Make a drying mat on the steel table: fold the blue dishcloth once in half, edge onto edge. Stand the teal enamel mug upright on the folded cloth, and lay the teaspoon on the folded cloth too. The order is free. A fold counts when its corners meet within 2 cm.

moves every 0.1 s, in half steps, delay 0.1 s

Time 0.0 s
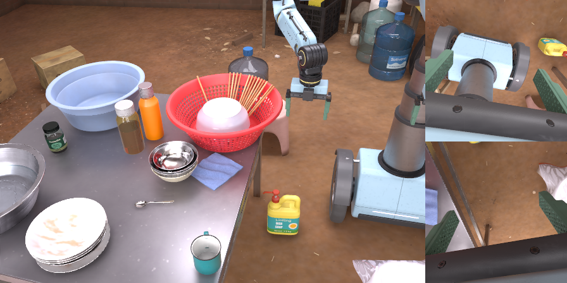C537 R567680511501600500596500472110e555601581 L662680488501600500404501528110e735630479

hold
E510497
E535490
E568481
E597473
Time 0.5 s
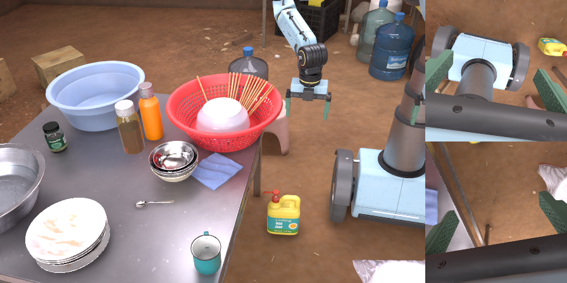C537 R567680511501600500596500472110e555601581 L662680488501600500404501528110e735630479

E614468
E612468
E593474
E559483
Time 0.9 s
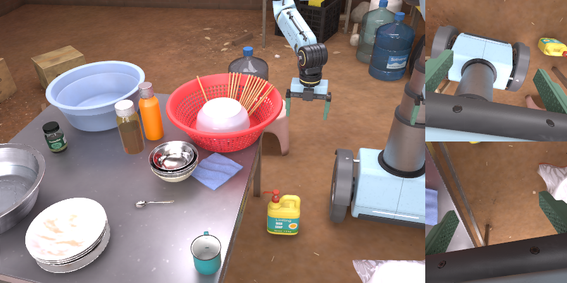C537 R567680511501600500596500472110e555601581 L662680488501600500404501528110e735630479

hold
hold
hold
hold
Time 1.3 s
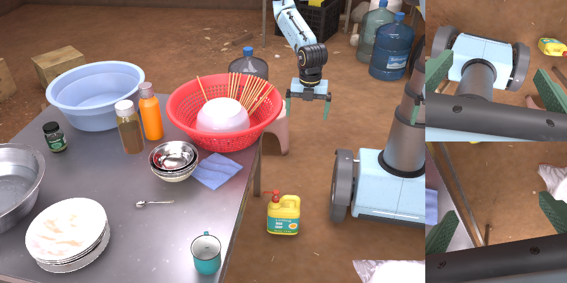C537 R567680511501600500596500472110e555601581 L662680488501600500404501528110e735630479

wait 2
R479494499506490502460
R456486498515476507460
R434478495522464510460
R416472493527458510460
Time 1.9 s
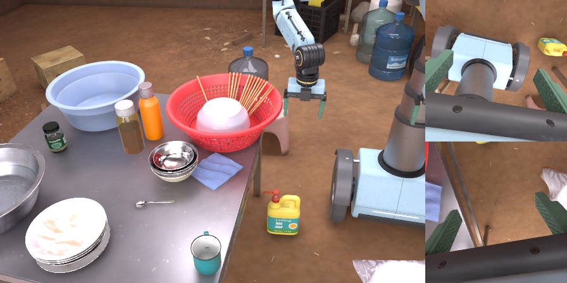C537 R560678510497600507599505484086e555602577 L662680488501600500404501527110e735630479

R407470492528454511466
R406468491530450512500
R403466492532448513500
R403466492531450515500
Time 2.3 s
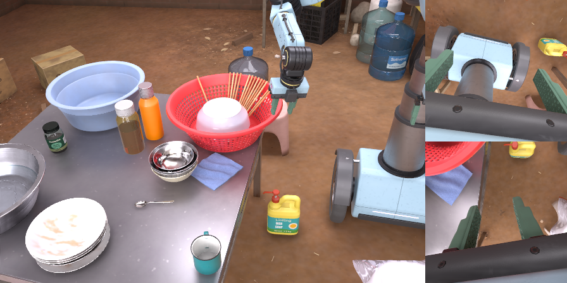C537 R543672508485596523598512517045e555603569 L662680488501600500404501527110e735630479

R402468489531450515500
R401466488531448515500
R402466486529448514500
R402466486529450514500
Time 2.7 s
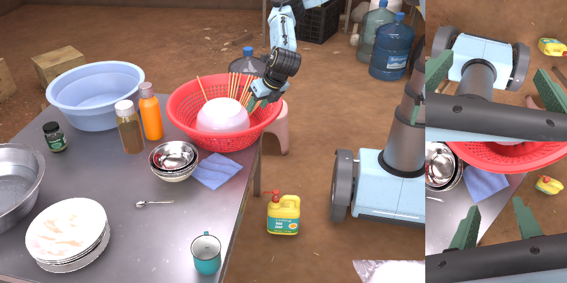C537 R518664505461585535579512560045e555602557 L662680488501600500404501528110e735630479

R406466487529452514500
R414470485526456512500
R433478490520464510500
R455484492513474509500
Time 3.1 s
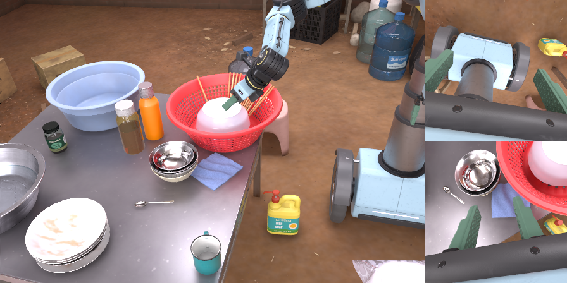C537 R501657503444575535556503583045e556600552 L662680488501600500404501528110e735630479

R477492495
R492498497
hold
hold
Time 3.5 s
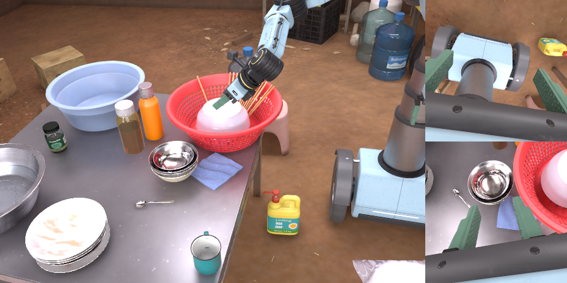C537 R495655501438571533546500589045e556599551 L662680488501600500404501528110e735630479

hold
Re496486500
Re492474497
Re492472495
Re493472493
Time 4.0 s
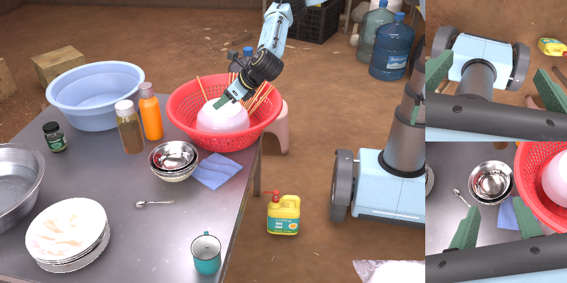C537 R495655501437571533546500589045e554595551 L662680488501600500404501527110e735630479

Re494474494
Re496478495
Re495476492
R500502500e497474491
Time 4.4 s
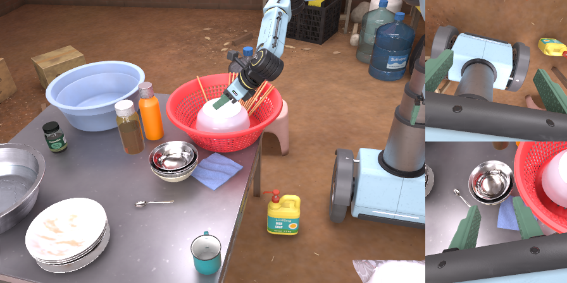C537 R495655501437571533546500589045e553589549 L662680488501600500404501528110e735630479

Re498476492
Re499476490
Re499476490
Re500474488
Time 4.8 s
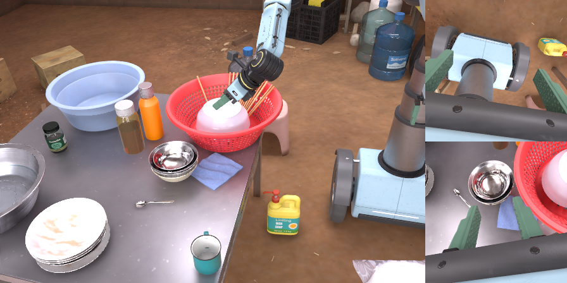C537 R495655501437571533546500589045e553584547 L662680488501600500404501527110e735630479

Re500478488
Re501476487
hold
hold
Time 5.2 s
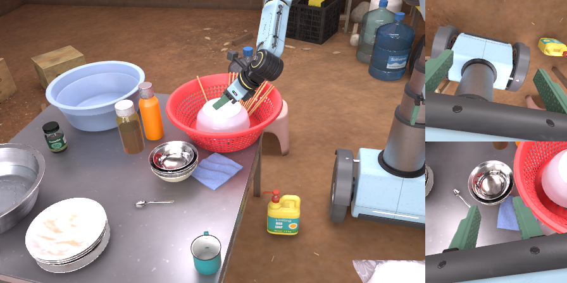C537 R495656502437571533546500589045e553580545 L662681488501600500404501528110e735630479

hold
hold
hold
R500504500 L500506500
R500514500e500514500 L500514500e500514500
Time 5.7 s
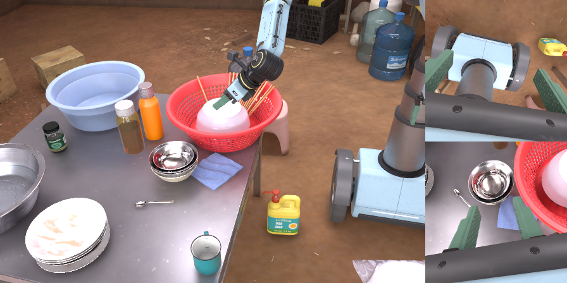C537 R495656501437571533546500589045e553580544 L662681488501600500404501527110e735630480

R500522500e499524502 L500522500e500524500
R500530500e499530502 L500528500e498532499
R500536500e500536500 L500536500e500538500
R501544498e501544498 L500544500e500542500
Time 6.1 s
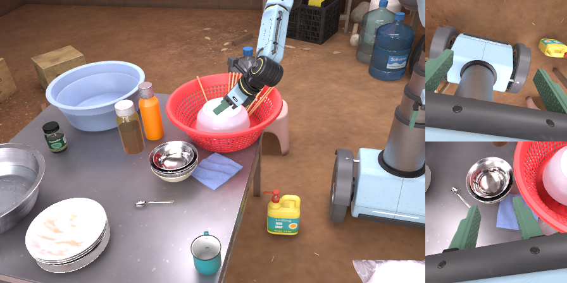C537 R495662501437571533546500589045e553587544 L662688488501600500404501528110e735637480

R500552500e502546497 L500550500e501544503
R500548500e501544498 L500548500e501542503
R500540500e500540500 L500542500e500540500
R500538500e499540502 L500540500e500540500
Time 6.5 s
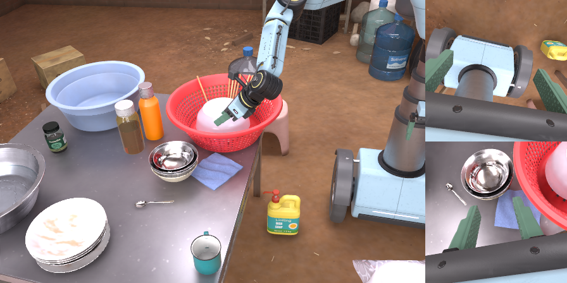C537 R495672501437571533546500589045e553594544 L662697488501600500404501527110e735644480

R500540500e500540500 L500540500e500540500
R500542500e500540500 L500540500e500540500
R501540498e500540500 L500538500e500540500
R501540498e500540500 L500540500e500540500
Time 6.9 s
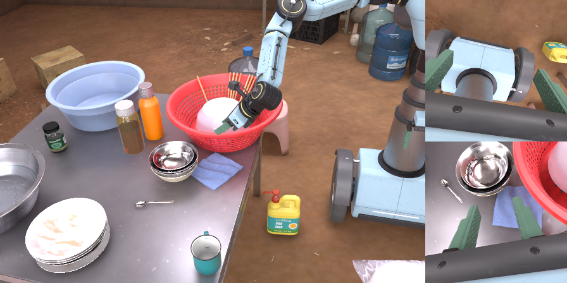C537 R495682501437571533546500589045e553605544 L662707488501600500404501527110e735656480

R500538500e500538500 L499540502e500540500
R500542500e500540500 L500542500e500540500
R500540500e500540500 L500540500e500540500
R500538500e499540502 L500538500e500540500
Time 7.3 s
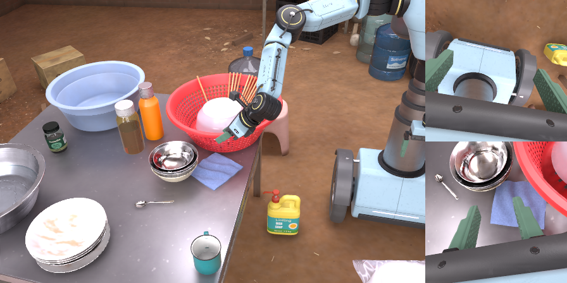C537 R495690501437571533546500589045e553612544 L662715488501600500404501527110e735662480

R500540500e500540500 L500540500e500540500
R500540500e500540500 L500540500e500540500
R500540500e500540500 L500540500e500540500
R500538500e499540502 L500538500e500540500
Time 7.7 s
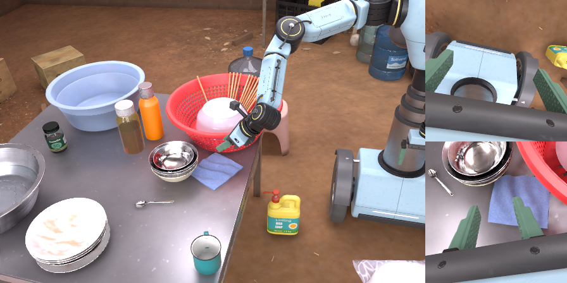C537 R495700501437571533546500589045e553623544 L662725488501600500404501528110e735673480

R500540500e500540500 L500540500e500540500
R500542500e500540500 L500540500e500540500
R500540500e500540500 L500540500e500540500
R500538500e499538502 L500538500e500538500
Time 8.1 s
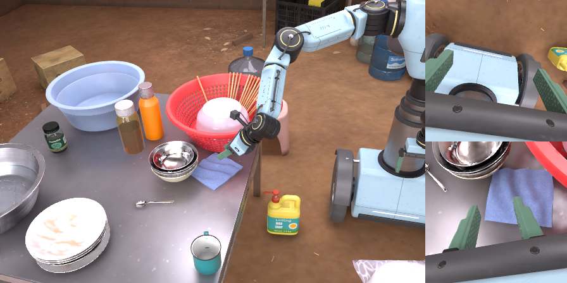C537 R495708501437571533546500589045e553630544 L662733488501600500404501528110e735680480

R500538500e500538500 L500538500e500538500
R500538500e500538500 L500538500e500538500
R500536500e499538502 L500536500e500538500
R500538500e500538500 L500536500e500538500
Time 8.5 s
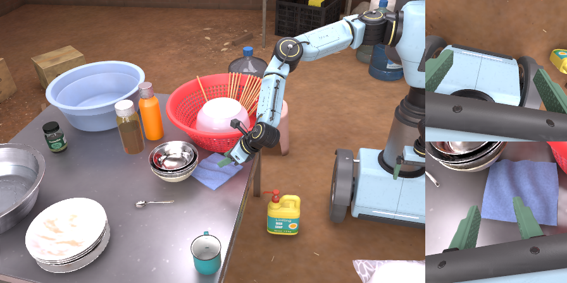C537 R495716501437571533546500589045e553639544 L662741488501600500404501528110e735689480

R499540502e500538500 L500538500e500538500
R500534500e499534502 L500534500e499536497
R500524500e497530505 L500526500e499536494
R500516500e498522503 L500516500e499524497
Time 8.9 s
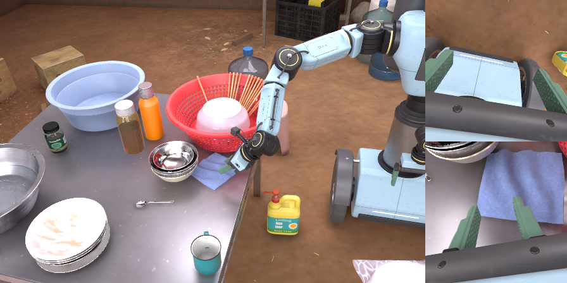C537 R495724501437571533546500589045e553647544 L662749488501600500404501528110e735697480

L500508500
R500502500
hold
hold
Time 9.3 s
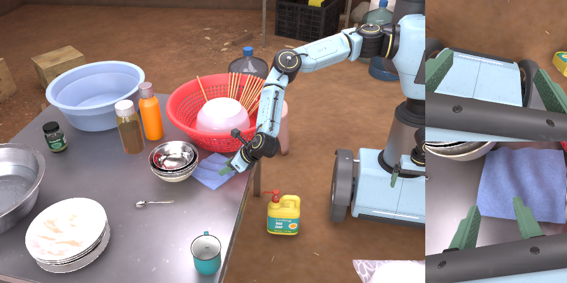C537 R495725501437571533546500589045e553649544 L662750488501600500404501527110e735700479

hold
R494512501499494497500
R489524502497488493500
R485530505497484491500
R486530503497484491500
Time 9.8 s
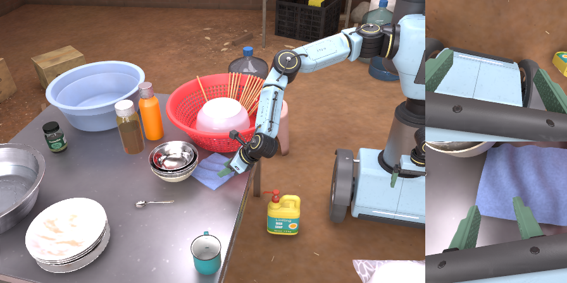C537 R493729502438573528541500591045e553651546 L662750488501600500404501528110e735700480

R485530505497484491500
R485530505497484491500
R485530505497484491500
R486530503497484491500
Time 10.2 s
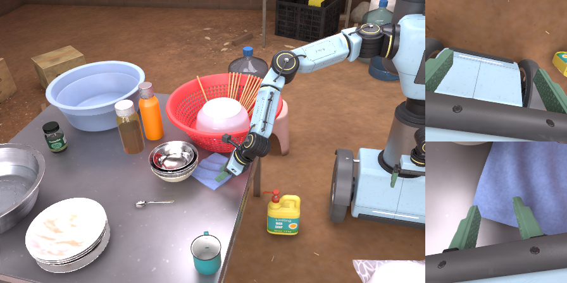C537 R490734503440578520531499595045e552652548 L662750488501600500404501528110e735700480

R488528504495484492500
R492522502497488493500
R494512501
R498504499498498499500
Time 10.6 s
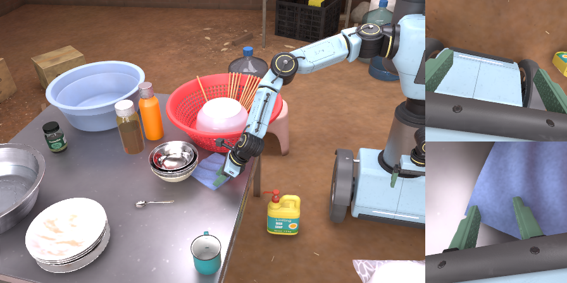C537 R487741503444582512520500598045e552655550 L662750488501600500404501528110e735700480

hold
hold
R500506500
R500510500
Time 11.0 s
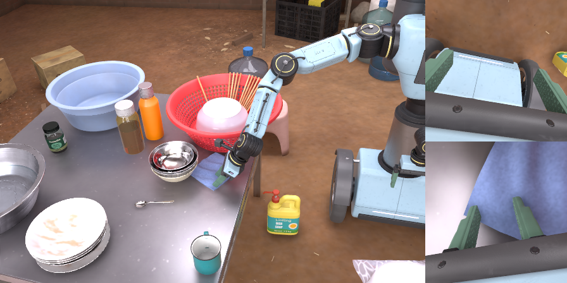C537 R487741503444582511519500598045e552655550 L662750488501600500404501528110e735700480

R500510500
hold
hold
R504508493501492498500
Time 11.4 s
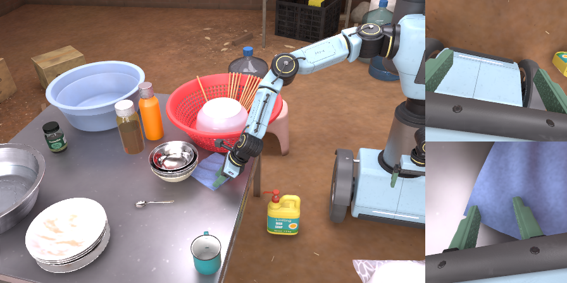C537 R487741503443582511520500598045e552655550 L662750488501600500404501528110e735700480

R510508488501482498500
R515508481500476500500
R518508476500474500500
R519508474501472498500
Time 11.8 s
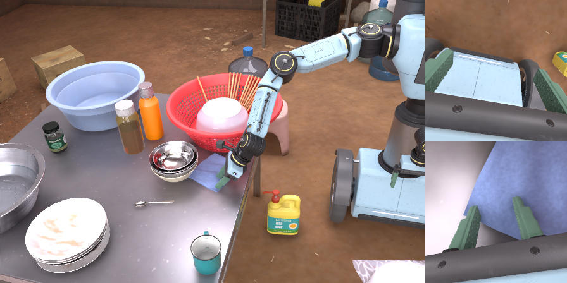C537 R490741500442581503504500600045e552654552 L662750488501600500404501527110e735700480

R519508474499472497500
R520508477498474499500
R520508477500474500500
R519508474501472498500
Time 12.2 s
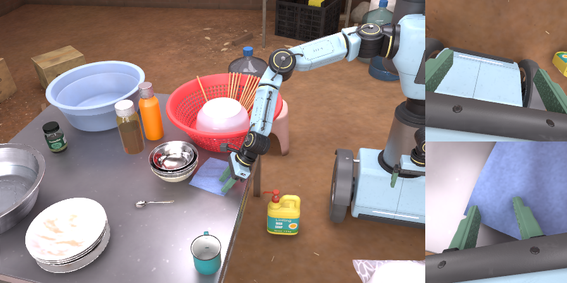C537 R494741494442581491484500599045e551653555 L662750488501600500404501528110e735700480

R519508474501470498500
R520508477499472497500
R519508479499474497500
R518508476501472498500e500492500
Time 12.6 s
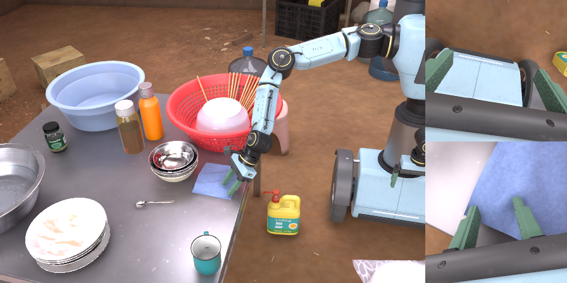C537 R497741490446582481467500594045e551652557 L662750488501600500404501528110e735700480

R519506474500470500500
R517494478500476500500
R511480486501486498500
R499464490500496500500
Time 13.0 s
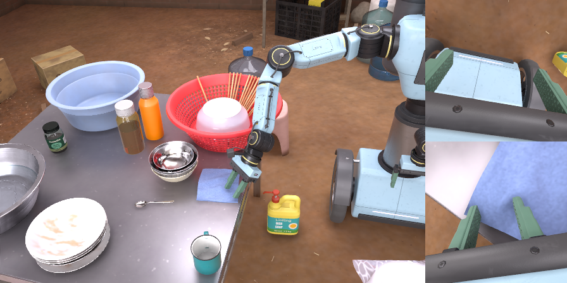C537 R501739485450582471449500586045e550650558 L662750488501600500404501527110e735700479

R492458495498504503500
R488468497497516508500
R483480496499526513500
R482486495496530517500
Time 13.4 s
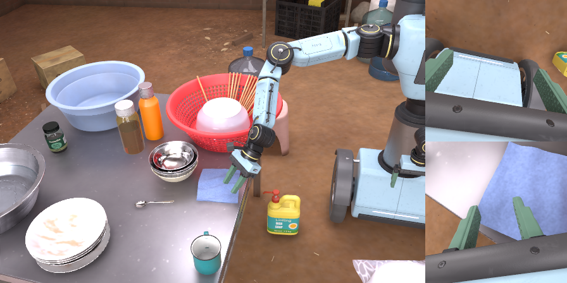C537 R498732484443578476459498591045e550649558 L662750488501600500404501527110e735700479

R479486496496532517500
R479486496496532517500
R480488494498532518500
R478488498498532518500
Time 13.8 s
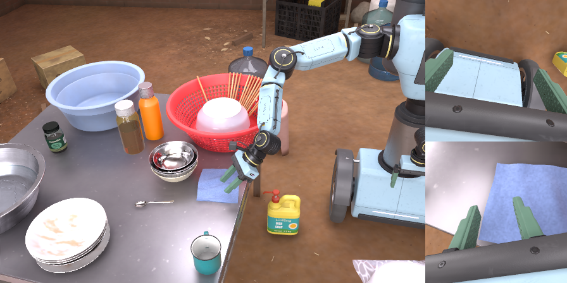C537 R493729483429569490483497598045e552651550 L662750488501600500404501528110e735700479

R479488496496530517500
R482488498497530515500
R483488496499528513500
R488490497498522511500
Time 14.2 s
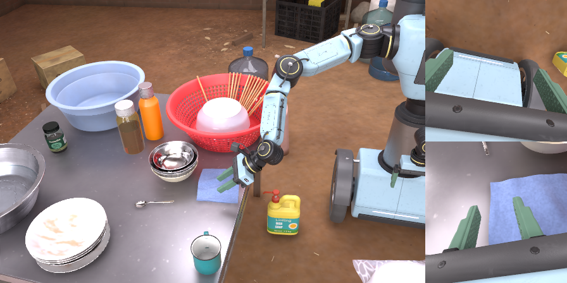C537 R489726482420560505506498600045e555654540 L662750488501600500404501528110e735700479

R494494498497514508500
R496498500500508504500
R498500499
hold
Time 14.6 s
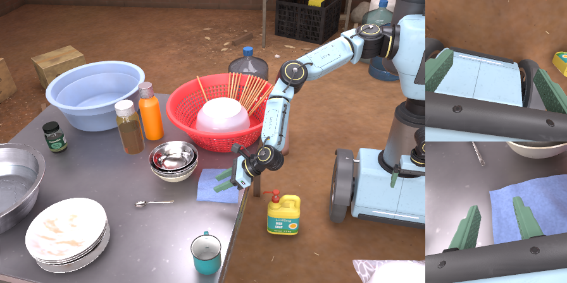C537 R488726482419558511513500599045e557656536 L662750488501600500404501528110e735700479

hold
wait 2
R498524499499504494483
R498548499498508489500
R499560497498506489500
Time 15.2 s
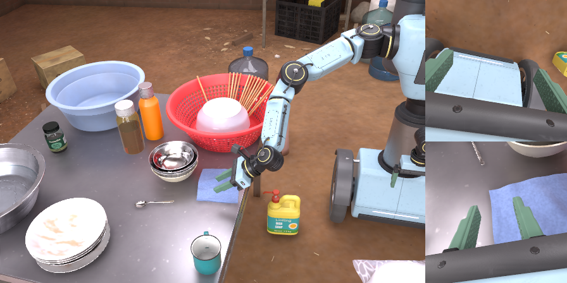C537 R488729482421560512515500599034e559659533 L662750488501600500404501527110e735700479

R499556497498504492500
R499546497499504494500
R499534497
R499518497500500500500
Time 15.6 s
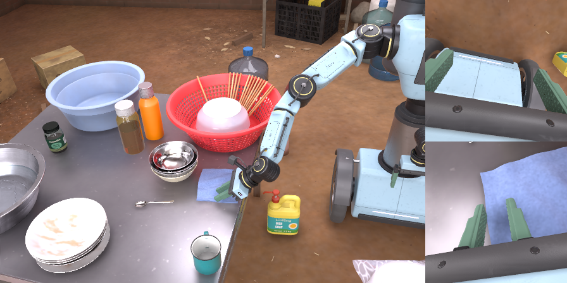C537 R488740481425564514519500598028e566668527 L662750488501600500404501528110e735700479

hold
hold
hold
R501508498498498499495
hold
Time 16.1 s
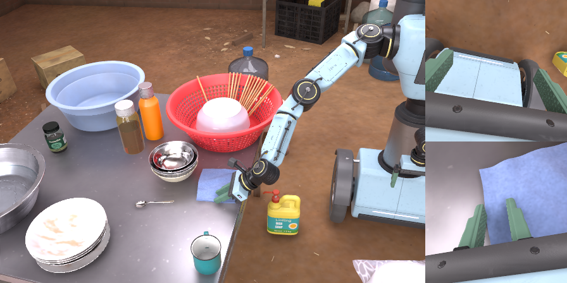C537 R487741481424564515519500598028e566668526 L662750488501600500404501528110e735700479

R501510498499500497495
R503510499501500498495
hold
R502508501499498497495
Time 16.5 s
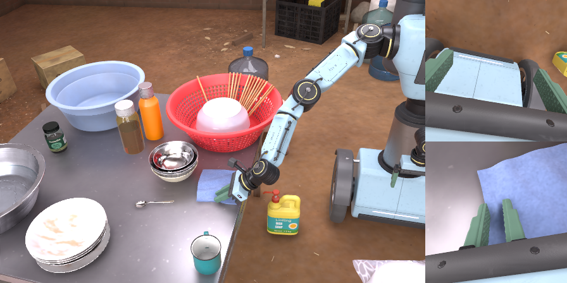C537 R487741481424563515519500598019e566669526 L662750488501600500404501528110e735700479

hold
R501510498499500497495
hold
R503508499498500499497
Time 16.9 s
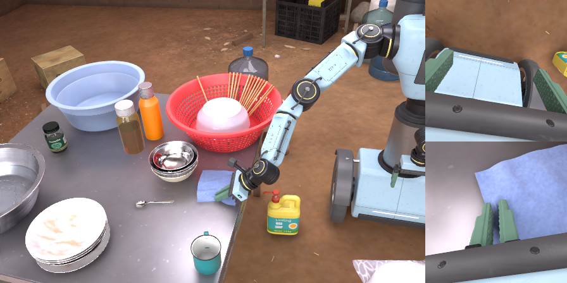C537 R487741481424564515519500598009e566669526 L662750488501600500404501528110e735700479

hold
R502510501501498498497
hold
R502508501499500497500
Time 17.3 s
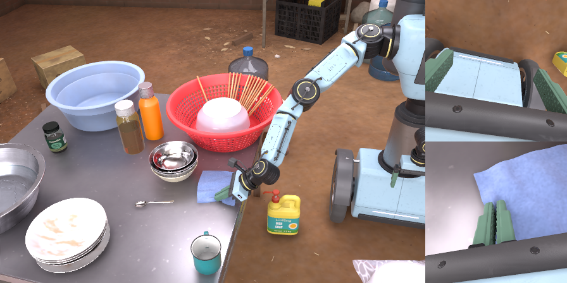C537 R487741481424563514518500598004e566668526 L662750488501600500404501528110e735700479

hold
hold
R503488507501500498504e482476512
R503468514e467456533
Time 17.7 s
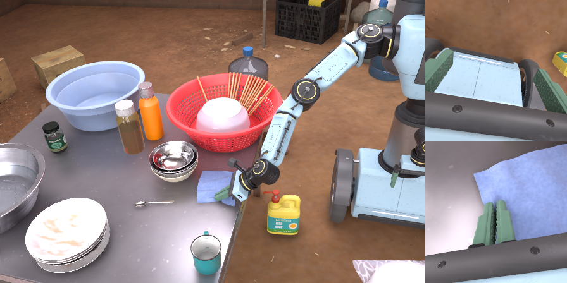C537 R487740481424564514518500598004e565666527 L662750488501600500404501528110e735700479

R504458531e456446553
R506460542
R508472550
R509482556
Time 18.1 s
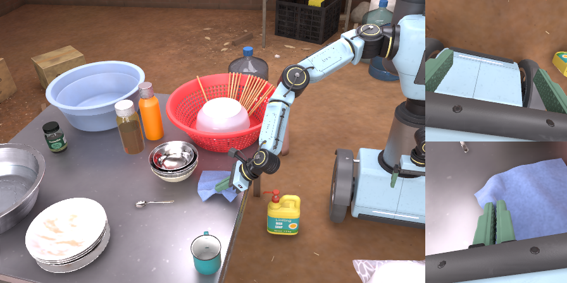C537 R488733487424564514518500598004e557658536 L662750488501600500404501528110e735700479

R509492560
R507500559
R508510558
R507518555
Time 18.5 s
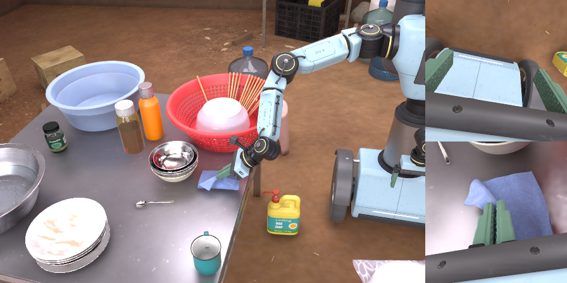C537 R490731501425564514518500598004e551653553 L662750488501600500404501528110e735700479

R507524545
R504526531
R502518516
hold
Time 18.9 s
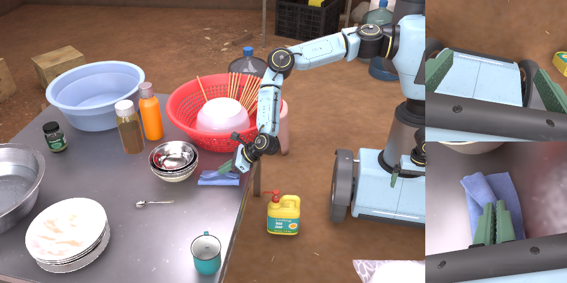C537 R491736510425564514518499598004e550654558 L662750488501600500404501527110e735700479

hold
R500500500
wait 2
R500496504500500500524
R502490508
R501476506
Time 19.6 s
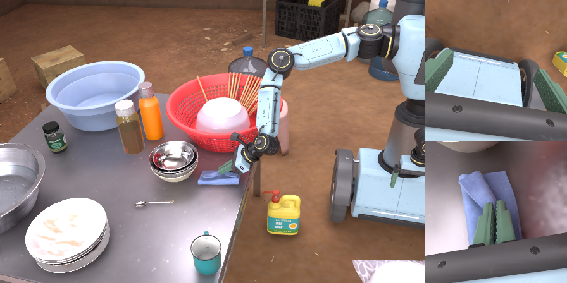C537 R491736511425564514518499598004e550653558 L662750488501600500404501528110e735700479

R500464500
R500456488
R502452475
R511450472e498480492
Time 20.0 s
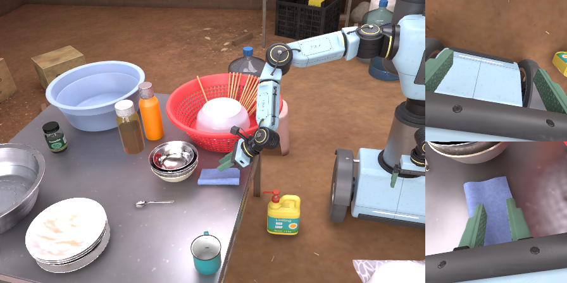C537 R492727509425564514518500598028e550650562 L662750488501600500404501527110e735700479

R521452471
R526460474
R522470481
R511484490
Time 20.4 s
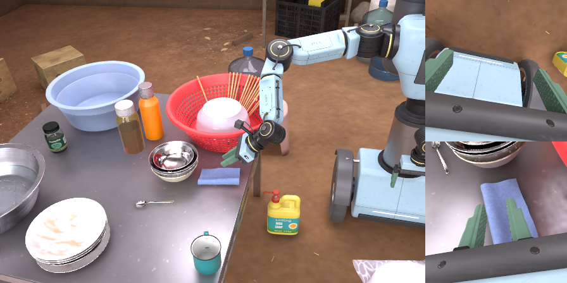C537 R496718504425564514518500598028e549647561 L662750488501600500404501528110e735700479

hold
R500500500
hold
hold
R500496500 L500496500
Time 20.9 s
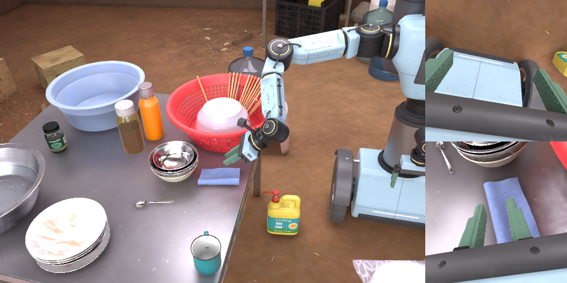C537 R497716503425564514518500598028e549646561 L662750488501600500404501528110e735700479

R500490500e500488500 L500490500e500488500
R500482500e500478500 L500482500e500478500
R500474500e500472500 L500474500e500472500
R500468500e500468500 L500468500e500468500
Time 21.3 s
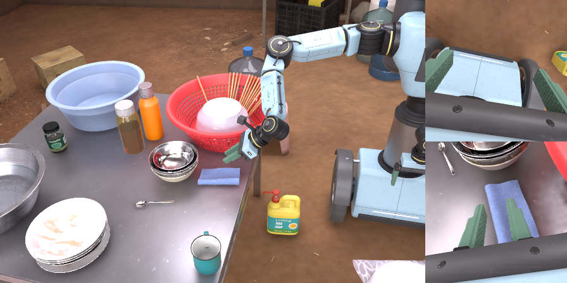C537 R497712503425564514518500598028e549642561 L662746488501600500404501528110e735696479

R500460500e499462502 L500460500e500462500
R500454500e501458503 L500454500e500458500
R500448500e500454504 L500448500e499456497
R500452500e500456504 L500452500e499458497
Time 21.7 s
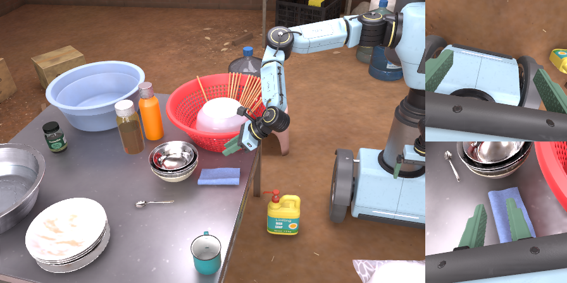C537 R497702503425564514518500598028e549633561 L662736488501600500404501527110e735687479

R500460500e499460502 L500460500e500462500
R500466500e500462500 L500464500e502462501
R500460500e500460500 L500460500e500460500
R500460500e500460500 L500462500e500460500
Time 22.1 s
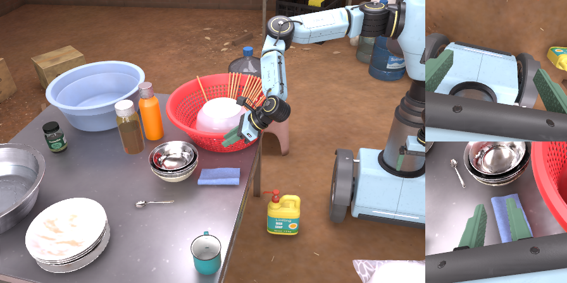C537 R497693503425564514518500598028e549624561 L662727488501600500404501528110e735678479

R500460500e500460500 L500460500e500460500
R500462500e500460500 L500462500e500460500
R500460500e500460500 L500460500e500460500
R500460500e500460500 L500460500e500460500
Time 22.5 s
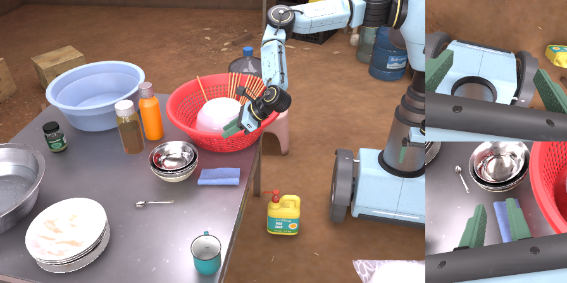C537 R497684503425564514518500598028e549615561 L662718488501600500404501528110e735669479

R500462500e500460500 L500462500e500460500
R500460500e500460500 L500460500e500460500
R500460500e500460500 L500458500e500460500
R500460500e500460500 L500460500e500460500
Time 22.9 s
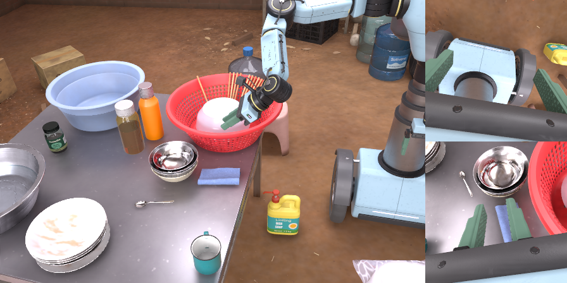C537 R497675503425564514518500598028e549606561 L662709488501600500404501528110e735660479

R500462500e500462500 L500462500e500462500
R500464500e500462500 L500464500e500462500
R500464500e500462500 L500464500e500462500
R500460500e499460502 L500460500e500462500
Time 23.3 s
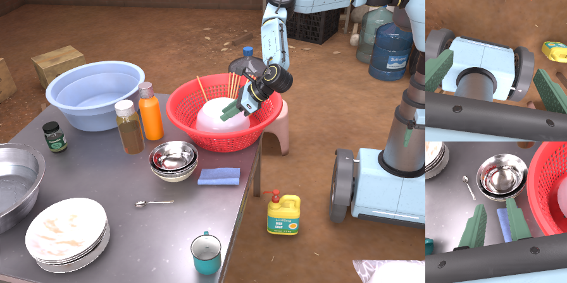C537 R497668503425564514518500598028e549600561 L662702488501600500404501528110e735654479

R500460500e499462502 L500460500e500462500
R500462500e500462500 L500462500e500462500
R500462500e500462500 L500462500e500462500
R499462497e500462500 L500464500e499462502
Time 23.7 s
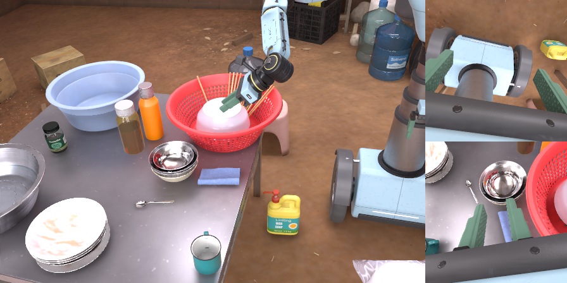C537 R497658503425564514518500598028e549589561 L662692488501600500404501528110e735643479

R500464500e500462500 L500464500e501462503
R500460500e500458500 L500460500e500460500
R500460500e500460500 L500460500e500460500
R500460500e499460502 L500460500e500460500
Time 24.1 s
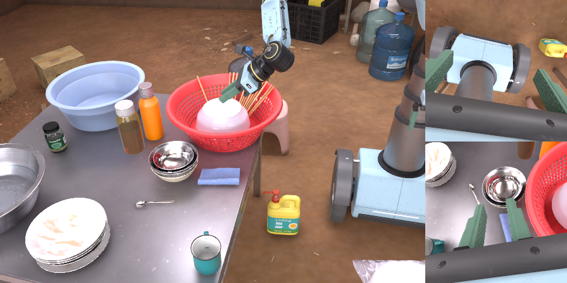C537 R497649503425564514518500598028e549581561 L662683488501600500404501528110e735635479

R499462502e500460500 L500460500e500460500
R500460500e500460500 L500460500e500460500
R500460500e500460500 L500460500e500460500
R500462500e500460500 L500462500e500460500
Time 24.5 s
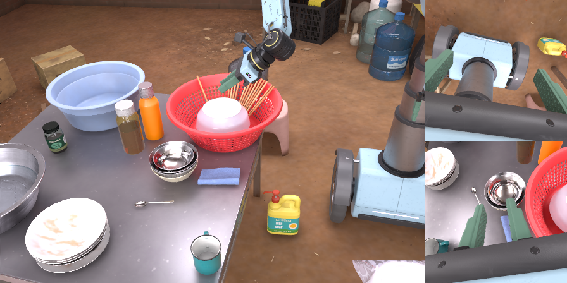C537 R497642503425564514518500598028e549574561 L662676488501600500404501528110e735628479

R500468500e499462497 L500468500e502462501
R500476500e500468496 L500478500e501468503
R500484500e501480498 L500486500e501480503
R500492500e500492500 L500492500e500490500
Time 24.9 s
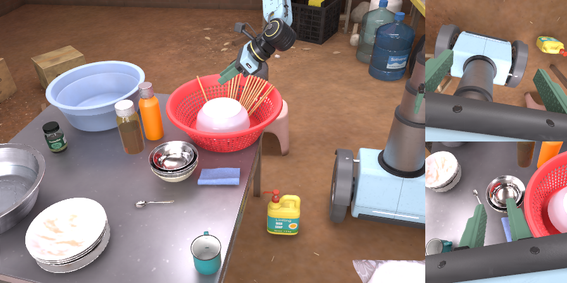C537 R497635503425564514518500598028e549566561 L662669488501600500404501528110e735620479

hold
hold
R503500502500498500505
R515504517500494500500
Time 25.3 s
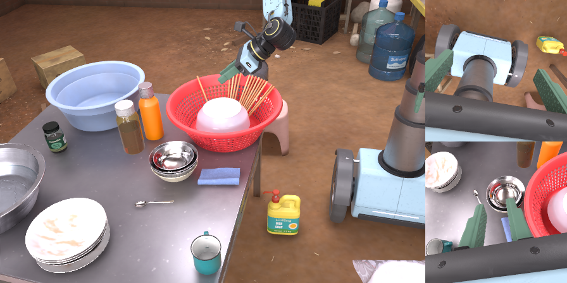C537 R497635503425564514518499598033e549565561 L662669488501600500404501528110e735618479

R532512535499486502500
R549518553499480502500
R561522564499474502500
R567524570498472503500
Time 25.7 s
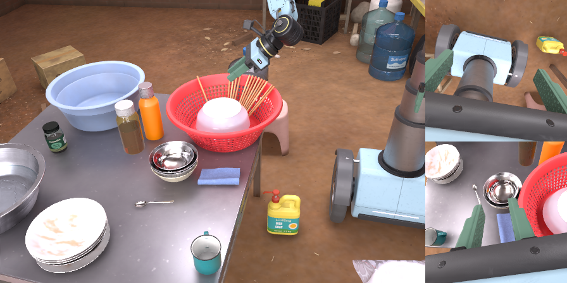C537 R506638512423563505506500600033e549565571 L662669488501600500404501527110e735618479

R569526571500472504500
R569526571501472503500
R569526571499472502500
R570526572499472502500
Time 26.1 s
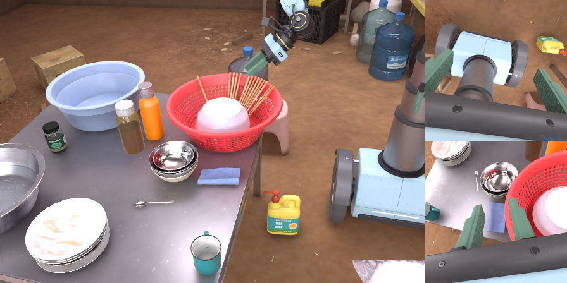C537 R523644530422561485482501598033e554563595 L662669488501600500404501528110e735618479

R570526572501472503500
R566528574500472504500e516472534 Le498500499
R561530575500474504500e505466510
R553534580501484503500e494480487
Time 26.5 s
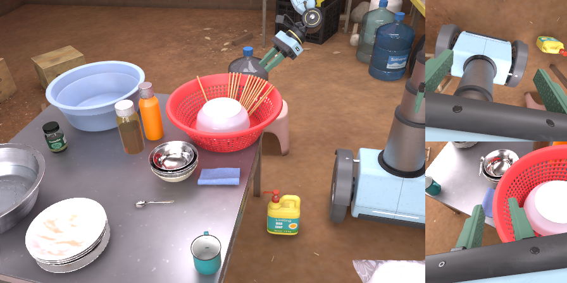C537 R538650547426559469462501592033e557557603 L662669488501600500404501527110e735619479

R544538586499496502500e488502471
R538540589498500503500e484520461
R535542589e482540462
R534542591501502503500e487550465
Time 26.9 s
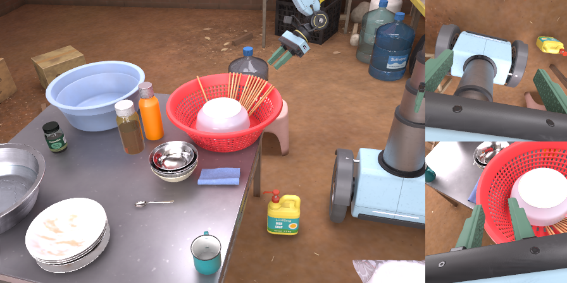C537 R547659566425558467460501592033e554561596 L662669488501600500404501528110e735618479

R533544593501502503500e495564471
R533542593501502503500e503574481
R536542592501502503500e511580490
R535542589501502503500e518578502
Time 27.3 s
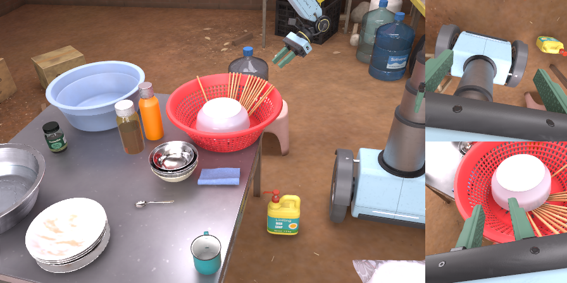C537 R554668587424556467461501592033e554577591 L662669488501600500404501527110e735618479

R531538582501502503500e523572508
R524530566501502503500e523556512
R517520544e517534514
R509510523500502500500e510516511
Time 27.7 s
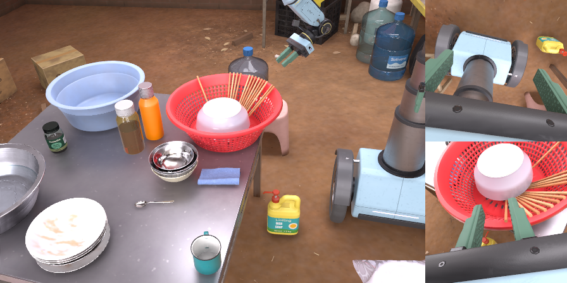C537 R559675602423555468462500592033e559589594 L662669488501600500404501527110e735618479

hold
hold
R498500499
hold
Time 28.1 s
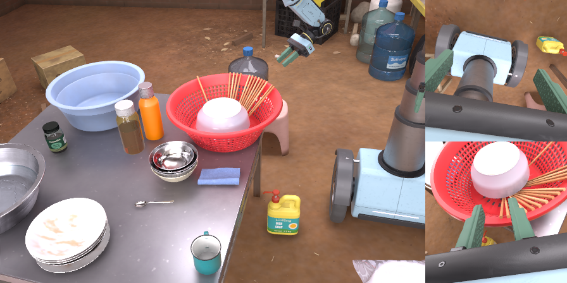C537 R560675603423555468462500593033e559590594 L662669488501600500404501527110e735619479

hold
R496516500
R491534499
R488548500500502500500
R488552500
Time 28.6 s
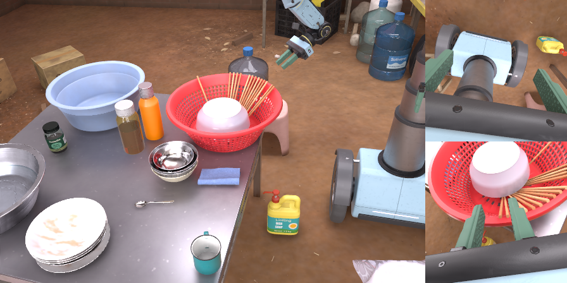C537 R558680603422554468462500593033e561594594 L662669488501600500404501528110e735619479

R490544501500502500500
R493532500
R496516500
hold
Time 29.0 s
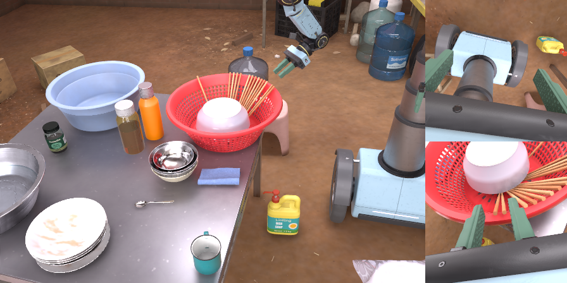C537 R556689602422554469463501593033e563599594 L662669488501600500404501528110e735619479

hold
R492518497
R483536494500502500500
R478538490
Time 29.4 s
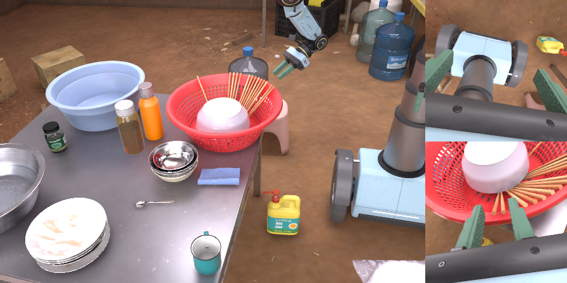C537 R555692602422554469464500593033e564601593 L662669488501600500404501527110e735619479

R478532490
R479528491
R478526493
R479522491
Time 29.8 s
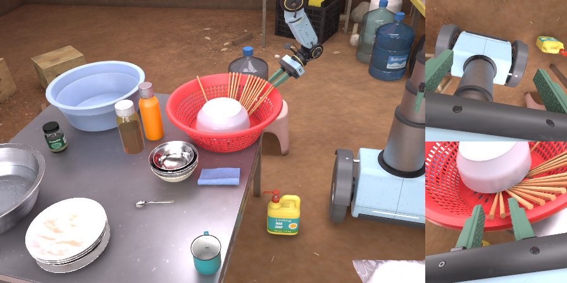C537 R550699600422554470464500593033e566604592 L662669488501600500404501528110e735619479

R483520494
R491512496
hold
hold
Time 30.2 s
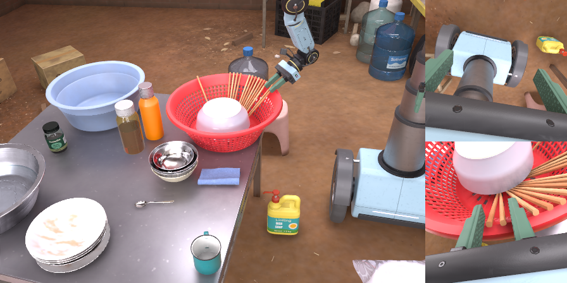C537 R547702599422554470464501593033e567605592 L662669488501600500404501527110e735619479

hold
R500500500500500500467
hold
hold
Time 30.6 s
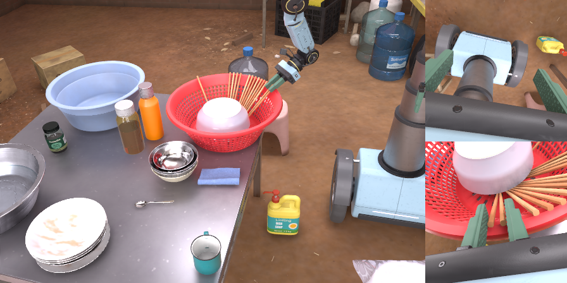C537 R547702599422554470464500593013e566605592 L662669488501600500404501527110e735619479

hold
hold
hold
hold
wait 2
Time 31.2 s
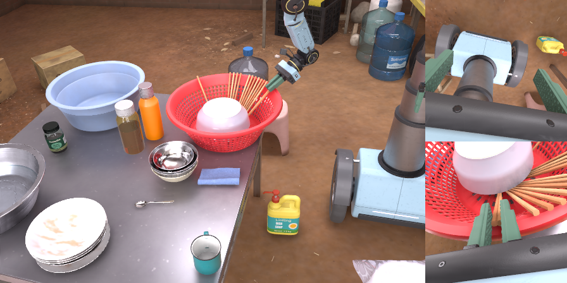C537 R547702599422554470464500593013e566605592 L662669488501600500404501528110e735619479

hold
hold
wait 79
R515484507
R530468512
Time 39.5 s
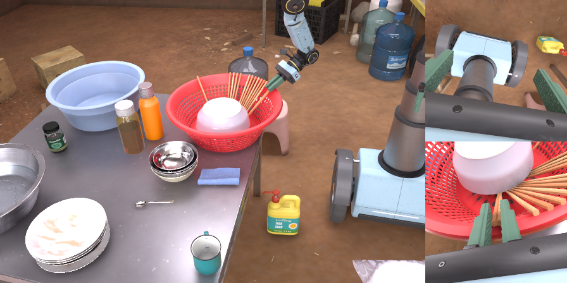C537 R548701599422554470464500593013e566605592 L662669488501600500404501528110e735619479

R536460514
R539460513
R541458514
R538454515500498500500
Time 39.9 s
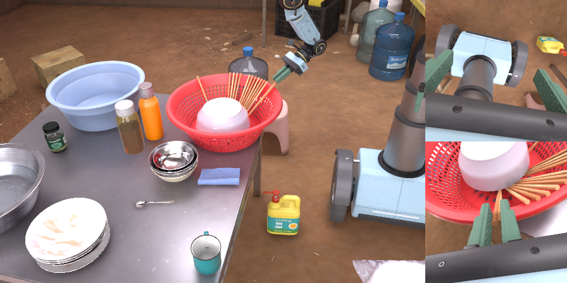C537 R557692603422555470464500593013e564601594 L662669488501600500404501527110e735619479

R528442511501498498500e484472502
R516430505
R503420499
R494410498498500503500
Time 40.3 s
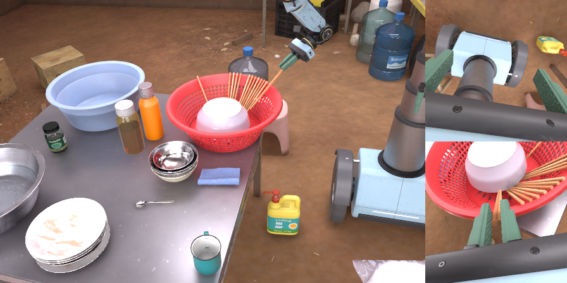C537 R561677604422556470464500593013e560591595 L662669488501600500404501527110e735619479

R482404491495500511500
R471404479495500516500
R454424461496504509500
R439446444498510503500
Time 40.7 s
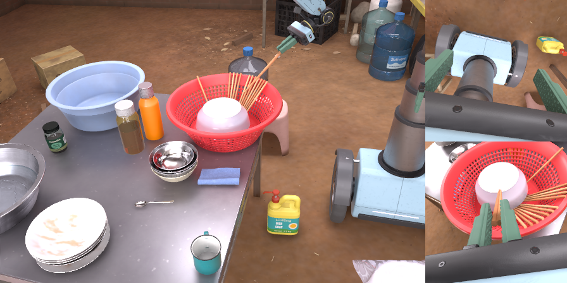C537 R556659601419549470465500594013e556579595 L662669488501600500404501527110e735619479

R432458432498512499500
R433464430499510497500
R432466432499510497500
R432466432500512496500
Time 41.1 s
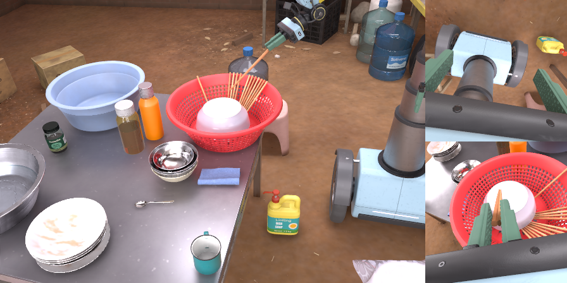C537 R540649584416550477474500597013e553554594 L662669488501600500404501528110e735619479

R433464430500512496500
R433464430499510497500e515446514
R432466432501510498500
R430466431502512497500
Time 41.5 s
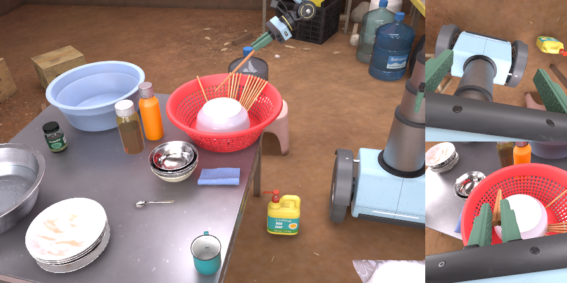C537 R525641568416552485483500599013e556542596 L662669488501600500404501527110e735618479

R432466432500512496500
R433464430499510497500
R433464430499506497500
R433466430500502496500
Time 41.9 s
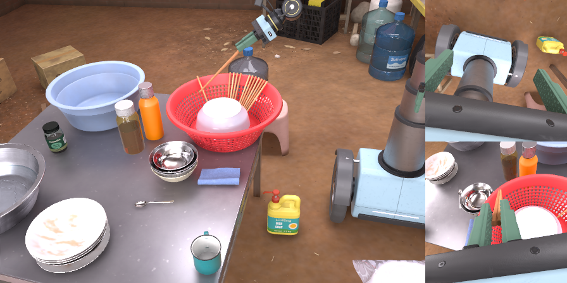C537 R510634553417555492490500600013e557540596 L662669488501600500404501528110e735618479

R434466429500496496500
R434466426501490498500
R434466426501486498500
R434466426499486497500
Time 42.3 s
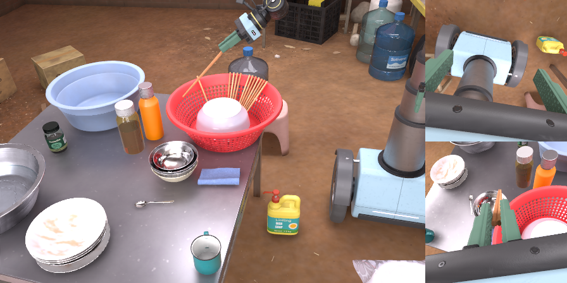C537 R495626536419557487484499599013e555542594 L662669488501600500404501528110e735618479

R434466426499486497500
R432466428501486498500
R434466429501488498500
R434466426502488497500
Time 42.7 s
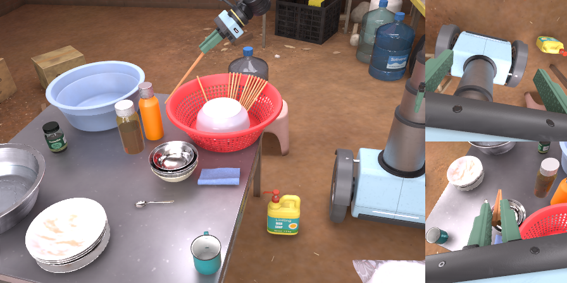C537 R482620522421559481476500597013e553547591 L662669488501600500404501527110e735618479

R434466426502486497500
R434468429499486497500
R435470432499488497500e495596435
R439472436501490498500e497576412
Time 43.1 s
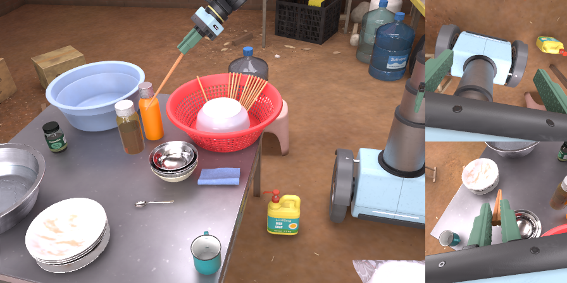C537 R466611504426562472465501594013e550570579 L662669488501600500404501528110e735618479

R455478447502492501500
R472486463502494501500
R486494481
hold
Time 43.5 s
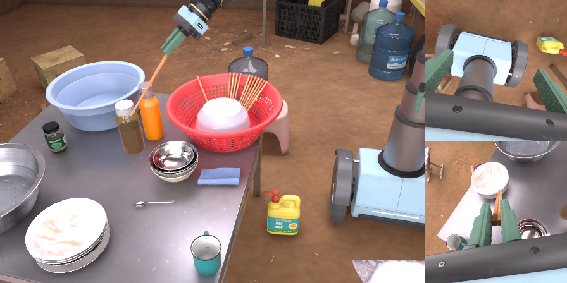C537 R458608495428562469461500592013e551576565 L662669488501600500404501527110e735618479

hold
hold
hold
R500500500
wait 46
R500502500 L500502500
R500506500e500508500 L500508500e500510500
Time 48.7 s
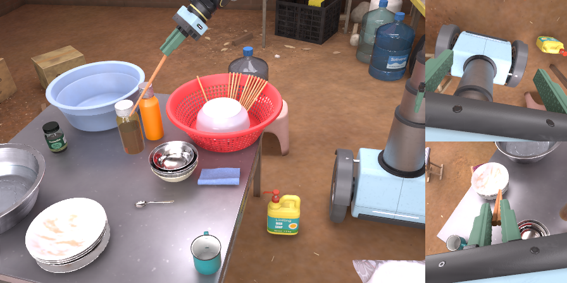C537 R458608495428562469461500592013e551576565 L662669488501600500404501527110e735618479

R500516500e500516500 L500516500e500518500
R500524500e500524500 L500522500e500524500
R500528500e500530500 L500528500e500530500
R500536500500498500500e500538500 L500536500e500538500
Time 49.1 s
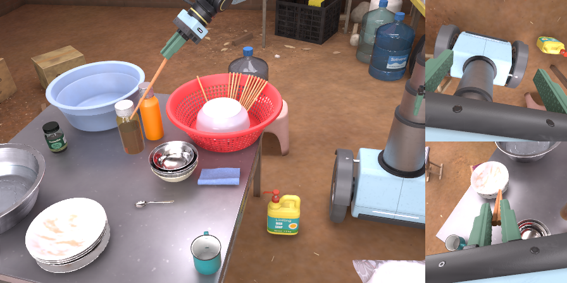C537 R458611495428562469461500592013e551579565 L662672488501600500404501528110e735622479

R500542500e500542500 L500544500e500542500
R500550500e500544500 L500550500e501544503
R500550500e501544498 L500550500e501544503
R500546500e501542498 L500546500e502542501
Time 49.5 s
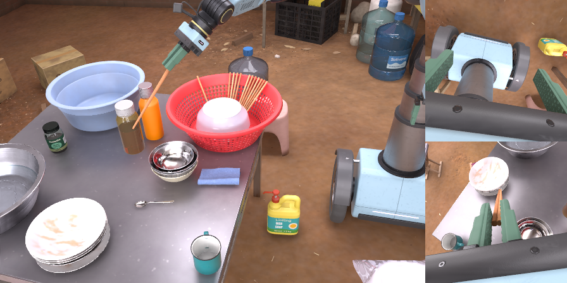C537 R459622495428562469460500592013e551591565 L662683488501600500404501527110e735633480

R500540500e500540500 L500540500e500540500
R500540500e500538500 L500538500e500540500
R500540500e500540500 L500540500e500540500
R499538502e500540500 L500538500e500540500
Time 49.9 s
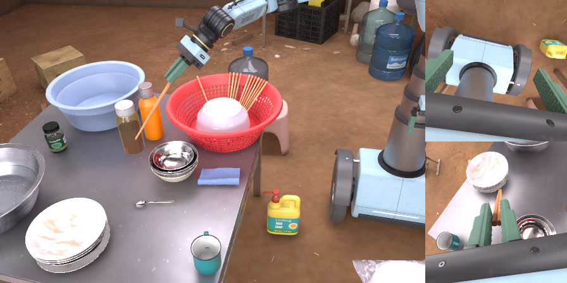C537 R459632495428562469460500592013e551600565 L662693488501600500404501527110e735642480

R500540500e500540500 L500538500e500540500
R500538500e500538500 L500538500e500540500
R500540500e500540500 L500542500e500540500
R500540500e500540500 L500540500e500540500
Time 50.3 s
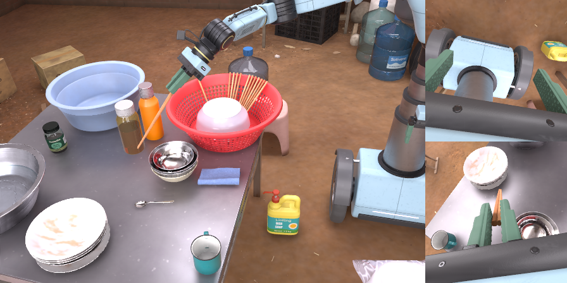C537 R458640495428562469460500592013e551609565 L662701488501600500404501528110e735651480

R500540500e500540500 L500538500e500540500
R500540500e500540500 L500540500e500540500
R500540500e500540500 L500542500e500540500
R500538500e500540500 L500540500e500540500
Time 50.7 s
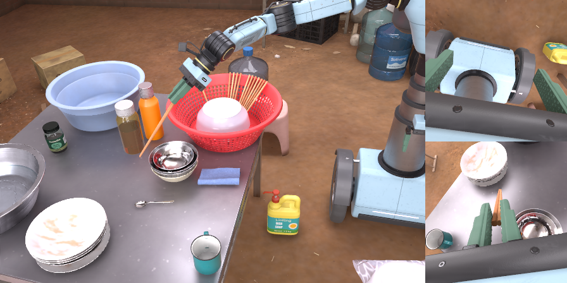C537 R458649495428562469460500592013e551618565 L662710488501600500404501528110e735660480

R500538500e500540500 L500538500e501538498
R500540500e500540500 L500540500e500538500
R500540500e500538500 L500540500e500540500
R500542500e500540500 L500540500e500540500
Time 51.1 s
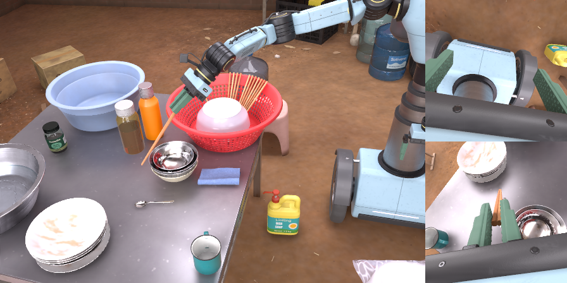C537 R458658495428562469460500592013e551627565 L662719488501600500404501527110e735669480

R500538500e500540500 L500538500e500540500
R500538500e500540500 L500538500e500540500
R500540500e500540500 L500540500e500540500
R500540500e500540500 L500540500e500540500
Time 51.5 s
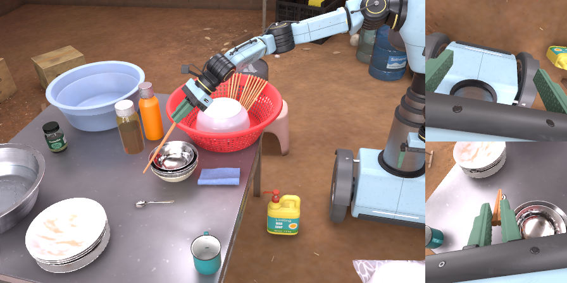C537 R458667495428562469460500592013e551636565 L662728488501600500404501528110e735678480

R500538500e500538500 L500538500e500540500
R500538500e500538500 L500538500e500540500
R500540500e500540500 L500540500e500540500
R500540500e500540500 L500540500e500540500
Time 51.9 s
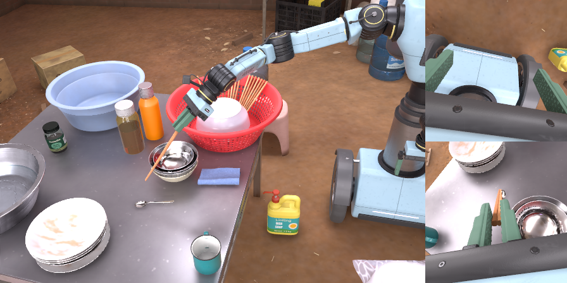C537 R458676495428562469460500592013e551644565 L662737488501600500404501528110e735687480

R500538500e500540500 L500538500e500540500
R500538500e500540500 L500538500e500540500
R500538500e500540500 L500538500e499538497
R500532500e500538500 L500532500e499538497
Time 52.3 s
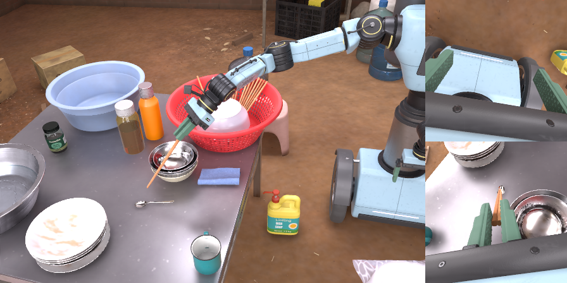C537 R458685495428562469460500592013e551653565 L662746488501600500404501528110e735695480

R500522500e500530500 L500522500e499530497
R500514500e500518500 L500516500e499518497
R500508500 Le500508500
hold
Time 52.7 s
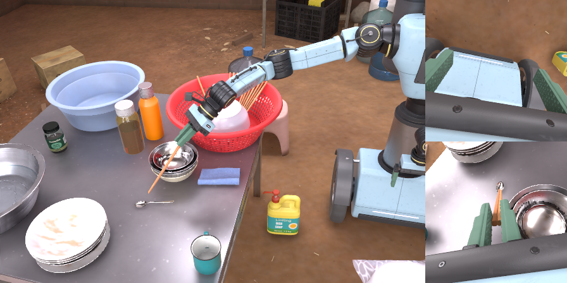C537 R458689495428562469460500592013e551658565 L662750488501600500404501527110e735700479

hold
hold
hold
hold
R500500500
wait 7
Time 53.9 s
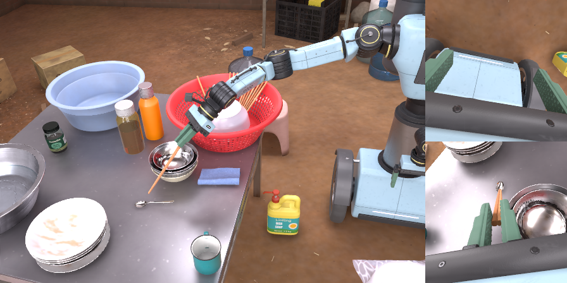C537 R458689495428562469460500592013e551658565 L662750488501600500404501528110e735700480

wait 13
R492514490500506500500
R483530479499510502500
R480540473499512502500
R481538478499512502500
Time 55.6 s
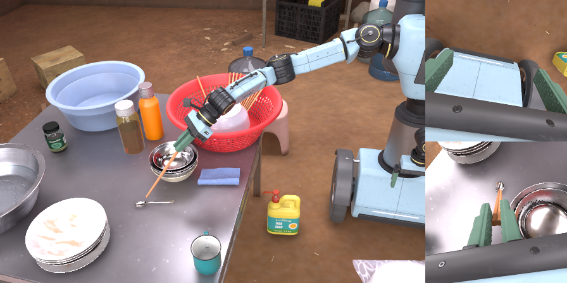C537 R456693492426561472465500594013e551660559 L662750488501600500404501527110e735700480

R488534482501508503500
R494530487501506503500
R500522493500506500500
R508518495
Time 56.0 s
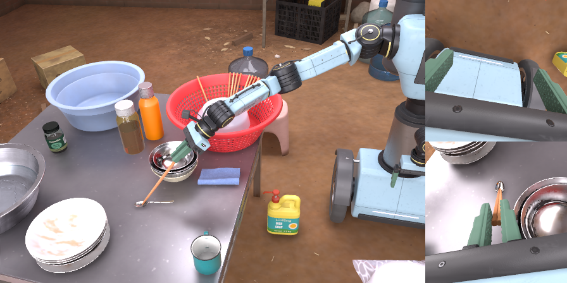C537 R454701488424560477471500596013e555662546 L662750488501600500404501528110e735700480

R522510500501502498500
R534502503500500496500
R539496506500500496500
R540494504500500496500
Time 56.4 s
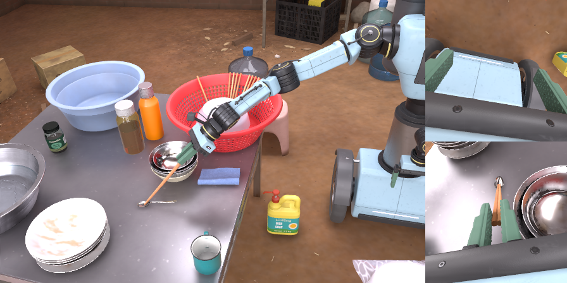C537 R459702488425562478472500596013e554664552 L662750488501600500404501528110e735700480

R541496503502500494500
R541496503
R541496503500500496500
R540496504502500494500
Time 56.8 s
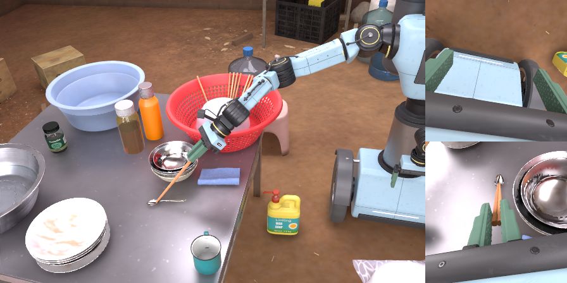C537 R468701489426564478472500596013e552664561 L662750488501600500404501528110e735700480

R537496505
R531498503502500497500
R518498502
hold
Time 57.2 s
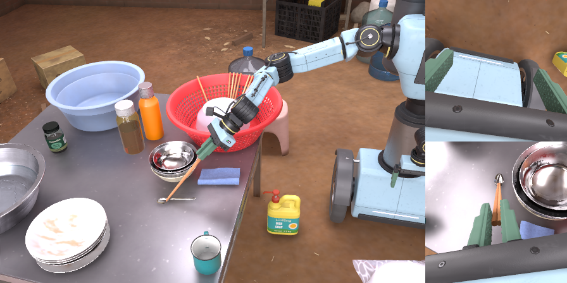C537 R476700490428566479472500596013e551661567 L662750488501600500404501528110e735700480

hold
hold
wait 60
R516500501
R534500503
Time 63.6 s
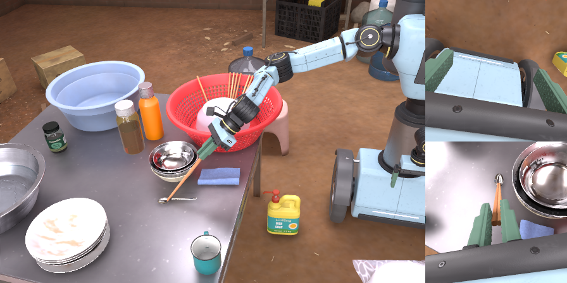C537 R477700490428567479472500596013e551661568 L662750488501600500404501528110e735700480

R542500506
R542502506
R542502506
R540500504
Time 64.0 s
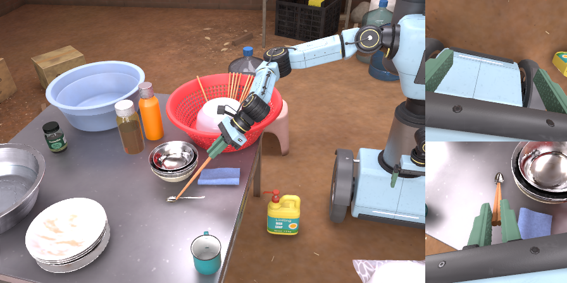C537 R485700492428566479472500596013e551659573 L662750488501600500404501528110e735700480

R540500504
R542502506
R542502506
R540500504
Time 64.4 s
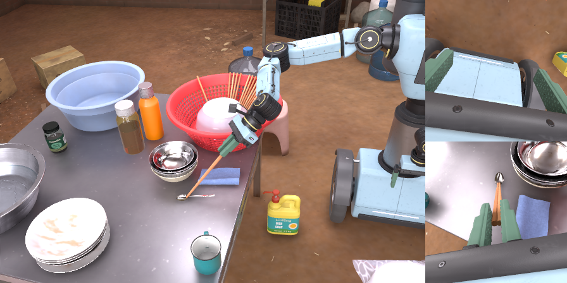C537 R496700493428566479472500596013e550655577 L662750488501600500404501528110e735700480

R534494503
R525484502
R511470502
R500454500
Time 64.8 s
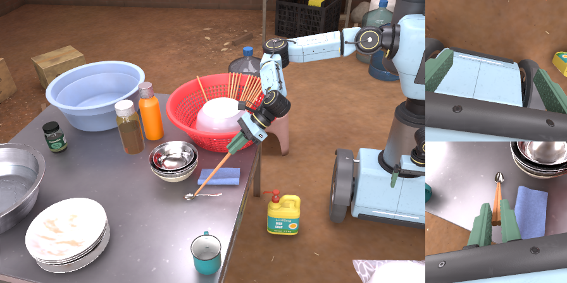C537 R501698494428567479472500596013e550653579 L662750488501600500404501528110e735700480

R498440499
R503432499
R503440502
R502458501
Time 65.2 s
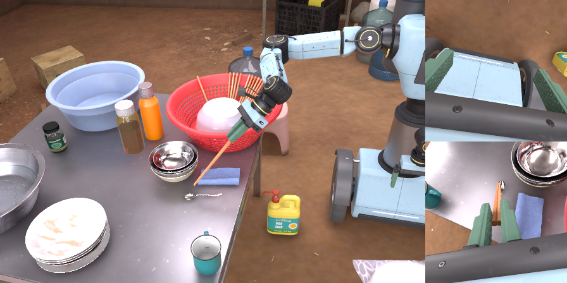C537 R502683494429567479472500596013e550649580 L662750488501600500404501528110e735700480

R500478500
hold
hold
R500500500
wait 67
R497488493495494516500
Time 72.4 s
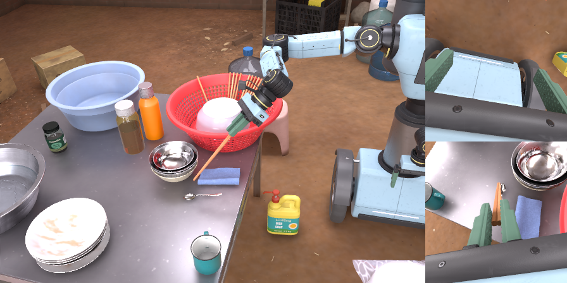C537 R502680494428567479472500596013e550648579 L662750488501600500404501528110e735700480

R494476484490488534500
R492466476486482548500
R492456468481476559500
R496452462479468562500
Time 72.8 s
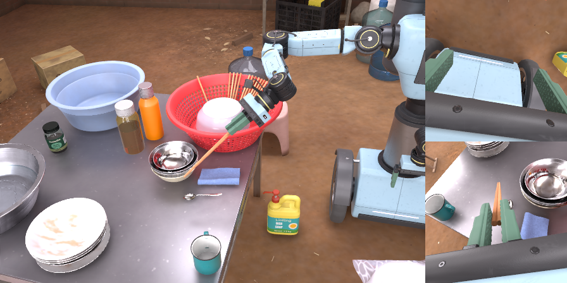C537 R500674490416542466462499593013e550644584 L662750488501600500404501528110e735700480

R501452458481460559500
R504454457483452556500
R505458456488448552500
R508468455498446547500
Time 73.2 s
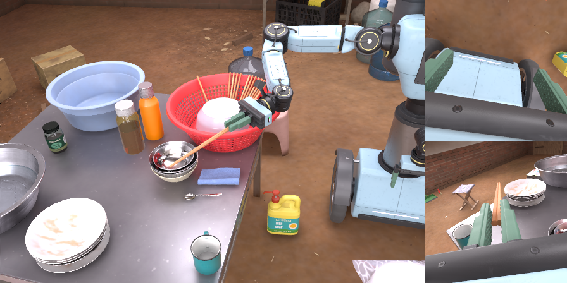C537 R500664481423498436437490577013e551640586 L662750488501600500404501528110e735700480

R508474458508448543500
R508482462514456538500
R507492467520466532500
R505494470522470529500
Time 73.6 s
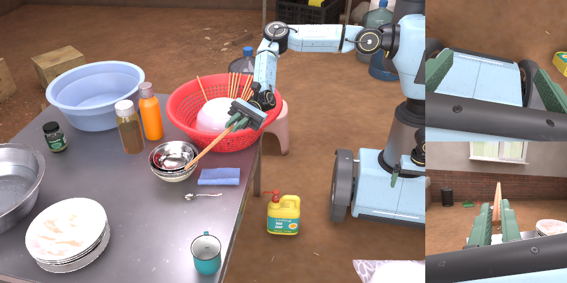C537 R502660472454485413420464549013e551642586 L662750488501600500404501528110e735700480

R504498472525476521500
R500506471529486507500
R500508474530492498500
R499510476531498489500
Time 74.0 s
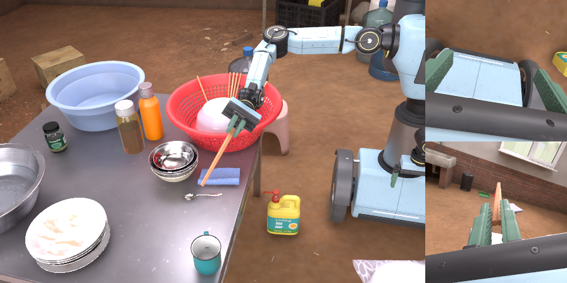C537 R503660466468496405419448529013e550644584 L662750488501600500404501528110e735700480

R494514477531510467500
R494520477531520449500
R493526481531526441500
R495530482532530440500
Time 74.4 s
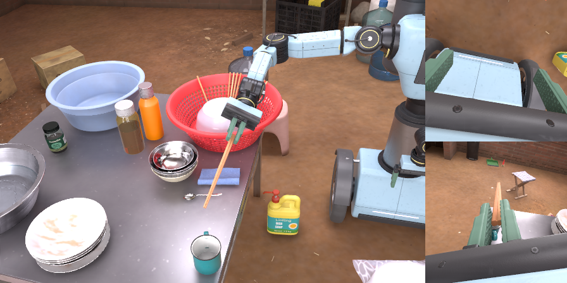C537 R502664460465531411409466524013e550652576 L662750488501600500404501528110e735700480

R496530483531534444500
R500528486530534450500
R501522491524528463500
R502514494517518478500
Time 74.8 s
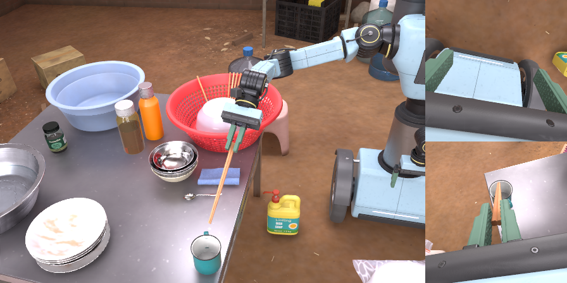C537 R501669457465560429409494540013e551657562 L662750488501600500404501528110e735700480

R501508498509510489500
hold
hold
hold
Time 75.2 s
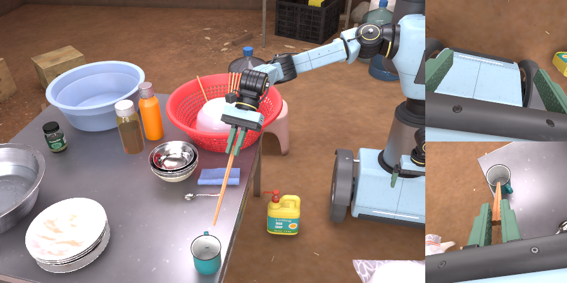C537 R502671456465569437412500548013e552657555 L662750488501600500404501528110e735700480

hold
R500500500
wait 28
R488508485501502498500
R476518470502504497500
R472526463504504498500
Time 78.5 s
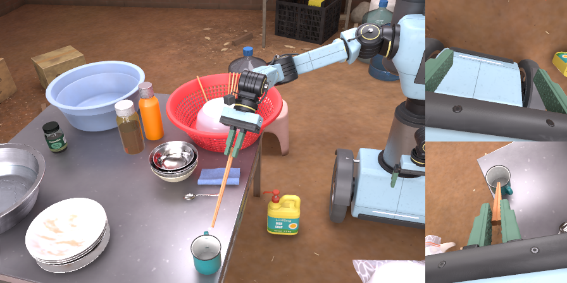C537 R499673453466571438413501549013e553657549 L662750488501600500404501527110e735700480

R472528465504506498500
R476532470503504499500
R482536476502502501500
R486536481
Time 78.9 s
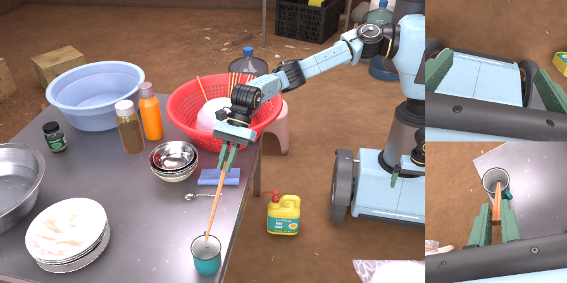C537 R495679447465572441414500551013e556657540 L662750488501600500404501528110e735700480

R489538484
R491538485
R491538485
R493536486
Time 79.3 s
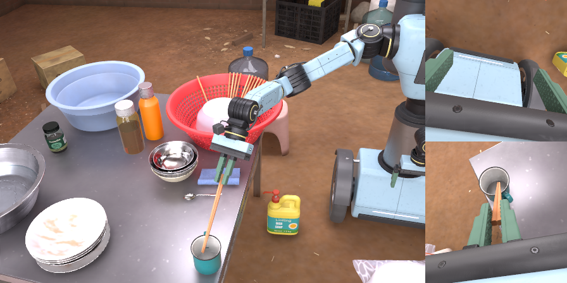C537 R492688443465572441414500551013e559657534 L662750488501600500404501528110e735700480

R493534488
R494530494
R498526496
R498522499
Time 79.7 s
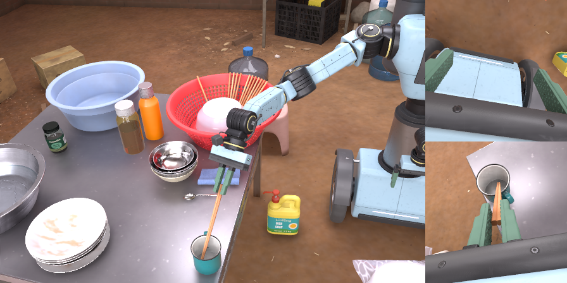C537 R491696441464572441414500552013e562658528 L662750488501600500404501528110e735700480

R500520500
R499520502
R500516504
R502508511
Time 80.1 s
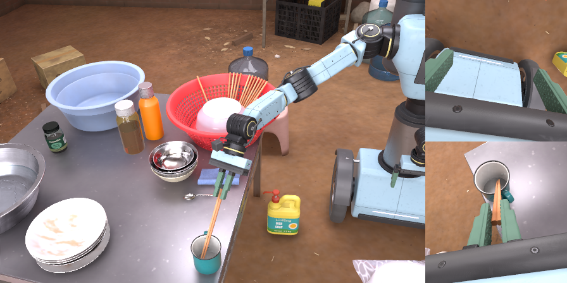C537 R491700441464572440414500551013e562659528 L662750488501600500404501528110e735700480

R504502519
R505502522
R506500520
R506500520
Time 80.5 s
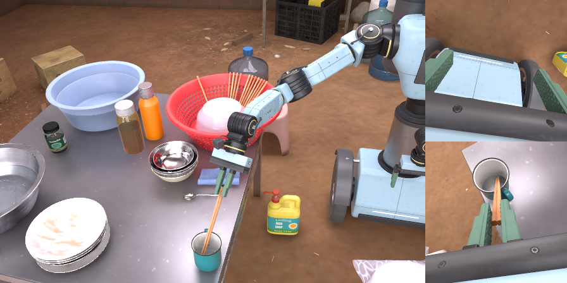C537 R492700445464572440414500552013e560662534 L662750488501600500404501528110e735700480

R506500520
R506500520
R504500519
R502500511
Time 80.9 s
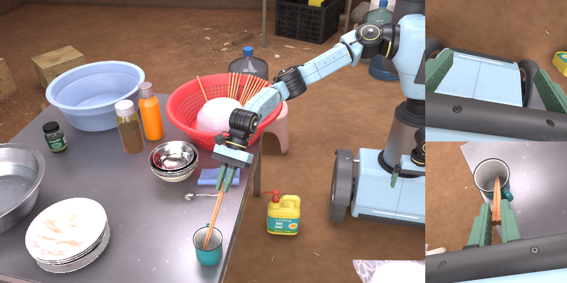C537 R493700449464572440414500552013e557664541 L662750488501600500404501528110e735700480

hold
hold
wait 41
R504500512
R507500526
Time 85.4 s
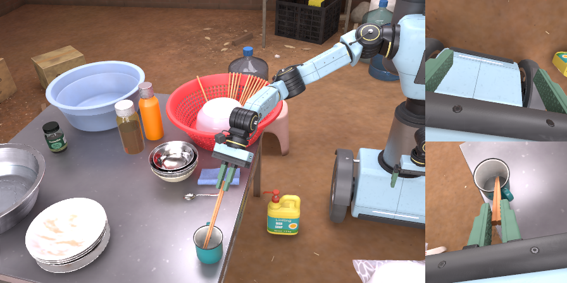C537 R493700450464572440414500552013e556665544 L662750488501600500404501528110e735700480

R508500532
R509500530
R509500530
R509500530
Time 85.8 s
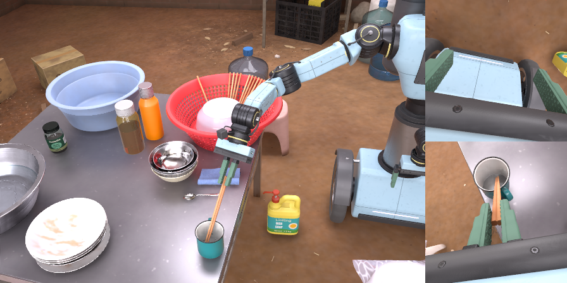C537 R495700457464572440414500552013e554665554 L662750488501600500404501527110e735700480

R509500530
R509500530
R508500529
R508500529
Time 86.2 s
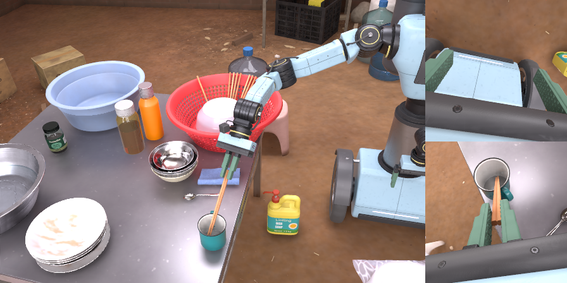C537 R497700463464572440414500552013e552664563 L662750488501600500404501528110e735700480

R509500530
R509500530
R509500530
R508502529
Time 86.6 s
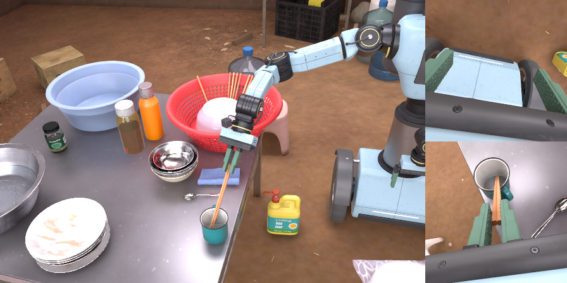C537 R499700470464572440414500552013e551660571 L662750488501600500404501528110e735700480

R508502529
R509500530
R508498529
R507494526
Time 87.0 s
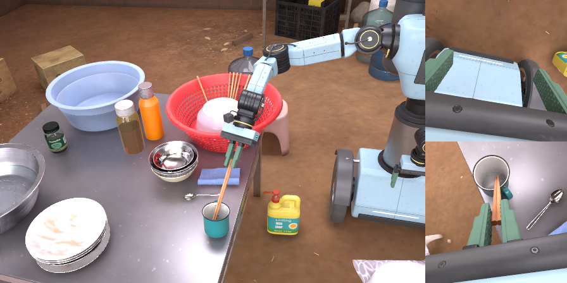C537 R501700477464572441414500552013e550653578 L662750488501600500404501528110e735700480

R509484520
R509470515
R514460523
R522452533
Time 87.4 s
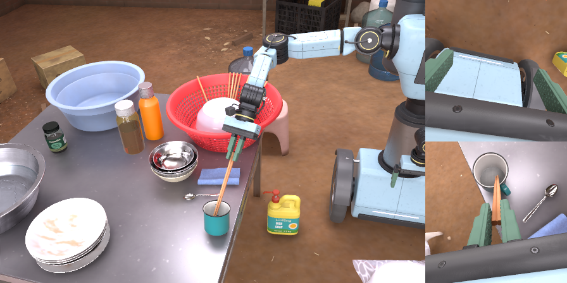C537 R502695481464572441414500552013e550644584 L662750488501600500404501528110e735700480

R524446540
R524448540
R524448540
R524448537
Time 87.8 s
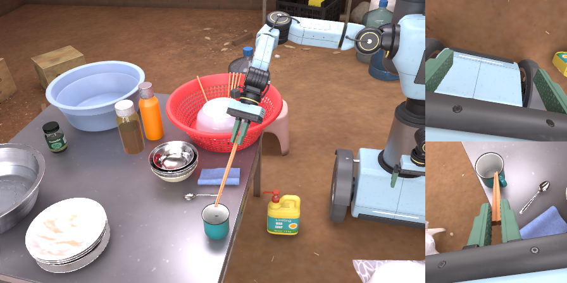C537 R507685489464572441415500552013e553630590 L662750488501600500404501527110e735700480

R520454532
R515466524
R507482514
hold
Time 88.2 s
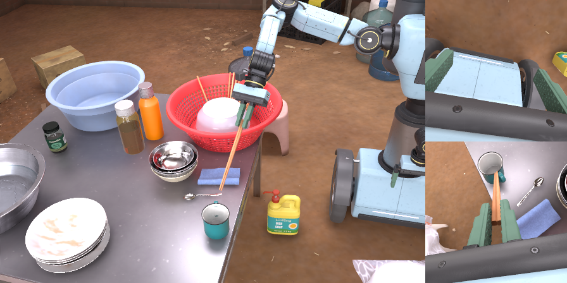C537 R511675496464572441415500552013e558617596 L662750488501600500404501528110e735700480

R500500500
hold
hold
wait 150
R507496493490502486500
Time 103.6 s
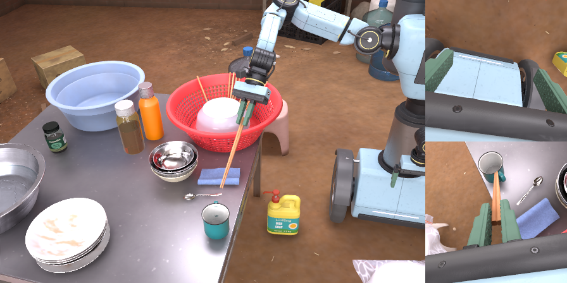C537 R511674496465572441414500552013e558616596 L662750488501600500404501528110e735700480

R515492484478506471500
R521488475468508458500
R528486468461510446500
R530482465457510441500
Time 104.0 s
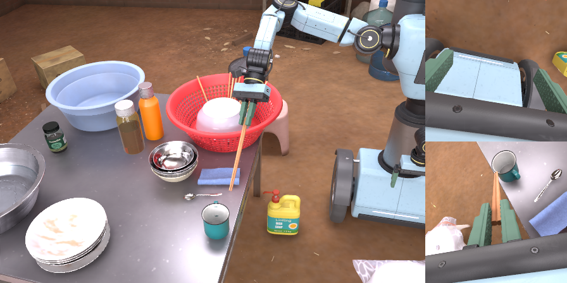C537 R515672492479567429421531553013e557622598 L662750488501600500404501528110e735700480

R532482466456510438500
R532482466456512436500
R530484465458512437500
R530486465460514436500
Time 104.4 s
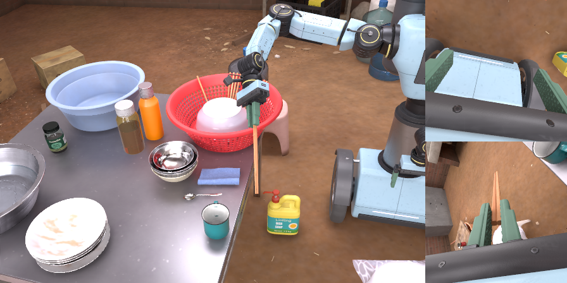C537 R522669485498550413448574543013e556630599 L662750488501600500404501528110e735700480

R530488465464514434500
R528490464468514432500
R527492465471516431500
R526496467476518430500
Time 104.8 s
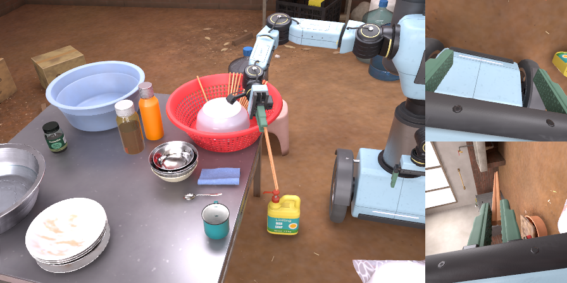C537 R529666476506520402503598520013e554639597 L662750488501600500404501528110e735700480

R526500467481516430500
R524508466489516433500
R524512466496516436500
R521512475504512460500
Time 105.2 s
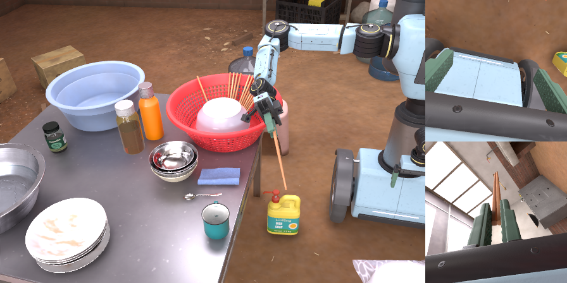C537 R535667469500508400553585506013e553643593 L662750488501600500404501528110e735700480

R511508486511506490500
R507508493514502504500
R505508492516502505500
R505506492517504506500
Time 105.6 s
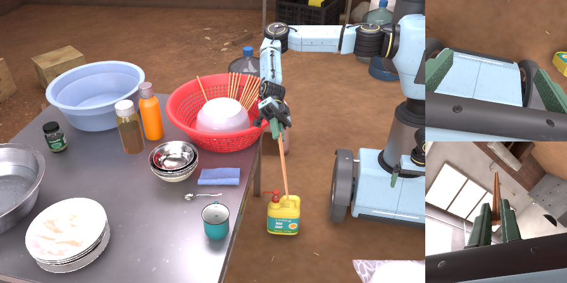C537 R537669466496516401560579510013e552643592 L662750488501600500404501528110e735700480

R504506493516502508500e497484491 Le500500500
R504506493515502507500e498484489
R505510492517502506500e496488488 Le500500500
R507508490520502510500
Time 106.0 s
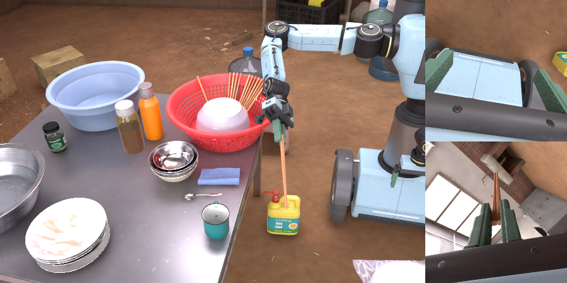C537 R538670464493527404556580519013e552640590 L662750488501600500404501527110e735700480

R514522485537502519500
R516526479556502531500 L500500500
R519532481567502536500
R514530485566502538500
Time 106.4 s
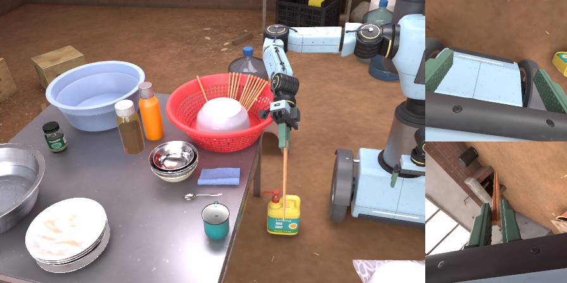C537 R542676461484555418542579545013e550644578 L662750488501600500404501528110e735700480

R509526489564500541500
R507524493564500544500
R506522494563502546500
R503520495562502547500
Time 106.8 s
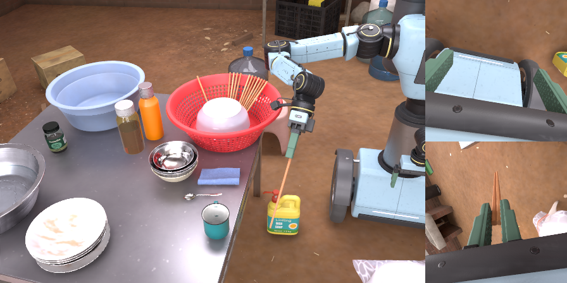C537 R544681459465577447521562576013e550649561 L662750488501600500404501528110e735700480

R502518497561504549500e526496393
R502514497559508548500e534490396
R503510495557514549500
R502514497552518548500
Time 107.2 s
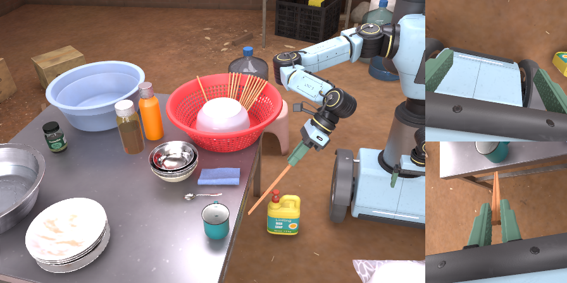C537 R545685458433573489507521597013e558649532 L662750488501600500404501527110e735700480

R493520496537514536500
R482530495519508519500
R472540496507502507500
R470544495
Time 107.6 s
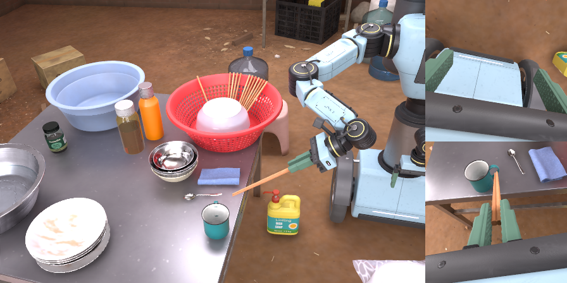C537 R543689457418557510513501599013e564651522 L662750488501600500404501528110e735700480

R472540496
R478534498500500500500
R487518499
hold
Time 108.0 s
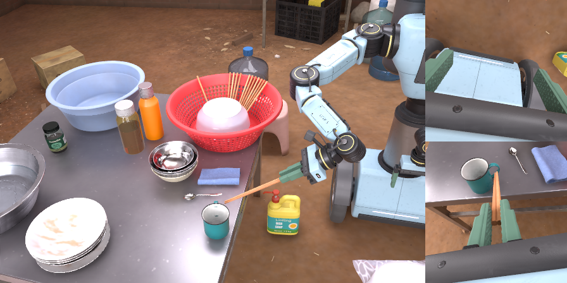C537 R537698456418556511513500599013e565655522 L662750488501600500404501527110e735700480

hold
hold
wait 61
R493504496
R484510492
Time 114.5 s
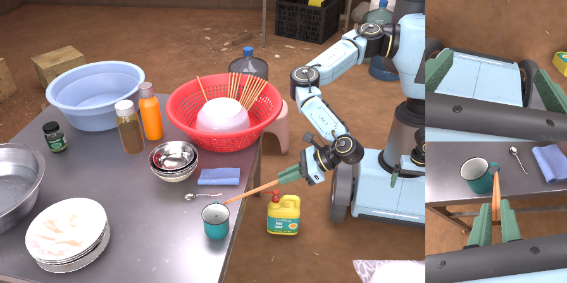C537 R537698456418556511513500599013e565655522 L662750488501600500404501528110e735700480

R480512494
R478512500
R479514503
R478514505
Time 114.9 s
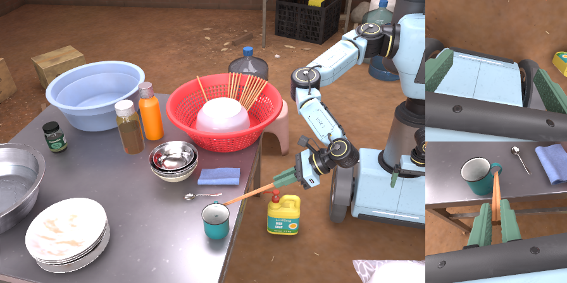C537 R532701455418556511513500599013e566656522 L662750488501600500404501528110e735700480

R478514505
R479514503
R484512506
R491508511
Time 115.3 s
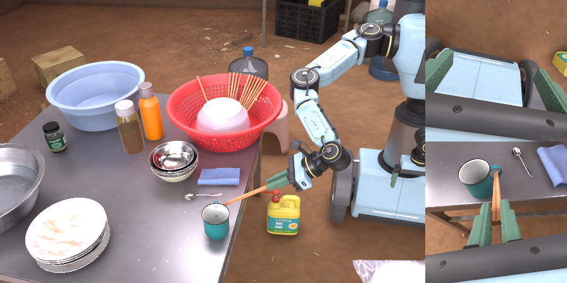C537 R528704456418556511513500599013e565657523 L662750488501600500404501528110e735700480

R499504513
R506502513
R508500517
R508500517
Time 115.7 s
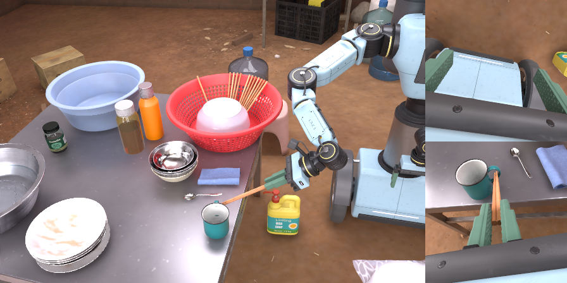C537 R527705458418556511513500599013e564657525 L662750488501600500404501528110e735700480

R509500515
R509500515
R509500515
R507502514
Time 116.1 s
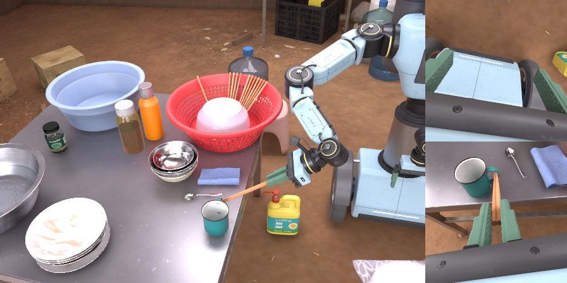C537 R530705462418556510513500599013e561657529 L662750488501600500404501528110e735700480

R503502509
hold
hold
hold
hold
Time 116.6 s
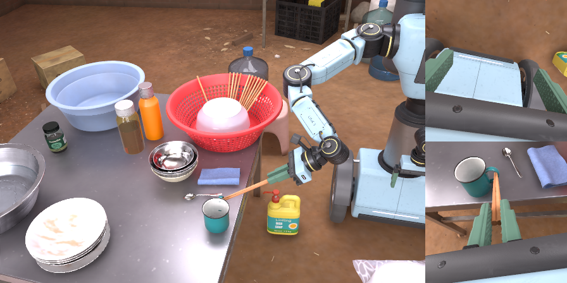C537 R530705464418556511513500599013e561657530 L662750488501600500404501528110e735700480

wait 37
R504498505
R509498508
R510496499
R511492490
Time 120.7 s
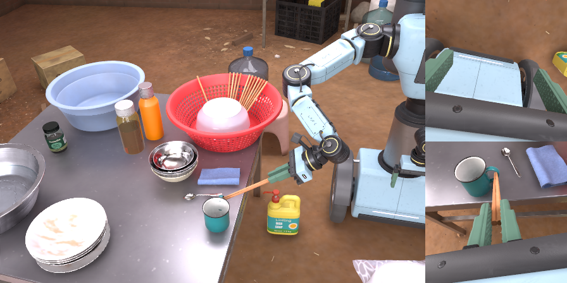C537 R531705465418556511513500599013e561657530 L662750488501600500404501527110e735700480

R522484488
R532480492e504488486
R538476493
R539474494
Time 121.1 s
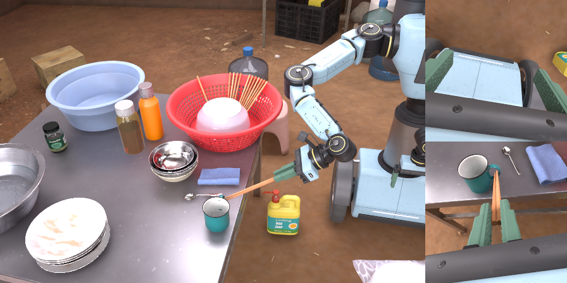C537 R537701463418556511513500599013e562655527 L662750488501600500404501528110e735700480

R535478494
R528482494
R516490498
hold
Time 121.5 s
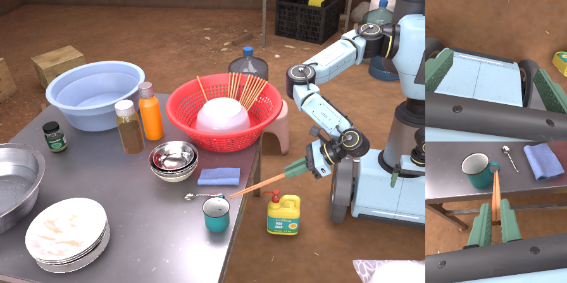C537 R544697462418556511513500599013e563654525 L662750488501600500404501528110e735700480

hold
hold
hold
R500500500
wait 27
R500498500 L500498500
R500494500e500492500 L500492500e498492499
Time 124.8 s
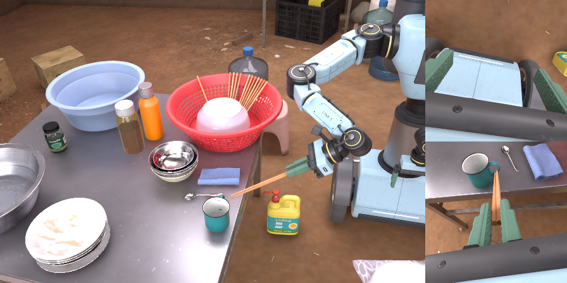C537 R544697462418556511513500599013e563654525 L662750488501600500404501528110e735700480

R500486500e500484500 L500484500e500484500
R500476500e500476500 L500478500e500476500
R500470500e500470500 L500472500e500470500
R500464500e500464500 L500464500e500464500
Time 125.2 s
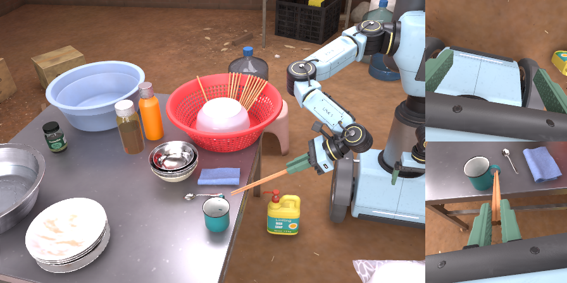C537 R544692462418556511513500599013e563649525 L662745488501600500404501528110e735695479

R500458500e500460500 L500458500e500460500
R500452500e500456500 L500452500e499456497
R500452500e500456500 L500452500e499456497
R500454500e500456500 L500454500e500458500
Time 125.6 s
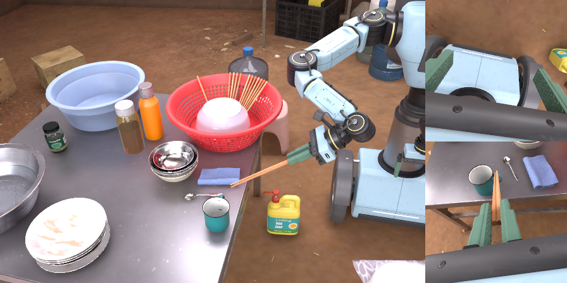C537 R544683462418556511513500599013e563642525 L662736488501600500404501528110e735688479

R500456500e500456500 L500456500e500458500
R500458500e500458500 L500458500e500458500
R500460500e500460500 L500460500e500460500
R500462500e500462500 L500462500e500462500
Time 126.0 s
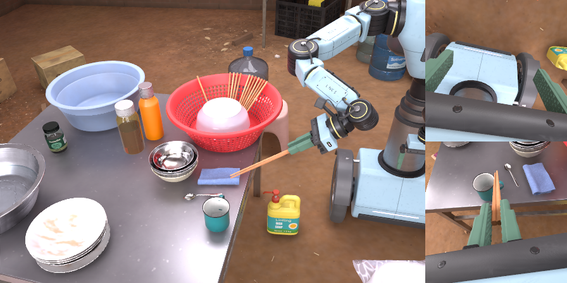C537 R544672462418556511513500599013e563631525 L662725488501600500404501528110e735676479

R500460500e500460500 L500460500e500462500
R500460500e500460500 L500460500e500460500
R500462500e500460500 L499462502e500460500
R500464500e500462500 L500464500e500462500
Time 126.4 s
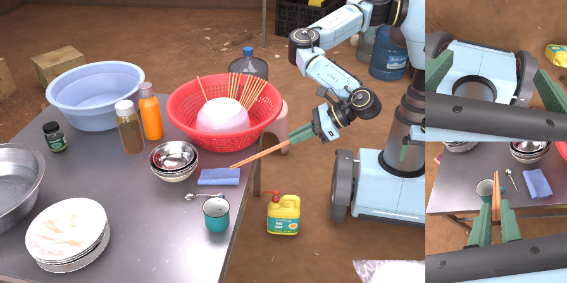C537 R544664462418556511513500599013e563624525 L662718488501600500404501528110e735670479

R500462500e500464500 L500464500e500462500
R500458500e500462500 L500460500e500460500
R500460500e500460500 L500460500e500460500
R500462500e500460500 L500460500e500460500
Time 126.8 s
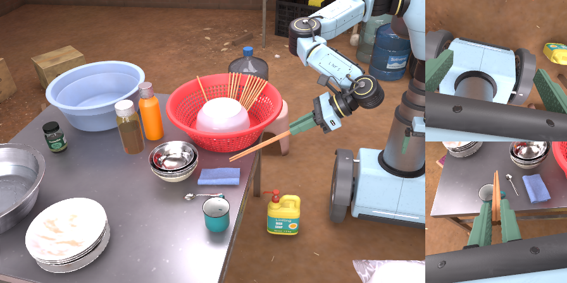C537 R544654462418556511513500599013e563613525 L662708488501600500404501527110e735659479

R500462500e500460500 L500462500e500462500
R500462500e500462500 L500462500e500462500
R500460500e500460500 L500460500e500462500
R500462500e500462500 L500460500e500462500
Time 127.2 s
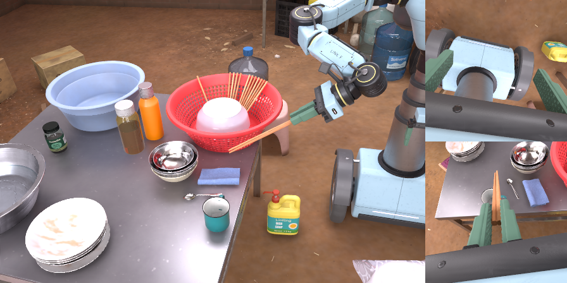C537 R544646462418556511513500599013e563604525 L662699488501600500404501527110e735650479

R500462500e500462500 L500464500e500462500
R500464500e500464500 L500466500e500462500
R500462500e500462500 L500462500e500462500
R500462500e500462500 L500460500e500462500
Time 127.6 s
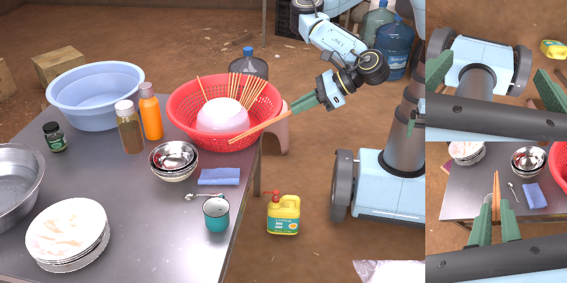C537 R544637462418556511513500599013e563596525 L662691488501600500404501528110e735642479

R500460500e500462500 L500462500e500462500
R500462500e500462500 L500462500e500462500
R500464500e500462500 L500464500e502462501
R500462500e500460500 L500462500e500460500
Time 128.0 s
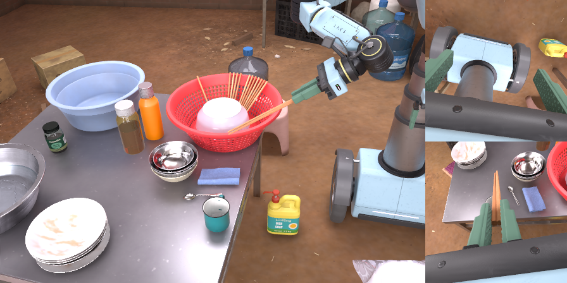C537 R544630462418556511513500599013e563590525 L662683488501600500404501528110e735636479

R500460500e500460500 L500460500e500460500
R500460500e500460500 L500460500e500460500
R500462500e500462500 L500462500e500460500
R500466500e500464500 L500466500e501462503
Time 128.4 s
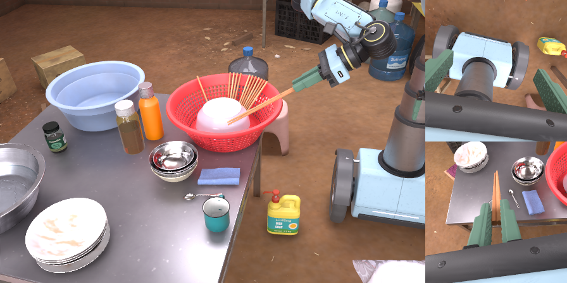C537 R544620462418556511513500599013e563579525 L662674488501600500404501528110e735625479

R500472500e501464498 L500472500e502462504
R500478500e500474500 L500480500e501472503
R500488500e500486500 L500488500e500486500
R500496500 L500494500
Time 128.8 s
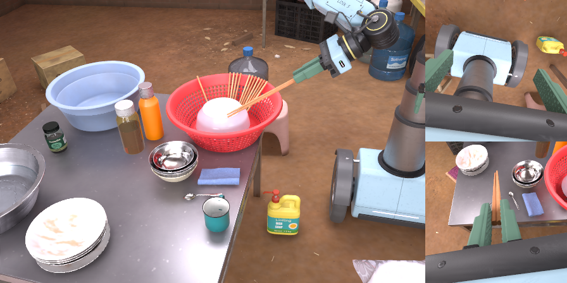C537 R544616462418556511513500599013e563573525 L662669488501600500404501527110e735619480

hold
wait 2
R500498500
hold
hold
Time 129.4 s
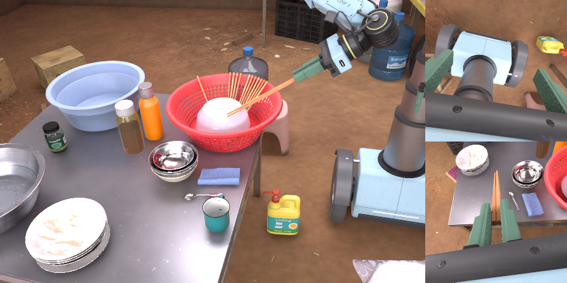C537 R544615462418556511513500599013e563573525 L662669488501600500404501528110e735619479

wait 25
R493502522500498500500
R485506545499494497500
R477512569499492497500
R474516584500490496500
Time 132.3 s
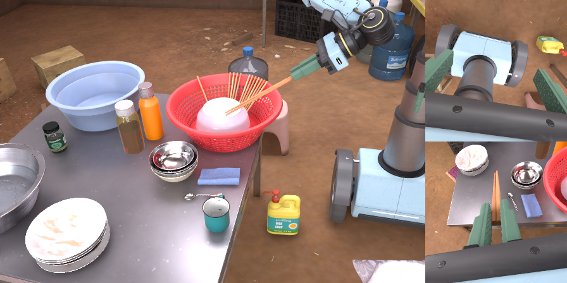C537 R542616468418557508510500599013e557573535 L662669488501600500404501528110e735619479

R476516592500490496500
R480518594502490497500
R484520595502490497500
R490522596500490496500
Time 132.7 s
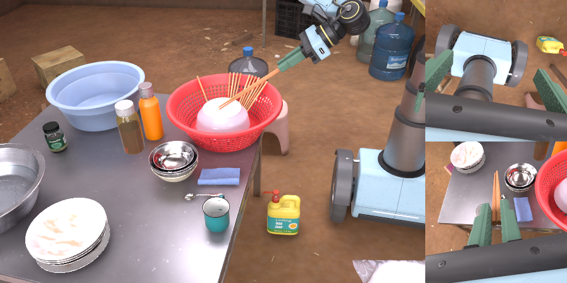C537 R537619486419559503503499600013e552571552 L662669488501600500404501527110e735619479

R495524597500490496500
R497526596502490497500
R500526595501490498500
R503526595499490497500
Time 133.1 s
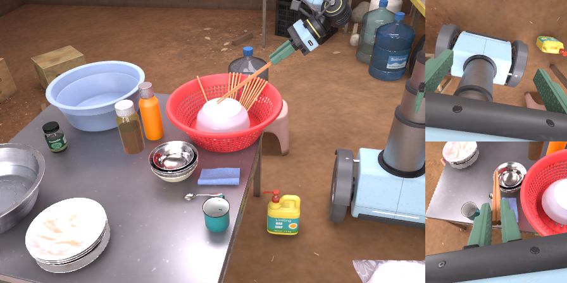C537 R535625510421561496494499600013e550566580 L662669488501600500404501528110e735619479

R507528595500492496500
R510530595502492497500
R513532594501490498500e526464574
R516530594499490497500e532462573
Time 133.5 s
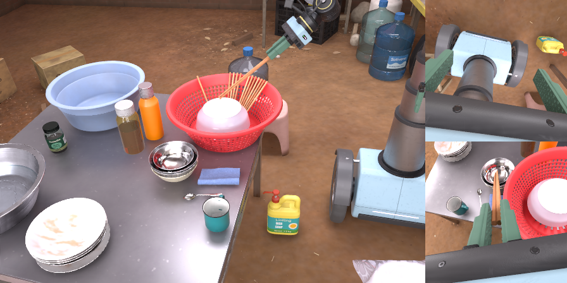C537 R537632531423563490486499599013e554558598 L662669488501600500404501528110e735619479

R520530591499492497500e530462560
R521532592501492498500e530464550
R522534591501490498500
R524534592499492497500
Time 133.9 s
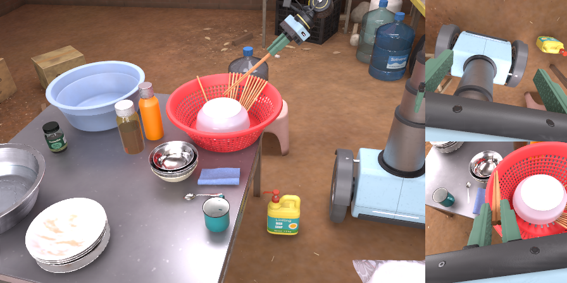C537 R541639552425564485479499598013e561550610 L662669488501600500404501528110e735619479

R528534589499492497500
R529534588501492498500
R529534588501492498500e495488490
R530534586501492498500e478500467
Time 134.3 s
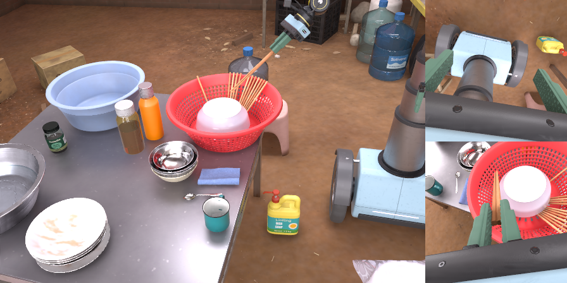C537 R547646572427565480473500596013e563545611 L662669488501600500404501527110e735618479

R533536586501492498500e466524449
R534536584501492498500e461546442
R535534582500492500500e465566447
R532532576500494500500e475580458
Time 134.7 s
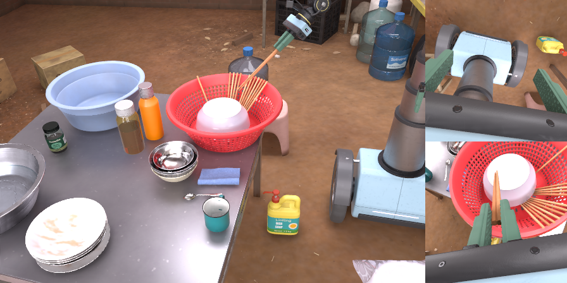C537 R554654591430567475467500594013e555555599 L662669488501600500404501528110e735619479

R524524558500496500500e485568471
R517516540
R510510518501500498500
hold
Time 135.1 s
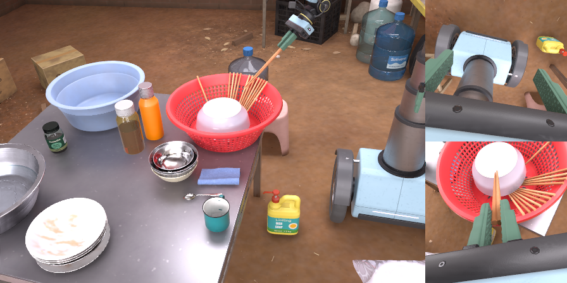C537 R559659603431567473464500593013e554565595 L662669488501600500404501528110e735618479

hold
hold
hold
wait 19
R508524503502500494500
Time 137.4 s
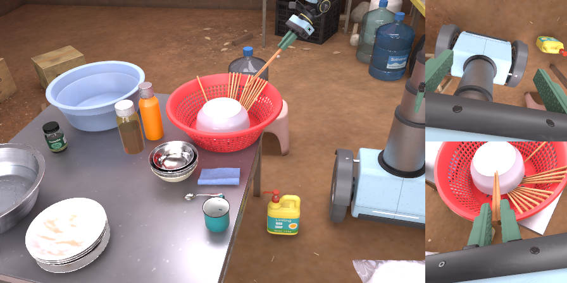C537 R559659603431567473464500593013e554565595 L662669488501600500404501527110e735618479

R515548507505500489500
R516566508505500484500e502538494
R516572505506500483500e504536498
R509570504507500485500
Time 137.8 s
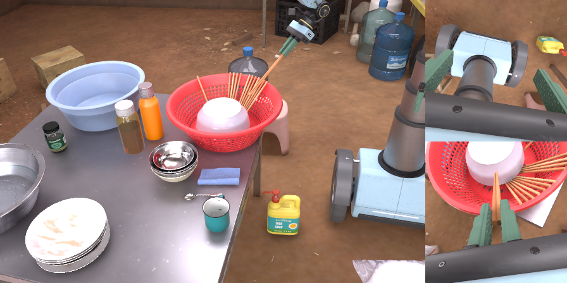C537 R562670604437574476464501593013e554573594 L662669488501600500404501528110e735618479

R499562497504500491500
R491552496502500494500
R484542495
R481534492501500498500
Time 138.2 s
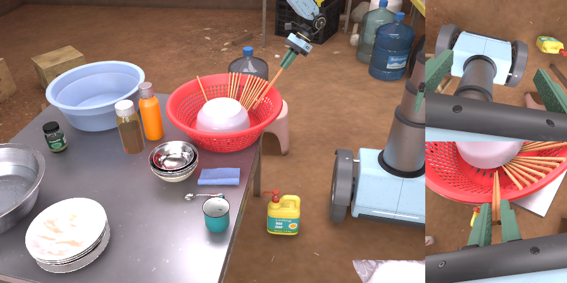C537 R562682604442578477464501593013e555579593 L662669488501600500404501528110e735619479

R479528491
R479526491
R481526492
R481526492
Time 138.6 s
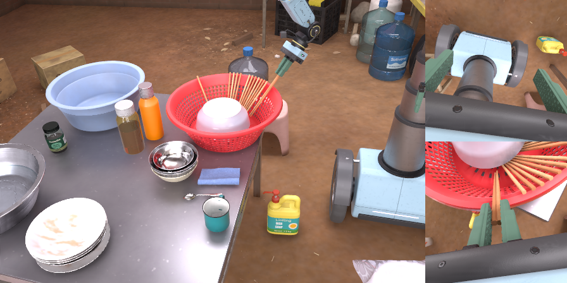C537 R557690602443579477464501593013e556583592 L662669488501600500404501527110e735619479

R478524493
R480524494
R483522494
R491512496
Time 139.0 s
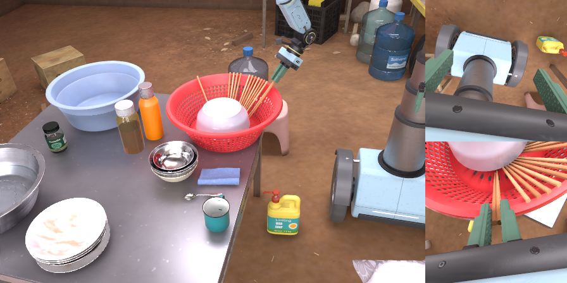C537 R553695601443579477464500593013e556586591 L662669488501600500404501527110e735619479

hold
R500500500
hold
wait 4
R500500500500500500513
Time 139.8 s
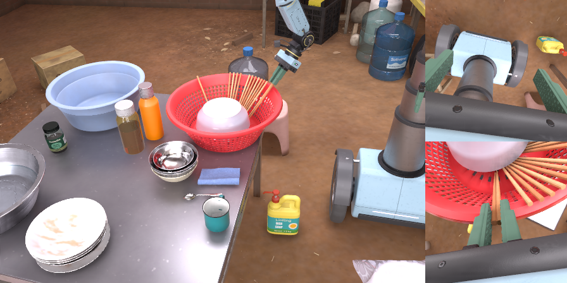C537 R552696600443579478464500593013e556586591 L662669488501600500404501527110e735619479

hold
hold
hold
hold
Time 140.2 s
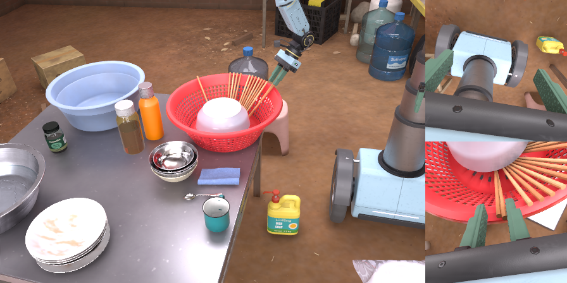C537 R552696600443579478464500593026e556586591 L662669488501600500404501528110e735619479

hold
hold
R504484500
R509468504
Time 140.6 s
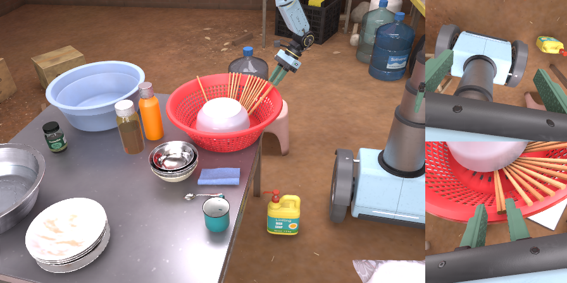C537 R552695600443579478464500593026e556585591 L662669488501600500404501528110e735619479

R511456505
R509452504
R508450503
R506450502
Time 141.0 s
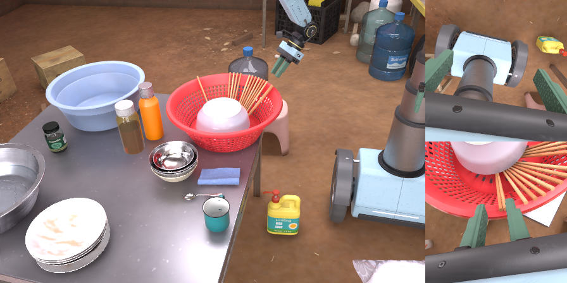C537 R554684601443579478464500593026e554576593 L662669488501600500404501527110e735619479

R504458500
R502470501
R502484501
hold
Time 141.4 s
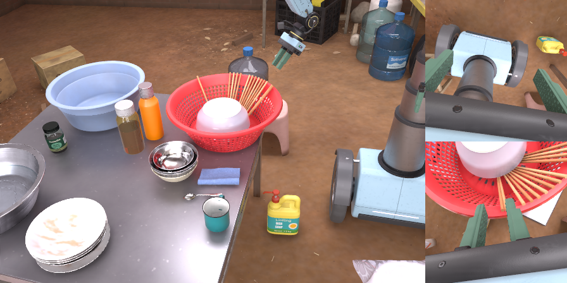C537 R555677601443579478464500593026e554570594 L662669488501600500404501528110e735619479

hold
hold
R483506482498498506516
R463510462498498511500
R444514443496496514500
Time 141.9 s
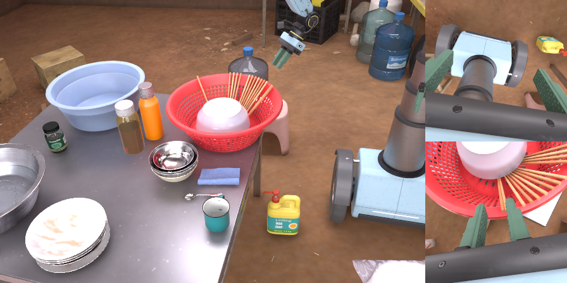C537 R553678599441577476463500593039e553570593 L662669488501600500404501528110e735619479

R431516434495494518500
R425516428500496519500
R421512430503498521500
R420508429506500520500
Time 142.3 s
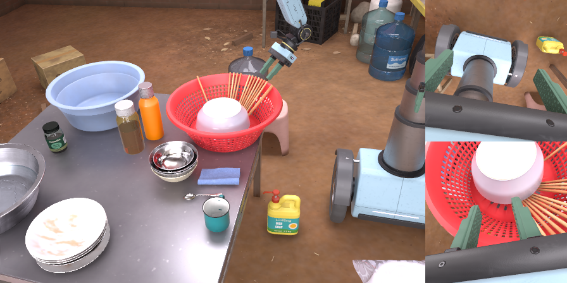C537 R540681586433569473461497592042e553572592 L662669488501600500404501528110e735619479

R420504432509502520500
R420500432511506516500
R420496432512508515500
R423490431511508512500
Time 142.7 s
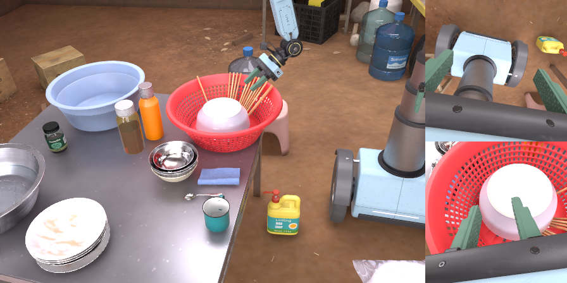C537 R519683568422559479464485592042e553577587 L662669488501600500404501528110e735619479

R425488432512508510500
R429484430513510506500e495508468
R432480428511512502500
R435474424508512498500
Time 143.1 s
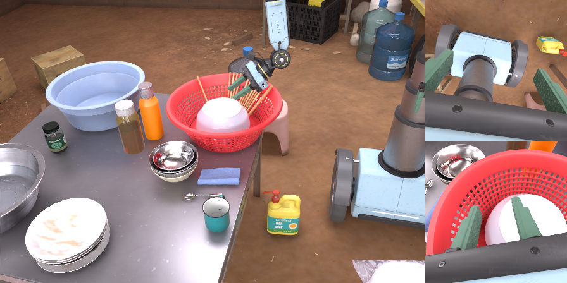C537 R503680552417555490472474592042e552579581 L662669488501600500404501528110e735619479

R444472425509512494500
R450468420505510489500
R456466414503506485500
R461462413499502483500
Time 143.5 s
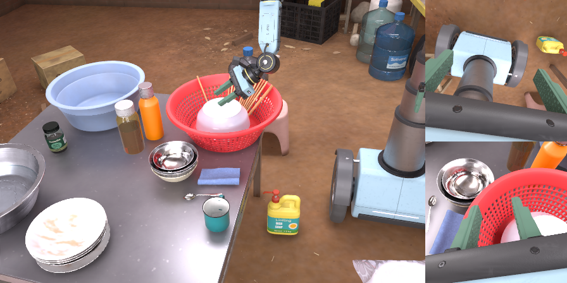C537 R491673534420560500478471593042e551579574 L662669488501600500404501528110e735619479

R468458413495500482500
R473452413490496482500
R479450410488492482500
R481446411485490486500
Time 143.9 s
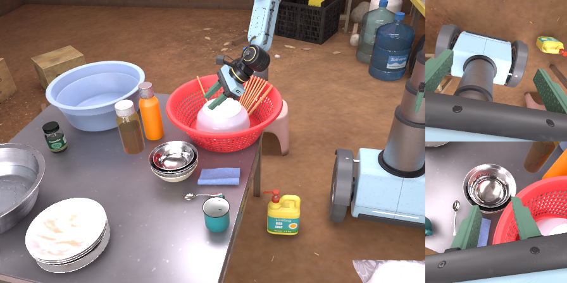C537 R484664515429571496473479594042e551578568 L662669488501600500404501528110e735619479

R483442413483490486500
R485440416483490486500
R488440423483488489500
R492452442487490494500
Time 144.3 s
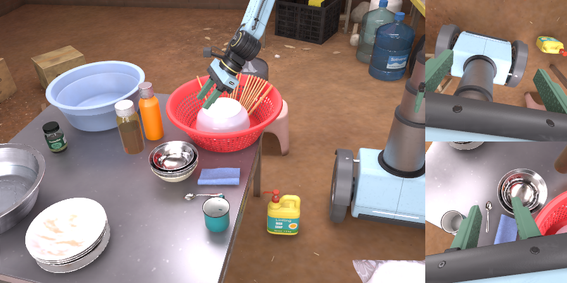C537 R481651495438577482464494593042e551576562 L662669488501600500404501528110e735619479

R494468461491492496500
R496484481494496498500
hold
R500500500
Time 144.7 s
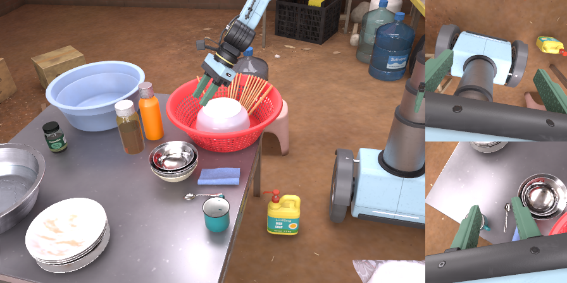C537 R480644488441577474460500592042e551575561 L662669488501600500404501528110e735619479

hold
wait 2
R500502500 L500502500
R500508500e499502497 L500508500e500506500
R500514500e499510497 L500514500e500516500
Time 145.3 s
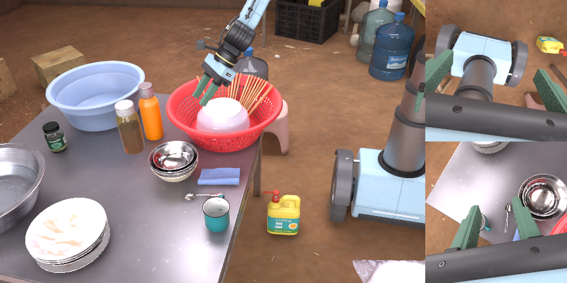C537 R480645488441577474460500592042e551575560 L662669488501600500404501527110e735619479

R500522500e500520500 L500522500e500524500
R499530502e500530500 L500528500e500530500
R500536500e500536500 L500536500e500536500
R500542500e500542500 L500542500e500540500
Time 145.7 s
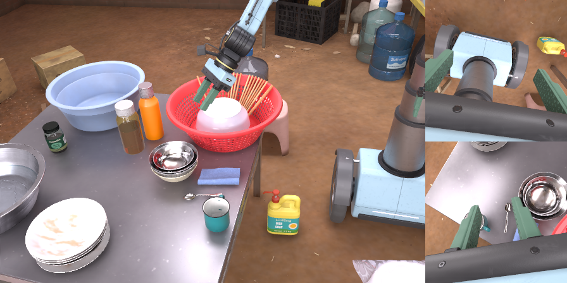C537 R480650488441577474460500592042e551579560 L662674488501600500404501528110e735623480

R500548500e501544498 L500550500e502544501
R500552500e500546496 L500552500e501544503
R501546498e501544498 L500546500e502542501
R501542498e500542500 L500540500e500540500
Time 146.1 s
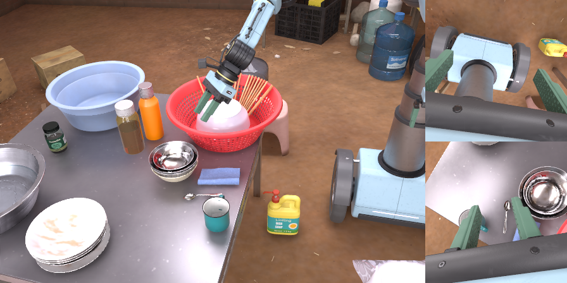C537 R480662488441577474460500592042e551591560 L662686488501600500404501527110e735635480

R500540500e500540500 L500540500e500540500
R500538500e500538500 L500538500e500540500
R500538500e500538500 L500538500e500540500
R500542500e500542500 L500542500e500540500
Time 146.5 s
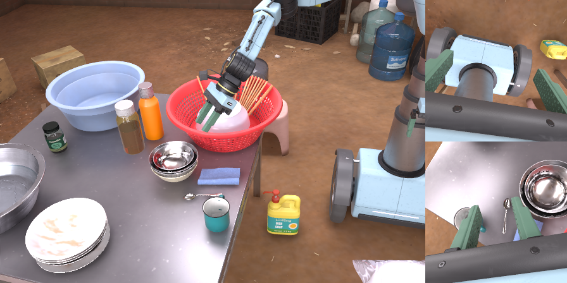C537 R480670488441577474460500592042e551600560 L662694488501600500404501527110e735644480

R500540500e500542500 L500540500e500540500
R500538500e499538502 L500536500e500540500
R500540500e500540500 L500540500e500540500
R500540500e500540500 L500542500e500540500
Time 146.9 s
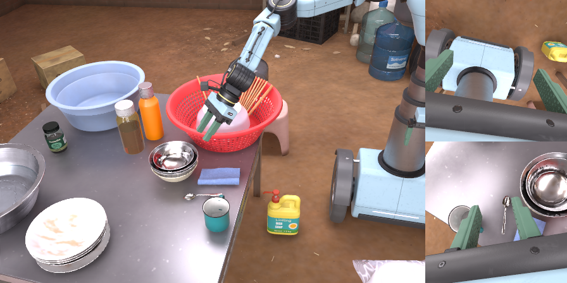C537 R480678488441577474460500592042e551607560 L662702488501600500404501528110e735651480

R500538500e500538500 L500538500e500540500
R500538500e499538502 L500536500e500540500
R500542500e500542500 L500542500e500540500
R500540500e500542500 L500542500e500540500
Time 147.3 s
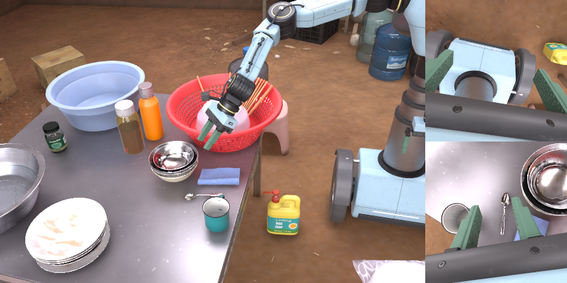C537 R480688488441577474460500592042e551618560 L662712488501600500404501528110e735662480

R500538500e500540500 L500538500e500540500
R500540500e500540500 L500538500e500540500
R500540500e500540500 L500540500e500540500
R500540500e500540500 L500540500e500540500
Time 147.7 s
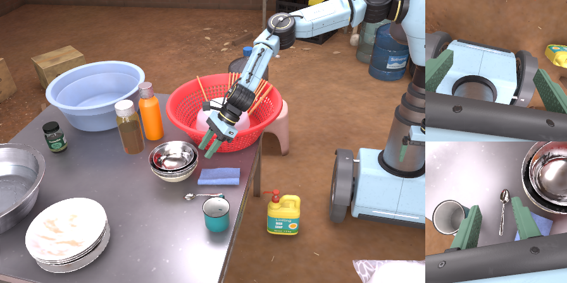C537 R480697488441577474460500592042e551627560 L662721488501600500404501527110e735671480

R500540500e500540500 L500540500e500540500
R500542500e500540500 L500542500e500540500
R500540500e500540500 L500540500e500540500
R500538500e500538500 L500538500e500540500
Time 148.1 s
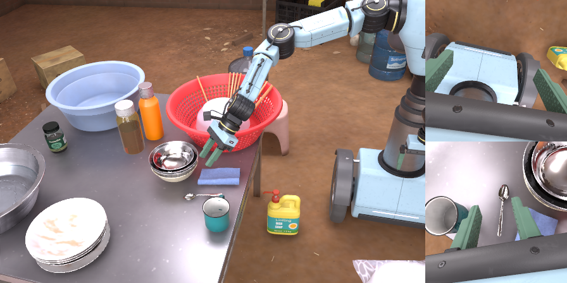C537 R480706488441577474460500592042e551636560 L662730488501600500404501528110e735680480

R500540500e500540500 L500540500e500540500
R500540500e500540500 L500540500e500540500
R500540500e500540500 L500540500e500540500
R500538500e499540502 L500538500e500540500
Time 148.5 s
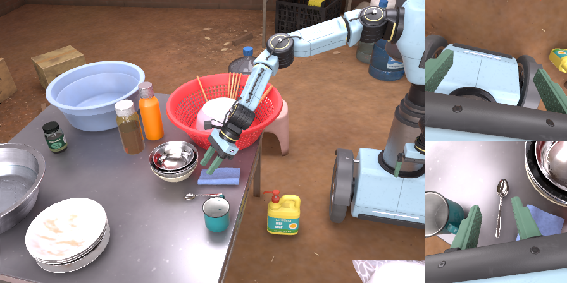C537 R480714488441577474460500592042e551643560 L662738488501600500404501528110e735687480

R500540500e500540500 L500538500e500540500
R500536500e499538502 L500536500e499538497
R500530500e500536504 L499532502e499538497
R500524500e500530504 L500524500e499532497
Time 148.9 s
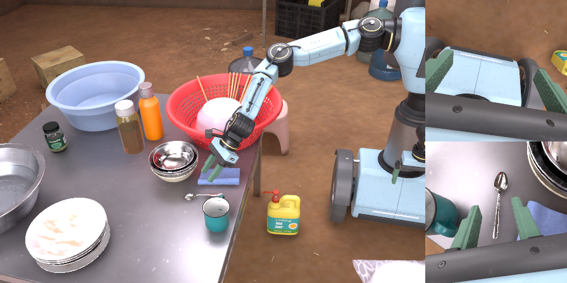C537 R480723488441577474460500592042e551653560 L662747488501600500404501527110e735698480

R500516500e499518502 L500514500e499518497
L501508498e500508500
hold
hold
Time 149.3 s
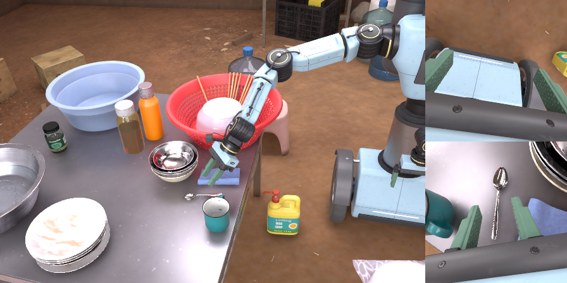C537 R480726488441577474460500592042e550656561 L662750488501600500404501528110e735700479

R500506500
R494520498
R487532494
R483540489
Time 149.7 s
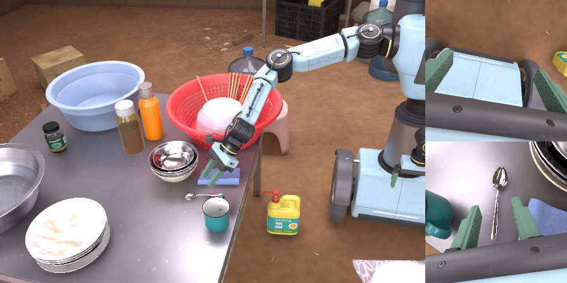C537 R479728488441577474460500592042e551658558 L662750488501600500404501528110e735700479

R482544491502500501500
R485542493
R487536494
R489530495
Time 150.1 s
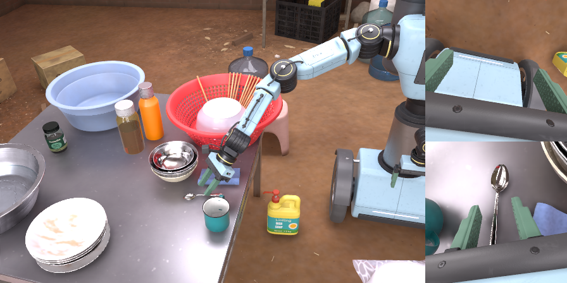C537 R475738486441577474460500592042e555665548 L662750488501600500404501528110e735700479

R493524496
R497514498
R498504499
hold
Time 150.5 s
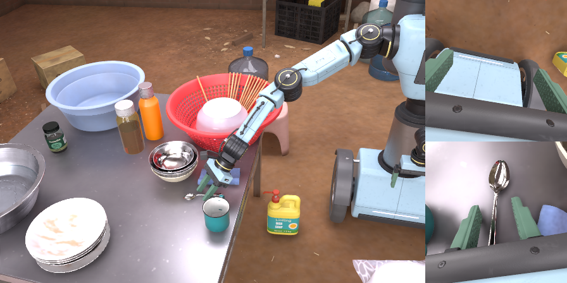C537 R474742485441577474460500592042e557668544 L662750488501600500404501528110e735700479

hold
R499502502500500500493
hold
R500502500500500500493
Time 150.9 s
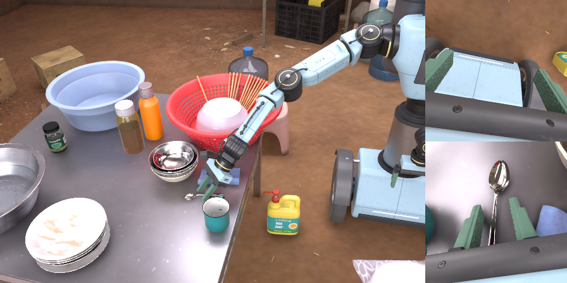C537 R474742485441577474460500591035e557668545 L662750488501600500404501528110e735700479

hold
R501502498500500500493
hold
R500502500500500500493
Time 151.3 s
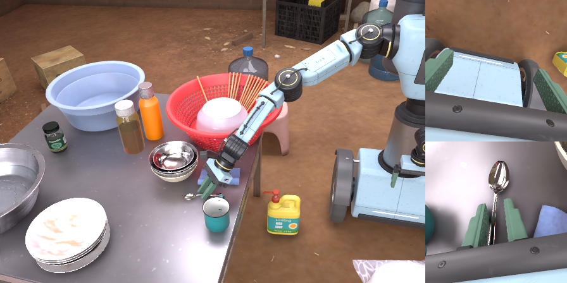C537 R474742485441576474460500592022e557668545 L662750488501600500404501528110e735700479

hold
R500502500500500500494
hold
R500502500501500498497
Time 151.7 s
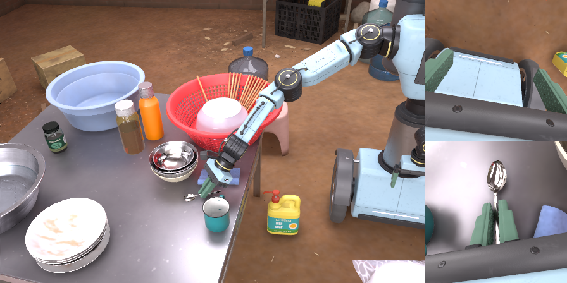C537 R474742485441576474460500592009e557668545 L662750488501600500404501528110e735700479

hold
R500502500500500500497
hold
hold
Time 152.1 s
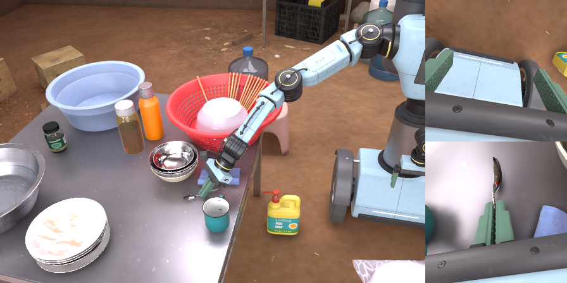C537 R474742485441577474460500591002e557668544 L662750488501600500404501528110e735700479

hold
R500502500500500500504
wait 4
R497502505500500500514
R493500507
R493500507
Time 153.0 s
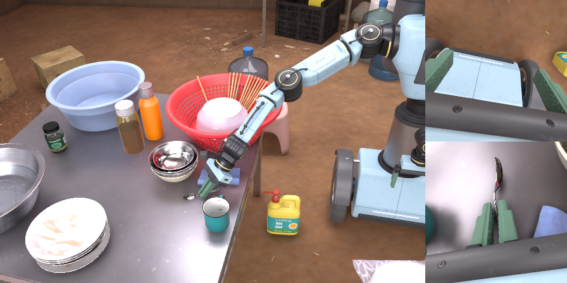C537 R474742486441576474460500591015e557668545 L662750488501600500404501528110e735700479

R493500507
hold
hold
R500500500
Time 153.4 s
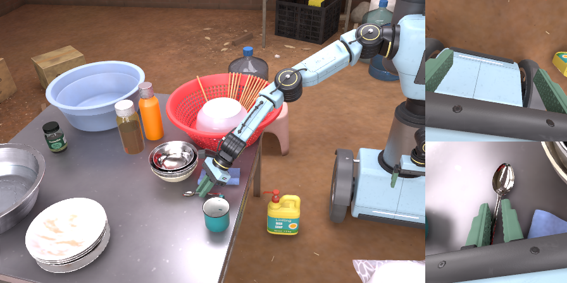C537 R472742487441576474460500591016e557668545 L662750488501600500404501528110e735700479

hold
hold
R500500500500506500500
R500500500500512500500
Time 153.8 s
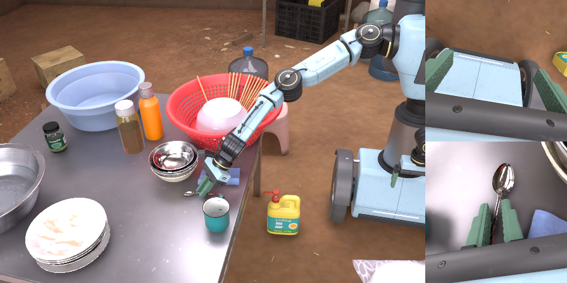C537 R472742487441577474460500592016e557668544 L662750488501600500404501528110e735700479

R500500500500518500500
R500500500500522500500
R499500502500520500500
R500500500500512500500
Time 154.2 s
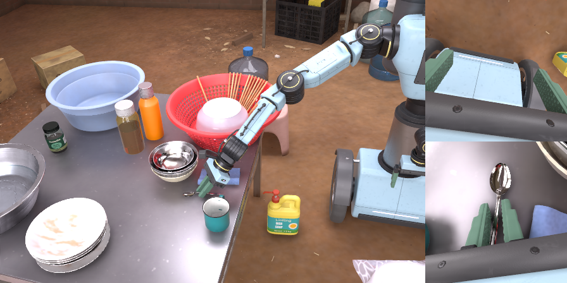C537 R472742487438577483473500596016e559669540 L662750488501600500404501528110e735700479

R499500502500506500500
R500500500
hold
hold
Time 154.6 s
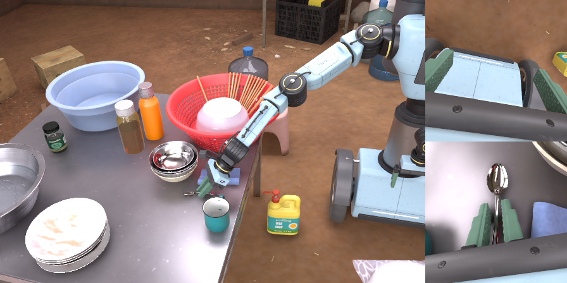C537 R472742487437577485478500597016e560669538 L662750488501600500404501528110e735700479

R500500500502500501494
hold
R500500500500500500497
hold
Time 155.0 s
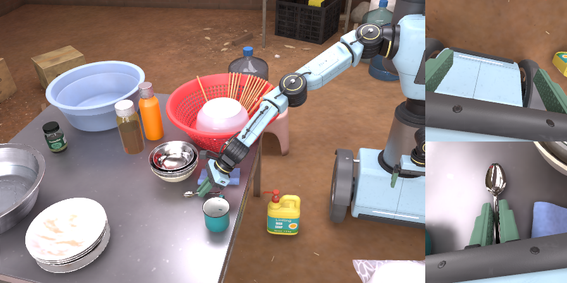C537 R472741487437576486478500597006e560669538 L662750488501600500404501528110e735700479

R500500500500500500497
hold
hold
R500500500500500500504
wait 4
R506482502
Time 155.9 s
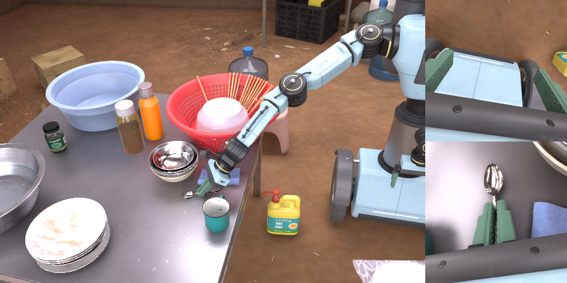C537 R472741487437576486478500597005e560669538 L662750488501600500404501528110e735700479

R513464506
R521452511
R528454511499502497500 L500500500
R530464512498518499500
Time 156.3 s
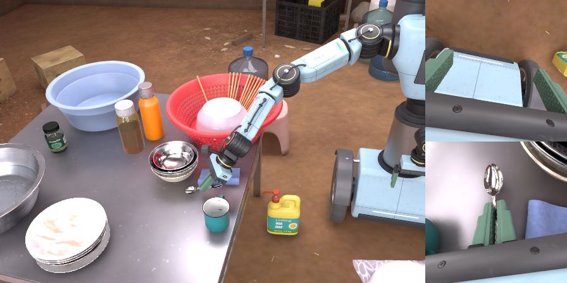C537 R476734489437576486478499598005e553660551 L662750488501600500404501527110e735700479

R530476512500534500500
R531486511500540500500
R533492515501542498500e503494481
R532498516501542498500e505496474
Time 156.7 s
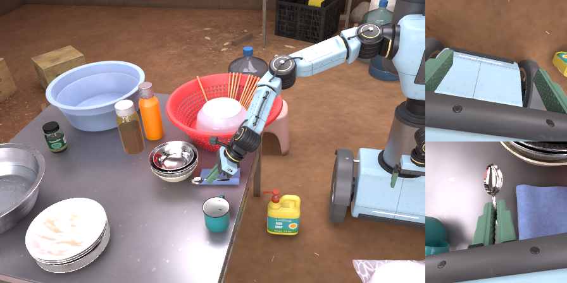C537 R483729492436577501502500600005e553658551 L662750488501600500404501528110e735700479

R527502517500544500500
R520506520500544500500
R517510521500544500500
R515512521500540500500
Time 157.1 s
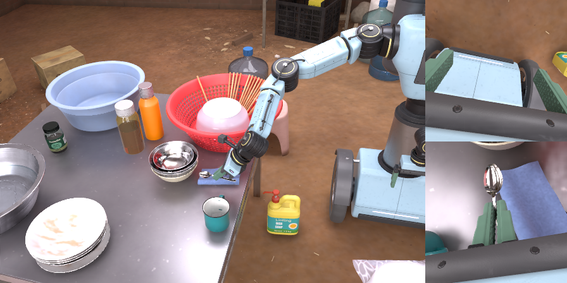C537 R488729496440577522535500594005e555660544 L662750488501600500404501528110e735700479

R511514519501536498500
R508512517501530498500
R505508510502520501500
hold
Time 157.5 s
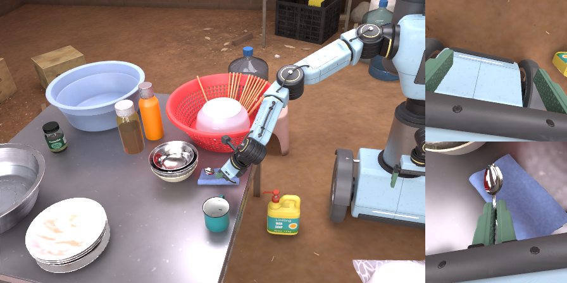C537 R490732500448577537558500582005e558663537 L662750488501600500404501528110e735700479

R502500501500502500500
hold
hold
R489508510
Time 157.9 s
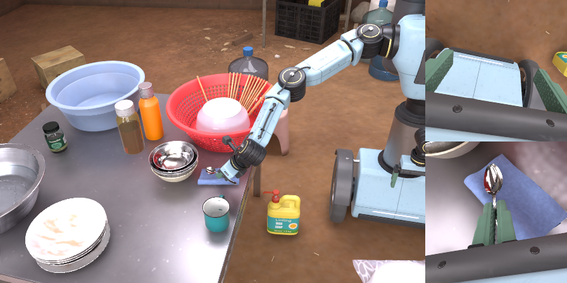C537 R490732501449577538559500580005e558663537 L662750488501600500404501528110e735700479

R479516517
R479520517
R484522511
R491524503
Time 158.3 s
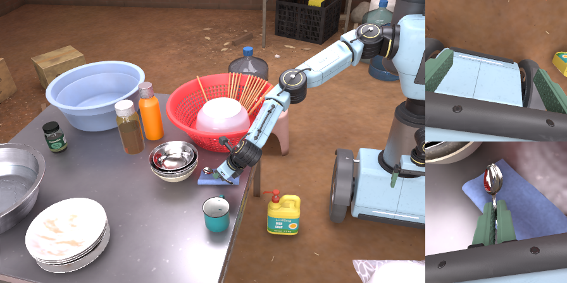C537 R487736504449577538559500580005e560666535 L662750488501600500404501527110e735700479

R498520499
R500510500
R500504500
hold
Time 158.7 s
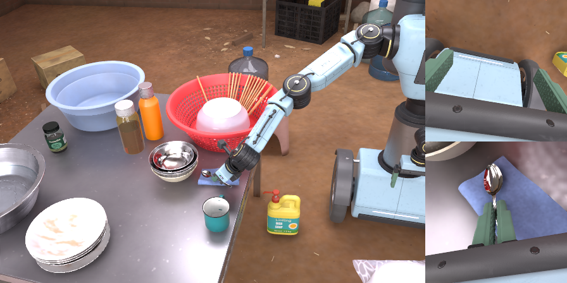C537 R486739504448577538559500581005e562668533 L662750488501600500404501528110e735700479

hold
R500500500500500500514
hold
hold
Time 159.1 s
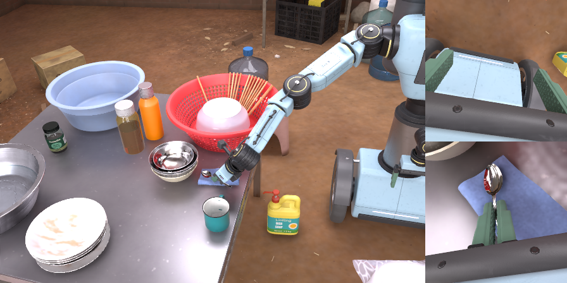C537 R486739504448577538559500581017e562668532 L662750488501600500404501528110e735700479

hold
hold
hold
R500486500
R500470500
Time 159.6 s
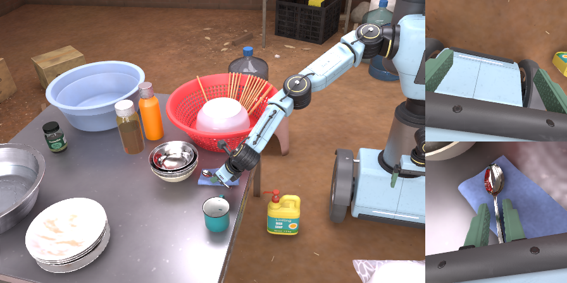C537 R486739504448577538559500581019e562667533 L662750488501600500404501528110e735700479

R504460498
R510460492
R510466492
R509474494
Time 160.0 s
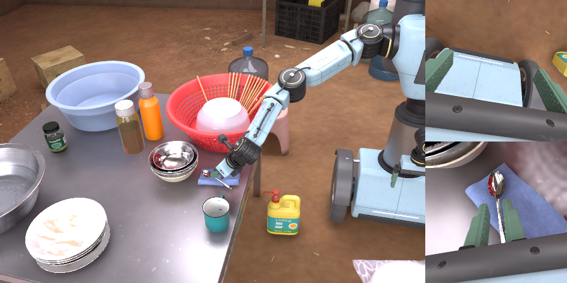C537 R487731503448577538559500581019e558663538 L662750488501600500404501528110e735700479

R507486497
hold
hold
hold
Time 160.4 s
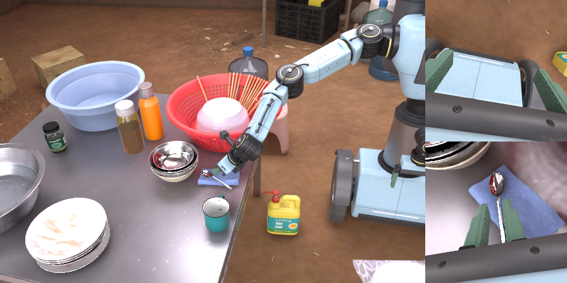C537 R488728502448577538559500581019e557661540 L662750488501600500404501528110e735700479

R504492483501486503540
R506480468500468504540
R512470453498452506540
R516464442499440509540e480470549
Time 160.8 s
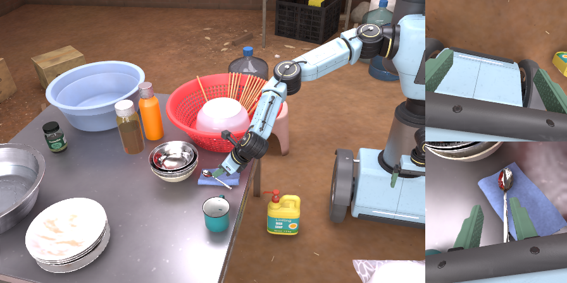C537 R489725498441575529545501589044e555660543 L662750488501600500404501528110e735700479

R517466437500434512540e483470548 L500500500
R514470435498432511540
R511476436499432509530
R508482436498432511500
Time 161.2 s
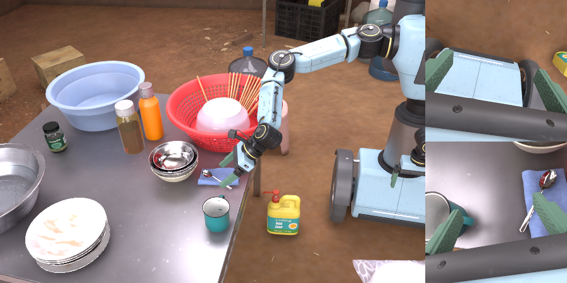C537 R493718483429570495496504600102e551654553 L662750488501600500404501528110e735700479

R508490436498432511500
R506494439499432509500
R504498443499434509500
R501502451498440511500
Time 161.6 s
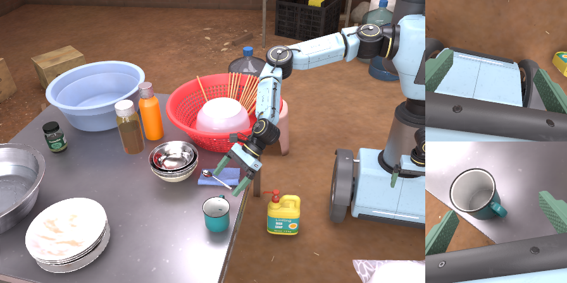C537 R495715468439564454441502581110e550653560 L662750488501600500404501528110e735700479

R501502462497454508500
R500502474500470504500
R500500486499484502500
R499500497
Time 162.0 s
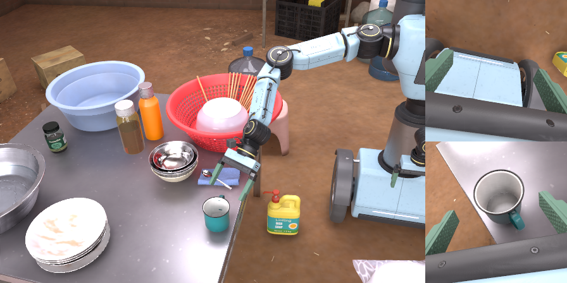C537 R496716462450562439423500563110e550653559 L662750488501600500404501528110e735700479

hold
hold
R492516495498506503500
R483534486496512507500
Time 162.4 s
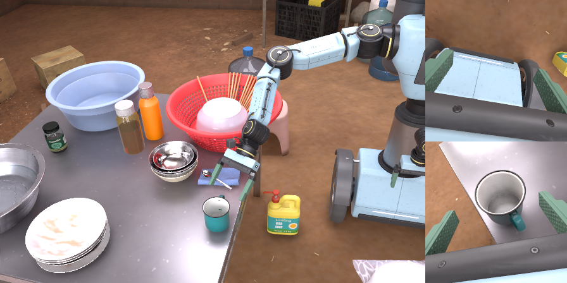C537 R495717462448561439424500565110e550654558 L662750488501600500404501527110e735700479

R477546480493514507500
R474550478490516508500
R474546478493514507500
R477540480497510505500
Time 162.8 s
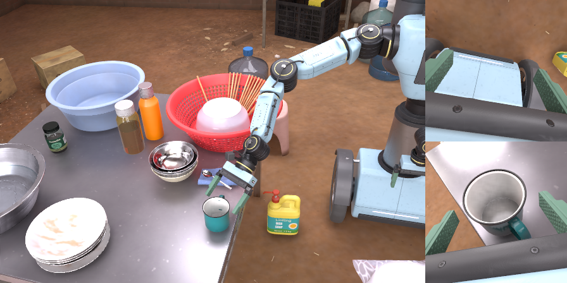C537 R490728457439555442431500572110e555664548 L662750488501600500404501528110e735700479

R478530483498504503500
R479526484
R483524486501500498500
R486516484500500500500
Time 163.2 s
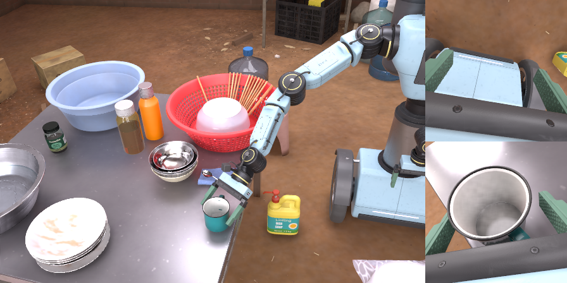C537 R485734453438554443432500573110e561669536 L662750488501600500404501528110e735700479

R489504488
hold
hold
hold
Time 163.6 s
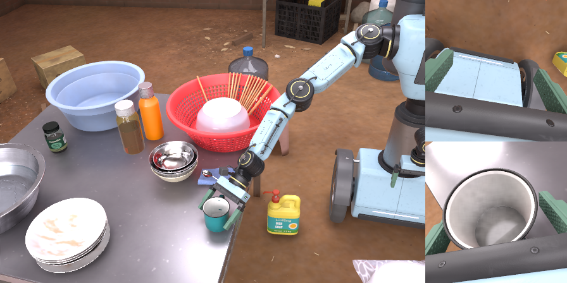C537 R484734452438553443432500574110e564671532 L662750488501600500404501528110e735700479

R500500500500500500460
R500500500500500500460
R500500500500500500460
R500500500500500500460
R500500500500500500460
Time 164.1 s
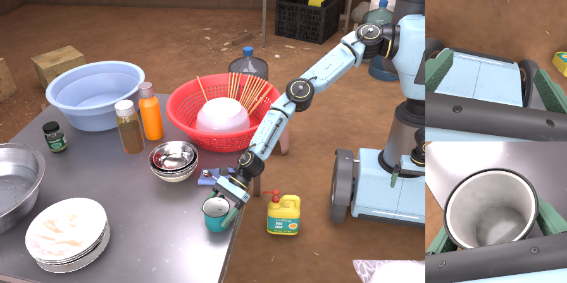C537 R484734452438553443432500574081e564671532 L662750488501600500404501528110e735700479

R500500500500500500490
R500500500500500500490
R500500500500500500490
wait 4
R502480504
R506458509
R509444520498504499500
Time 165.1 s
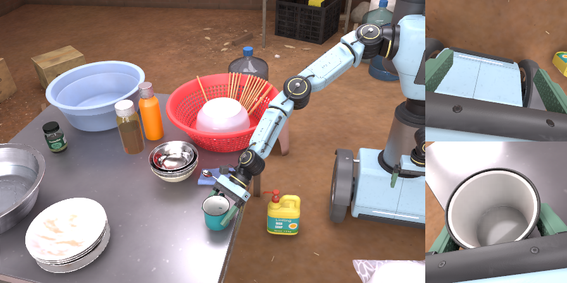C537 R484732452437553443432499574080e562670534 L662750488501600500404501528110e735700479

R512446529500508500500
R509460541500520500500
R508476550500534500500
R509486560500540500500
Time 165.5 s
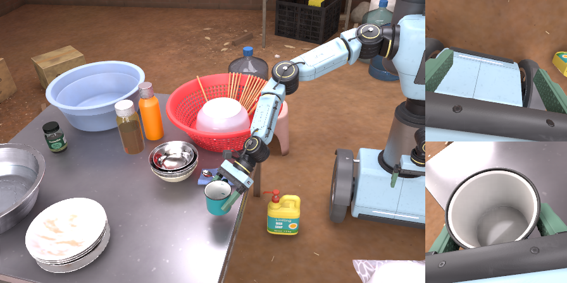C537 R486722460431553451441500581080e554662548 L662750488501600500404501527110e735700479

R509488568500542500500
R510492573500544500500
R512496574500544500500
R512500574500544500500e497490512
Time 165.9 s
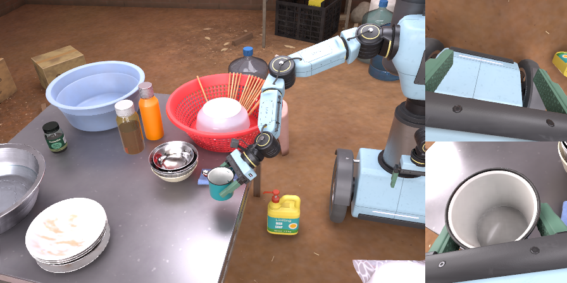C537 R489719477418553478474500597080e552660556 L662750488501600500404501528110e735700479

R512504574500544500500
R514508574500544500500
R515512576501544498500
R516516575501544498500
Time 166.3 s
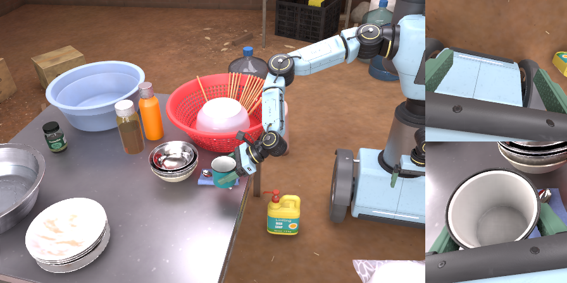C537 R491720493415553505506500600080e552659557 L662750488501600500404501528110e735700479

R516518575501542498500
R516518570500540500500
R515518565502538501500
R513514549503530499500
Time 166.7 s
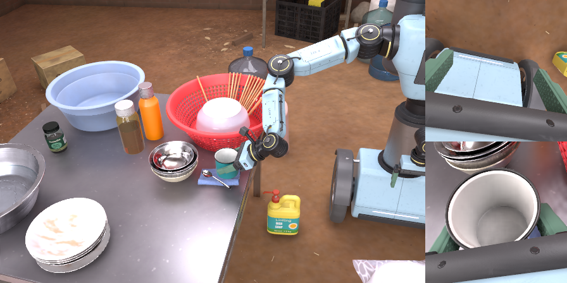C537 R495724509421553530536500593080e552661558 L662750488501600500404501528110e735700479

R510508533501520498500
R504504517500510500500
R501502506500504500500
R500500500
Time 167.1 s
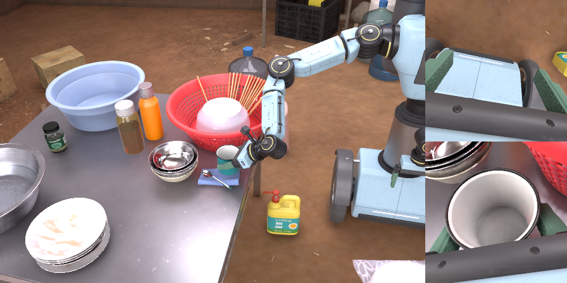C537 R496725513424553538545500589080e552662558 L662750488501600500404501528110e735700479

hold
hold
hold
R500512500
R501524498
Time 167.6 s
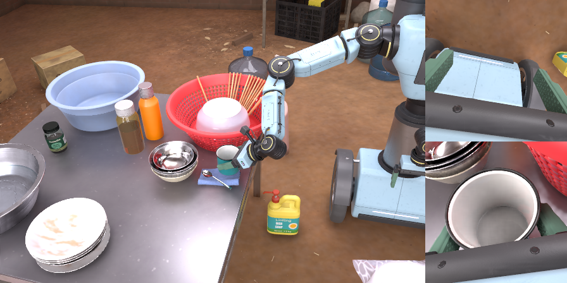C537 R496726513424553538545500589080e552662557 L662750488501600500404501528110e735700479

R500526496
R498520492
R497516493
R498516492
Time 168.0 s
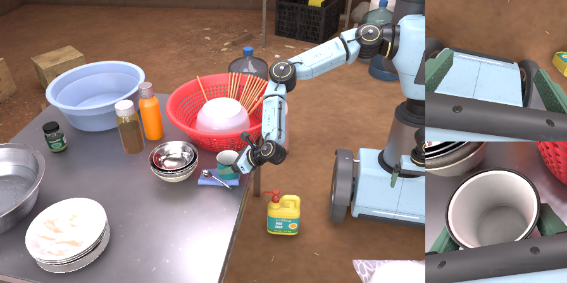C537 R495731512424553538545499589080e554665554 L662750488501600500404501528110e735700479

hold
hold
hold
hold
R500502500500500500522
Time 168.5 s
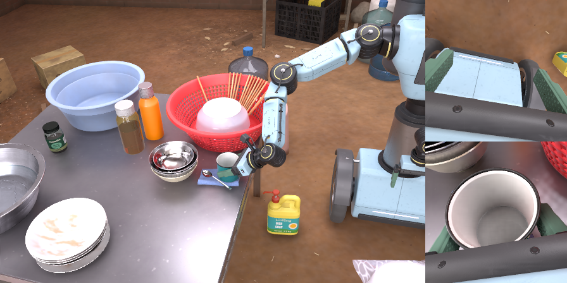C537 R495732511424553538545499589080e554666553 L662750488501600500404501528110e735700479

hold
hold
hold
hold
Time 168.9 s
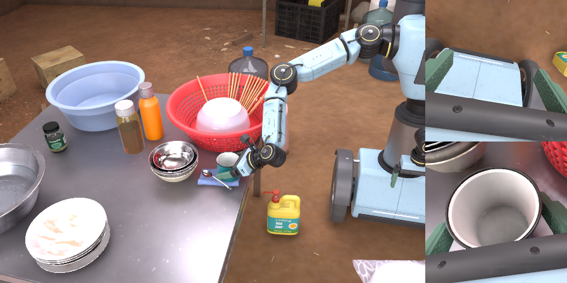C537 R495732511424553538545499589102e554666553 L662750488501600500404501528110e735700479

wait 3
R515484491
R531470482
R540462476
R541460474500500500500
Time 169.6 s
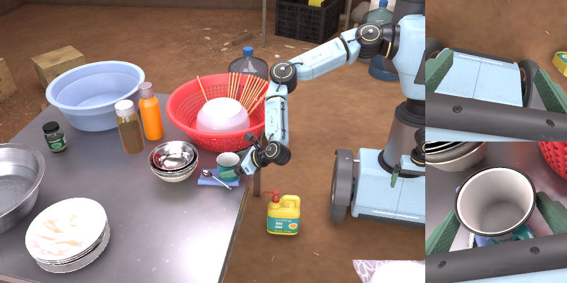C537 R501727508424553538544500590102e554664553 L662750488501600500404501528110e735700479

R538452467500496500500
R533448460500492500500
R521442445500482500500e497476486
R510436433500472500500
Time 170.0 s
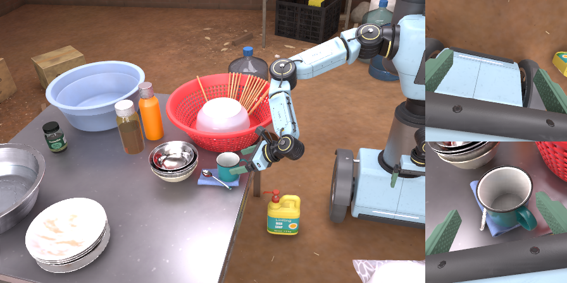C537 R508715498421553532537500593102e553660552 L662750488501600500404501527110e735700479

R505434429500468500500
R504440431500468500500
R503450444500474500500
R502466463500482500500
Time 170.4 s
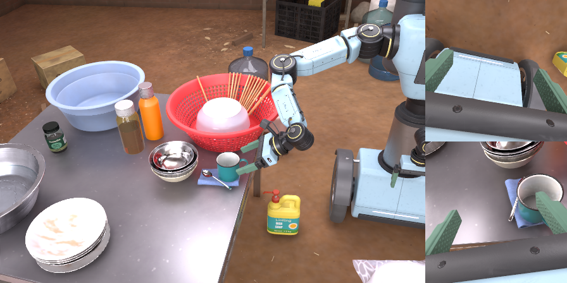C537 R509702484416553513515500599102e552656550 L662750488501600500404501528110e735700480

R500484481
hold
R498500499
hold
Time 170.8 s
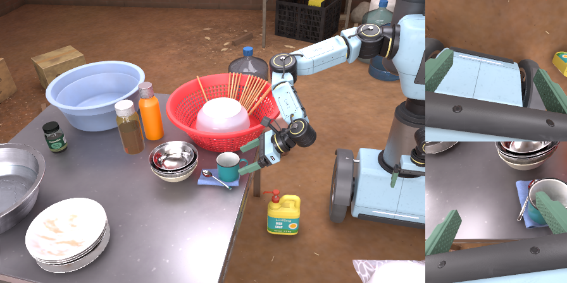C537 R509700482416553510512500599102e552655550 L662750488501600500404501528110e735700480

R500500500
hold
hold
hold
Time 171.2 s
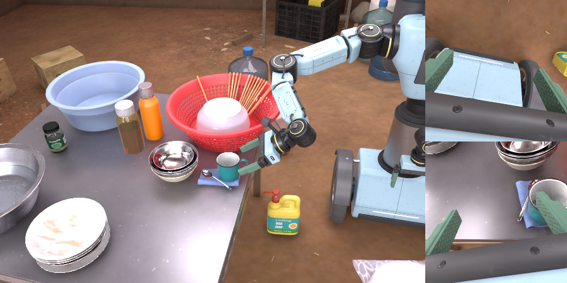C537 R509700482416553510512500599102e552655550 L662750488501600500404501528110e735700480

hold
hold
hold
hold
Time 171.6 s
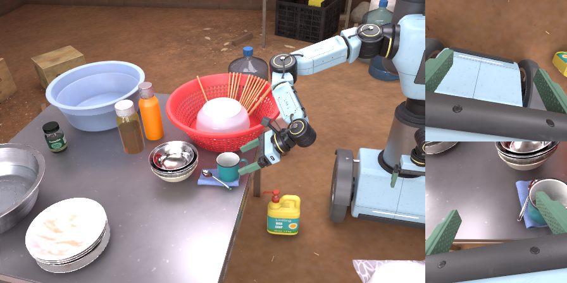C537 R509700482416553510512500599102e552655550 L662750488501600500404501528110e735700480

done
